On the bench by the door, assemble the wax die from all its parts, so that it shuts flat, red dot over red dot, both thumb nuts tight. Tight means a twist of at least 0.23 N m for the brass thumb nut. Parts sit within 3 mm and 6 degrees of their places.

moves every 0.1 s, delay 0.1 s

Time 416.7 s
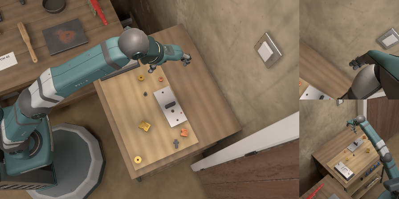C570 R519688346500600500595500531096t515488623i521606624m504606625e419680310

hold
Rm500498500
Ri498500500m500481499
Ri496500500m500456485
Ri495500500m501444462
Rm502458456
Ri498500500m502481468
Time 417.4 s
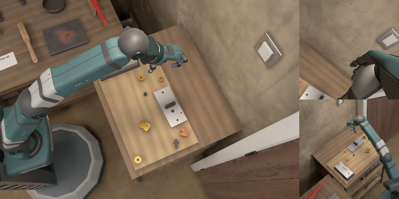C570 R519688346500600500595500531074t515488623i517605624m505548592e419680310

hold
Rm501498493
Rt500501500i499499500m500500495
R494498496501502501500t500511501i499489501
R486495491502505504500t500514501
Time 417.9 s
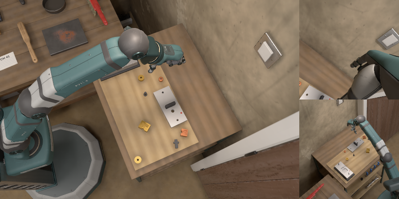C570 R518688345499600500596500529067t515491624i515602625m506544575e417679310

R476491485502507506500t500515501i500485501
R470490481503509508500t500513500i500487500
R464488478503512509500t500513500i500487500
R458487476503513510500t500513500i500488500
R454488475503514511500t500512500i500488500
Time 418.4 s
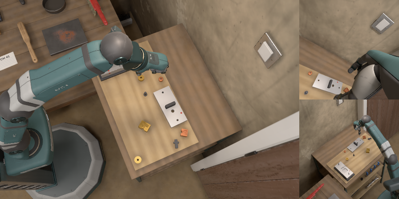C570 R503683336487599506598512514037t515511624i515582625m506544574e408673305

R452489474503515512500t500510500i500488500
R451490475503515512500t500509500i500488500
R450492477503515512500t500509500i500495500
R449493477502516511500t500508500i500495500
R448494478502516511500t500503499i501494499m500500499
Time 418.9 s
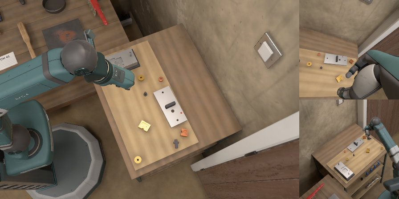C570 R475678324471594519594532487015t515525625i515567625m506544574e389666299

R449496480501515511500t501512496i502483495m500500497
R452497482501514510500t500505499i500495499m500500499
R457498485501513509500t501511497i501492497m500500498
R463499487500511508500t499497501i499505502m500500502
R471500490500509507500t499494502i499508502
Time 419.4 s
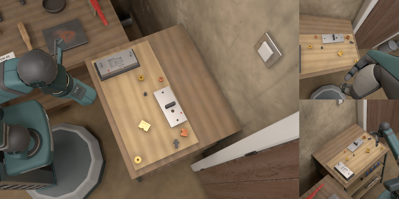C570 R447676315462587531579548463000t516537622i516556623m506544572e367664295

R477501492500507505500
R485501494500504503500i499505501
R494500497500501502500
hold
hold
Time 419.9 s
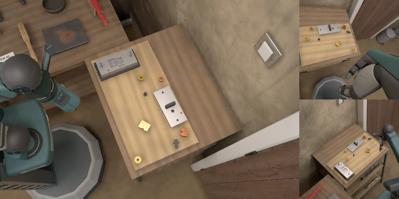C570 R440676313459585534574552457010t515529624i515564625m506544574e363664294

R501501500500499500500
R506508504500495498500
R513516509500490496500
R518523513499486495500
R522528516499482493500
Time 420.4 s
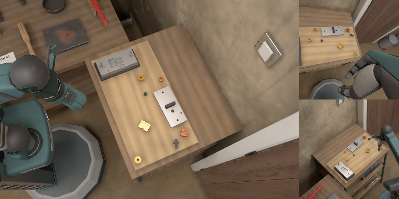C570 R445683316459587528581549468010t515529624i515564625m506544574e363664294

R525532518499480492500
R527535520498479491500
R528536520498479491500
R527536520498480490500
R526536521498480490500
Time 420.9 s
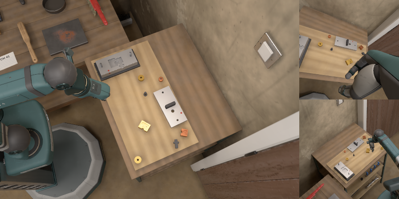C570 R460701325466593509594534501010t515529624i515564625m506544574e367664294

R526536521497480490500
R527537521497480489500
R526537520497481489500
R526536520496482489500
R526536520496482489500
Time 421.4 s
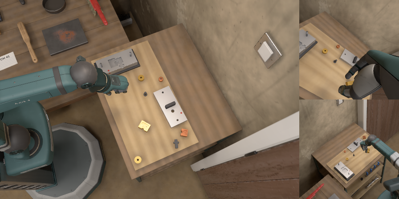C570 R473719334481598494593520531010t515529624i515564625m506544574e373664296

R526537520496482489500
R526537520495482488500
R525537520495483488500
R525537520495484488500
R524535519495485489500
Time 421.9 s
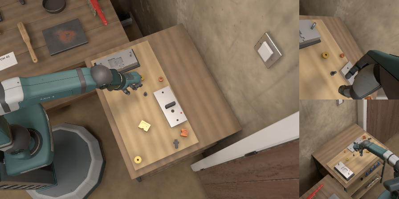C570 R490741345507598482579505561010t515529624i515564625m506544574e386665301

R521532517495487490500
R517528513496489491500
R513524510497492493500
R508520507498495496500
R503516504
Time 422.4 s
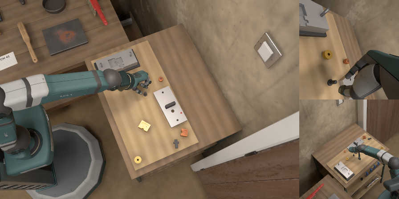C570 R499755351523595478568501574010t515529624i515564625m506544574e395668306

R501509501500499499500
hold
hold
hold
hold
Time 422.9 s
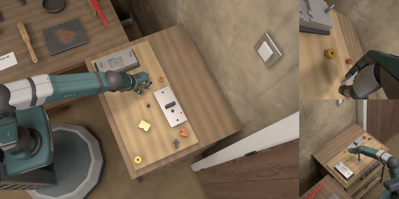C570 R499758352525594477567500575010t515529624i515564625m506544574e397669307

hold
R502496493500502500500
R504493485500503500500
R506495478500505499500
R508498475500505500500
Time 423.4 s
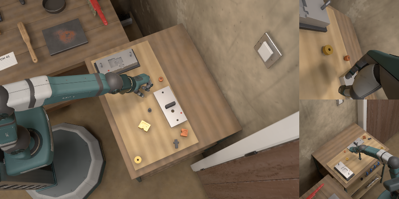C570 R500756347524594477569500573010t515529624i515564625m506544574e397668306

R508501475500505500500
R507503478500505500500
R504505485
R502508491
R501506496500501500500
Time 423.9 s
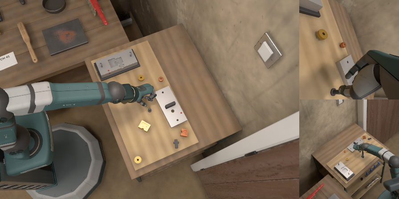C570 R503758337523594475574500567010t515529624i515564625m506544574e397668304

hold
hold
R502496493500501500500
R504494487500502500500
R503498488500502500500
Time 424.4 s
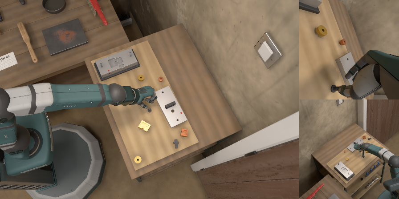C570 R504758335522594475576500565010t515529624i515564625m506544574e397668303

R502504491500502500500
R501505495
hold
R500500499
hold
R500501500
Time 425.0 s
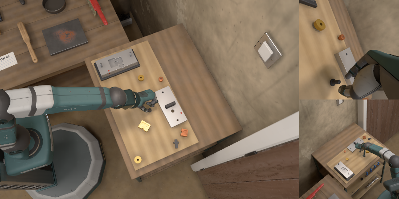C570 R505759332521594474577500564010t515529624i515564625m506544574e398668303

R500506500
R501511500
R501512500
R500510500
hold
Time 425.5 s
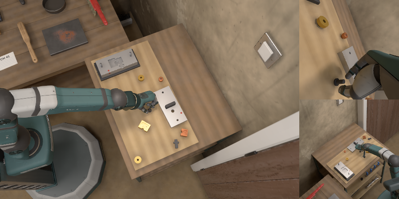C570 R505763332521594474577500564010t515529624i515564625m506544574e400669303

R500502500
hold
Rt500506500i500496500
hold
Ri500496500
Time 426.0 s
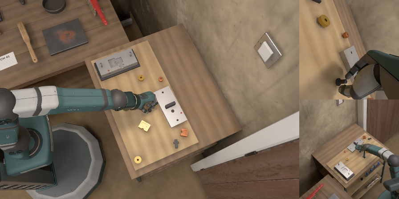C570 R505764332521594474577500564005t515533625i515561625m506544574e400669303

Rt500505500i500496500
Rt500505500i500496500
Rt500505500i500496500
Rt500501499i500499499
Rt501505498i501495498m500500499
Rt501509497i501491497m500500497
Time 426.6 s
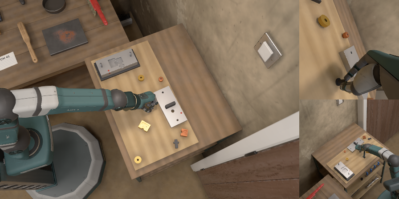C570 R505764332521594474577500564000t515536625i516558625m506544574e400669303

Rt501509497
Rt501509497m500500497
Rt501509497i502491497m500500497
Rm500500497
Rt501509497m500500497
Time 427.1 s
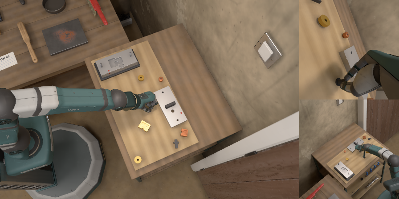C570 R505764332521594474577500564000t515538624i516558625m506544570e400669303

Ri501490496m500500497
R500494500m500500497
R499483500m500500497
R496473505500498499500
R490470514500495498500t501510497m500500497
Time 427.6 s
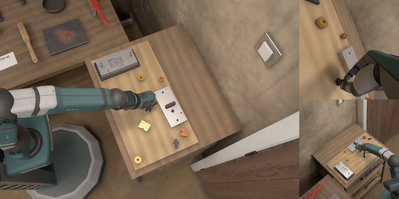C570 R505761332522594474577500564000t515537624i516557625m506544566e399669303

R482475525500493496500
R474487534500490495500
R470495540500488494500
R469499542501487494500
R468501543501487494500
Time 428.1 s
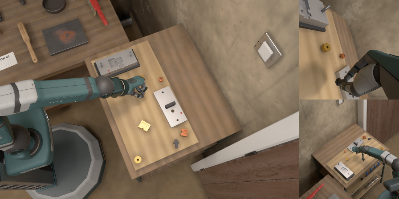C570 R493750348535592479564493577000t515537624i516557625m507544563e385665302

R468501544501487494500
R468501544502487494500
R468501544502487495500
R468501543502487495500
R469501541502487495500
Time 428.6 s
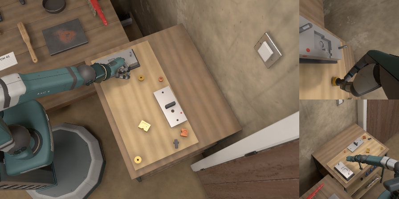C570 R479751368547588490544486588000t515537624i516557625m507544563e381665302

R472502537503489495500
R477502532503491496500
R482504524502493497500
R487508516501495498500
R493507509
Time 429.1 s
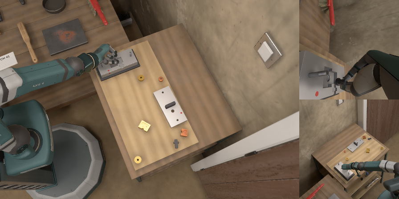C570 R465752387556583504525479595000t515537624i516557625m507544563e380665304

R497503504
hold
R499500501
R500500501500500500500
R500502500
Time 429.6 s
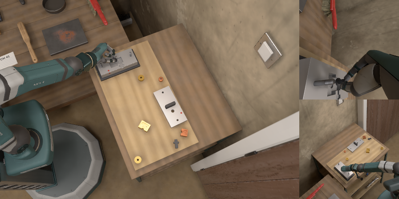C570 R464753388556583505523479595000t515537624i516557625m507544563e380665304

R501504499501500499500
R501506499501500498500
R501507499501499498500
R501506499501500498500
R501504499501500498500
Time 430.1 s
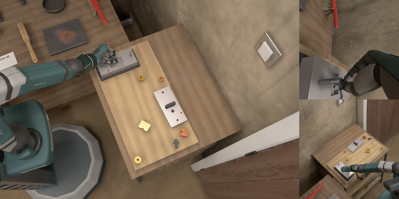C570 R465756388558581506523477595000t515537624i516557625m507544563e381665305

R501504499
R500504499
R499502499
R497501499
R498501499499500502500
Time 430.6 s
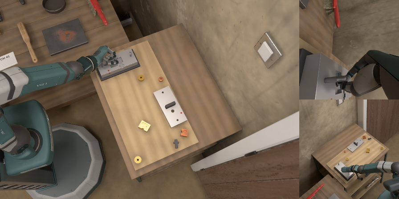C570 R465758388559580507522476595000t515537624i516557625m507544563e382665306

R500500500498501505500
R502500501497503508500
R504500502496505512500
R505499502496506514500
R505499502496506513500
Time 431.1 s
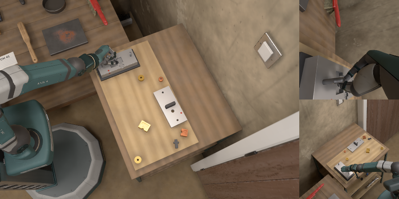C570 R465758388547588499530485594000t515538624i516557625m507544563e384666308

R504499502496505511500
R503499502497503508500
R502499501498502504500
hold
hold
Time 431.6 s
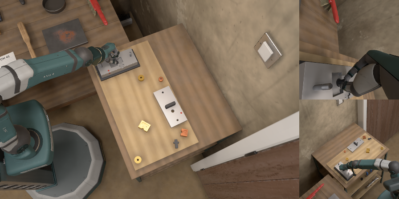C570 R466758388533594491538495592000t515538624i516557625m507544563e386667310

R500500500t501507498i501493498m500501500
Rt500503499i500498499m500501500
Rt500499500i500501500m500499500
Rt500497500i500503500m500499500
Rt500497500
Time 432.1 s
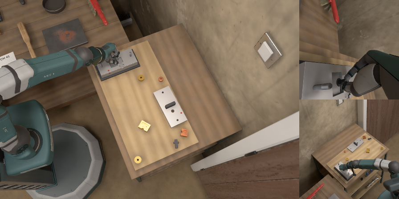C570 R466758388533594491538495592000t515536624i516559625m507544563e386667310

hold
Rt500498500m500500501
Rt500498500m500499505
Rm500499504
Ri499501500m500500508
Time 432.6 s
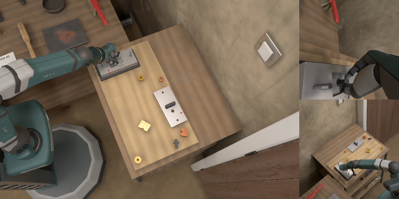C570 R466758388533594491538495592004t515533624i516561625m507543567e386667310

hold
R501499499501501500500t500494500i499506500
R504496492503504500500t501482500i500518500m499500502
R509494484506509501500t501480500i500519500m499500502
R514495475509514502500t500485500
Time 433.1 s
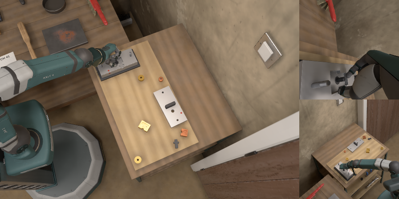C570 R467757386532594493542492590020t515523624i515572625m506543573e386666309

R518497469512518502500m500500501
R520500464514520501500
R522500460515522501500
R523500458516522501500
R522500458516522501500
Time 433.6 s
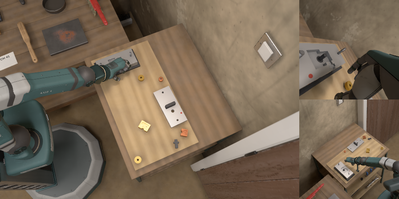C570 R477756369528596507572474565036t515512624i515581625m506543574e383665303

R521501456515522502500
R520501454515522504500
R519500453515523505500
R518500452515523506500
R515501451514522507500
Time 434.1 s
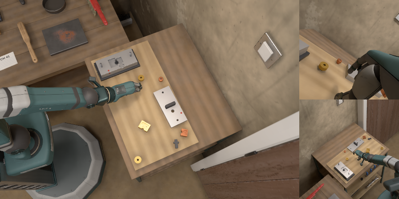C570 R488756345528593525593468516036t515512624i515581625m506543574e382665299

R513501451513522508500
R512500452513522509500
R511500452513522509500
R509501453512522509500
R508501456511520509500
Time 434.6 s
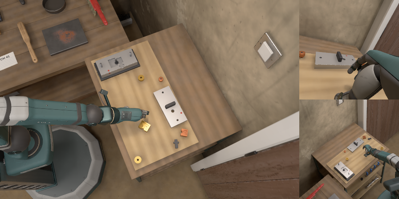C570 R494756321525589537594486470036t515512624i515581625m506543574e381665297

R507501462509518507500
R505502468508515506500
R503506478505510504500
R502508486502506502500
R501506492501503501500
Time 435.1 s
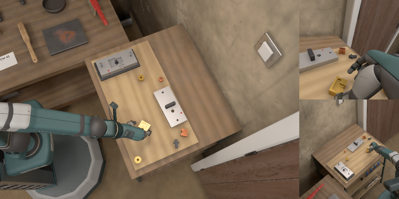C570 R496758309526587542586499448036t515512624i515581625m506543574e383665296

hold
hold
hold
R504504506499498500500
R508508512499497500500
R507511512500497500500
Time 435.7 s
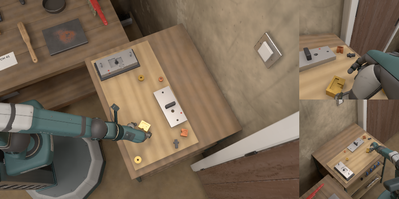C570 R498760309526587543586500449036t515512624i515581625m506543574e387665296

R504512508500498500500
R501512504
R501510501t500506500i500495500
R500506500
Ri500495500
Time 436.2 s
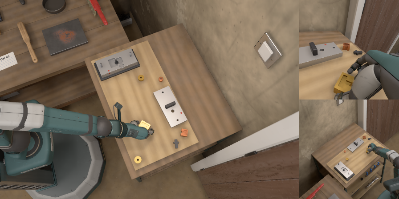C570 R499766312524587543587500451032t515514624i515579625m506543574e392666296

Rt500504500i500495500
Rt500504500i500495500
Rt500499500
R500500500t500500499i500499500
Rt500505499i500496499
Rt501509499i501492499m500500497
Rt501511499i501490498
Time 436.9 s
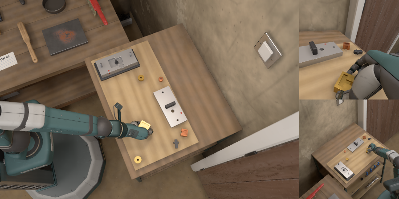C570 R499766312525587543587500450025t515518624i515573625m506543573e392666296

Rm500500497
R501499500497497501500t501511498i501490498m500500497
R501499501493493503500m500500497
R502499502490490505500m500500497
R502499502488487505500t500510499m500500497
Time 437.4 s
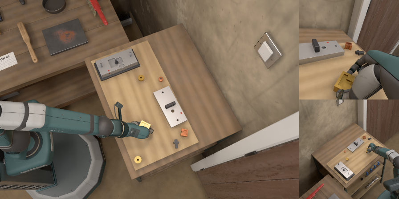C570 R499766312517591537591500459024t516519624i515573625m506543568e393667297

R502499502487485505500
R501499503486483505500m500500497
R501499503485481504500
R501499503485481502500
R501499503486481501500t499510498i501489498m500501498
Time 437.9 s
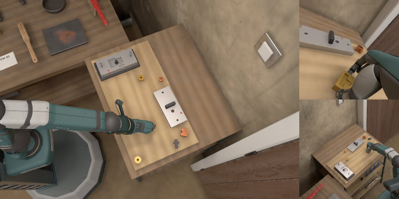C570 R500766312503599516599500487024t516519624i515573625m506543565e395667297

R500500504486480500500
R500500504486480499500
R499500503486480498500
R499500503487481497500
R499500503487481496500
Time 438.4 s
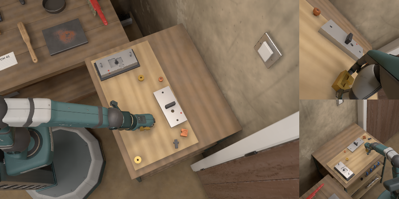C570 R500766313503599490597499525025t516519624i515573625m506544563e396668298

R498500503487481495500
R497500503486481494500
R497501502486481493500
R497501502487482491500
R497501502487483490500
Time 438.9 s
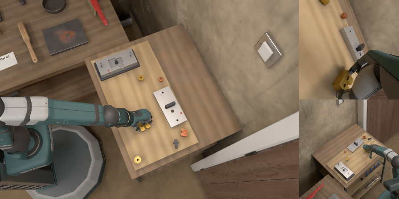C570 R499766313525591468580499560025t516519624i515573625m506544563e393667299

R497501502487484489500
R497502501489487489500
R497502501490489489500
R498501501492491491500
R499501500494494494500t499507499i501492499
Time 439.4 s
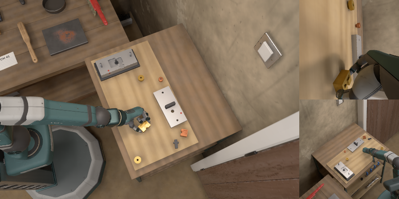C570 R499766313550576459563499577025t515519624i515573625m506544563e391666299

R499501500496497497500t499503500i500497500
Rt500499500i500501500
Rt500497500i500503500
R500500500500500500500t500495500i500505500
hold
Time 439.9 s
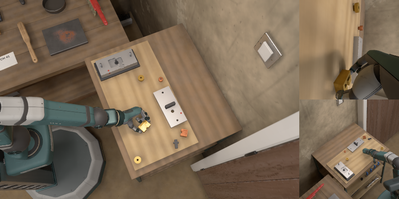C570 R499767313554574459561500579029t515516624i515577625m506544563e391666299

Rm500499503
Rm500500506
Ri500501500m500498507
Rm500500506
Rm500500505
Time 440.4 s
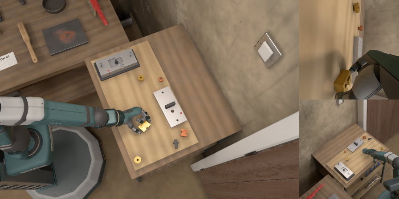C570 R499766313554574459561500579033t515513624i515579625m506543570e391666299

Rm500501504
hold
R500498500t500501500i500499500
R500488500t500505500i501495500
R500478500502502500500t500503500i500497500
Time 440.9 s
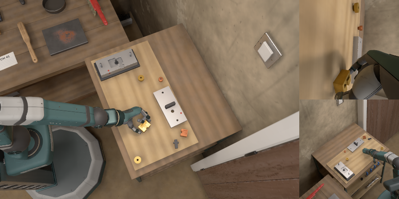C570 R499766313554574459561500579033t515514624i515579625m506544574e391666299

R500477499509508501500t500504500i500496500
R501480498516513502500t500501500i500501500
R501488497521517503500i500501500
R501495496524520503500i500501500
R501498496525521503500
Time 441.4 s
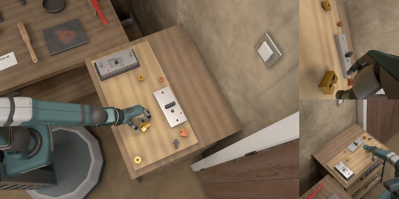C570 R499756313541587472579481558028t515517624i515577625m506544574e384665297

R501499496525521503500
R500499495525521502500
R500500495525520501500
R500500495526520501500
R500500495526521502500
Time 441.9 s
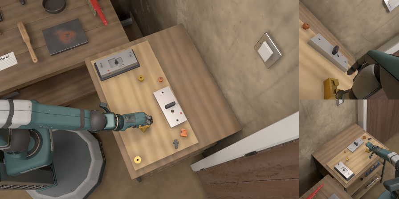C570 R498756312532595503594468510028t515517624i515577625m506544574e383665296

R499500494526520502500
R498501494525520501500
R498501495526520501500
R499501495526519500500
R499502495525518500500
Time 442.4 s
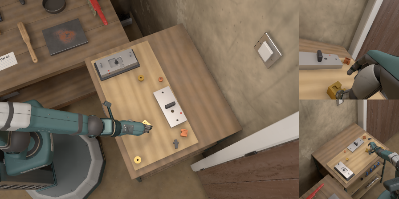C570 R498756311536587533591476465028t515517624i515577625m506544574e383665296

R498502496524517501500
R498503496520514501500
R499504497516511500500
R499508498512508500500
R499512498508506500500
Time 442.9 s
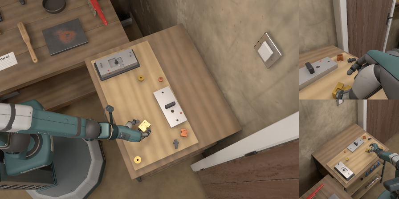C570 R497758310547570553576498436028t515517624i515577625m506544574e384665296

R500514499504503500500
R500516499
R500515500
R500513500t500505500i500495500
R500508500
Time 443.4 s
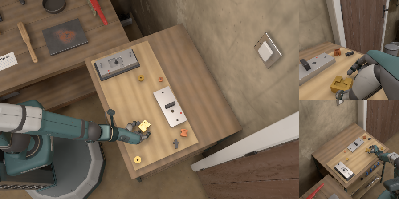C570 R497766310549568555575500434027t515518624i515576625m506544574e391666296

Rt500505500i500495500
Rt500504500i500495500
Rt500499500i500495500
Ri500495500
Ri500495500
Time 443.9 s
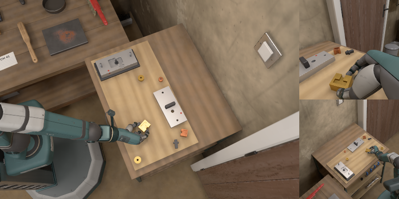C570 R497766310549568555575500434020t515520625i515568626m506544574e391666296

Rt500501500i500499500
Rt500505499i500496499
Rt500510499i501492498m500500497
Rt500512498i501490497
R500499500497498502500m500500497
R501499500493496505500t501511498i502489498m500500497
R502498500490493507500m500500497
R503498501489491509500m500500497
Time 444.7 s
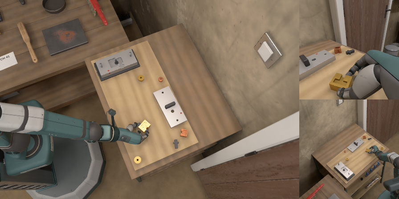C570 R498766310544573553577499436018t515523624i515567625m506544570e391666296

R504498501487489510500i501489497m500500497
R504498501485487510500
R503498502485485509500m500500497
R503498502485484508500
R504499502486484506500m500500497
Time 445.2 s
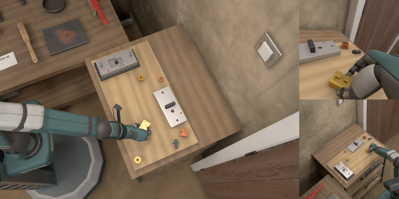C570 R499766310518591537590499457018t516523625i515566625m506544566e392666296

R504499502486484505500
R503499502488485504500
R502499503489486503500
R501500503492489502500
R501500502494492501500t499509498i501492498m500501499
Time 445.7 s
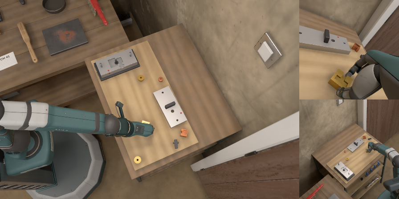C570 R500766310503599517599500484018t516523625i515566625m506544563e395667297

R500500501497495500500t500503499i501497499m500501500
Rt500499500i500501500m500500501
R500500500500500500500t500497500i500503500m500499501
Rt500495500i500505500m500499500
Rt499494500i500508500m500499504
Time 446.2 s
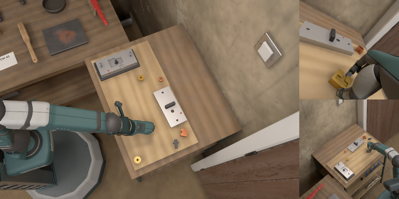C570 R500766310502599513600500490021t516521625i515569625m506544564e395667297

Rt499497500i500506500m500500506
Rt499500500i500503500m500501507
Rm500500506
Rm500500505
hold
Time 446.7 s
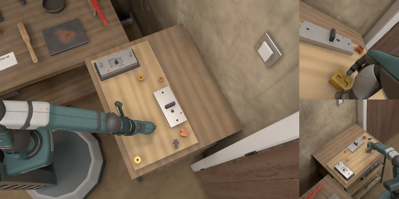C570 R500766310502599513599500490027t515518624i515576626m506544572e395667297

hold
R500499499502503500500
R499499499504506500500
R499500499504506499500
R500500499504505499500
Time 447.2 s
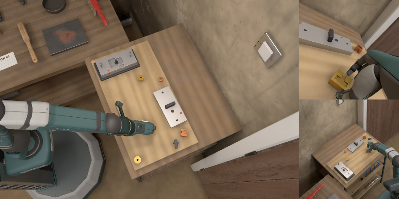C570 R500766310502599516599500486027t515518624i515576626m506544574e395667297

R500500499
hold
R500500500500500500500
Rt500505500i500495500
hold
Rt500505500i500495500
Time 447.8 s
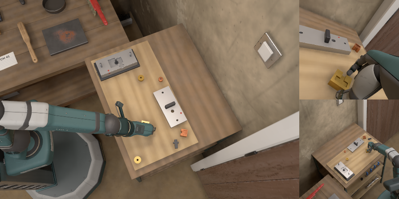C570 R500766310504598519598500481024t515520625i515573626m506544574e395667297

Rt500505500i500495500
Rt500499500i500495500
Ri500494500
Rt500505499i500496499
Rt501516497i502487496m500500498
Rt502526493i503478492m500500497
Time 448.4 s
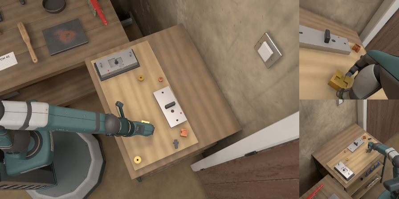C570 R500766310504598519598500481018t515523624i515567625m506544574e395667297

Rt502527492i504475491m500500497
Rt502527492i504475491m500500497
R500499499m500500497
Rm500500497
Rm500500497
hold
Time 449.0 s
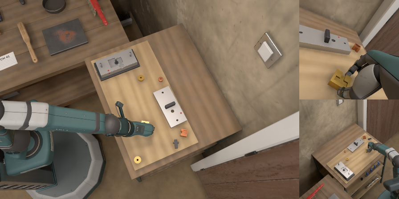C570 R500766309504598519598500481016t515524624i517567625m507544568e395667297

R500493500m500500497
R500483501
R498473506500499499500t504526492m500500497
R495466513501497497500
R491470525501495495500
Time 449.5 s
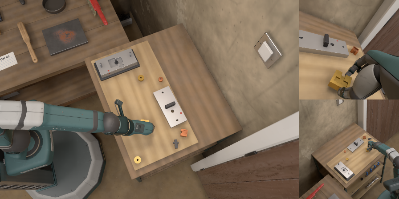C570 R499758311505598519598499482016t515524624i517567625m507544564e388666297

R487483538502493493500m500501499
R485494547503491491500
R484499550504490491500
R482500551504490492500
R481500550504489494500
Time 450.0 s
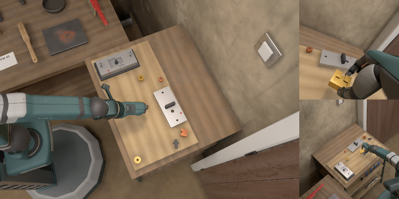C570 R492751333516596525599485497017t515524624i517567625m507545563e380664297

R479499550503489497500
R477500550502489500500
R476500549502490503500
R474499548501490505500t505526492
R473499547499489507500
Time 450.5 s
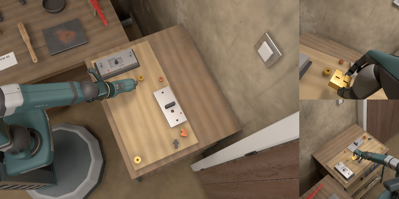C570 R482751355513594531597482514017t515524624i517567625m507545563e378664299

R472500544497490508500
R474499541497491508500
R477499535497492507500
R482501528498494505500
R486502522499496504500
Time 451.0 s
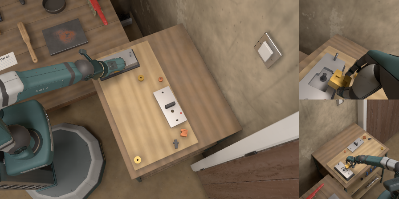C570 R467751378494596526595497532017t517524625i517566625m507545563e381665303

R490504516499497503500
R493508509499498502500
R496508505
hold
hold
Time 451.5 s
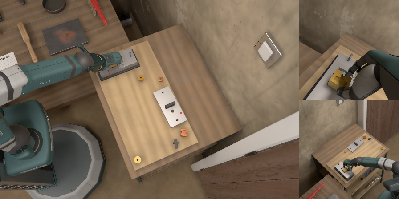C570 R463754383490596524593501536017t517524625i517566625m507545563e383665305

hold
R501500501500499500500
R502501501499499500500
R502502502499498500500
R502501502499498499500
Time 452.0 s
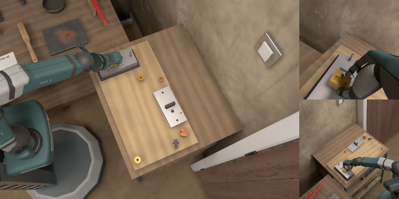C570 R464755384490597523593501537017t517524625i517566625m507545563e384666306

R501501501
R500502500
R500503500
R500502500
R500501500
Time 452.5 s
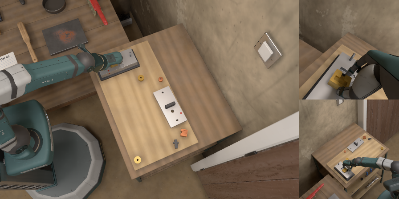C570 R464757384490597522592501538017t517524625i517566625m507545563e385666307

hold
hold
hold
R500501500
R500503500t502521494i501481494
Rt501507499i500493499
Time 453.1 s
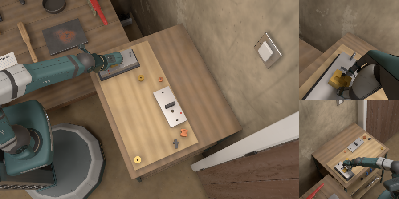C570 R464758384490597522592500538017t517524625i517566625m507545563e385666307

Rt500499500i500501500
Rt500497500i501503500
Rt500495500i501504500
Rt500495500i500506500m500499505
Rt499496500i499505500m500500506
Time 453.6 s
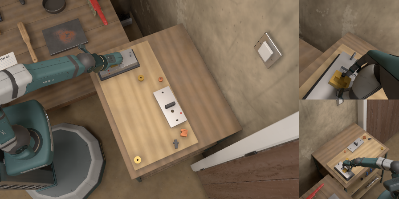C570 R464758384490597523592500538023t516520625i517572626m507545564e385666307

Ri499503500m500500506
Rt498499500m500500506
Ri499500500m500499505
Rm500499504
hold
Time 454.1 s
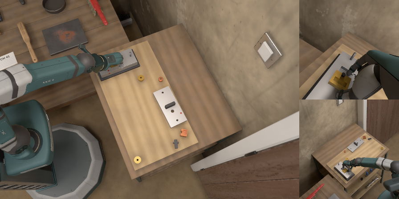C570 R464758384490597523592501538026t516518625i516575626m507544573e385666307

hold
R502490498t498501500i500499500
R506480495500501499500
R516480488502504497500t500502500
R527487480503506495500
R535493475504507493500t501501500
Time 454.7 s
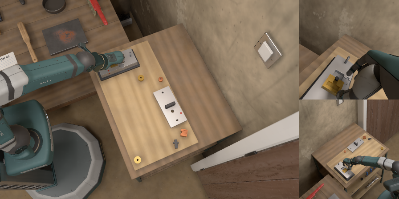C570 R468752382493597524593498536025t514519625i515574626m507543574e383665305

R538498471504508492500
R540501469504509491500
R541501469503508491500
R540501467502508492500
R539501465501508494500
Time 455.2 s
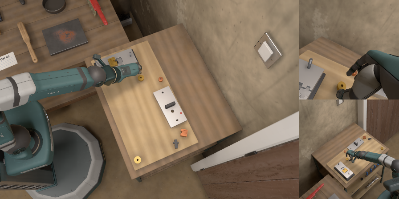C570 R491750366512594531596481520024t515520625i515574626m507543574e389666304

R538500464500508496500
R537500463500508497500
R535500461499508498500
R534500460498508500500
R533500459498508502500
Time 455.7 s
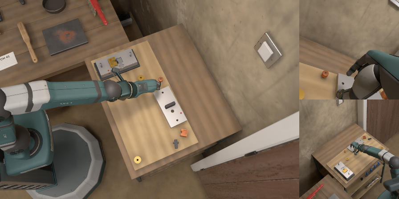C570 R509750349521594528597476506024t515520625i515574626m507543574e396668304

R532500458497508504500
R531500457497507505500
R530499456497507506500
R528499456497507507500
R528500455498507508500
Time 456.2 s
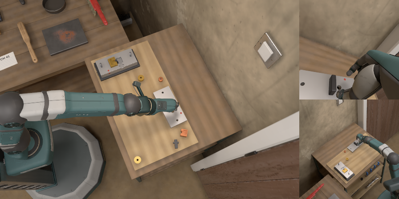C570 R527750325516597520599486492024t515520625i515574626m507543574e410673300

R527500458498507508500
R524501461498506507500
R519504467499505505500
R515508474499503504500
R510514483499502502500
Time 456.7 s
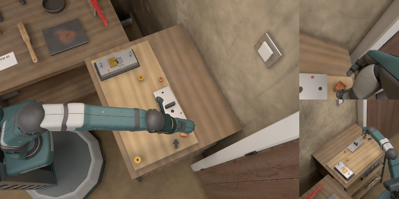C570 R539751307505599516598498482024t515520625i515574626m507543574e421680297

R506519491500501501500
R502519496
R500515498
R499509499
hold
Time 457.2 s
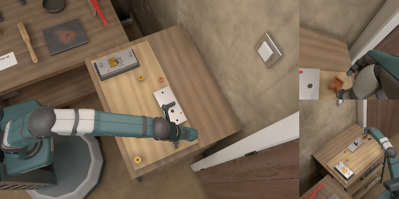C570 R542759302503599516598500480024t515520625i515574626m507543574e426684296

hold
hold
R500506500
R501512500
R501512500
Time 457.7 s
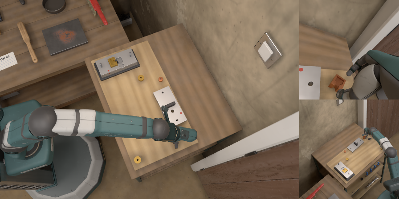C570 R542762302503599516598500480024t515520625i515574626m507543574e426684295

R500509500
R499505500
R500502500
hold
R500500500t500505500i500494500
hold
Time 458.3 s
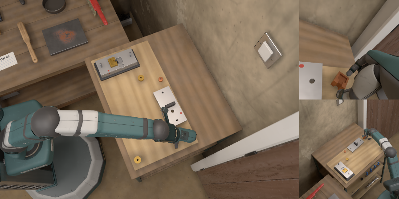C570 R542765302503599516598500480023t515520625i515573626m507543574e428685296

Rt500505500i500494500
Rt500505500i500494500
Rt500505500i500494500
Rt500500499i500493500
Rt501505498i501494498
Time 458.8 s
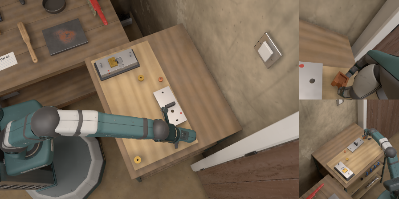C570 R542765302503599516598500480014t515525625i515565626m507543574e428685296

Rt501515496i502485495m500500498
Rt503526492i504477491m500500497
Rt502528491i504476490
Ri504476490m500500497
Rm500500497
Rm500500497
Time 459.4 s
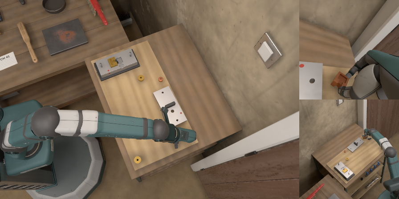C570 R542765302503599516598500480012t515527624i515563625m507544571e428685296

Rm500500497
hold
R500498500m500500497
R500488500
R499476502500499500500m500500497
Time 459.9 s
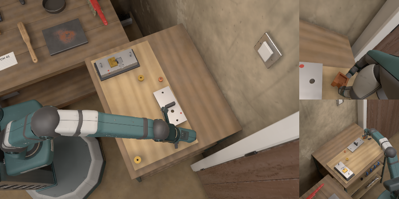C570 R542764302503599516598500480012t514527624i515563625m507544566e427685296

R494467509500498498500
R489466519500497496500
R482477532501495494500t503527491m500501499
R477489542501493492500
R474497546502493491500
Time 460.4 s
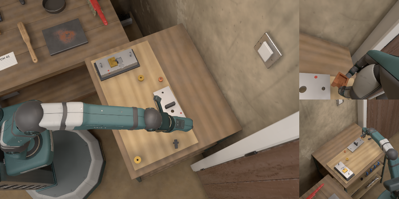C570 R536751313509598516599493486012t514527624i515563625m507544563e419679298

R473499547502492491500
R473500548502492492500
R472500548503492494500
R471500547503492496500
R470500546502491498500
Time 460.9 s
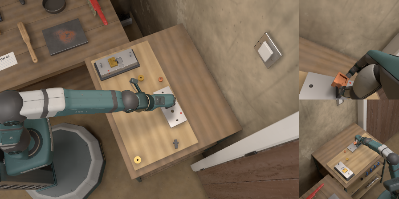C570 R520750340521595523597478502012t514527624i515563625m507545563e403671303

R469500546501491500500
R468499545501491502500
R466499543500491505500
R464499542498491508500
R463499541497491511500
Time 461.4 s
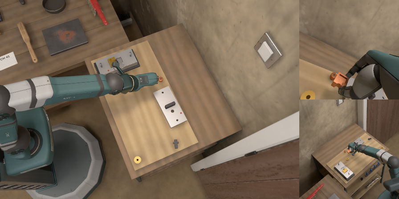C570 R502751362512596526597483518012t514527624i515563625m507545563e396668307

R463499540495491513500
R463499538494491514500
R463499537493491514500
R466499534493492512500
R471500529494493510500
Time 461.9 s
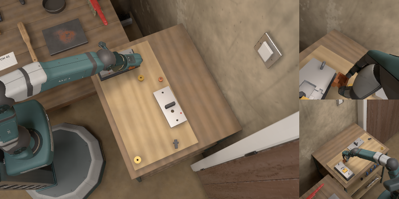C570 R483751379488598515594506533012t514527624i515563625m507545563e395669310

R477501523495495508500
R483503517496497506500
R489506511498498504500
R494509506499499502500
R497507503
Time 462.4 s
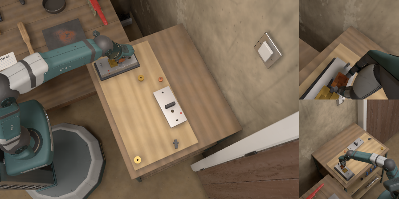C570 R473753388476597507590520539012t514527624i515563625m507545563e397670316

hold
hold
hold
R498500500
R497500499501501500500
R497501499501502501500
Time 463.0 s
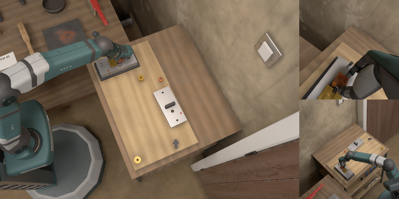C570 R473754388476597507590520539012t514527624i515563625m507545563e396670316

R498503499
R499504500t504526491i504475490
R499503500
hold
hold
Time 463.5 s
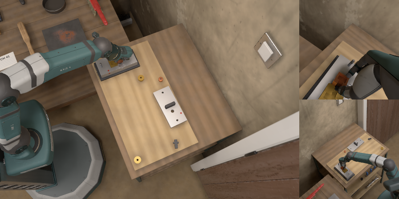C570 R472756388475596508590520538012t515527624i515563625m507545563e396670316

hold
Rt502514496i502487496
Rt499500500i500499500
Rt500498500i500502500
Rt500496500i500504500
Rt500495500i500506500m500500502
Rt500495500i500506500m500500506
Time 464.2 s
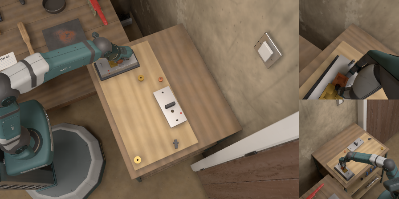C570 R472756388475596508590520538016t515524624i515566626m507545563e396670316

Rt500498500i500504500m500498507
Rt500501500i500501500m499499507
Rm499500505
Rm500500502
Rm500500502
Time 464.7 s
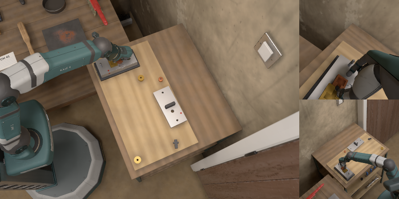C570 R472756388475596508590520538021t515522624i515572626m506543572e396670316

Rm500500502
hold
R504498496501501498500t500505500i500494500
R510494488503501495500
R517493479504502492500t500505500
R524497471505504489500t501505499i501493498
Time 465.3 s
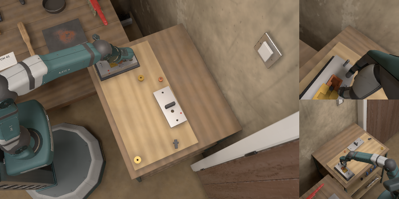C570 R476754384482598512592513536013t515527624i515567626m506543574e395669313

R530499465505504487500t500501500i500499500
R533500461505505485500
R534500459504505484500
R534501459503505484500
R534501458501505485500
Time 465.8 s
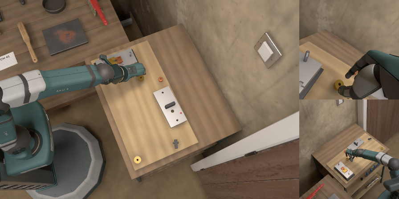C570 R493754366507598520595487529012t515528624i515566626m506543574e393668307

R533500457499506488500
R531500455498506491500
R529501454496506493500
R528501453495506496500
R527500453494506499500
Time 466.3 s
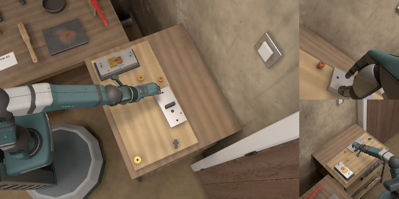C570 R511754341527595514594471519012t515528624i515566626m506543574e398669303

R526500451494506501500
R524499450494506504500
R523499450493505507500
R522500450493505509500
R521500449494505509500
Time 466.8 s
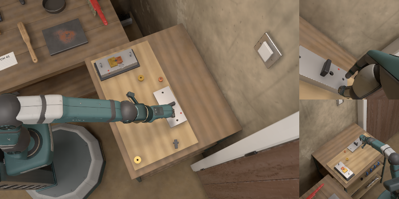C570 R523754318520598502597480513012t515528624i515566626m506543574e404671300

R520499450495505509500
R518500455496504509500
R516503460496503508500
R512507469497502506500
R508513479498501504500
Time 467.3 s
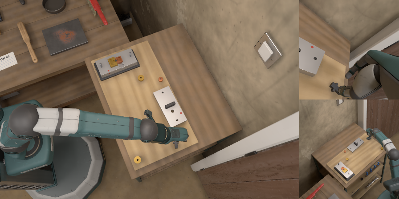C570 R533755293502600493600498507012t515528624i515566626m506543574e418678294

R504517488499501502500
R501518495
R500514498
hold
hold
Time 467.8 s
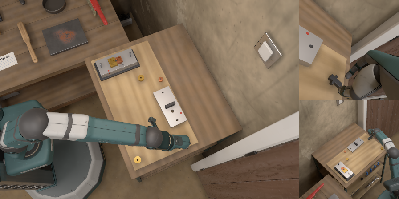C570 R534763290501600492600500506012t515528624i515566626m506543574e422681293

hold
R499505500
R500511500
R500511500
R500509500
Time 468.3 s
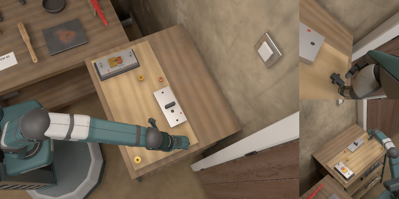C570 R534766290501600492600500506012t515528624i515566626m506543574e423681293

hold
hold
Rt500505500i500493500
hold
Ri501493500
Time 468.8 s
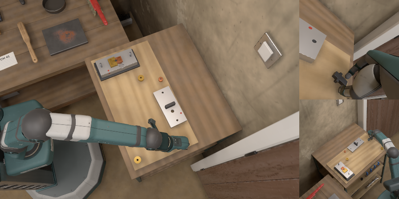C570 R534767290501600492600500506008t515530624i515563626m506543574e423681293

Rt500504500i501493500
Rt500504500i501493500
Rt500502500i501495499
Rt500503499i501494498
Rt500507497i501491496m500500497
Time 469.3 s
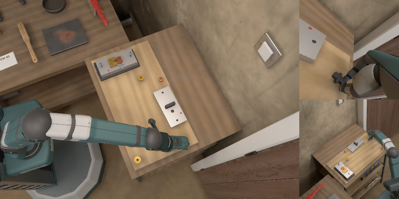C570 R534767290501600492600500506002t515532625i516556627m506543574e423681293

R499501500501501500500t501513496i501491496
R499501500503505500500i501493497m500500497
R499500499506508500500t501512497i501493497m500500497
R499500499507509500500t502512497i501493497m500500497
R499500499506509500500t502509498i501496499m500500498
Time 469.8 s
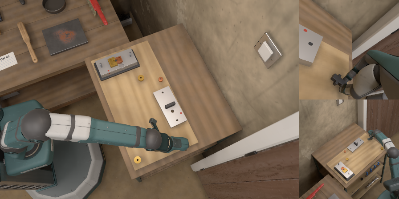C570 R534767290500600499600500496002t514531625i516553626m506544569e423681292

Rt500503499i500498500m500500501
R500500499501502500500t500499500i500501501m500500502
Rt500497500i499503501
R500500500t500495500i499504500
Rt500492499i498515499m500500502
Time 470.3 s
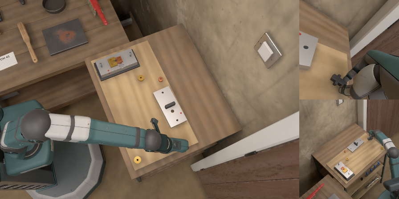C570 R533767290500600503600500491006t514528625i516556627m506544571e423681292

Rt501496500i499512500m500500503
R500500500t501502500i500507499
Rt501505500i500500499
Rm500500501
hold
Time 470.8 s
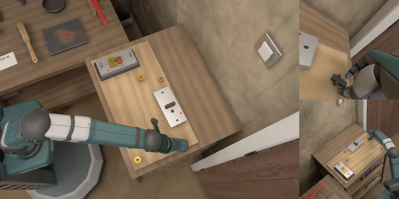C570 R533767290500600503600500491010t515529624i515564625m506544574e423681292

Rt500501500
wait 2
R499500501498497500500
R498500501496494500500
R498500501496494500500
R499500501496495500500
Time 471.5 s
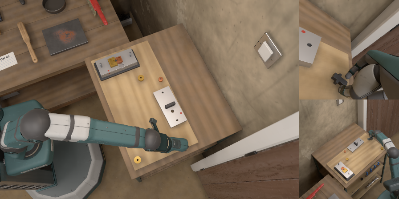C570 R533767290500600499600500496010t515529624i515564625m506544574e422681292

hold
hold
hold
Rt500505500i500496500
hold
hold
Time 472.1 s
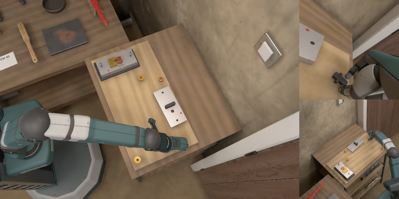C570 R533767290500600497600500500006t515532624i515562625m506544574e422681293

Rt500505500i501496500
Ri501496500
Rt500505500
Rt500503499i500498499
Rt501508497i501493497m500500498
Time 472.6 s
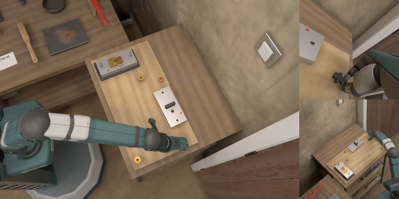C570 R533767290500600497600500499001t515535625i516559626m506544574e422681293

Rt501514495i502487495m500500497
Rt501515495i502486495
Ri502486495m500500497
Rm500500497
Rm500500497
Rm500500497
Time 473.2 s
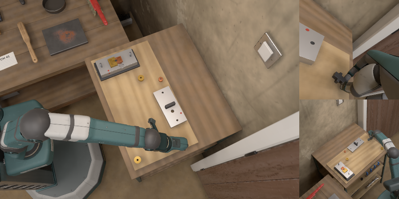C570 R533767290500600497600500500000t515536624i516558625m506544569e422681293

hold
R499494500m500500497
R499483500
R497474506500499499500m500500497
R493471515501498497500
R488476526502498494500
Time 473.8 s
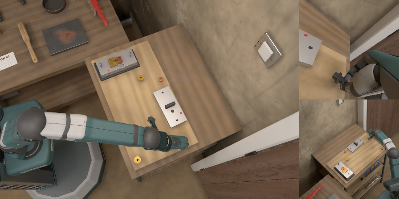C570 R532761291501600497600499500000t515536624i516558625m507544565e420679293

R482487537503497491500m500501498
R479496544504496490500
R479499547504495490500
R479500547505495490500
R478501546506495491500
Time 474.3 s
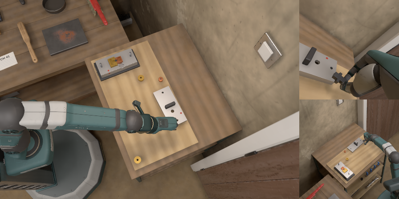C570 R522754313519598503598481507000t515536624i516558625m507545563e404670299

R477501546506494493500
R476500546506494495500
R474500545506494497500
R473500543505494500500
R472500542504494503500
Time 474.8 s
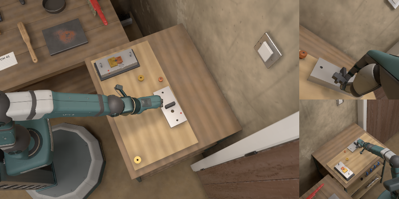C570 R509754337528594516594469514000t515536624i516558625m507545563e395667302

R471500542504494505500
R470500542503494507500
R468500540502494510500
R467499539500494511500t502515494
R468499538499494512500
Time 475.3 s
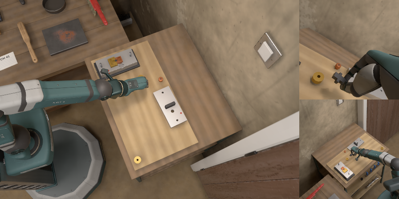C570 R495755357517596523595478522000t515536624i516558625m507545563e390666303

R470499535499495512500
R474500531498495510500
R478500525498496508500
R483501520499497506500
R488503514499498504500
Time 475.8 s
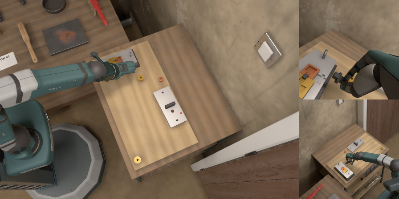C570 R478755374496598520595498532000t515537624i516558625m507545563e388666307

R492506510499499503500
R495506506
R497503503500500501500
hold
hold
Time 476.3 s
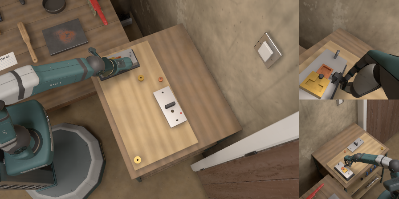C570 R475757377491598520594502533000t515537624i516558625m507545563e389667308

Rt502514495
R500500500
R500501500501500499500
R500502500502501499500
R499501501502501499500
R499501501502501499500
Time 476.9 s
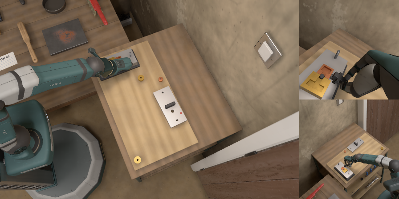C570 R475757377493597521595500533000t515537624i516558625m507545563e389667308

R499502500
R500502500501500499500
R500502501501500499500
R499502501
R499502501
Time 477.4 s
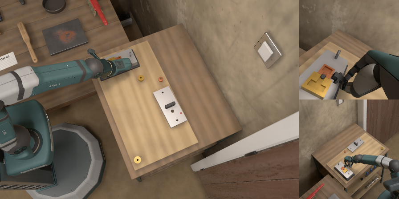C570 R475759378494597524595498532000t515537624i516558625m507545563e389667308

R500503500
R500503500
R500502500
hold
hold
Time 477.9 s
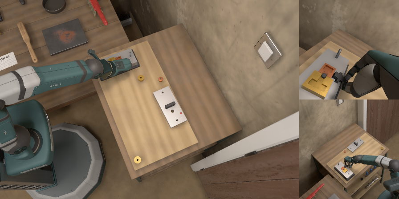C570 R475760378494597524595498532000t515537624i516558625m507545563e389667308

R500501500
Rt502510497i502489497
R500501500t501503499i501496499
Rt500499500i500501500
Rt500497500i499503500
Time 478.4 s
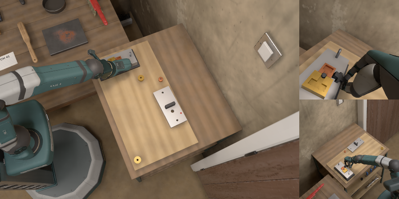C570 R475760378494597524595498532001t515536624i516559625m507545563e389667308

Rt500497500i499503500
hold
Rt500497500m500500502
Rt500497500i500501500
Ri500501500m500499507
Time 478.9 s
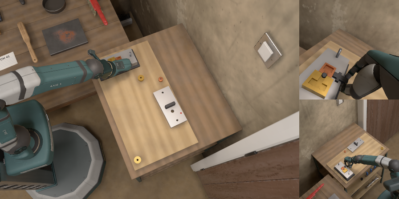C570 R475760378494597523595498532007t515532624i515562625m507545564e389667308

Ri500501500m500499504
Rm500499507
Rm499500505
Rm499500505
R500499500
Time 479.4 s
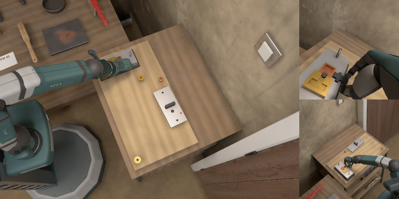C570 R475760378494597524595498532008t515531624i515564625m506544573e389667308

R500494500
R500487500m500500501
R500481500
R500479500
R500482500
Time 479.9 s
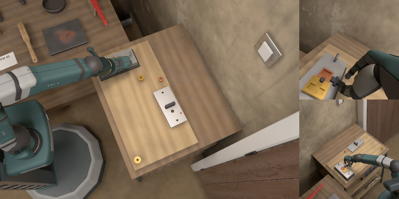C570 R475753378494597524595498532008t515530624i515564625m506543574e387666306

R500486500
R500492500
hold
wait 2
Rt500498501i500502501m500500501
Rt500489502i500513502m500501509
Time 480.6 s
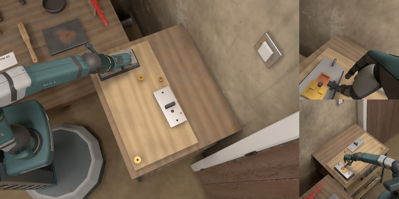C570 R475749378494597524595498532009t515530624i515564626m506543574e385666305

Rt500475503i502526502m499514535
Rt500465499i505532499m498537547
Rt500469497i507529497m500557539
Rt500480496i506518497m501546518
Ri504509498m502530503
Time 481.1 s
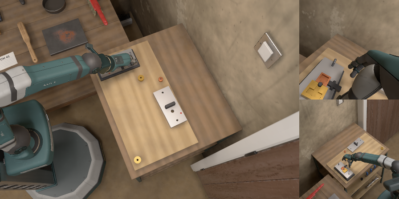C570 R474749378494597524595498532092t515492624i522604625m505594626e385666305

Rt500496499m501513499
hold
hold
hold
R507496494501500497500
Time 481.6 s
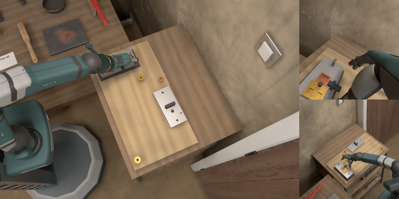C570 R475749378494597524595498532096t515488623i524606624m506606625e385666305

R514493487501500493500i500499500
R522495479501500488500
R528498474501500485500
R533500470499501483500i500501500m500499500
R536501468498501482500
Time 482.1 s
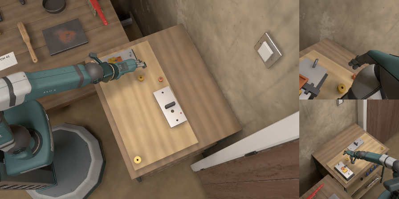C570 R488747367516596525592476531096t515488623i524605624m506606625e385665303

R537501467495501485500
R538500467492501491500
R540500468489501497500
R541500468486500503500
R541500469485499509500
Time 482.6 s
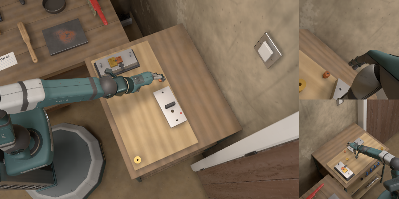C570 R507747352529595511588469535096t515488623i524606624m506606625e392667304

R540499470486499512500
R536500472488499512500
R531502476490498511500
R522508483493498508500
R514515489496499504500
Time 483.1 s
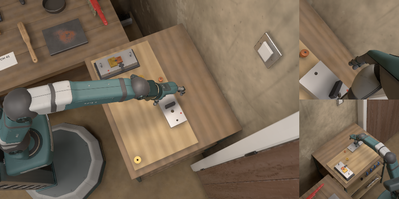C570 R526749337508599488591498542096t515488623i524606624m506606625e414676306

R506517494498499501500
R502515497
R500509499500500500500
hold
hold
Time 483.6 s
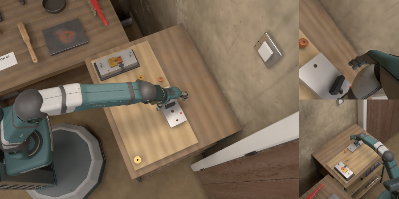C570 R528755336506599486590500543096t515488623i524606624m506606625e417678306

hold
R500505500
R500511500
R500515500
R500515500
R500515500
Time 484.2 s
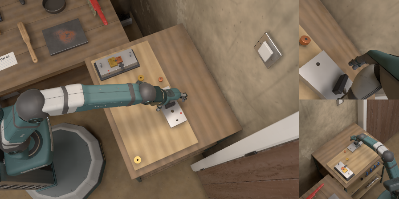C570 R528760336506599486590500543096t515488623i524606624m506606625e419679307

R500514500
R500512500
R500509500t500504501i500495501m500494500
R500505500
R500502500t500505501i500494500m500494500
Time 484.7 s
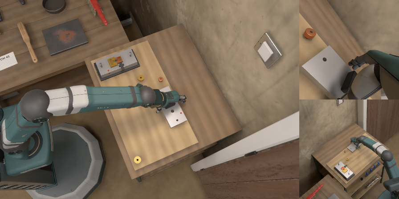C570 R528766336506599486590500543096t515490624i523602625m506603625e420681307

Rt500507500i500495500m500494500
Rt500506500i500495500m500494500
Rt500505500i500494500m500494500
Rt500506500i500495500m500494500
Rt500506500i500495500m500495500
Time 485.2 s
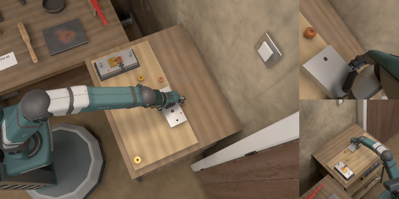C570 R528766336506599486590500543082t515498624i523595625m506594625e421681307

Rt500506500i500499500m500499500
Rt500507501i500496500m500496500
Rt500515501i500492501m500493500
Rt501522501i500489501m500489500
Rt501521500
R500499500502502500500t501521499i499489500m500489499
R500499499503505501500
R500497499505507502500
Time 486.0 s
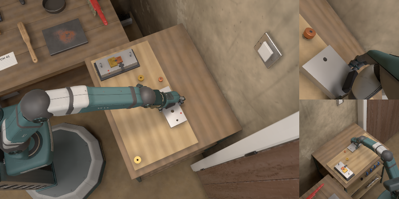C570 R528766336505599488592500540075t514502624i524591625m506592625e420680307

R501496498506509502500
R501495497507511502500
R501495497509513502500
R501495498510515502500
R500496498511516502500
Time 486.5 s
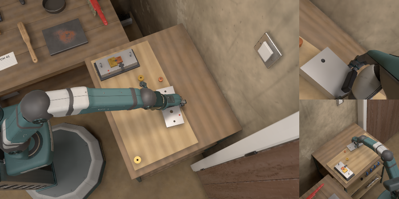C570 R528766335500600503598500519075t515501624i523591625m506591625e420680306

R499497497512517501500
R499498497513517500500
R499498498513517500500
R499498498513516499500t503522500
R498498497514516498500
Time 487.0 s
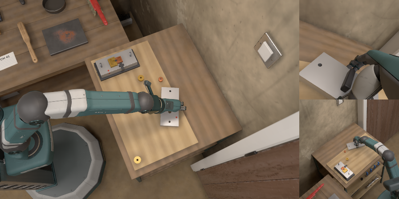C570 R528766335504596526599500487075t514501624i523591625m506591625e418679305

R498499497514516497500
R498499498514515496500
R497499498515514495500
R497500497515514494500
R497501497515513493500
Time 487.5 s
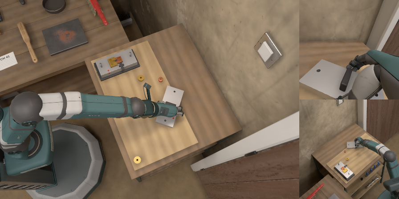C570 R528765335522585548592499460072t514503625i524586625m506593625e415676304

R498502497514511493500i499497501m500487499
R498502497512509494500
R498502497511507495500
R498502498510506495500
R499502498508505496500t505520499m499485498
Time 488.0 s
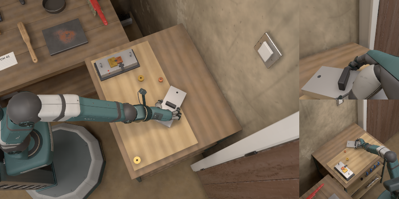C570 R527765335541568561584499446071t514503625i523585626m507593625e414676303

R499502498506504498500
R499503498504502499500
R500505499t504515500m498488499
R500505499501501500500t501505500i500499500m499496500
R500504499501501501500t500499500i500501500m500501500
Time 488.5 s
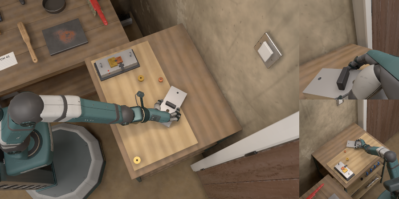C570 R527766334545563563582498443071t514503624i524585626m508594625e415676304

R500503499t500497500i499504500m500503500
Rt500496500i499506500m500505500
Rt500492500i499512500m499508500
Ri498515499m499504500
Rt501496500i498518497m499501500
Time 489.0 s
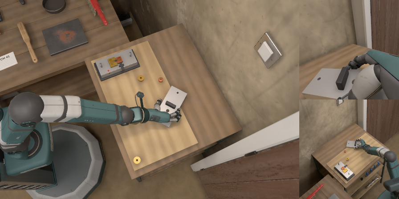C570 R527767334545563564582500442089t514494624i524595627m507601625e415677303

Ri499508498
Ri501501500
Ri501496501
hold
hold
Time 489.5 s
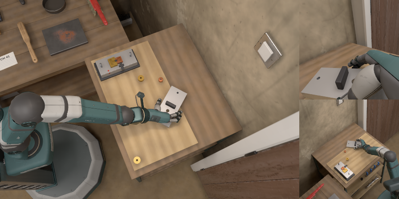C570 R527767334545563564582500442092t515494624i524600626m507600625e415677303

R500489500t500512500i500489500m500488500
R500478500498499500500i500489500
R500475501490494499500t500511500i500490500m500488500
R501479502482489498500t500510500i500490500m500502500
R502488502477485497500t500511500i500490500
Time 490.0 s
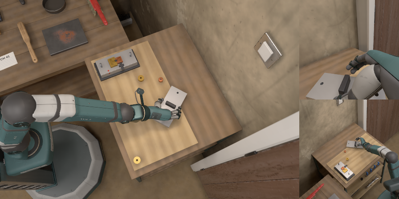C570 R527758334541571558586491450066t515507625i524587626m507588625e410674303

R502494503474483496500t500511500i500490500m500506500
R501498504473482496500t500510500i500489500
R501498504473482496500t500509500i500488500
R501499503473482496500t499497500i500494500
R501499503473481496500t499499499i500499499m500499500
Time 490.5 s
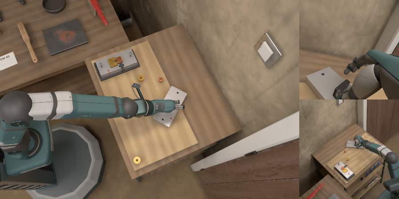C570 R527756335533589531594470487050t516518625i524571626m507594625e410673303

R501500504473481496500t500504499i500499499m500496500
R500500505474481496500t500509499i500496499m500494500
R499500505474481496500t500509499m500494500
R499500504474481496500t499503500i500499500m500491500
R499500503475481495500t500501501m500488500
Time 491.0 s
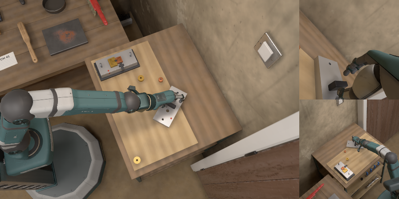C570 R528757335536593493586470542037t515524624i524567625m507587625e410674305

R499501504475480495500t500501501m500488500
R499501504475480495500m500488500
R499501503477482495500t500502499i500499500m500499499
R498502502480484496500t501510498i500495500m500497499
R498503501483487497500t500501500i500501501m500499500
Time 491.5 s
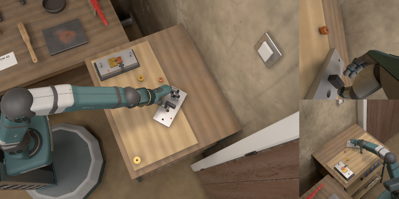C570 R528757336552580469562490578028t515527624i524566625m507575625e410674306

R499505501488490498500t500506499i500499500m500494500
R499507501491493498500t499495501i500503500m500497501
R500510500495496499500t500497500i500501500
R500512500t500502501i500496500m500496500
R500509500t500503500i500496500m500495500
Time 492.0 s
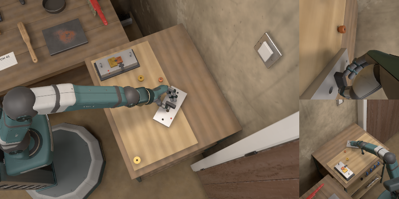C570 R528761336558574464552500585025t515528624i524567625m506570625e412675307

Rt500504500i500495500m500495500
Rt500504500i500495500m500495500
Rm500495500
Rt500503500i500495500m500495500
Ri500495500m500495500
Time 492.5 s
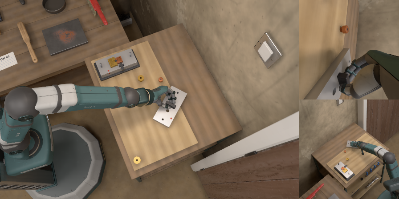C570 R527762336558574465553500585013t515533624i524560625m506562625e412675307

Rt500499500i500499500m500495500
Rt500503499i500498499m500498499
Rt501511497i499495498m500496498
Rt501518494i499491497m499493496
Rt502520493i498490497m499491496
Ri498490496
R500497499500500498500i498490496
R500494499501500496500t502516495i499491497m500493497
R500491499503502497500t501514496i499492498
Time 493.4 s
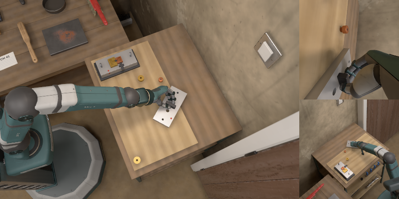C570 R528762336559573465552499585009t516535624i523558625m506559625e411675307

R500490499504503499500t501516494i499491497
R501492498505505503500t501517493i498490496m499491495
R501494498506506507500t501518493i498489496m499490495
R501493498507508509500
R502493497508509510500i498490496
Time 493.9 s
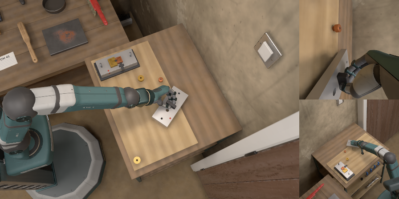C570 R528759335551579467560494580009t516535624i524558626m507559625e411675306

R502493496509511510500
R503494496510512510500
R503494496510513509500
R502494495510513508500
R502494495510513507500
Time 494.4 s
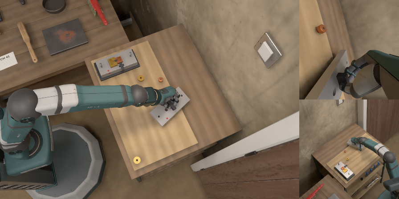C570 R529757334528592474577495564009t516535624i524558626m507559625e414676306

R502493495510514507500
R502494495511514506500
R502494494511514505500
R501495494510514504500
R501495495509513504500
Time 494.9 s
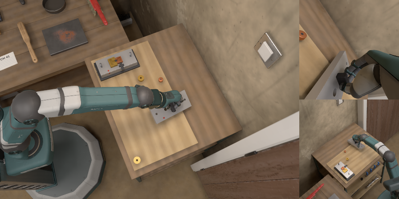C570 R529756332513598486590494543009t516535624i524558625m507559625e416677305

R501495496508511503500
R501495496507510502500
R500496497507509501500
R500497497505507501500
R500500498503504501500
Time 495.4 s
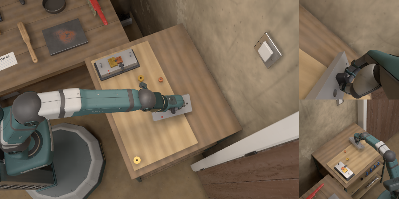C570 R530755330505600500598495521009t515535624i524558625m507559625e416677304

R499503500502502500500
R499505503501501500500
R498504506500499501500
R498504508
R498503508500499502500
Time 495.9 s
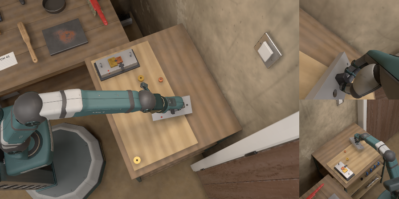C570 R529758331504600501598496519009t515534624i524558625m507558625e417678304

R499504508500499502500
R499505509500498502500
R498505509500499502500t503519493m499493497
R498506507500499502500t502515495i498493497m499495498
R499504504t500505498i499497499m500498499
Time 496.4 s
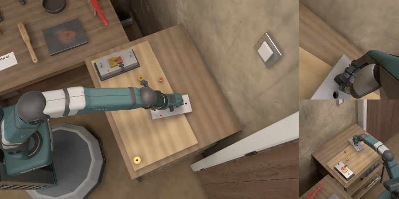C570 R528760335501600501598499521009t516534624i524558625m506558624e419680306

Rt499499500i500501500m500501500
Rt500497500i500503500m501503500
Rt500495500i500505500m500505500
Rt500494500i500508500m500507501
Rt500496500i500506500
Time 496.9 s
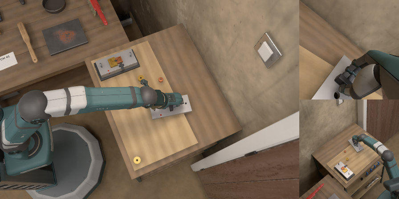C570 R528761335500600501598500521019t515529624i524563625m507563624e420680306

Ri500503500
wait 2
R500500499
R500501498t500505500i500495500m500495500
hold
R500500499t500505500i500495500m500495500
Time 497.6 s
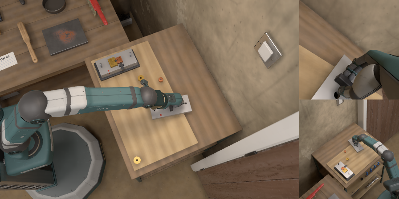C570 R528761335500600501598500521020t515529624i524564625m507564625e420680306

Rt500504500i500495500m500495500
Rt500504500i500495500m500495500
Rt500504500i500495500m500495500
Rt500503499i499498499m500498499
Rt501511496i499495498m499495497
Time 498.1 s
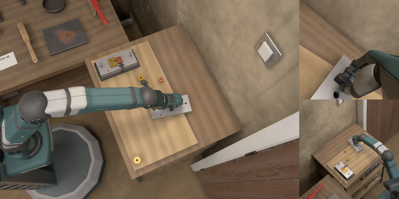C570 R528761335500600501598500521011t515533625i524559626m507559626e420680306

Rt502518493i498492496m499492495
Rt502518493i498491496
R500499500t502518494i498490497m499491496
R500494500501500498500
R499490499502501496500
R499490498504504496500
R499492497506507498500
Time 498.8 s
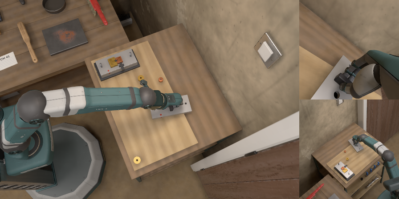C570 R528760335503600502598497520009t515535624i524559626m506559625e418679306

R500492496507509500500
R500492496508511501500
R499493496509511500500
R499495496509511499500
R498496496508510500500
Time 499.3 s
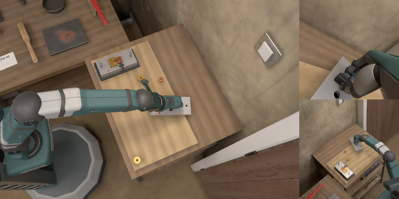C570 R528757334505598516600495500009t515535624i524559626m506559625e415677304

R499496496506508500500
R499499497504505499500
R499503499503503499500
R500505501501502501500
R500506502500500503500
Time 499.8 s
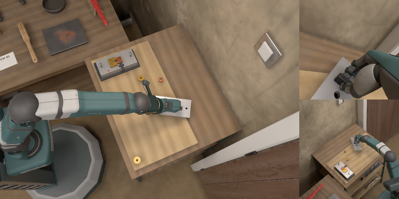C570 R528758333508597525599495489009t515535624i524559626m506559625e415676304

R501504503499499503500
R501504504499499503500t501514496i499492497m500493497
R500503503500500503500t500505498i500498499m500498499
Rt500499500i500502500m500502501
Rt500498499i500504500m500504500
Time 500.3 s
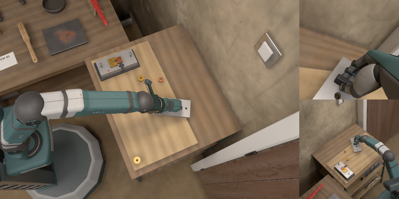C570 R528761334503597524599500489009t515534624i524558626m506558625e417678305

Rt500496500i500505500m500505500
Rt500493500i500508500m500507500
Rt500495500i500505500m500505500
Rt500498500
hold
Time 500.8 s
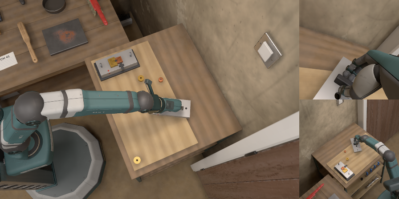C570 R528761334502597524599500489024t515527624i524566626m506566625e417678305

Rm501500500
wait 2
Rt500504500i500494500m500495500
hold
Rt500504500i500494500m500495500
Rt500504500i500494499m500495500
Ri500494500m500495500
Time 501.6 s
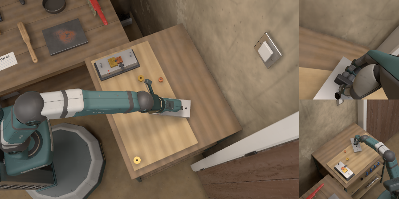C570 R528761334502597524599500489015t515531624i524561626m507562625e417678305

Rt500504500i500499500m500495500
R500499500t500503499i499498499m500498499
R500494501t501510496i498494497m499496497
R500487501t502517494i498490496m499492495
R499479500500500499500t502518494m499491496
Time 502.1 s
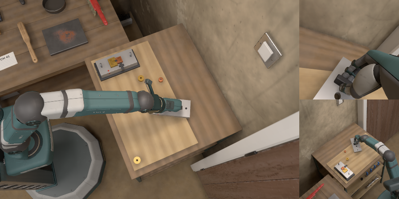C570 R528760334502597524599501489011t515533624i524559625m507559625e417678305

R499473500
R498470501i499496499
R495467505500499500500t501508497i499495498m500497499
R485470514500497500500t499494504i501500502m501501503
R476476523500495500500t499495504
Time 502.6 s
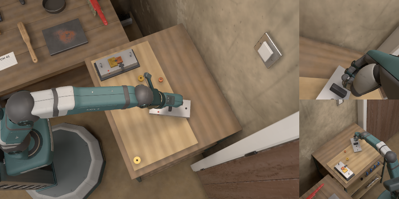C570 R526744336503597524600499490000t516544621i523553624m506552622e410674304

R469487529500493499500t499497503i501499501m500499502
R465495533500492499500t500502500i500498500m500500501
R464499534500491499500t501508497i499495498m499496498
R464500535500491499500t502515494i498492497m499493496
R464500536500491500500t502519492i497491496m499491495
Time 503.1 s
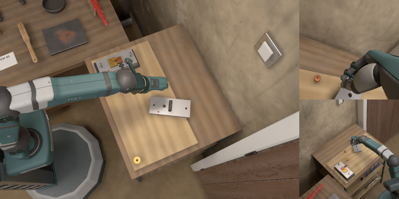C570 R509739352502597524600497505000t515543624i524551625m506551625e397668305

R463500536500491500500t501510496i498495498m500495498
R463501535500491499500t500501500i500499500m501499500
R463500535501491499500t500499500i501500500m500500501
R465500535501491500500
R467500533500491500500
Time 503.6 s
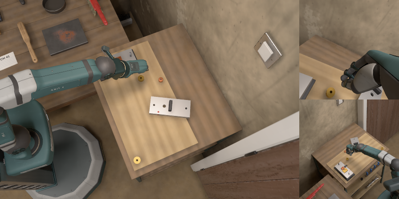C570 R489739370499597525597495522000t515542624i524552625m506551625e388666305

R471500529500491500500
R474500526501493500500i499499499
R478499522501494500500t500503500i499498500m501499499
R481500518500495500500
R486500513500496500500
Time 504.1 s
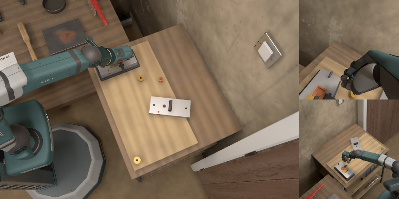C570 R476739382497597525594494534000t515542624i524552625m506550625e384665305

R490500510501497500500
Rt500503499m499498499
R498500502i500498499
R499500501500500500500
hold
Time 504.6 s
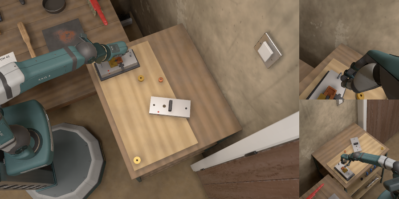C570 R472739386496597525592494538000t515543624i524551626m506551625e383665305

R501499499
R507496493501502499500t500498500i500502500m501503500
R515493485503505497500t499489500i501510501m501511500
R523495475504507495500t499484500i500514500m500514500
R529498468504509494500t500485500i500514500m500514500
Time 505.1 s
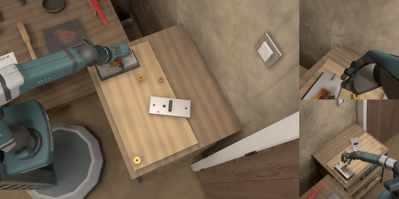C570 R478737380502596529594489532010t515535624i525559626m507559625e382665303

R533500464504510493500
R536501462504511493500i499504500
R538501461503511494500
R538501460501511497500
R539500460500510500500
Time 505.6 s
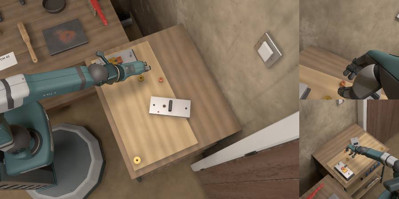C570 R495737364516593533597478514027t515526624i524567625m506568625e384665302

R540500460499510502500
R540500461498510506500
R540500461497509509500
R538500462497509509500
R535502465497508509500
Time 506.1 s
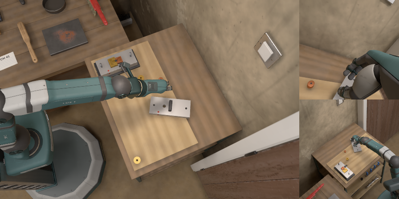C570 R518737342511596527599490495027t515525624i523567625m506568625e401669303

R528506471498506508500
R521512479499504506500
R513518486499503503500
R507522491
R503523495
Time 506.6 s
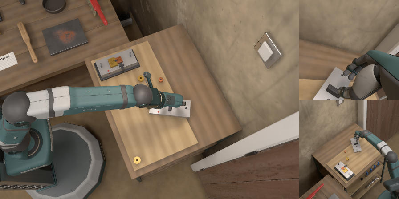C570 R527743332503597524599500488027t515525624i523567625m506568625e411674303

R501524498500500500500
R500522500
R500518500
R500510500
hold
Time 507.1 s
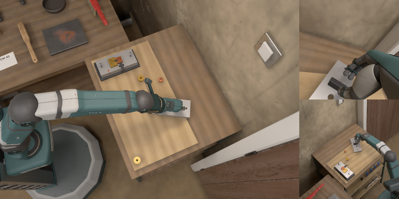C570 R528755332503597524599500488027t515525624i523567625m506568625e415676303

hold
hold
R501503504
R501507508500499500500
R501510506
R500511502
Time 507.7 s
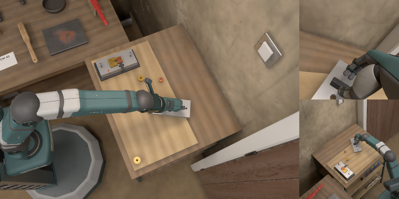C570 R528756334503597524599500489027t515525624i523567625m506568625e416677304

R500511501
R500509501500500500500
R500505500
hold
hold
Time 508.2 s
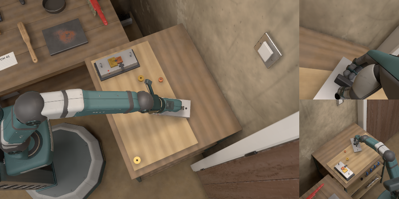C570 R528761334503597524599500489027t515525624i523567625m506568625e417678305

Rt500505500i500495500m500496500
hold
Ri500495500m500496500
Rt500504500i500495500m500496500
Ri500495500m500496500
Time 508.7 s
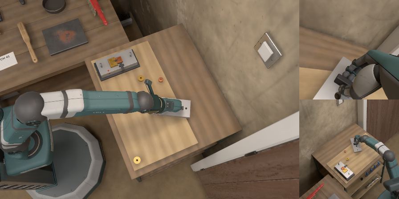C570 R528761334503597524599500489017t515530624i524562626m506563625e417678305

Rt500503501i500494500m500496501
Rt500504500i500494499m500496500
Rt500499500i500499499m500495500
Rm500494500
Rt500506498i499496499m500499499
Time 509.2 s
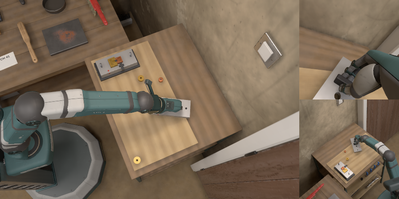C570 R528761334503597524599500489012t515531625i524558626m507558626e417678305

Rt501514496i499492498m499496497
R499500500t502521494i498489497m499492495
Rt502521493i498489496m499491495
Ri498488496
hold
Rm500491496
hold
R500496500
R500490500
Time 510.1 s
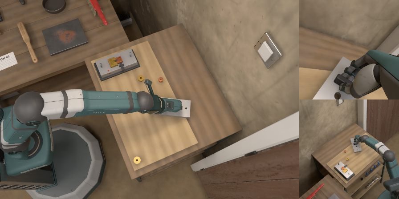C570 R528761334503597524599500489009t516534624i525557626m507558625e417678305

R500482500
R499474500
R498467501
R497462502500499500500
R491464509500498500500
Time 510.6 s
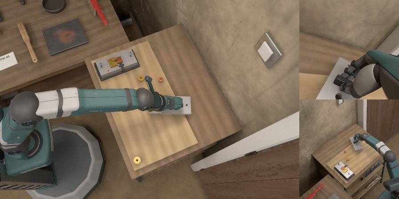C570 R528750334503597524599500489009t514534624i525557626m507559626e413675304

R480470518500496499500
R471479527500494499500
R466489531500492499500
R464496534500492499500
R463498535501492499500t504519493i496488495
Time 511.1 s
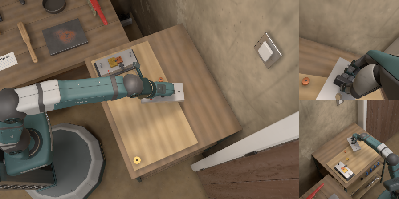C570 R517739345502597524600499498009t514534624i525557626m507559626e404671305

R463497535501491499500
R464497535500491499500
R464498535500490499500
R463498536501490499500
R463498535501491499500
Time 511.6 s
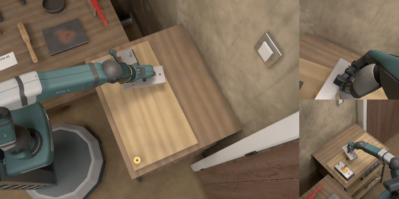C570 R497739363500597524599496515009t515534624i523557626m507558625e392667305

R465497533501491499500
R468497530501491499500
R472498527500492500500
R476498523501493500500
R480498519501495500500
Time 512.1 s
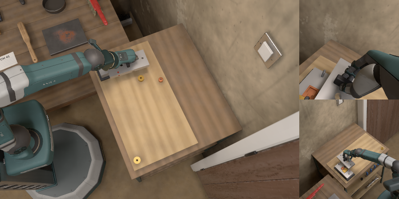C570 R479739379498597525595494531009t515534624i523557626m507558625e385666305

R484497515501496500500
R488497511500496500500t504519493m499492496
R492498507
R496498503501499500500
R499497501
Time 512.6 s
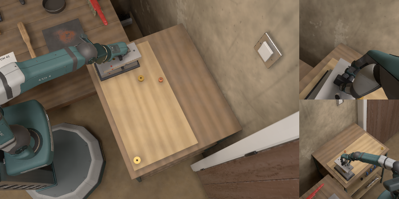C570 R472739386496597525592494538009t515534624i523557626m507558625e383665305

hold
hold
R497499500502500499500
R495500501503501499500
R493500501503501500500
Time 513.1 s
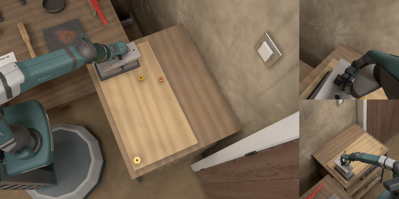C570 R471740386497596527592492537009t515534624i523557626m507558625e382665304

R493500501503502500500
R494501500503502500500
R494501500503501500500
R495500500502501500500
R497499500
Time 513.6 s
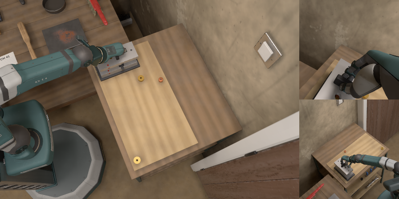C570 R468741387497595532593491534009t515534624i523557626m507558625e380665303

R499498500501500500500
hold
hold
R499498500
hold
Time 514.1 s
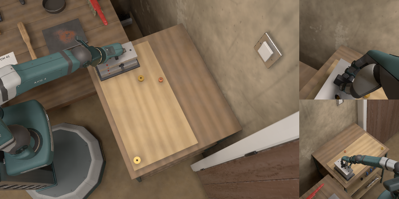C570 R467741387498594533594491534009t515534624i523557626m507558625e380665303

R499500500i498486494m499493497
R499500500500499500500
R499501500
R499501500
R500502499
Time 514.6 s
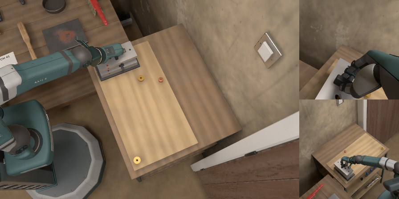C570 R467742388497594533593491535009t515534624i524557626m507558626e381665303

R500502500
R500501500
R501500500500500500500
hold
hold
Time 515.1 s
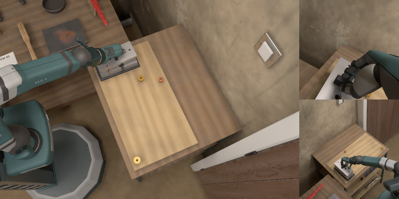C570 R467743388497594533593490535009t515533624i524556625m506558625e381665303

R501498500
R501496500
R501493500
R500491500
R500492499
R500494499
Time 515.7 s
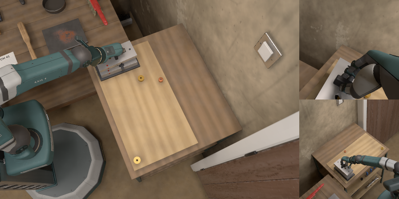C570 R467741388497595533593491535009t515533624i524556625m506558626e380665303

hold
hold
R499497500
hold
hold
R499497499
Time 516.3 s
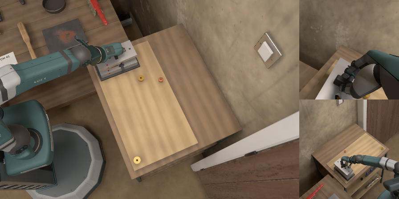C570 R467741388497595533593491535009t515533624i524556625m506558626e380665303

hold
R499497500t505521493m499494498
hold
hold
R500498499500501500500
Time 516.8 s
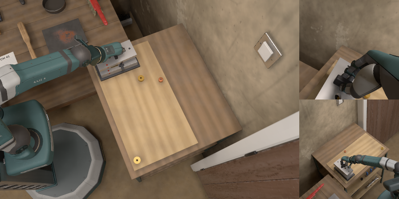C570 R467741388497595533593491535009t515534624i524556625m506558626e380665303

R501498498501502501500
R502499499501502502500
R501499499
R501498499500501501500
R500498498501501501500
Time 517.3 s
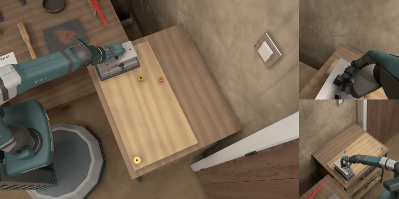C570 R468741387496594533594493532009t515534624i524556625m506558626e381665303

R500498499
hold
R500497500500500500500
hold
hold
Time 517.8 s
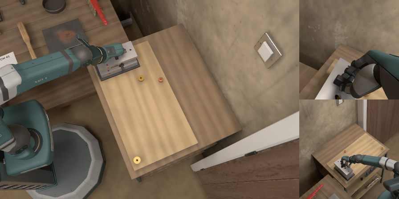C570 R468741387496594534595493532009t515534624i524557625m506558626e381665303

R499499499
R499499498501500499500
R499499498
R500500499
R500501500
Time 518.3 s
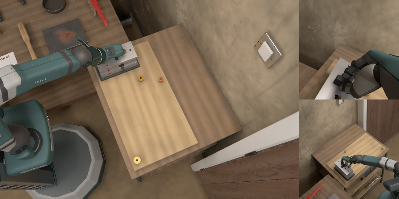C570 R468742387496594534595492531009t515534624i524556625m506558626e380665303

R500502500
R499502499
R500502499
R500500500
hold
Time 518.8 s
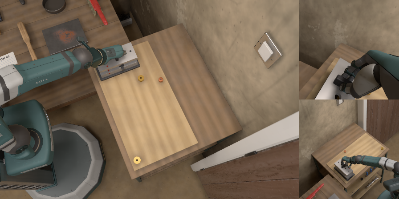C570 R468744387496594534595492531009t515534624i524556625m506558626e381665303

hold
Rt505520493i497486494m500494497
hold
R499500500
R499502501
R499505502
R498506502500499500500
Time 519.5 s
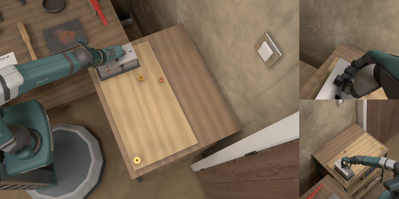C570 R468745387496594534595492532009t515534624i524556625m506558626e382665304

R498507502
R499510501
R499512500500500500500
R500513500
R500513500
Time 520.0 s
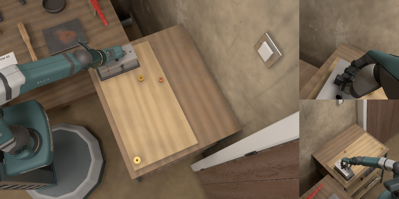C570 R467747388497594535594491532008t516534624i524557625m506558626e382665305

R500513500t501520492i497490496m499491495
R500513500
hold
hold
R500512499
R500514499t501515496i499492498m500494498
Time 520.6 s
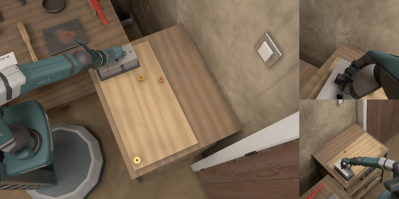C570 R467747388497594535594490532008t516534624i523557625m506558624e383665305

Rt500505499i500497499m500498499
Rt500499500i500501500m500501500
R500513500t500497500i500503500m500503501
Rt500495500i500504500m499505501
hold
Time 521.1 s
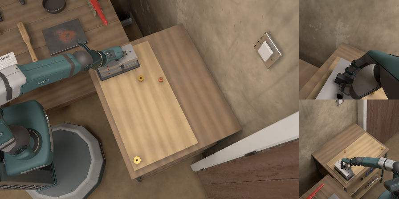C570 R467748388497594535594491532011t517533623i524560626m506559623e383665305

Rt500495501i499503500
Rt500494501m500505502
Rt499493502m500506503
Rt499492502m500507503
Rt499492502m500507504
Rt499491502m500508504
Rt499490503
Rt498489503m500509505
R499510500m500510505
R499509500t497488502m500510505
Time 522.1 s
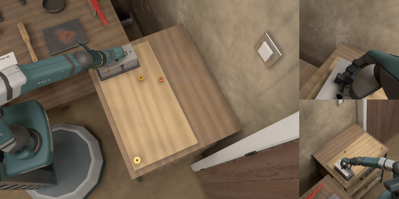C570 R467748388497594535594491532015t518532623i523563626m506561623e383665305

R499508500m500510505
R499507500m500510505
R499506500m500510504
R499505501t499500500
Rt500503500
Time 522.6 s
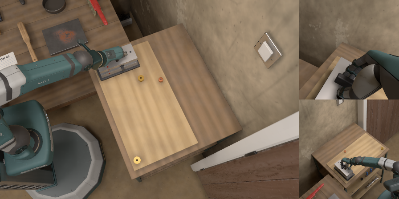C570 R467748388497594535594491532026t515522625i523563626m506564625e382665305

Rt500505500
Rt500505499m500507502
Rt500505499
Rt499506500i501494500m501499502
Rm501496500
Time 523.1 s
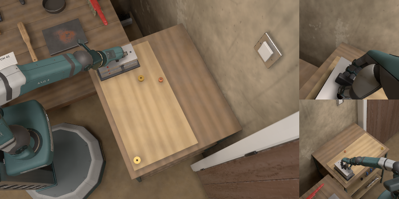C570 R467748388497594535594491532021t516528624i523562626m506566625e382665305

Rt499499500i500494500m501495500
Ri500493499m500493499
Ri500499499
Rm500495500
Rm500495501
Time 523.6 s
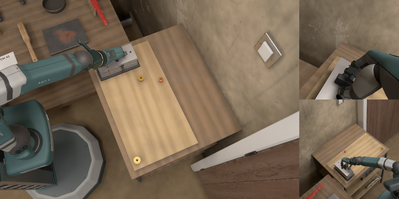C570 R468748388497594535594491532017t515526624i524557625m507559625e383665305

Rm500496500
Rm500498500
Rt501509498i499497499m499497498
Rt502517496i498494498m499494497
Rt502522494i498491497m499491496
hold
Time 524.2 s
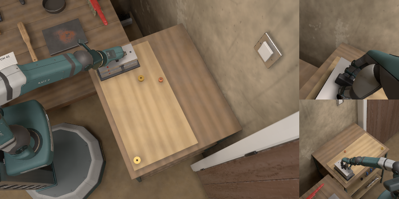C570 R467748388497594535594491532015t514527624i524557625m506558625e383665305

hold
hold
R499504501
R499503501
hold
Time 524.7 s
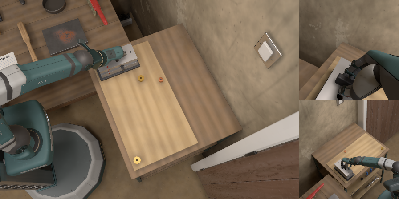C570 R467748388497594534594492532014t514528625i524556625m506557625e383665305

R500504501
R499504501
R498504501
R498504500
R498505499
R499505499
R500505499
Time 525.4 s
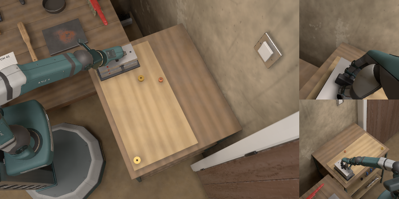C570 R467748388497594535594492532014t514528625i524556625m506557625e383665305

R500506500
R500506501
R499507501
R498507501
R498508500
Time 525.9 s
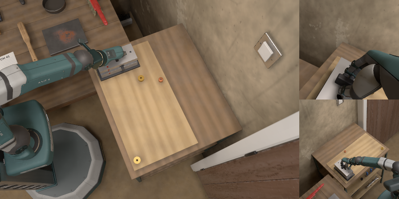C570 R467748388497594535594492532014t514528625i524556625m506557624e383665305

R498508499
R498509499
R499510500
R499512500
R499513500
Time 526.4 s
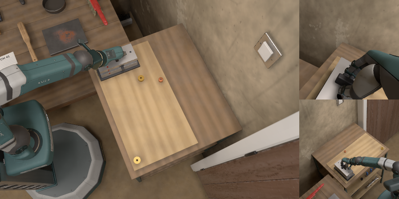C570 R467748388497594535594491532014t514528625i524556625m506557624e383665305

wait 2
Rt502519494i498493497m499493497
Rt502512497i499499499m500499499
Rt501503499i500506500m500506501
Rt501500500i501508500m500508501
Ri501508500m500508502
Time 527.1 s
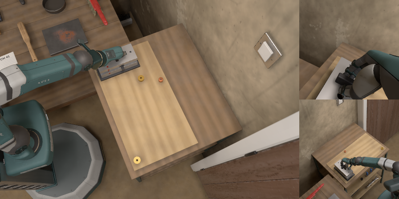C570 R467748388497594535594491532017t515529624i524561625m507560623e383665305

Rm500508503
Ri500501501m500508504
Ri500499500m499509504
Rt500498501m499509505
Rm499510505
Rm500511505
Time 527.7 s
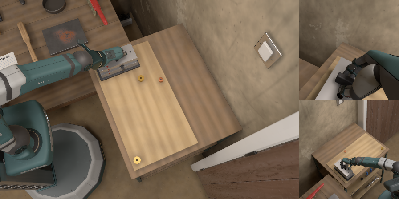C570 R467748388497594535594491532019t515529624i524565625m506562623e383665305

R501511501
R500510501m500512505
R500508501t500498500
R500507501m500513505
R500506501m501513505
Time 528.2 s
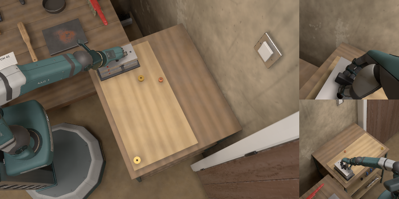C570 R467748388497594535594491532021t515528624i524565625m506564624e383665305

R500505502t500498500m501512505
R499504502
R499505502
Rt500501500
Rm501506502
hold
Rt500505500i500496500m500494500
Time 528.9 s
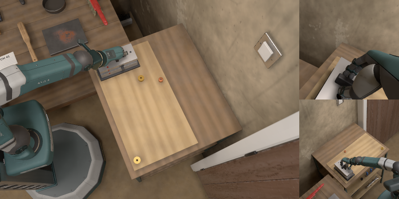C570 R467747388497594535594491532024t515527624i524565625m507569627e382665305

Rm500492499
Rt500501500i500496500
Ri500495500m499491498
Rm499493499
Ri500495500
Ri500495500m500495500
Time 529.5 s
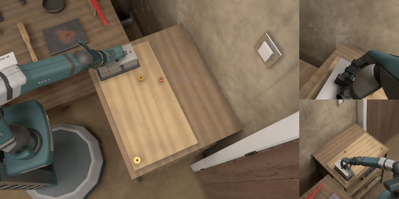C570 R468748388497594535594491532017t515527625i524558625m506559625e383665305

Ri499495500m500495500
Ri499500499
Rt500504499i499498499m499500500
Rt501512497i499495498m500498498
Rt502519495i498491497m499494497
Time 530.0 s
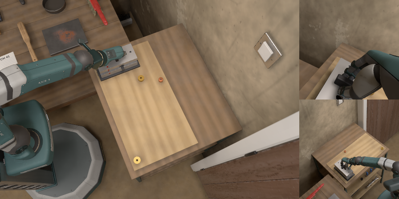C570 R468747388497594535594491532015t515526625i524556625m506557625e383665305

Rt502523493i498488496m499491496
hold
hold
Rt503523493
Rm500492497
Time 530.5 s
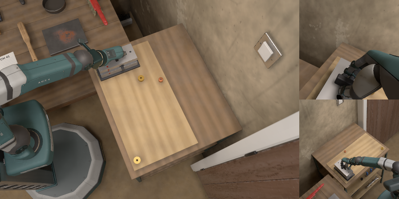C570 R467748388497594535594492532014t515527625i525555626m506557624e383665305

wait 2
R499504500
R499502500
R499503500
hold
R499504501
R498504501
R497504500
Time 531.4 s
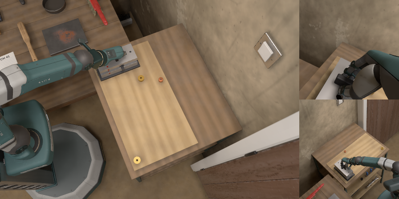C570 R467748388496594534594492532014t515527625i525555626m507556624e383665305

R497505499
R498505499
R499505499
R500506500
R500506501
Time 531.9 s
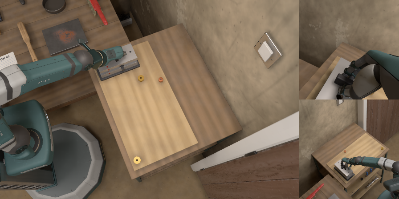C570 R467748388497594535594492532014t515527625i525555626m507557624e383665305

R499507501
R498507501
R497508500
R497508499
R498509499
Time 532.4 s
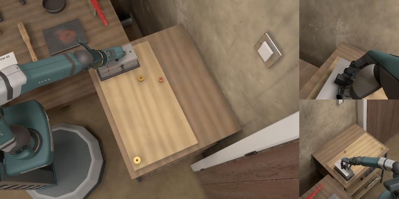C570 R467748388497594535594491532014t515528625i525555626m507557624e383665305

R499511500i496488495
R499512500
R499513500
hold
hold
Rt501512497i499494498m499496499
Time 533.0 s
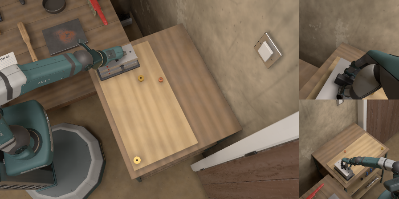C570 R467748388497594535594491532014t515527625i524555626m507557624e383665305

Rt501500500i500499500m500499500
Rt500498500i500502500m500502500
Rt500496500i500504500m500505501
Rt500495500i500511500m500508502
Rt500500499i499509499m500507501
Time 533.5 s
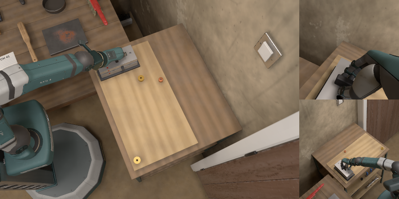C570 R467750388496594534594492532020t515526625i525560626m507560624e383666306

Rt500502500i499506500m500507502
Rm500505501
Rt500503500i500499500m500504501
hold
Rt500503500m499502501
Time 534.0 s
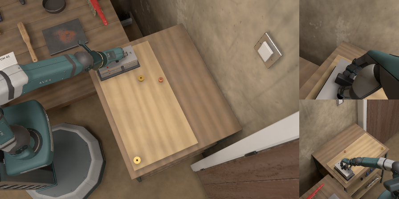C570 R467750388496594534594492532025t515527624i524566626m507567625e383665306

Rt499503500m499501501
Rm499500500
Rm500499500
R500502499
R500499499m500498500
R500497499m500498500
R500495499
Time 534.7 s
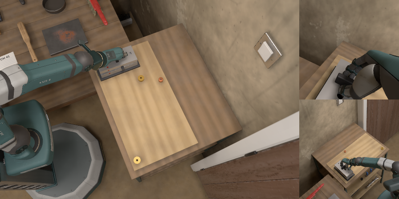C570 R467750388496594534594492532022t515529625i524565626m506567626e383665305

R500496499t500500499
Rt500499500
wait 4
R501501500
hold
hold
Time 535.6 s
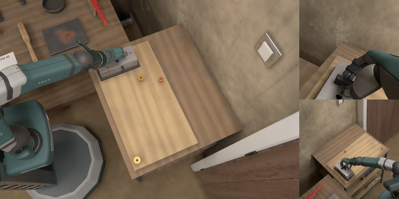C570 R467749388496594534594492532022t514529624i524565626m506566626e383665305

hold
R500500500499500501500
R500500500498499501500
R500500500497499501500
R500500500497499502500
R501500501497499502500
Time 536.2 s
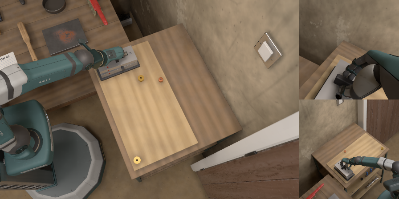C570 R467749388494595531594495533022t514529624i524565626m506566626e383665306

R501500501498499501500
R500500500498499501500
R500500500497499501500
R501500500497499502500
R501500501497499502500
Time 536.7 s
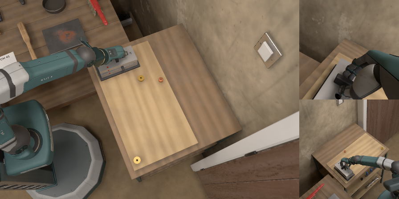C570 R467749388491596526593499536022t514529624i524565626m506566626e385666307

R500500501498499501500
R500500500498499501500
R500500500497499501500
R501500500497499502500
R501500501498499501500
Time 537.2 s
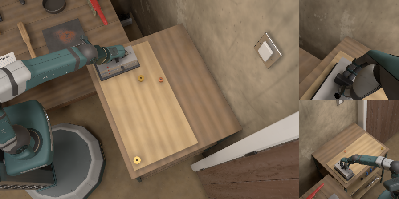C570 R467749388488597522593503538022t514529624i524565626m506566626e386666308

R500500501498499501500
hold
hold
hold
Rt501505500i500495500m500494500
hold
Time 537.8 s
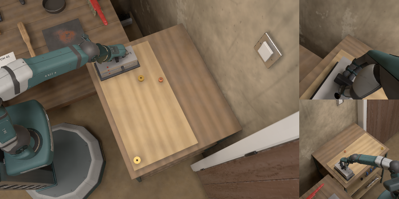C570 R467749388486597519592506539022t514529624i524565626m506566626e387666309

Rt501505500i500494500m500494500
Rt500505500i500494500m500494500
Rt500499500i500494500m500497500
Rt500504499i499497499m500497499
Rt501512495i498495497m500495496
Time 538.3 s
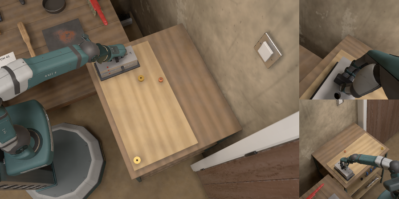C570 R468749388486597519592505539012t515532625i525558626m506559627e387666309

Rt502520493i498492496m500492495
Rt502520492i498491496m500491495
Rt502519494
Rm499491496
hold
Rt502518493
R500499499500500499500
R500499499501500498500
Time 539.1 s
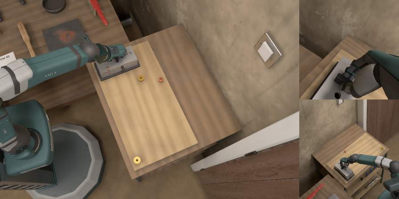C570 R467749388486597519592505539009t515535624i524559625m506559625e387666309

R500498498503501498500
R499498498503501497500
R499497498503500497500
R499497498503500497500
R499497498503501497500
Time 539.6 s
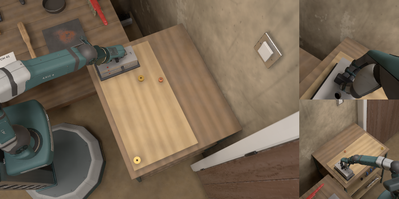C570 R467749388491597524592499538009t515535624i524559625m506559625e385666307

R499496498503501497500
hold
R500497499501500499500
R500497499
hold
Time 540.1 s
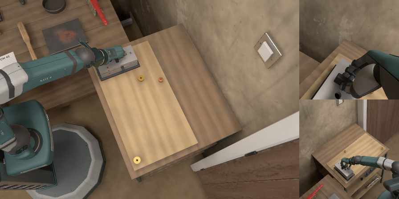C570 R467749387494596527593495537009t515535624i524559625m506559626e384665306

hold
hold
R500498499501500498500
R499498500502499497500
R498497500502499496500
R499497500502499496500
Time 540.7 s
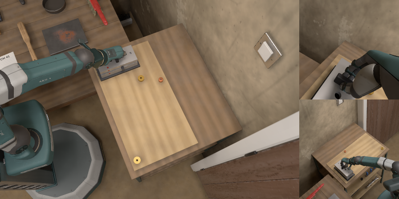C570 R467749388497596529592492538009t515535624i524559625m506559626e383665305

hold
hold
hold
R499498500
R499499500
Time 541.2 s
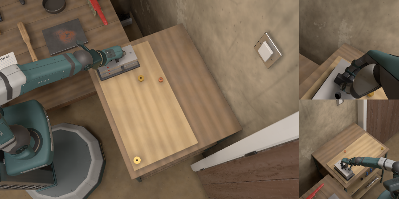C570 R467748388499595530592489539009t515535624i524559625m506559626e382665305

R500500500
R500501499
R499501499
R499502500
hold
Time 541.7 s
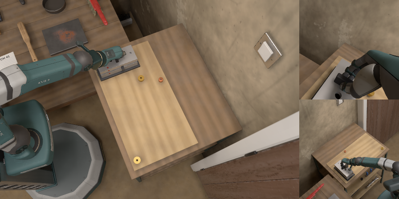C570 R467749388499595530592489539008t515536624i524559625m506559625e383665305

Rt501516494m499490495
hold
hold
hold
R499502499
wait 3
R499501499
R499500499
R499499499
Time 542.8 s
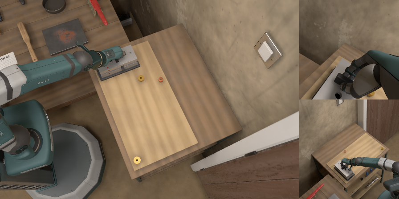C570 R467749388499595530592489539009t515536623i524559625m506559625e382665305

R500495499501501500500
hold
hold
R500498500
R500499500
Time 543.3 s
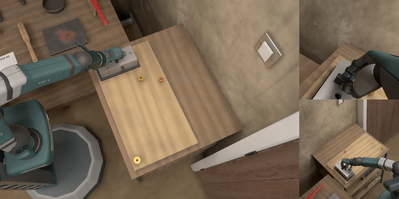C570 R467749387499595531592489538009t515535624i523559625m506559625e382665305

hold
R499499500
R499499499
hold
hold
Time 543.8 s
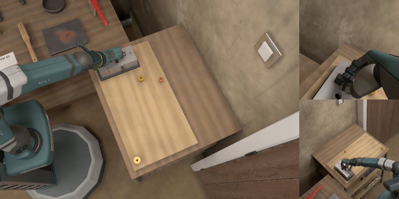C570 R466750388499595531592489538009t515535624i523559625m506559625e383665305

hold
R500499500
R500500500
R500500500
R500500499
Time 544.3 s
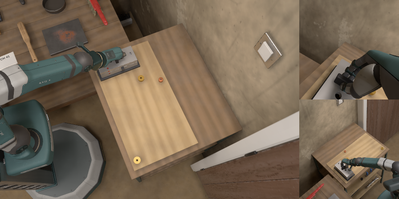C570 R467751388499595531592489538009t515535624i523559625m506559625e383665305

R499500499
hold
hold
R500499499
R500501499t501512496i499492497m500492496
Rt500504499i500497499m500497499
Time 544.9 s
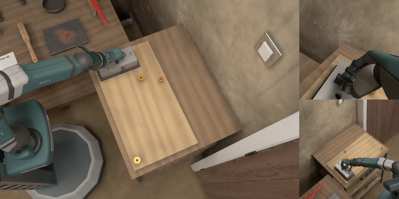C570 R467751388499595531592489538009t515535624i524559625m506559625e383665305

Rt500499500i500501500m500501500
Rt500497500i500503500m500503500
Rt500496500i500505500m500505500
hold
Rm500503500
Rt500498500m500502500
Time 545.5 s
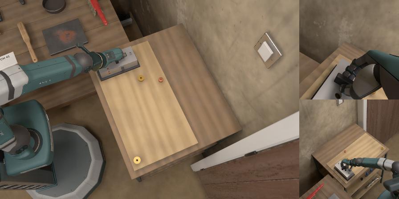C570 R467752387499595531592489538019t515531624i524565625m506564626e383665305

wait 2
Rt500499501
Rm501500500
hold
R500499500
R500493500
R500486500
R500483500
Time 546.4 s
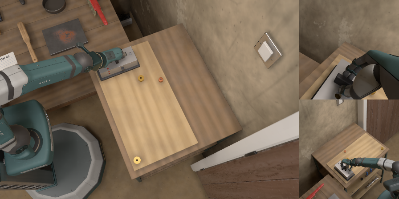C570 R467750387499595531592489538021t515529625i524565625m507565626e383665305

R500485501
R500491501
hold
hold
hold
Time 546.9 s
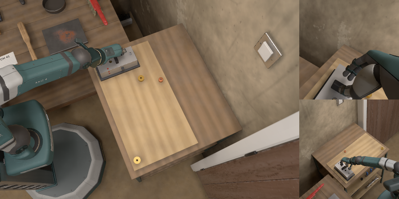C570 R467745388499595531592489538021t515529625i524565625m507565626e381665303

Rt501498500i500502501m500499499
Rt500490501i499512502m499492494
Rt500476502i496526502m498481477
Rt500469500i493534498m499480461
Rt501471497i494528496m499488463
Rt500479496i495517496m500496475
Ri497507498m501499490
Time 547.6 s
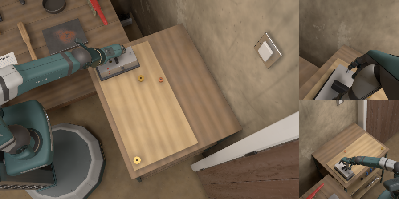C570 R467745388499595531592489538062t515496625i518602625m505544584e381665304

Rt500495499m501499494
Rm501500495
R503498498498498498500t500517502i499488502
R508494495495495495500t500516502i500488502
R515493491492493492500t500514501i500487501
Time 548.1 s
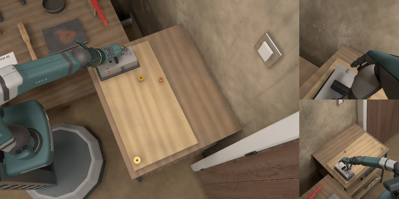C570 R467744387499595530591488539067t515491624i515603624m506543574e381665303

R521496488489490490500t500508499i500489500
R525499485486488489500t500509500i500489500
R528500483484487488500t500511500i500489500
R530500483483486489500t500511500i500489500
R530500483481485491500t500501500i500498500
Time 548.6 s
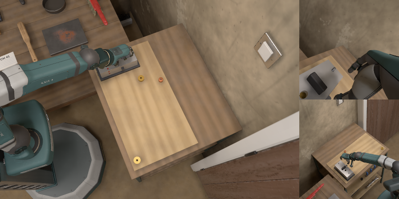C570 R481743379516599507577484562035t515513625i515581626m506543574e387666306

R528501484482486493500t501508499i501492499m500500498
R524502485484487495500t500502500i500497500m500501500
R519508488487490497500t500503500m500500501
R513515492491493498500t500504499i500494499m500500501
R508520495495496499500t500501500i499500500
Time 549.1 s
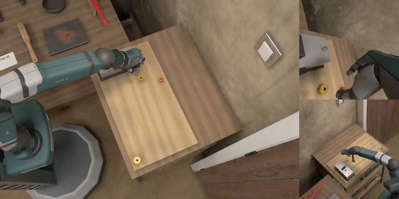C570 R494745371527595483559498581026t515518625i515575626m506543574e395669310

R503522497i500501500
R501523499t500498500
R501522499500500499500
R500521499t500499500
R500518500
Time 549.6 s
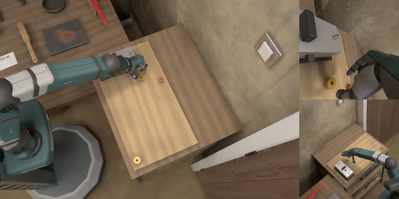C570 R495756370528594481556500583025t515519624i515575625m506543574e398670312

R500512500
R500505500500500500500
hold
hold
R500506500
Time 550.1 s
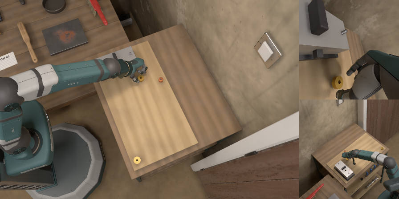C570 R495761370528594481556500583025t515519624i515575625m506543574e400671313

R500512500
R500513500
R499510499
R499505499
hold
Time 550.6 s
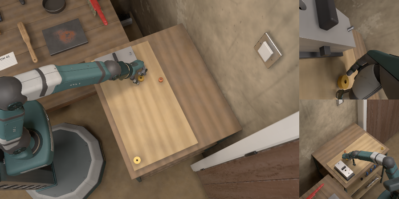C570 R495767370528594481556500583025t515519624i515575625m506543574e402672314

hold
Rt500505500i500495500
hold
Rt500505500i500495500
Rt500504500i500495500
Rt500504500i500495500
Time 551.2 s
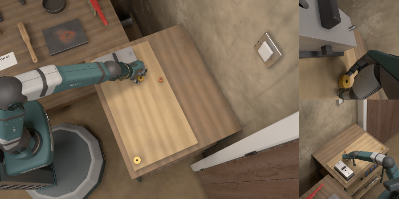C570 R495767370528594481556500583019t515523624i516570625m506543574e402672314

Rt500504500i500495500
Rt500504500i500499500
R500500500t499500500i500498500
Rt500505498i501493498
Rt501511497i502487496m500500497
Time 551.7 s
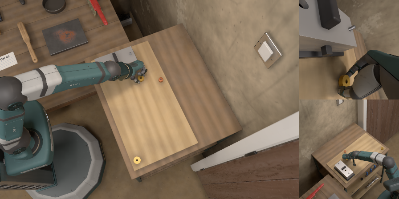C570 R495767370528594481556500583014t515526625i515567626m506543574e402672314

Rt501516496i502483495
Ri501485496m500500497
Rm500500497
Rm500500497
Rm500500497
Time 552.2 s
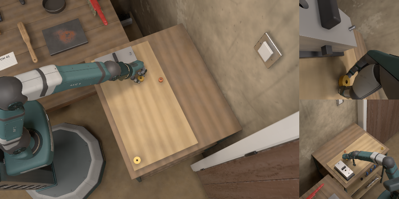C570 R495767370528594481556500583012t515527624i515565625m506544569e402672314

hold
Rm500500497
R500494500
R500484500
R500473500m500500497
R500465500
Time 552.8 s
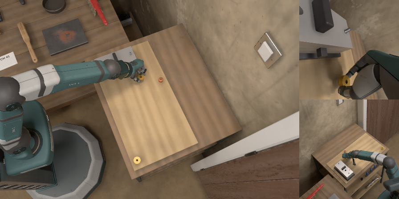C570 R495760370528594481556500583012t515527624i515565625m506544565e400671313

R497463506500498500500
R492463517500496500500m500501499
R487471527500494500500
R484485535500492500500
R483495537500492500500
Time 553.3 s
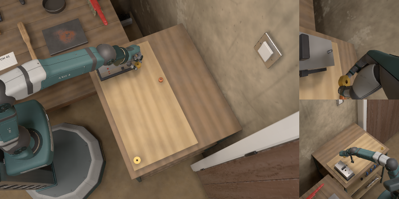C570 R490744381530594483549500587012t515527624i515565625m507544563e395669312

R484500533500493500500
R486500527500494500500
R489501521500496500500
R492503515500497500500
R494505511
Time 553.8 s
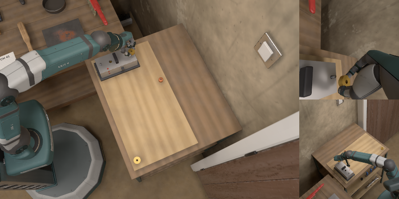C570 R484745394532594486540500592012t515527624i515565625m507544563e396670317

R496505507500499500500
hold
hold
hold
R500502500
R500504500500501501500
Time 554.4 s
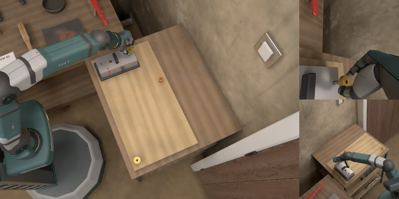C570 R483746396532594486539500592012t515527624i515565625m507544563e396671318

R500504500
R500503500
R500503500
R500503500
R500504500
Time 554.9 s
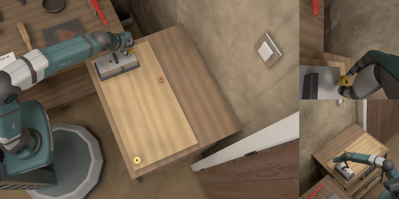C570 R483749396530594486540501592012t515527624i515565625m507544563e397671318

R499504500
R500504500
R500503500
hold
hold
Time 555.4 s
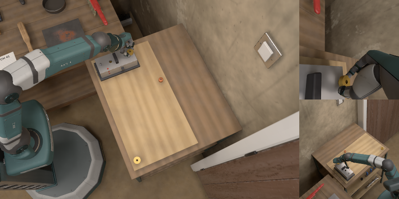C570 R483750396530594486540501592012t515527624i515565625m507544563e397671319

hold
Rt500508498i501493498
Rt500501500i500500501
Rt500498500i500502500
Rt500496500i500504500
Rt500494500i500507499m500500502
Rt500494500m500499506
Rt500498500i500504500m500500507
Ri500501500m500500506
Rm500500506
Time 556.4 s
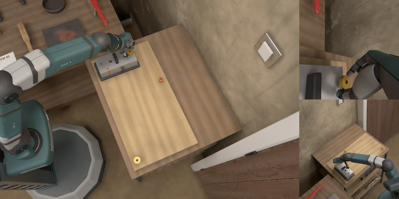C570 R483750396530594486540501592023t515520624i515573625m507544569e397671319

Ri500499500
hold
hold
R500499500500502502500t500497500i500503500m500500501
R501499499500504505500
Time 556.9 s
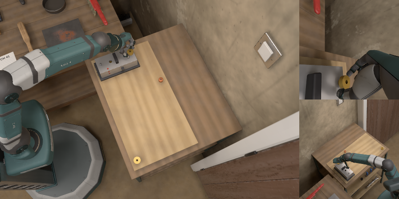C570 R483750396530594486540501592022t515521624i515573625m507544573e397671319

R502498499499507508500
R502498500499508510500
R502498500499508510500
R502498500499508509500
R501498499498509509500
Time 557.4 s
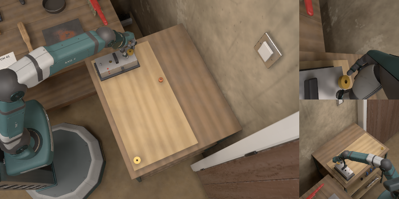C570 R483750396515597482550508586026t515518624i515576625m507544574e400673321

R501498499498509510500
R502498500498509509500
R502498500498509509500
R502498500498509509500
R502498500498509508500
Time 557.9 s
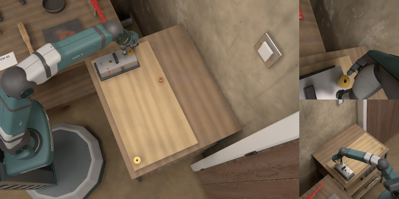C570 R483749395494597478561521576026t515518624i515576625m507544574e405677325

R501498499498509508500
R501499499497509508500
R502499499497509508500
R501499499497508506500
R498499498499504503500
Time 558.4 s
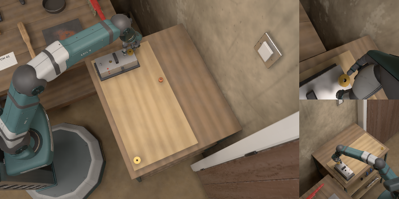C570 R483748395474593476570536562026t515518624i515576625m507544574e412682330

R497500495
R500500488500502500500
R503500482500503500500i500497500
R496500481500502500500i501496500
R486500485i501495500
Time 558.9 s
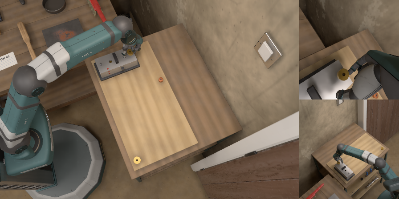C570 R483748389471593477572537558027t515518624i515577626m507544574e409679326

R481500494500498500500i500498500
R480500505500496500500i501497500
R484500516499496501500
R491501523499496501500i502501500
R504502522i501504500
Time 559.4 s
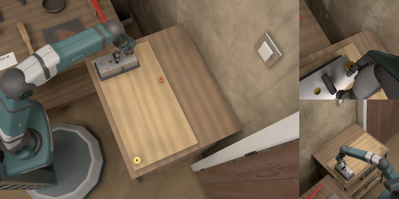C570 R474747390472593476570537561024t515518624i515570625m507543574e406677325

R513502517500499500500i500507500
R518502505500501500500i499509501
R519501493500503500500i498511501
R518501483500504500500i498512502
R516503475500504500500i495510501
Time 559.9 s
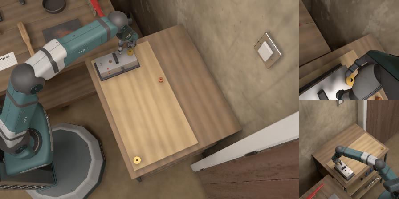C570 R480747395472593475570537561027t515518624i518577625m507544574e411681329

R502502476500503500500
R487499483i498496500
R481500495500499500500i500495500
R482500506500497500500i501494500
R485501516500495500500i502494500
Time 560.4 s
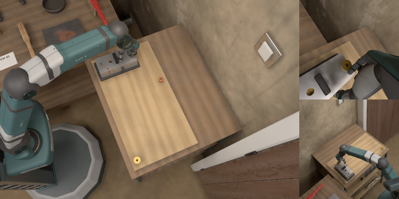C570 R478748386471593477572537559028t515518624i513579626m507544574e406676323

R489501525499495500500i502497500
R502502523i501503500
R514502517i501505500
R519501504500501500500i500506500
R519501492500503500500i499509501
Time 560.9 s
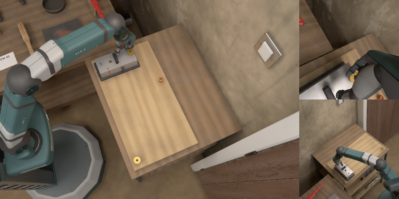C570 R477748396472593475569538562023t515518624i517569625m507544574e409681329

R517500483500504500500i498510501
R515502476500505500500i497507501
R502502476i498498500
R488500483i498495500
R481500495500498500500i499495500
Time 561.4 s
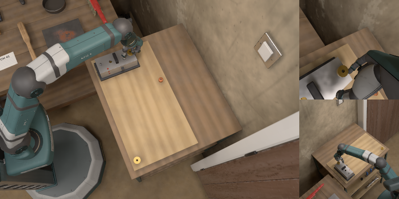C570 R481748388471593477573537558029t515518624i515582626m507544574e408678324

R480500505500497500500i500493500
R484500516500496500500i502492500
R490500525499495500500
R503502524i501502500
R513502517i501505500
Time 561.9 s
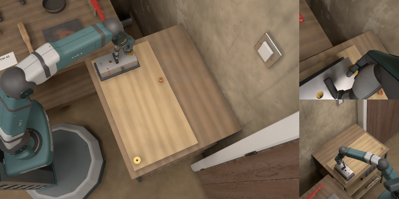C570 R474747393472593475569537562023t515518624i515569625m507543574e407678327

R518501504500501500500i500508501
R519501492500503500500i499510501
R518501484500504500500i498512501
R518502476500505500500i495512501
R506504472i494504500
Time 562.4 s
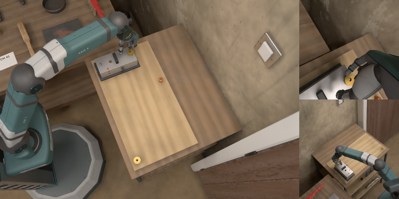C570 R481747393472593476571537560029t515518624i518582626m507544574e411681328

R489500480i497497500
R481499495500499500500i500495500
R482500506500497500500i501494500
R485501515500496500500i502494500
R490501523500495500500i502498500
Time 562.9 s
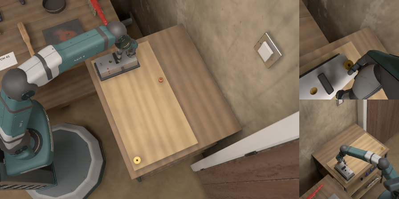C570 R476748388472593476571537560026t515518624i514574625m507543574e405676324

R503502523
R515502517i500504500
R519501504500502500500i500506501
R518500494500503500500i499507501
R516500493500503500500i498509501
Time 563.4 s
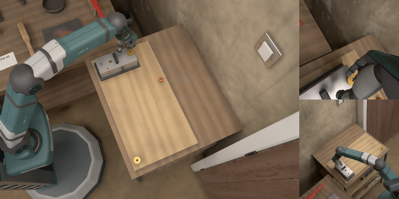C570 R478748396472593475570537562024t515518624i518571625m507544574e410681329

R514502497i497504500
R508502500
R503500501i499498500
R501499500500500500500i500497500
hold
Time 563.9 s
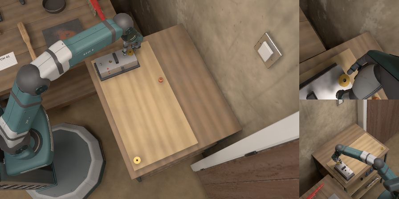C570 R483748395472593476571537560027t515518624i515578626m507544574e412683330

hold
R498500498
R497500495
R501499488500502500500
R503500482500503500500
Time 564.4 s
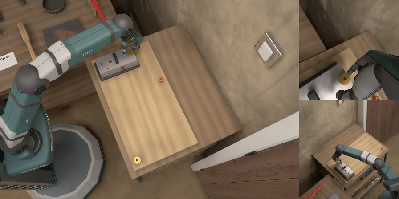C570 R483748393471593476571537559028t515518624i515578626m507544574e411682328

R496500481500502500500i500497499
R486500485
R481500495500499500500
R481500506500497501500
R485501516499495501500
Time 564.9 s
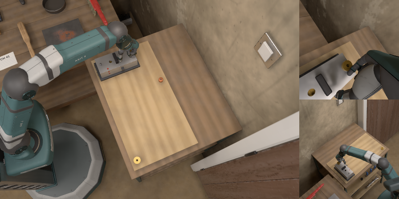C570 R477748387471593477572537559025t515518624i514573624m507544574e406677324

R491501522499495500500i501502501
R503502522i501506502
R514502517i500508502
R519502506500502500500i500511502
R519502495500503500500i498513501
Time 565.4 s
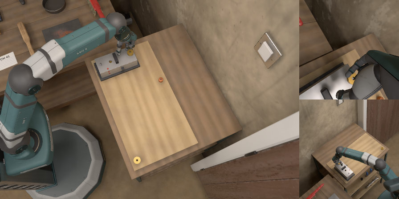C570 R478748396472593475569538562022t515518624i518568625m507544574e410681329

R517502493i498514501
R515502497500502500500i496508500
R508501501500501500500i498502500
R502500502i499496500
R500500500i500494499
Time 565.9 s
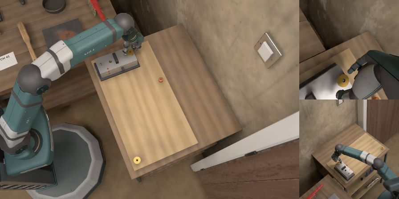C570 R484749395471593476571538560029t515518624i514581626m507544574e413684330

hold
Ri500498500
R500500500502500498500t501505500i501496500m500500499
R499501499504500495500t501500500i501500500m499500500
R499501499505500494500t501506499i501494499m500500499
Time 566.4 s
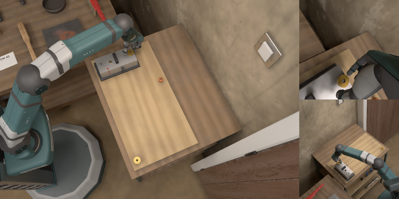C570 R484749395474594478572533561024t515520624i515574625m506544574e411682329

R500501499505500495500t500499500i499500500m500500501
R500502500504500495500i499500500
R499502500505500494500
R499501499505500494500i500501500
R499501499505500494500
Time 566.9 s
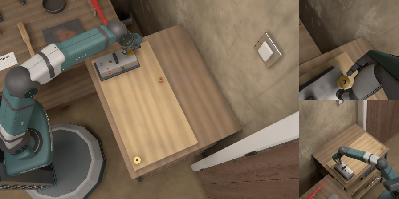C570 R484750395485598487575520563024t515520624i515574625m506543575e406677324

R499502499505500494500
R499501499505500495500t500505500i500495500
R499502499504500495500
R500502500505500494500
R500502500505500494500t500503500i501497500m500500499
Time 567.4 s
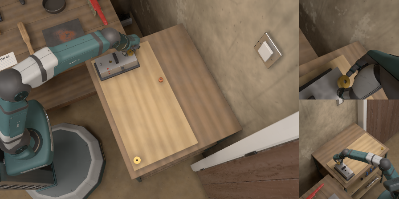C570 R484751395495600496576506564018t516524624i515570625m506543575e402674321

R498501500504500495500t500508499i501493499m500500497
R494501505502498497500t500512497i501489497
R491500509501497499500t499500500i499501500m500500501
R489500502t500498500
R490499492500500500500t501496501
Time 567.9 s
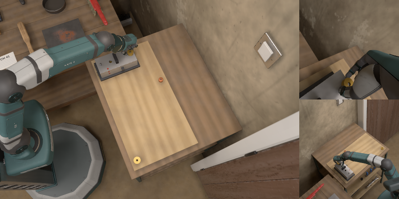C570 R481751397500600500575500567012t515528624i515566624m507543573e399672320

R498499487500502500500
R507500486500503501500t500499500i500497500
R512501485500504501500i500493499
R514501486500503500500i500490499
R516501500i500489499
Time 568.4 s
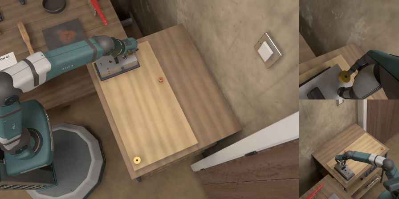C570 R484751391500600500578499563018t515525624i515572626m506543574e398671317

R517501516i500492499
R508501519500498501500i500499500
R495500515500497500500i500502500
R489500514500497500500t505507500i500503500
R487500512500497500500t510509500
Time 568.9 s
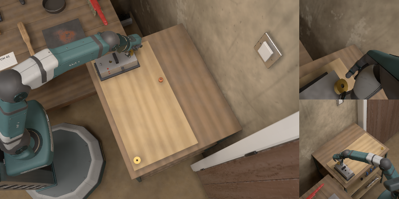C570 R486751397500600500576500565024t507517624i515567625m507544574e402674321

R484500499t511513499
R484500484501501500500t508513498
R494499480501502500500t502505499
R506500484500503500500t498499500
R512501485500503501500t497496501
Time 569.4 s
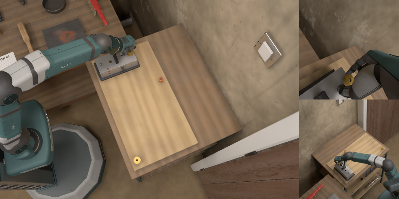C570 R481751394500600500576499565017t518528624i515576626m506544574e397671317

R513500486500503501500i499491499
R516500500i500490499
R517501516500499500500i500493499
R507501519500498500500i500499500
R494500515500497500500i500502501
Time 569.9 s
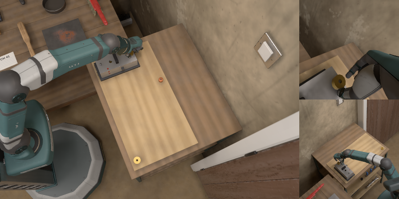C570 R488752395500600500577500563020t513520625i515566625m507543574e402673320

R489500514500497500500t504507499
R488500512501497500500t508509499i500502500
R485500499t510513499
R483499485501500500500t507513499
R493499480500502500500t503506500
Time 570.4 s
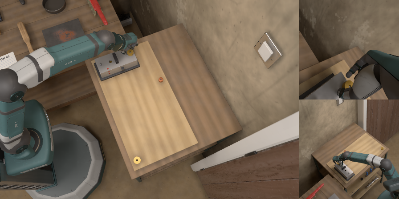C570 R480751397500600500575500566015t517527624i515569625m507544574e398672319

R505500484500503500500t499499500
R512501485500504501500t498496500i500493499
R513500486500504501500t498496500i500490499
R516500499i500489498
R517501516500499500500i500492499
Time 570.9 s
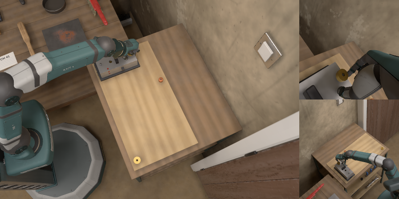C570 R485751392500600500578500562016t516525624i515568625m506544574e400672318

R508501519499497500500t499500500i500499500
R495500515500497500500i500502501
R489500514501497499500t503507500
R488500512501497499500t508509500i500502500
R484500500t511512500
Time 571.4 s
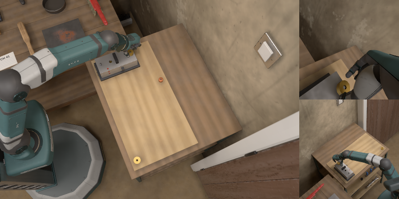C570 R484751399500600500575500567025t506516624i515568625m506544574e401674321

R483500486500501500500t513515499
R493500481500502500500t505506499
R506500484500503500500t500499500
R512501484500504501500t497496500i499494499
R513500485500504501500i499491499
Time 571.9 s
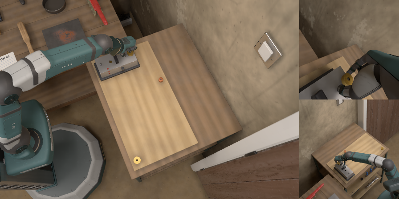C570 R481751394501600500576499565017t518528624i516576626m506544574e397671317

R516500499i499489499
R517500516500499500500i500492499
R508501520499498500500i500499500
R495500515500497500500i500502500
R489500514501497499500t504508500i500503500
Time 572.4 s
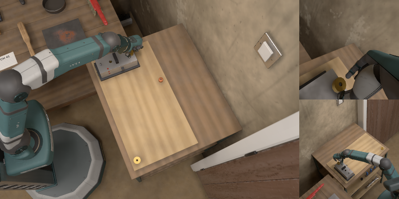C570 R487751396499600499577501564022t510518624i515566625m507543574e402674321

R489500513501497499500t507506500i500506500
R491499503500499500500t510508500
R493500493500501500500t510510499
R497500490
Rt499499500
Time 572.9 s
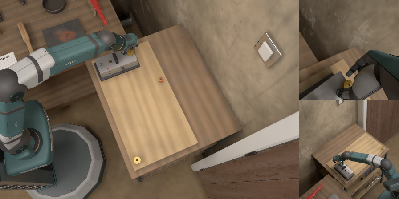C570 R482751397500600500575500566019t518524624i515572625m507544574e399672320

Rt497497500
hold
Rt498498500
R500500499498496498500
R501500499496492496500
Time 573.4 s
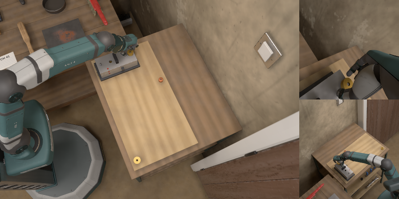C570 R482751397501600499575500567022t515521624i515572625m507544574e399672320

R501500498494489494500
R501500498493486492500
R500500498493484490500
R499501499492483489500
R498501500493482488500
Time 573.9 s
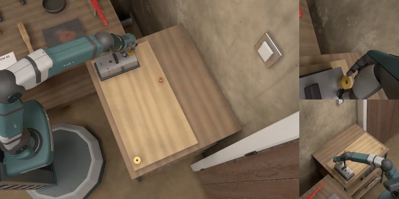C570 R483752396519597489553499585022t515521624i515572625m507544574e398672319

R498501500493482487500
R497500499494483486500
R497501500495485486500
R497502500496487487500
R497502500496489488500
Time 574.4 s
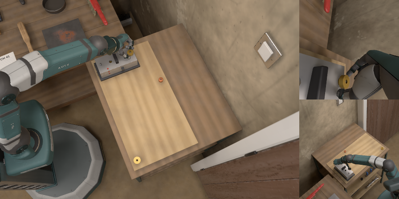C570 R483752396547587489525499597022t515521624i515572625m507544574e395670317

R498501499497491490500
R498500499498493492500
R499500500
R500500500500499499500
hold
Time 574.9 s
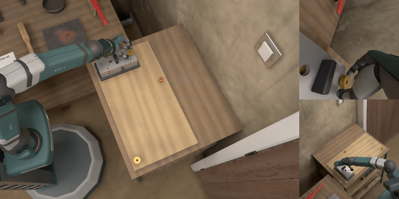C570 R483752396558581491515500599022t515521624i515572625m507544574e393669316

hold
Rt500504500i500496500
R500500500
Rt500504500i500496500
Rt500503500i500496500
Rt500503500i500496500
Rt500499500i500496500
Rt500504499i500495499
Rt501515496i502486495m500500497
Rt502525492i504477491
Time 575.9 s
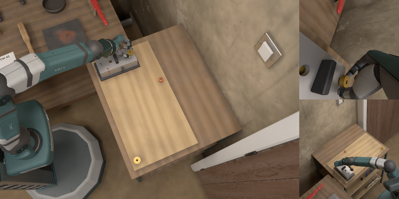C570 R483752396558581491515500599014t515526624i515566625m507544574e393669316

Rt502526492i504476491m500500497
Ri504476491m500500497
R499499500501502503500t503525492m500500497
R500499500502504505500m500500497
R501498500502507508500m500500497
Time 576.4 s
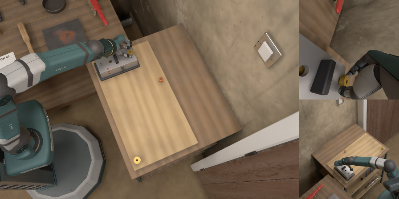C570 R483752396555583491518499598012t514527624i515565625m507544569e394670316

R501498500502508510500
R502498500503510511500t504525491m500500497
R502498500504512512500
R503498500504513511500m500500497
R503498499505513511500
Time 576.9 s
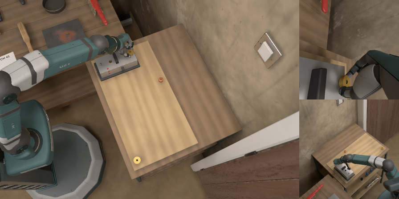C570 R483752396534593487537500593012t513527624i515564624m507544565e397671318

R503499499505513510500
R503499499505513510500t507526491m500501499
R503498498505514509500
R503499497506514509500
R503499497506514508500
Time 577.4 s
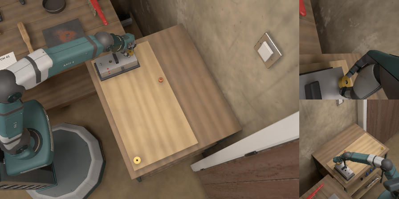C570 R483752396513599491559500580012t511527624i516564624m507545563e399672319

R503499497507515508500
R503499497507515507500t509526491i503479492
R503499496507514507500
R502500496507513506500t511526491
R502500496506511505500
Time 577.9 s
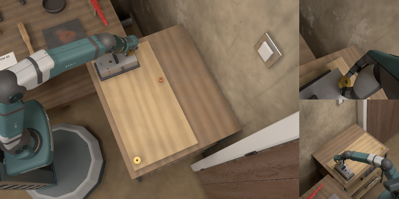C570 R483752395499600502578500562011t510528624i516564624m507545563e400672319

R502500496505509504500
R502500497504507503500
Rt512526491
hold
hold
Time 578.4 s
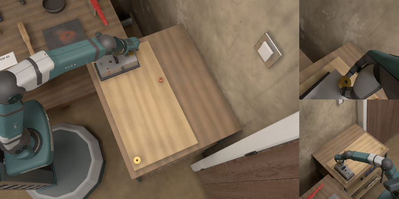C570 R484752395495600508584500554011t511528624i516564624m507545563e399672319

R501500497502504501500t513526491
R501500497504507502500
R502500496506509503500
R502501496507511504500
R501501495509513504500t514526490
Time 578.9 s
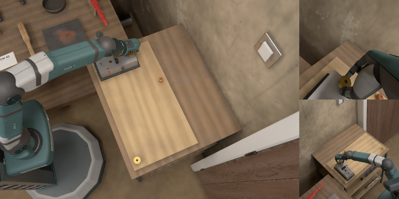C570 R484752395493598516590499544011t511528624i516564624m507545563e399672318

R501501495510515504500
R501501495511515504500
R501502494512515504500
R501502494512514503500
R501502494513513503500
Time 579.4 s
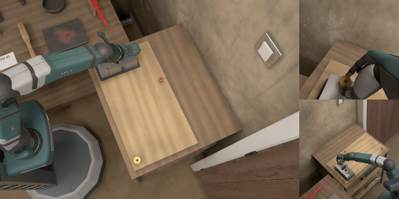C570 R483752395493593537598499522011t511529623i516565625m507545563e397670315

R501503494513513502500t515524491
R501502496514512501500
R501502498513510500500
R501502499512509500500
R501501500510507501500
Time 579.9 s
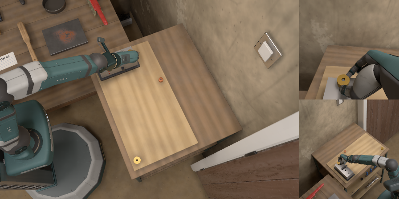C570 R483752393501580560600499499009t514531623i515564624m507545563e393669312

R501501500507505501500t510517495i503484495
R502501501504503500500t504506499i501494499
Rt501499500i500501500
Rt501497500i499503500
Rt502495500i500504500
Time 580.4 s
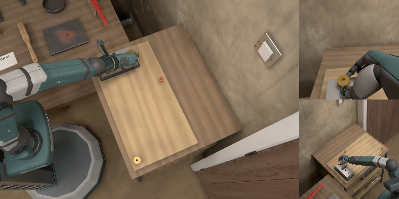C570 R483752393504576565600500494012t512529623i515567625m507545563e393668312

Rt503491501i500507500m500499505
R501500500t503491501m500498507
Rt503493501i500503500m500498508
Rt501498501m499500506
Rt500501501m499501504
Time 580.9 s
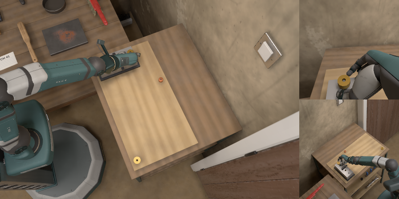C570 R483753394504576565600500494024t516519624i515573625m507542571e393669312

hold
Rm500500502
Rm500500501
R500500500499499500500
R500499501495497500500
R501498502490493499500
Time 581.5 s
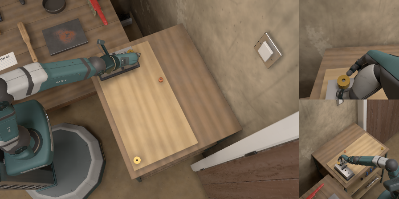C570 R483753394502578563600500496023t516520625i515573625m506543574e393669312

R501497504486489499500
R501497504483486499500
R501497504481484498500
R501497504481481497500
R500498504482480496500
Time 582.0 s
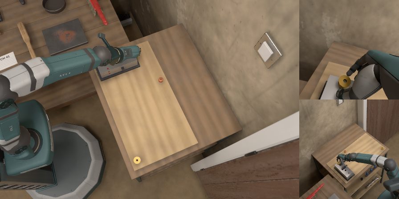C570 R483752394493594534597499524023t515520625i515573625m506543574e397670315

R500499504483479495500
R499499504484479493500
R499499504486478492500
R498499503487478491500
R498500503487478491500
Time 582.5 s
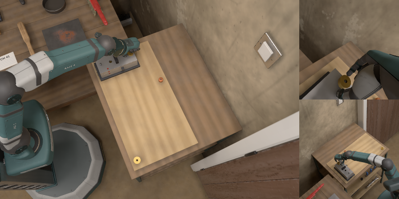C570 R483751395499600503579499561023t515520625i515573625m506543574e399672319

R498500502488478490500
R497500502489478488500
R496500502491478487500
R496501501491479486500
R496502500492479485500
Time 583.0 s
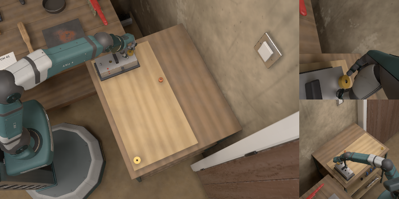C570 R483752395524596488547499588023t515520625i515573625m506543574e398672319

R496501500493480484500
R497501500494483484500
R497501500496486485500
R497501500497489487500
R498501500497492490500t500505500i500496501
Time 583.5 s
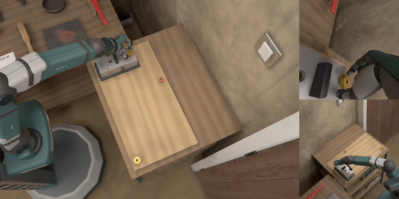C570 R482752395554584490519499598023t515520625i515573625m506543574e393670316

R499500500498495495500
Rt500505500i500495500
Rt500505500i500493500
Rt500505500i500493500
Rt500505500i500494500
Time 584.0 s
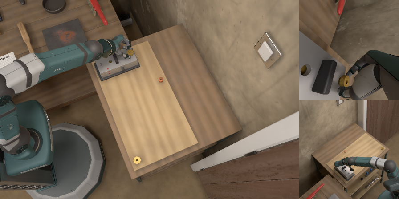C570 R482752395558581491514500599014t516527625i515568626m506543574e393669316

Rt500504499i501493498
Rt501515496i502484495m500500498
Rt502524491i504475490m500500497
Rt502527490i504472489m500500497
Rt502527490i505471489m500500497
R501500500501502502500m500500497
R501499500502505505500m500500497
R502499500502507508500m500500497
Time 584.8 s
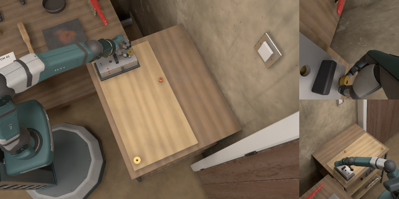C570 R482752396557582491516500599010t515529624i515565626m506543570e393669316

R503499499502509510500
R503499499503510511500i505472489m500500497
R504498499504512511500
R504498499504513512500t505528490i505473489m500500497
R503499499504513511500
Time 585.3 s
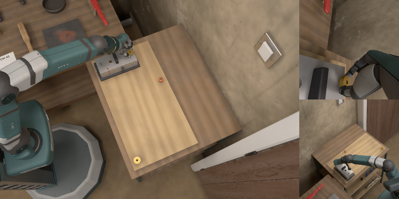C570 R483752396537592487535499594011t513528624i518564626m506544565e396671318

R504499498505513510500
R505498497505514510500t509529489m500501499
R505499496505514510500
R505499495506515509500t512529489i504475490
R504499495506515508500
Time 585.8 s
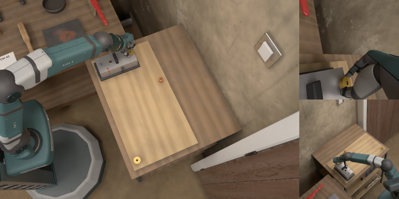C570 R483752396515598490557500582011t508527624i517563625m506544563e399672319

R504499495506515508500
R502500497507515508500t513529489i496474488
R501500497507514507500
R502499497506512506500t516528490i496473488
R504499494506511505500t520529489i503474490
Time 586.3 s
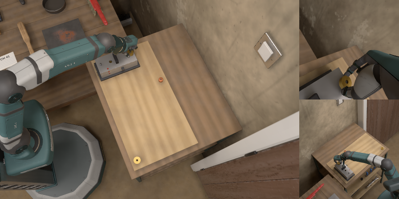C570 R483752396500600501576499564011t505529623i515564625m506544563e399672319

R504499493505510504500t522530489i504476491
R504499493504508503500
R504500493502505502500
hold
hold
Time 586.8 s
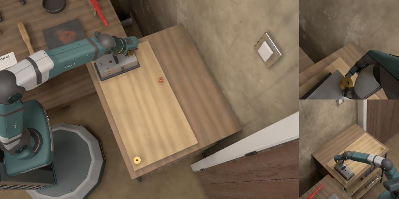C570 R483752396495600507583500555011t505529623i515564625m506544563e399672319

Rt513515496i502487496
Rt499500500i499500500
Rt500498500i500502500
Rt500496500i499504500
Rt504490500i500508499m500500502
Rt507492501i500509500m500500506
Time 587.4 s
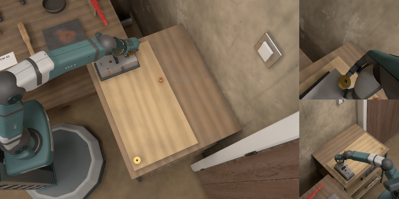C570 R484752395495600508584500554018t505524623i515569626m506544563e399672318

Rt508495501i500505500m500498507
Rt506500501m500499507
Rt504501500i500498500m500500505
Rm500501504
hold
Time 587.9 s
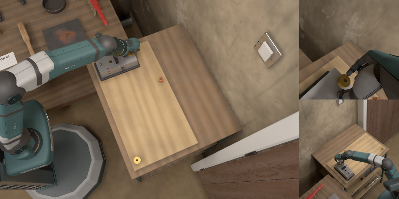C570 R484752394495600508584500554023t514520624i515573626m506544573e399672318

hold
R502496490500501498500t501499500i500501500
R505493479501501496500
R508493469501502493500
R510498461501502492500t500499500
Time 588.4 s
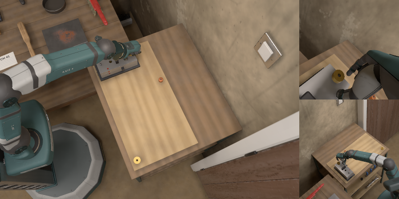C570 R486750387501600509585495553025t515519624i515574626m506544574e396670314

R512500454500503491500
R513500450500504490500
R514500449499504489500
R513500449498504489500
R512500448497505491500
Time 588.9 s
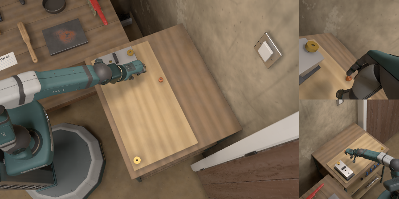C570 R493750364518598508586480547025t515519624i515574626m506544574e390667306

R511500448496505492500
R509501448495505493500
R507500448494505494500
R506500448494505496500
R504500447493506498500
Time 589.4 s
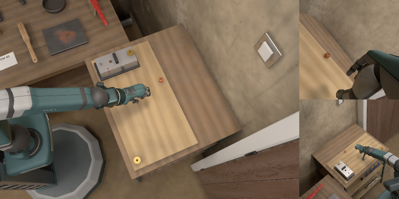C570 R498750334532595497587471541025t515519624i515574626m506544574e383665299

R502500447492506500500
R499500447492505502500
R497500447492505504500
R495500447492505506500
R494500447492505508500
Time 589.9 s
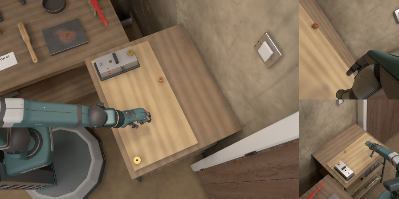C570 R497750306527594481591481535025t515519624i515574626m506544574e379664296

R494500448493505508500
R494500450494505508500
R494501455495505508500
R495505463496504506500
R497510472497502505500
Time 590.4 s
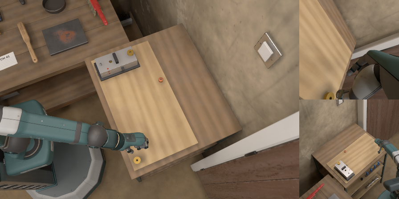C570 R493750284513595470596495529025t515519624i515574626m506544574e379664295

R498516482498501503500
R499520490499501501500
R499520495
R500517498
R500510499
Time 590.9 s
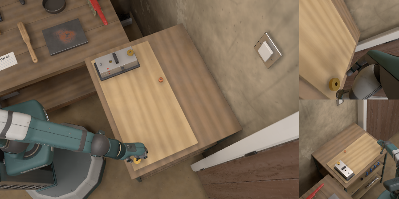C570 R492761277509594468596500527025t515519624i515574626m506544574e385665293

hold
hold
hold
R500500500
R500503500
R499509499
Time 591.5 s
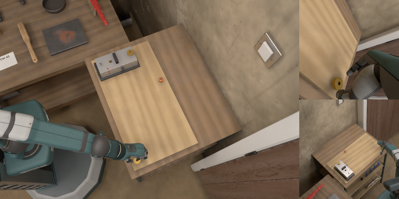C570 R492761277509594468596500527025t515519624i515574626m506544574e386665293

R499512499
R499512499
R499509500
hold
R500500500500500500500
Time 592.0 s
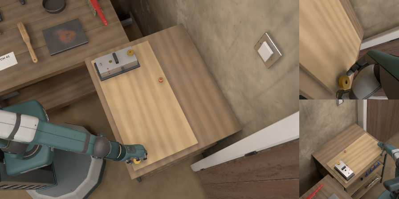C570 R492767277509594468596500527025t515519624i515574626m506544574e389666293

Rt500505500i500495500
hold
Ri500495500
Rt500504500i500494500
Rt500503500i500494500
Rt500503500i500494500
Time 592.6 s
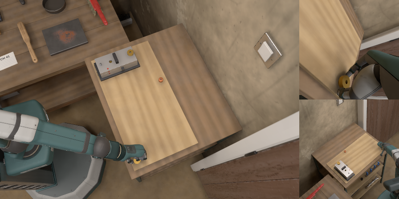C570 R492767277509594468596500527016t515524624i516567626m506544574e388666293

Rt499500500i500498499
Rt500506499i500493498m500500499
Rt501512497i502488496m500500497
Rt502516496i502485496
Rm500500497
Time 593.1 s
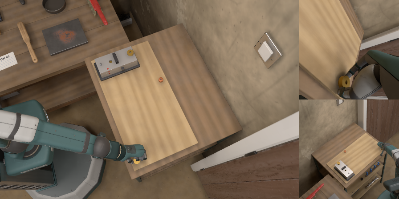C570 R492767277509594468596500527014t515526624i516564625m506544572e389666293

Rt502516496i502485496m500500497
Rt501516496m500500497
Rm500500497
Rm500500497
R500498500
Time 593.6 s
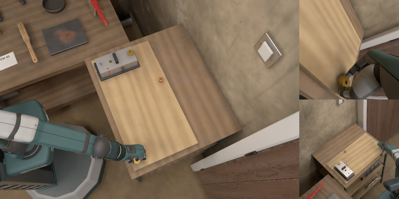C570 R492767277509594468596500527013t515526624i516564626m506544568e388666293

R500488500t502516496m500500497
R500476500
R499466501m500500497
R499460504500499501500
R498461518500496501500
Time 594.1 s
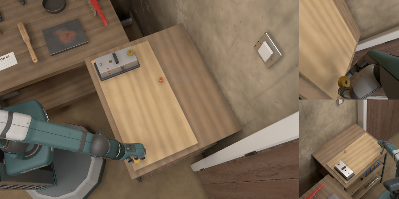C570 R492755277509594468596500527013t515526624i516564626m507544564e381664294

R496468533500492500500
R494482544500490500500
R493494550500488500500
R493500553500487500500
R492501555501487500500
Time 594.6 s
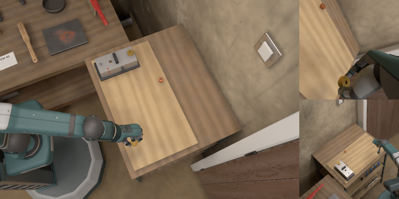C570 R489744297515594469590500544013t515526624i516564626m507544563e373664295

R490501556501487500500
R489501555501487500500t503515496m500501500
R486500555500487501500
R484500555500487501500
R481501554501487500500
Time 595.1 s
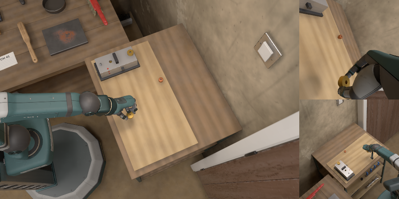C570 R483744325521594473577501564013t516526624i516564626m507545563e372664295

R478501553501487500500
R475501552501486500500
R473501550500486500500
R470501549501486500500
R468501548501487500500
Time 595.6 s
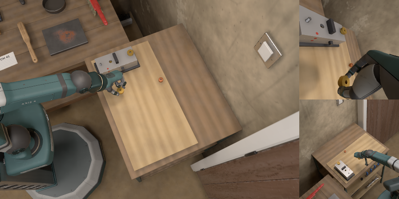C570 R473744348527594479560501580013t516526624i516564626m507545563e371664295

R467501547501487501500
R468501545500487501500
R470501540500488500500
R474501534501490500500
R479501527501492500500
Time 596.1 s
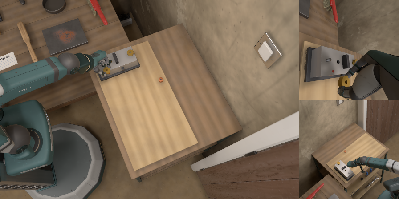C570 R456744373532594487538500593013t516526624i516564626m507545563e371664295

R484502521500494501500
R488505515500496501500
R492507511
R495504506501499500500
hold
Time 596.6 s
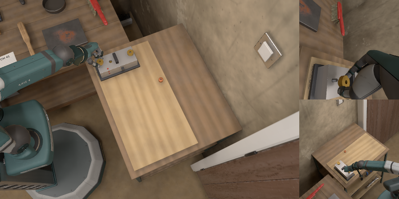C570 R450746381532594489530501595013t516526624i516564626m507545563e373664296

hold
hold
R500502501
R500504501499499500500
R500505501
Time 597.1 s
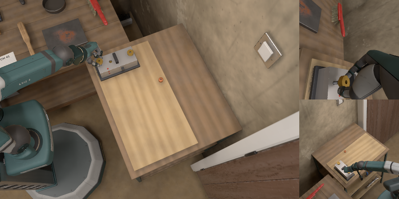C570 R450747382533594490529500596013t516526624i516564626m507545563e373664297

R500504500
R500503500
R500504500
R500504500
R500504500
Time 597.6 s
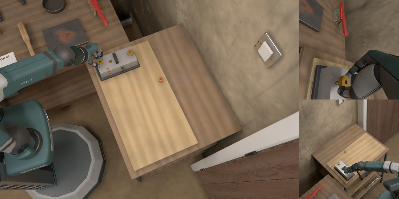C570 R450749382533594489529501596013t516526624i516564626m507545563e374664298

R500503499
R500503500
hold
hold
hold
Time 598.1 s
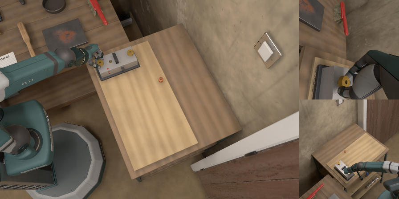C570 R450750382533594489529501596015t515525624i515564626m507545563e374664298

Rt501508498i500493498
Rt501500500i500499500
Rt500498500i500502500
Rt500496500i500504500
R500500499t500495500i500508500m500500502
Rt500495500m500499506
Rt500499500i500504500m500498508
Rm500499508
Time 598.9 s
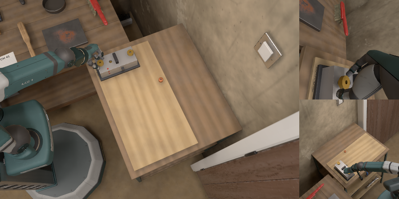C570 R450750382533594489529501596024t515520624i515573626m507544568e374664298

hold
Rm500500503
hold
hold
R500499500501503502500t500498500i500503500
R500499500501506505500
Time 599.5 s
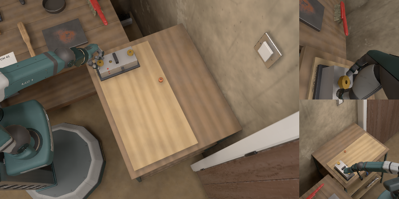C570 R450750382531594489531501595023t515521624i515573626m507543574e374664298

R501499499501508507500
R501499499501509507500
R501499499501509508500t500499500
R501499499501510508500
R501499498502510508500
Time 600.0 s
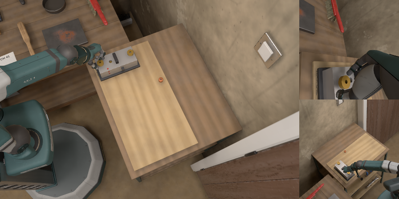C570 R449750381515598487546504589026t515519624i515575626m507543574e376664300

R501498498502510507500
R501499498501510507500
R501499499501510508500
R501499499501511507500
R501499498501511507500
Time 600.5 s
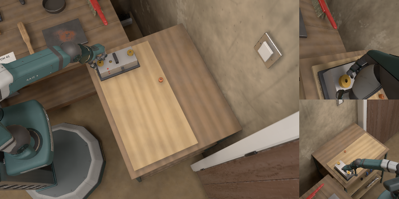C570 R449749381501599488560509580026t515518624i515575626m507543574e377664301

R501499498501509506500
R501499499501508505500
R498500497500505503500
R497500495
R501500489500502500500
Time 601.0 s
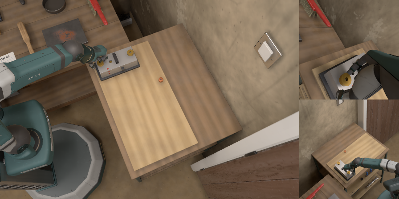C570 R448749380490599490569514571027t515518624i515578626m507543574e378664301

R504500482500504500500
R498501479i500495499
R488501482i500494499
R482500492499498500500i500492499
R480500503499495500500
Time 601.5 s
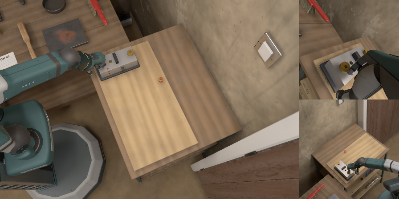C570 R445749372490599491571514569026t515518624i514576625m507543574e372664296

R483500513500494500500i501495500
R490501520500495500500i501499500
R502501521i501502500
R511501518i501504501
R516500507500502500500i500508501
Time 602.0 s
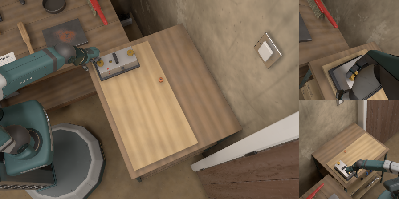C570 R443749380491599490567514573021t515518624i517566624m507543574e375664299

R518500495500504500500i498511502
R518500486500505500500i498512502
R517501478500505500500i496509501
R504502476500504500500
R490501480i497496499
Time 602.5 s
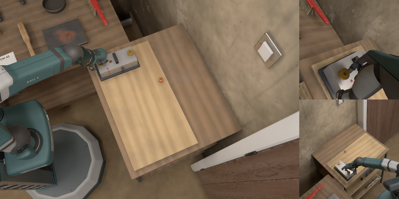C570 R448749374490599491572514568030t515518624i515583626m507543574e375664299

R483500490500498500500i498494499
R481500502499495500500i500491499
R483500513499494500500i501491500
R487500523500494500500i501496500
R501501523
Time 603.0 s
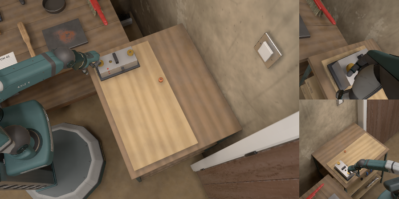C570 R441749376491599490567514573024t515518624i514570625m507543574e372664296

R512501518i500504501
R517501507500502500500i500508501
R518501495500504500500i498512502
R518501485500505500500i497514502
R520501479500506500500i495517502
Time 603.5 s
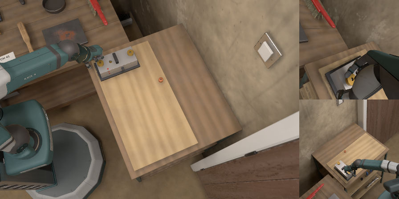C570 R446749379490599490569514571022t515518624i519567625m507543574e376664300

R510501476500505500500i495516501
R493501478i496504500
R482499490500498499500i498499500
R481500501499495500500i500491500
R482501512499494501500i502482501
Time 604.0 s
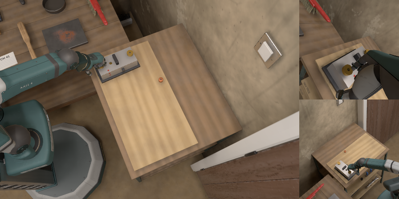C570 R445749372491599491571513569037t515518624i511598624m507543574e372664296

R484501520499494500500i504473501
R495501520500496500500i505467501
R509500516i504475498
R516500506500502500500i501495500
R516501495500504500500i500505501
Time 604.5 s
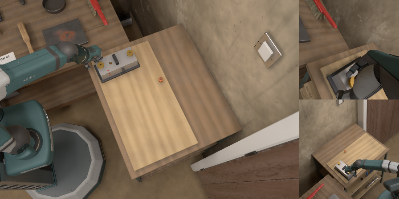C570 R445750380491599490567514573022t515518624i516567624m507543574e376664301

R514500487500505500500i499508501
R511500483500505500500i499506501
R501501480
R489500481i499498500
R482501490499498500500i500493500
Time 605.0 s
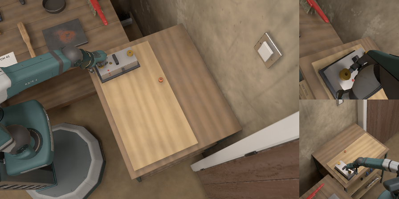C570 R447749373490599491572513568032t515518624i513588625m507543574e374664297

R479502500499496501500i502485500
R480502511499495501500i504478500
R482502519499494501500i505469500
R492502520499495501500i506464499
R507501516i503473497
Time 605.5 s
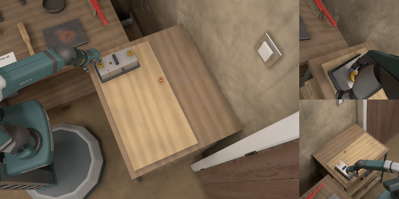C570 R442750378491599490567514573024t515518624i516570625m507543574e374664298

R516500507500502500500i500499500
R516500497500504500500i499510502
R512500497i498512502
R510501502500501500500i498510501
R506500503
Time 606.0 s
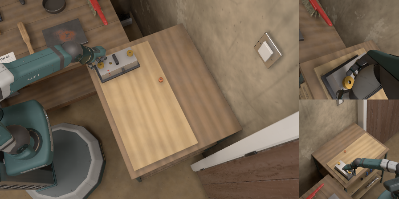C570 R449750380490599490569514571025t515518624i515574625m507543574e378665302

Ri500501500
hold
hold
R499499493500501500500
R498498485500502500500
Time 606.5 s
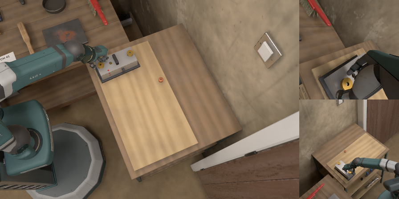C570 R449750379490599490570514570026t515518624i515576625m507543574e378664302

R502498481500504500500
R505499481500504500500
R498501480500503500500i500495500
R487500482
R482500492500498500500i500496500
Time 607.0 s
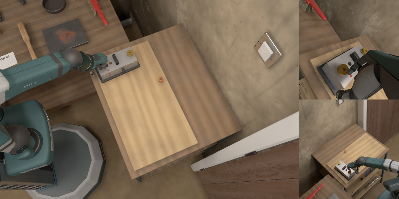C570 R448749370490599491573513567028t515518624i515578625m507543574e374664298

R481500504499495500500i501495500
R484500514499494500500i501496500
R490500520500495500500i501499500
R502501522500497501500i501502500
R512501519i500504500
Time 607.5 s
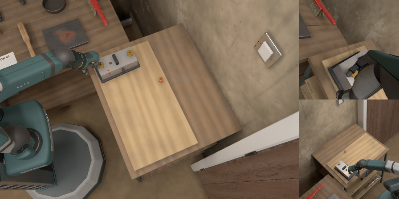C570 R441749374491599490568514572023t515518624i516568625m507543574e371664295

R517501508500502500500i500509501
R519500495500504500500i498514502
R518500485500505500500i498514502
R518501478501506500500i495515502
R505502476500505500500i495504500
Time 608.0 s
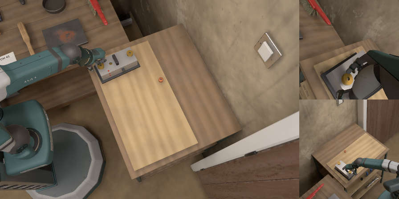C570 R449749374490599491572514568030t515518624i517583626m507543574e375664299

R490500480i497498500
R483500491500498500500i498497499
R481500502499495500500i500491500
R482500514499494500500i502488500
R484500525499493500500i503485500
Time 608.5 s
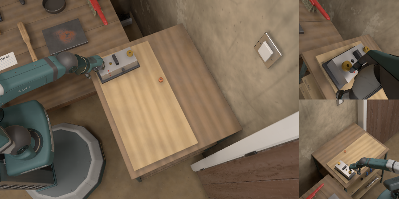C570 R444749370490599491571514569031t515518624i512584626m507543574e371664294

R495501528i503487499
R506501524500497500500i502492499
R511500514500500500500
R513499503501503499500i500508502
R512500493501504499500i500512502
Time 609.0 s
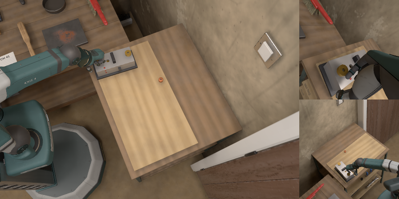C570 R447749376490599490570514570022t515518624i515567624m507543574e376664299

R509500486500504500500i500509501
R499499484
R489500484
R483500492500498500500
R482500503500496500500
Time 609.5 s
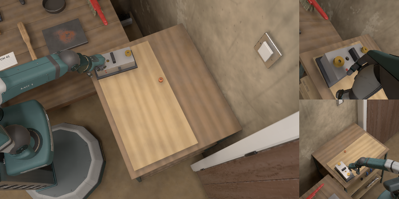C570 R445749369490599491572514568026t515518624i515575625m507543574e371664295

R486500513500495500500
R491500519500495500500
R502500520
R511501518
R516501511500502500500i500510502
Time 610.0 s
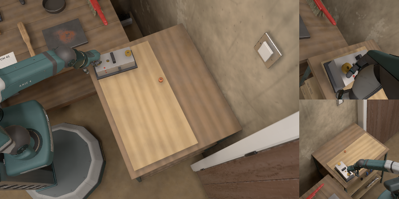C570 R444750376490599490568514572018t515518624i516560622m507543574e374664298

R517499501500504500500i499520504
R515499493500505500500i499525504
R511501486500504500500
R500500482500503499500i499500500
R488500484i500494500
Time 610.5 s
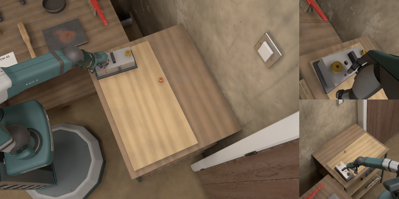C570 R449750371490599491573514567029t515518624i515582626m507543574e374664298

R482500492500498500500
R482500503500496500500
R486500513500495500500
R491500519500495500500
R502500520
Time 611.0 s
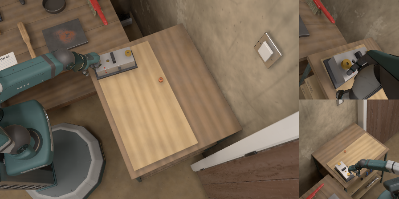C570 R441749373491599490569513572024t515518624i515572625m507543574e371664295

R512501518
R516501510500502500500i500511501
R517500502500503500500i499521503
R515500503i499526503
R511502506500501500500i500520501
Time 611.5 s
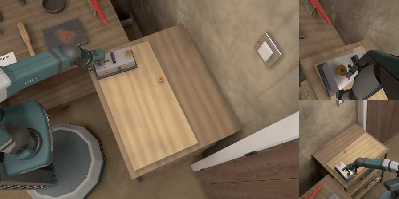C570 R448750377490599490570514570027t515518624i515577625m507543574e377664301

R505500504i500501500
Ri500494500
hold
Ri500495500
R500500500
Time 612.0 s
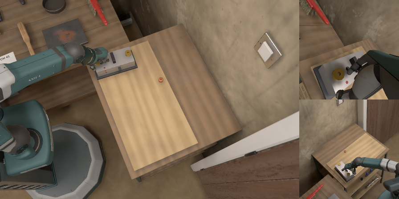C570 R450750378490599490570514570027t515518624i516577625m507543574e378664302

R497500503500499500500
R493500507500497500500
R491500509500497500500
R491500509500497500500
R492500504
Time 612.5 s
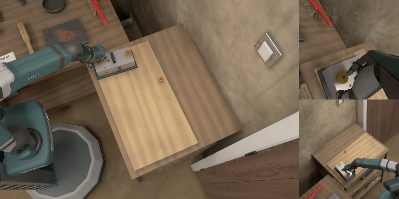C570 R447750381490599490568514572026t515518624i516575625m507543574e378664302

R495500498
R501500490500502500500
R504500484500504500500i500498500
R498500481
R488500482i500495500
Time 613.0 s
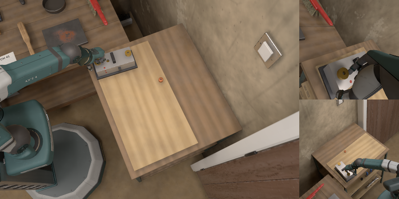C570 R446750376490599490570514570028t515518624i515578626m507543574e375664299

R482500491500498500500
R480500502500496500500i501494499
R483500513500495500500
R489501520500494500500i501500500
R501501522
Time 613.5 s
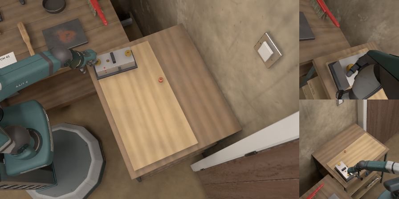C570 R438749377492599490565513575023t515518624i515569624m507543574e372664296

R511501519i500505501
R517501509500502500500i500509502
R519500496500504500500i499512502
R519500486500506500500i498514502
R518502479500506500500i495509500
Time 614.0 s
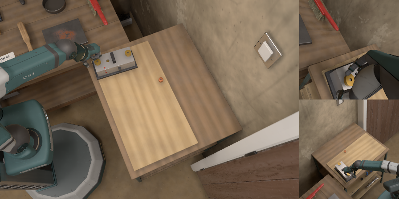C570 R444749380491599490567514573029t515518624i518581626m507543574e376664300

R504501477500504500500
R490499481i498497499
R484500491500498500500i500494500
R482501502499496500500i501492500
R484500513499495501500i502492500
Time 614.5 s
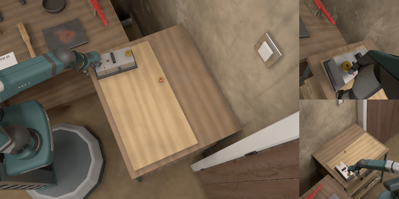C570 R442750373491599491569513571028t515518624i513580625m507543574e372664295

R486500523500494500500i502496500
R499502524500496500500
R511501519i501504501
R517500509500502500500i500508501
R519500497500504500500i499512501
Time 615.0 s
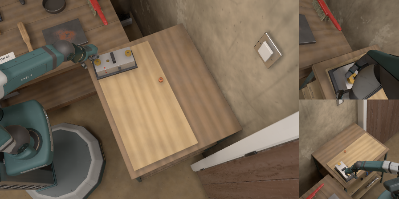C570 R441750382491599489565514575021t515518624i518565624m507543574e375664300

R519500486500505500500i498514501
R519501479500506500500i496513501
R506502476500505500500i496501500
R491500480i497497500
R484500491500498500500i498496500
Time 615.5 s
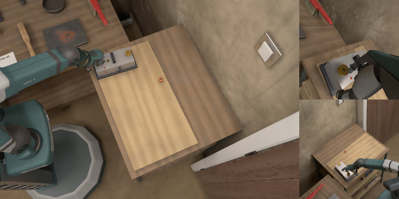C570 R444750374490599491570513570031t515518624i514585626m507543574e373664297

R481501502499495500500i499492500
R483500513499494500500i501491500
R486500523500494500500i502492500
R497501528
R509502522i500504500
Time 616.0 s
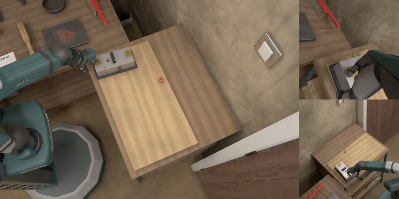C570 R438750379491599490565514575021t515518624i515566624m507543574e373664297

R516500510500501500500i499510501
R519499498500504500500i498516502
R521498490501505500500i497523504
R521498484501506499500i496528504
R513498481i496533504
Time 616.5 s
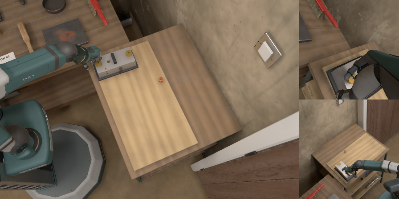C570 R443750378490599489568515572017t515518624i519557622m507543574e375664299

R501498482i495536503
R493499489500499499500i494536501
R490501499500497500500i492531499
R492502511500496500500
R495501519500496500500i493519497
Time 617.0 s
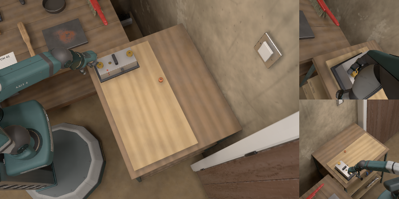C570 R438750374491599490566514573031t515518624i514585626m507543574e371664295

R504500520i499497500
R512499517i503482502
R515501507500502500500i504480502
R515501496500504500500i503486501
R513499497
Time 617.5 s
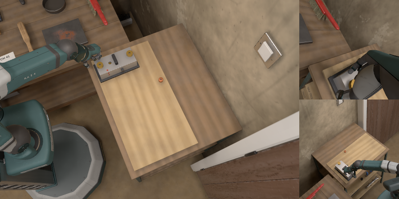C570 R443750382490599489566514574028t515518624i514580626m507543574e376664301

R510500503
R506501504i500499500
hold
hold
hold
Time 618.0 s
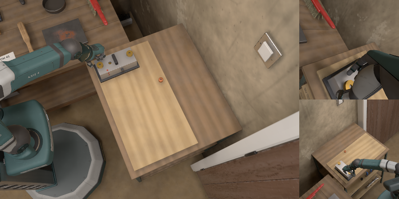C570 R446750382491599490567514573026t515518624i515576626m507543574e378665303

R502500497502501498500i500498500
R504501495504502496500t500504500i500494500
R505501494505502496500i500493500
R505502494504502496500t500504500
R505503494504502496500t500504500
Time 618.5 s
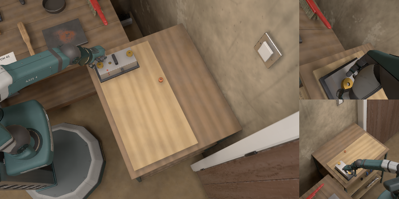C570 R448751380496600496569506572020t515522624i515570626m507543574e376664300

R504502495504501496500i501495499
R498501502503499497500i500500499
R491500507501497499500
R489500500
R492500490500500500500
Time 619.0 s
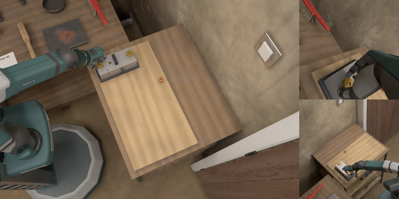C570 R446751380500600500568500573017t516524624i515569625m507543574e374664298

R500500487500502500500
R508500487500504500500i500496500
R513500485500505500500i499493500
R517501485500505501500i498491499
R519501498i499487499
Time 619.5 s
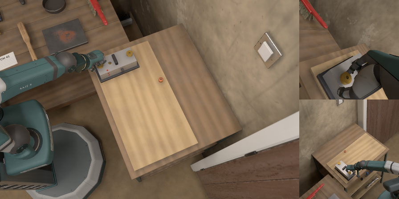C570 R450751375500600501572499569019t516525624i515574626m507543574e373664296

R517500515500500500500i499489498
R506501519500497500500i499499500
R494500514500496500500t500501500i500503500
R488500512500496500500t504506500
R487501511500496500500t508508500
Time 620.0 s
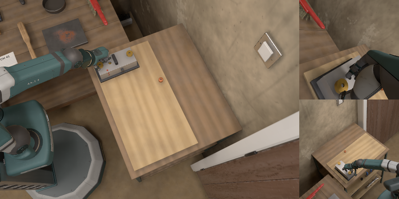C570 R451751382500600500569500572022t504518624i515568625m507543574e377664301

R484500498t512510500
R485500484501501500500t511512499
R495499480501503500500t504505499
R507500485500504500500t500499500
R513501486500505501500t497497500i499494499
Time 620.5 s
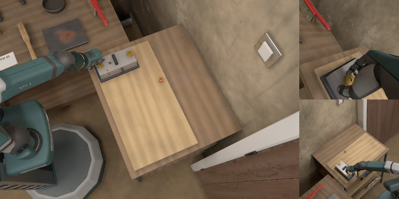C570 R446751378501600500570499572016t518528624i517575626m507543574e372664296

R516501485500505501500i498492499
R518500498i499489498
R517500515500500500500i499490498
R506501519500497500500i500498500
R494500514500496500500i499502501
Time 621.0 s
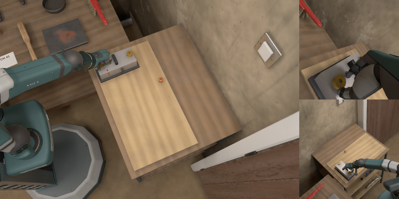C570 R453752380500600500572500569020t511520624i515566624m507543574e377664300

R488500513500496500500i500503501
R486500512500496500500t509506500
R484500498t512510500
R484500484501501500500t513512500
R495500480501503500500t504505500
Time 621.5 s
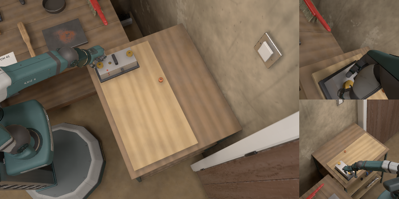C570 R446752380500600500569500573015t516526624i515569626m507543574e373664297

R507500485500504500500t500499500
R513500485499505500500t497497500i499494499
R517500484500505500500i499492499
R518500498i499488498
R516500516499500500500i500490498
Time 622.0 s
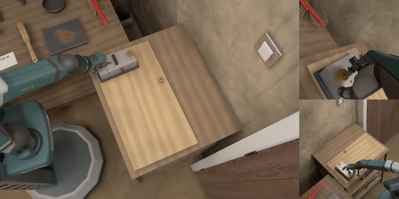C570 R452751376500600501573499568016t515525624i516569625m507543574e374664297

R506501520499497500500i500499500
R494500514500496500500i500502500
R488500513501496500500t504506500i500503501
R486501512501496500500t509507500
R484500498t512510500
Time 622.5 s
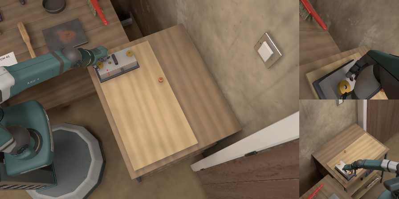C570 R449752383500600500568500573024t506517624i515568625m507543574e377664301

R484500484500501500500t514513499
R495499480500503500500t504505500
R507500484500504500500t500499500
R513501485500505500500
R517500485500505501500t497497500i498492498
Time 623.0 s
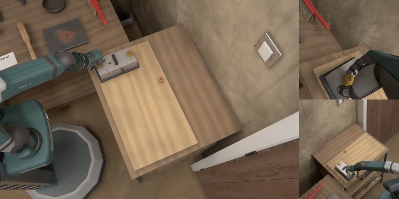C570 R448752377501600501571499570019t517526624i516577627m507543574e372664296

R518500499i499488498
R516500516500500500500i500490498
R506501519500497500500i500499500
R494500514500496500500i500502501
R489500512500496500500t504506500
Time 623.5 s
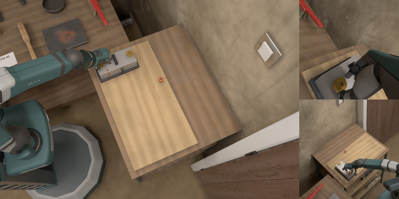C570 R452752381500600500571500571021t508519624i515567625m507543574e377664301

R487500511500496500500t509508500
R483500498t512510500
R484500485501501500500t513513499
R495499480501503500500t504505499
R507500484500504500500t500499500
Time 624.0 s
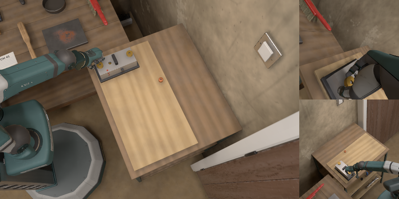C570 R446751378500600501569499572015t518528624i516574627m507543574e372664296

R513501485500505500500t497497501
R517500485500505500500i498492498
R518500499i499488498
R517500516499500500500t499499500i499490498
R506501519499497500500i500499500
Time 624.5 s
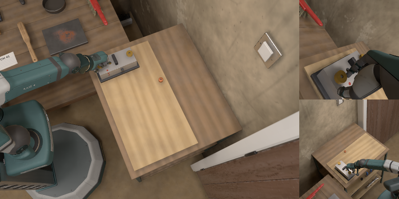C570 R453752378500600500573500569016t515524625i515566625m507543574e376664300

R494500514500496500500i500502500
R488500513501496500500t504506499
R488500512501496500500t509503499i500506500
R490499502501499500500t514505500
R493500492t515508499
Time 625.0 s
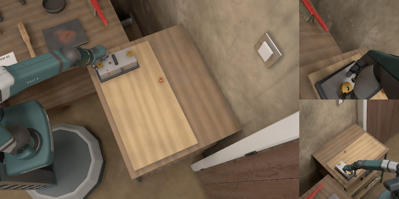C570 R449752383500600500569500573023t514519624i515571625m507543574e376664300

R498500490500501500500t506505499
Rt499500500
Rt496498501
hold
R500500499
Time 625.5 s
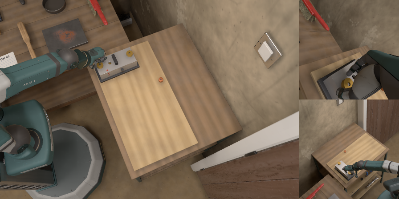C570 R448752381500600500569500572022t516521624i515573625m507543574e375664299

R500500499498496498500
R501500499496492495500
R501500498495489493500
R501501498494486491500
R501500499493484489500
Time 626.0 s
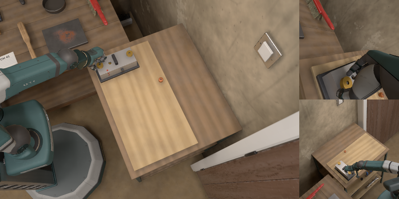C570 R449752380511599494556499583022t516521625i515573625m507543574e374664298

R500500499493482488500
R498501499494482487500
R497501500495483487500
R497501500495483486500
R497501499496484486500
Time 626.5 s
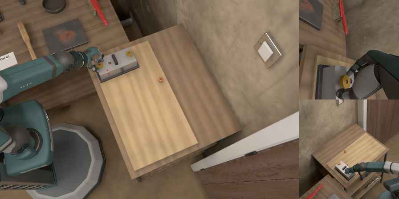C570 R449752379535593491529499596022t516521625i515573625m507543574e373664297

R497501499497486486500
R497501500498488488500
R498501500498491490500
R499501499499494492500
R499501499500497496500
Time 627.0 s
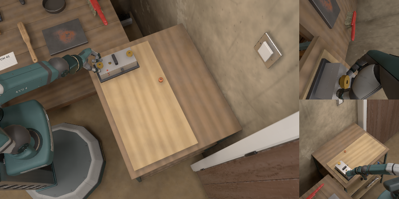C570 R449752379558581497506500600022t516521625i515573625m507543574e370664293

hold
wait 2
R500499500t500506500i500496500
hold
R501499500500502503500
R501499500500504506500t500505500i500496500
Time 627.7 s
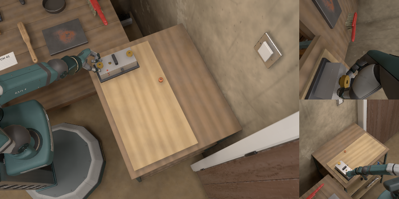C570 R449752379558581497505500600016t516526625i515570625m507543574e370664293

R501500501501507508500
R502499501502509509500t500505500i500496500
R503499500502511511500t500505499
R503499501502512512500t501515495i501487496m500500498
R503499501503513512500t503524491i503478492m500500497
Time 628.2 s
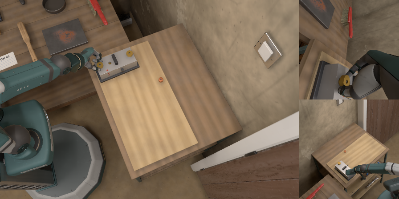C570 R449752379545589492519499598013t515528625i515568625m507543574e371664295

R503499500504513511500t504527490i504476491m500500497
R503498499504514511500t505528489i504476491m500500497
R503498499504514510500m500500497
R504499499504514509500t507528490m500500497
R504499498505515509500t509528490i502477492m500500497
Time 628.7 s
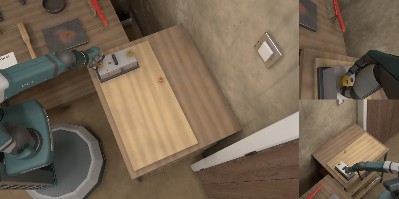C570 R449752379522597490543499590011t511529624i517565625m507543569e374664298

R504499497505515509500
R504499497506515508500t512529490m500500497
R504499496506515508500
R504499495506515507500t515529490m500500497
R504500495506514506500
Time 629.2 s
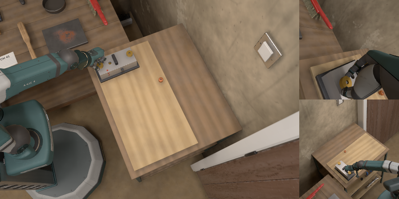C570 R449752380504600497565499576010t507529624i517565625m507543565e375664298

R503500495505512506500t517529489m500501498
R502499498504510504500
R502500499503507503500
R501500499502504502500
hold
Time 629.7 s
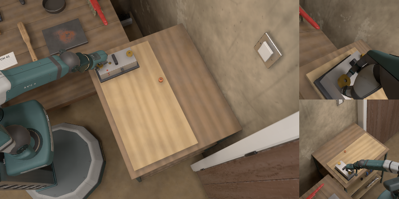C570 R450752378495600507579500561009t509531624i515565625m507544563e374664298

hold
R501499499502503501500t516527490i503478492m500501500
R501500499504507502500
R501500498506509503500t517527489
R501500498507511504500
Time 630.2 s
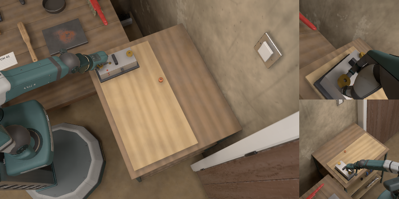C570 R450752378493599511582500557009t509531624i515565625m507545562e374664298

R501500498508513505500
R500501497510514505500t520527489
R500501497511515505500
R500501497512515504500
R500502497512514504500
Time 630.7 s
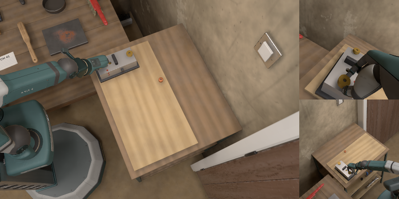C570 R450752378489594531594500533008t508533623i515566625m507545563e371664295

R500502499513513503500t508524491i505474490
R500502500514513502500
R500502500514512502500
R499501501513510501500
R499501502511508500500
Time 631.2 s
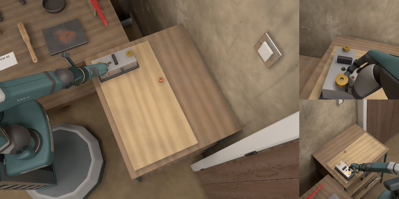C570 R450753376494585553599500511000t508540621i521563625m507545563e368664292

R499500502509506500500
R499500503507504500500t509515494i498478490
R499500503505502499500t509506498i497484493m500499503
R499500503502500499500t506491503i495498499m500498507
Rt505480504i496510500m500499507
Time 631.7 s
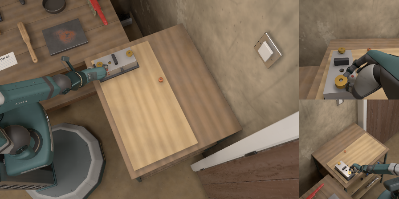C570 R450752376499576566600500501000t507542620i519562625m507545564e367664292

Rt505478504i497512501m500499508
R499501503t507477504i497512501m499500506
Rt511481503i499505501
Rt505496501i500501500
Rt501503500
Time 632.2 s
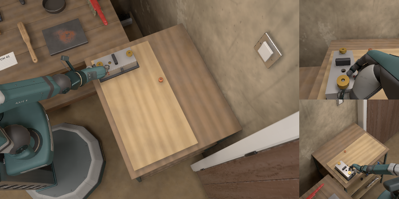C570 R450753377499576565600500501029t516515625i515575626m506543574e368664292

Ri500499500
hold
hold
R500489500t500503500i500497500
R500477500t501510498i501490498m500500498
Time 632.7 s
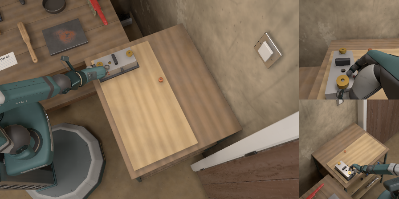C570 R450751377499576566600500501023t515520624i515574626m506543574e367664291

R500466499t500503499i500495499m501500500
R501460500t501510498i501489498m500500498
R505456500498498497500t499497501i499503501m500500501
R512456499495496493500i499504501
R523471498490493488500
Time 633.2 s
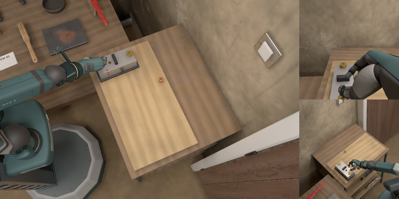C570 R452729377501578563600495504015t515526624i516568625m506543573e359665285

R532489497486490483500
R536498497484489481500
R535499496484489481500
R534499495483489481500
R534500495483490482500
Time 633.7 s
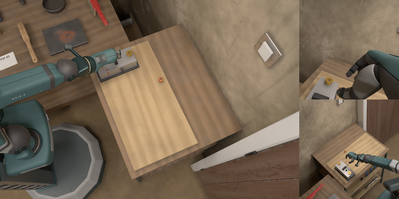C570 R471727374519590540590467530018t515523624i515570625m506543574e368664293

R534500496482490483500
R535500496480489484500
R535500497479489486500
R535500497479489489500
R534500496478489491500
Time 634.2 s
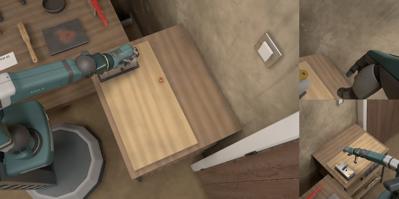C570 R489727372538592514572461558018t515523624i515570625m506543574e377664299

R534500496477488491500
R534500496477487492500
R534501496477487493500
R532501496479487494500
R529502496482488494500
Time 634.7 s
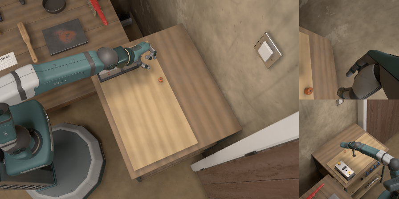C570 R508727370551585486550484585018t515523624i515570625m506543574e392667307

R522509497486491495500
R515517498490493497500
R509521499494496498500
R505523499497498499500
R501523499
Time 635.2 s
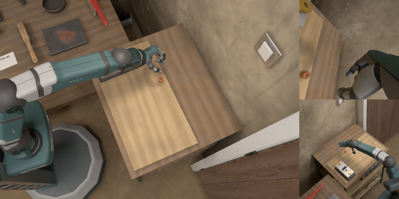C570 R517736368558578476537500593018t515523624i515570625m506543574e403672312

R500523500
R500524500
R500524500
R500524500
R500523500
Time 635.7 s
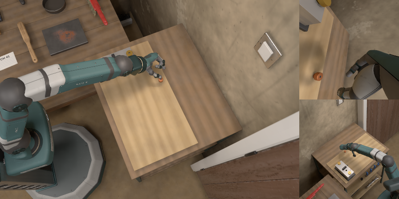C570 R518749368559578476537500593018t515523624i515570625m506543574e406674314

R500524500
R500523500
R499521500
R499516500
R500509500
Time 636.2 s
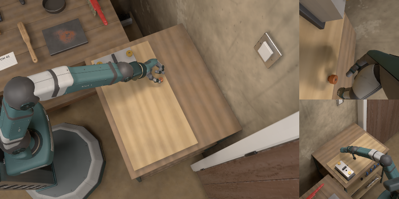C570 R517760368559578476537500593018t515523624i515570625m506543574e410676316

R500503500
hold
hold
R500506500
R500511500
R500512500
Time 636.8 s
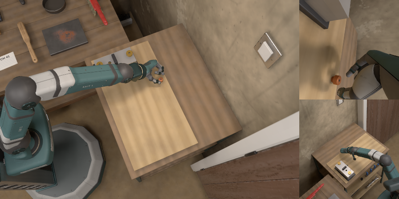C570 R517763368559578476537500593018t515523624i515570625m506543574e411677316

R500509500
R500505500
hold
R500500500
Rt500505500i500495500
hold
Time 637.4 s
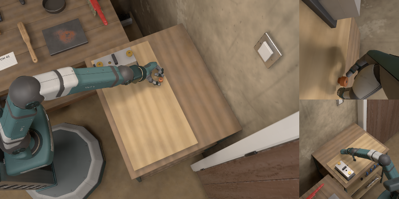C570 R518766368559578476537500593018t515523624i515570625m506543574e412677317

Rt500505500i500495500
Rt500505500i500495500
Rt500504500i500495500
Rt500504500i500494500
Rt500501499i500497499
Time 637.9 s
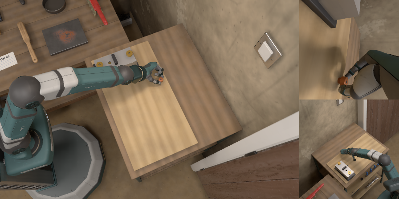C570 R518766368559578476537500593009t515530625i515564626m506543574e412677317

Rt500506498i501492497m500500499
Rt501511497i502488496m500500497
Rt501514496i502488496
Rm500500497
Rm500500497
Ri502488496m500500497
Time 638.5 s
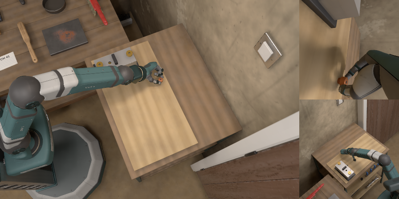C570 R518766368559578476537500593007t515531624i515562625m506544571e412677317

Rm500500497
hold
Rm500500497
hold
hold
Rm500500497
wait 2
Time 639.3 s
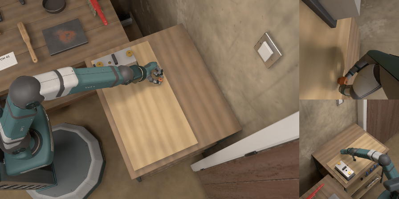C570 R518766368559578476537500593007t515531624i516562625m506544564e412677317

Rm500501499
hold
R500499500
R500491500
R500480500
R500470500
R499463500
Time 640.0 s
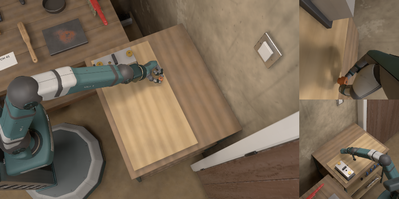C570 R518760368559578476537500593008t515531624i516562625m506545563e409676315

R492460501500499500500
R484459504500498500500
R471470508500496500500
R460485511500494500500
R454495512500494500500
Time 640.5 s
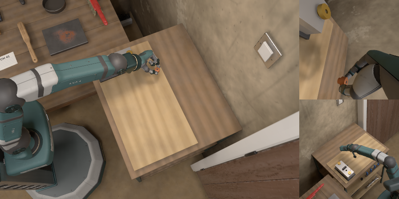C570 R510742370560577479534500594008t515531624i516562625m506545563e400670311

R453499512500493501500
R452500513499493501500
R452500514500492501500
R452500514500492501500
R453501513500492501500
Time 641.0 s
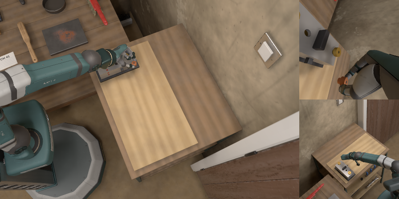C570 R482741377562577487520500598008t515531624i516562625m506545563e381665303

R458501512500492501500
R464502511500493501500
R472503509500494501500
R479503507500496500500
R484505505500497500500
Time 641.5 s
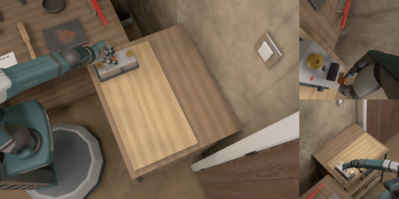C570 R463741383563577495507500600008t515531624i516562625m506545563e374664298

R488507504500498501500
R492509503500498501500
R495511502
R498512501
R500511500
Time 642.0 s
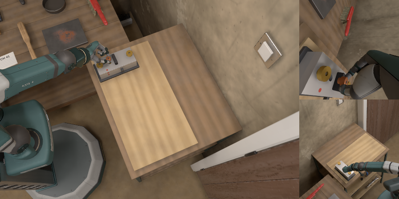C570 R459746384563578497504501600008t515531624i516562625m506545563e374664298

R500508500
hold
hold
hold
R501502500
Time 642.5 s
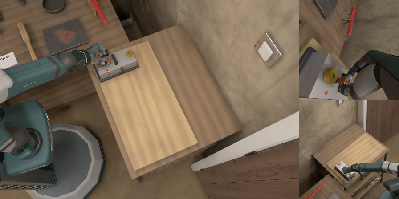C570 R459749384563578497504501600008t515531624i516562625m506545563e375664299

R501505500499499499500
R501505501
R500503501
R500503500
R500503499
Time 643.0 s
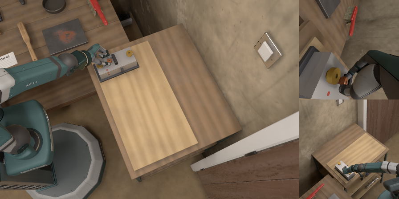C570 R459751384563577497503501600008t515531624i516562625m506545563e376664300

R500503500
R500503500
hold
Rt502513496
hold
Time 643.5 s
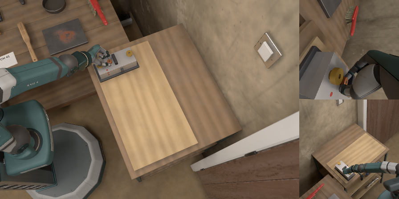C570 R459752384563577497503501600008t515531624i516562625m506545563e377664301

hold
Rt501506498i501494498
Rt499500500i500499500
Rt499498500i500502500
Rt500497500i500503500
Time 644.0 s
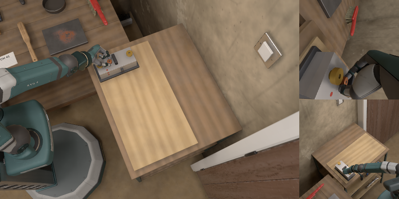C570 R459752384563577497503501600010t515529624i515563625m506545563e377664301

Rt500498500i500502500
hold
Ri500501500m500499504
Rm500498507
Ri500501500m500499504
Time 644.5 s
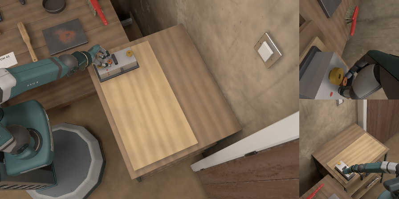C570 R459752384563577497503501600012t515527624i516566625m506543566e377664301

Rm500500506
Rm500500505
R500496500m500500505
R500487500
R500481499500501501500t500487500i500512500m500501502
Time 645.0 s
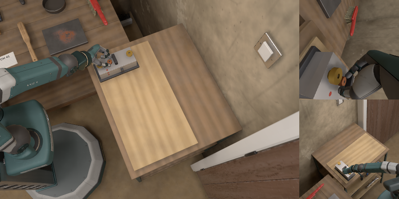C570 R459751384563577497503501600013t515527624i516567625m506543573e376664301

R500479498501503502500t500477500i500523500
R500482497504506505500
R499485496507509507500
R499487494509512509500
R500486492510515511500
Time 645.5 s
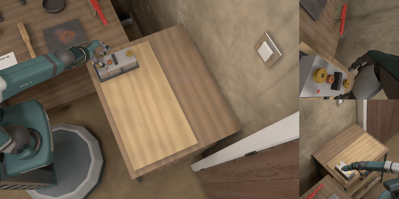C570 R458741382554584497517493598047t515505624i516589625m506544574e372664296

R499485491511516512500
R499484491512516512500
R500484491512517512500
R500485490512517512500
R499485490512517512500
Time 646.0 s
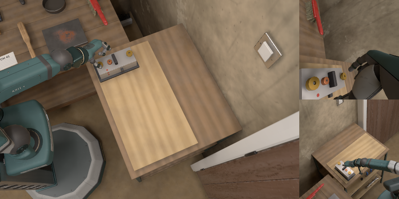C570 R457734379535594502546481587048t515504624i516589625m506544574e368664292

R499485490512517512500
R500485490512516512500
R500486490511516511500
R499487491511514510500
R499489492509512508500
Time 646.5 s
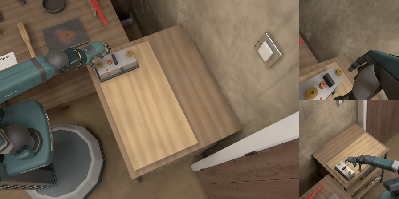C570 R456725374515597517576477560047t515504624i516589625m506544574e362665287

R500491493507510506500
R500494495505508505500
R500497497503505503500
R500499498501502501500
R500499499
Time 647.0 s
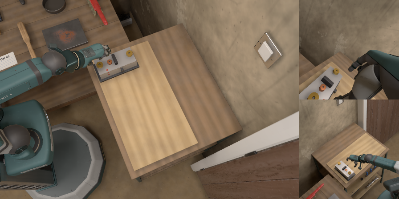C570 R455722372510596524585479549047t515504624i516589625m506544574e360665286

hold
hold
hold
hold
hold
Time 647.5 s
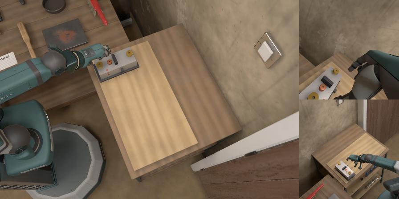C570 R455722372510597524585479549047t515504624i516589625m506544574e360665286

hold
hold
hold
hold
hold
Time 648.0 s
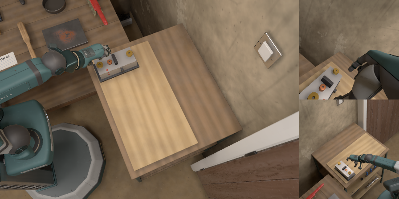C570 R455722372510597524585479549047t515504624i516589625m506544574e360665286

done
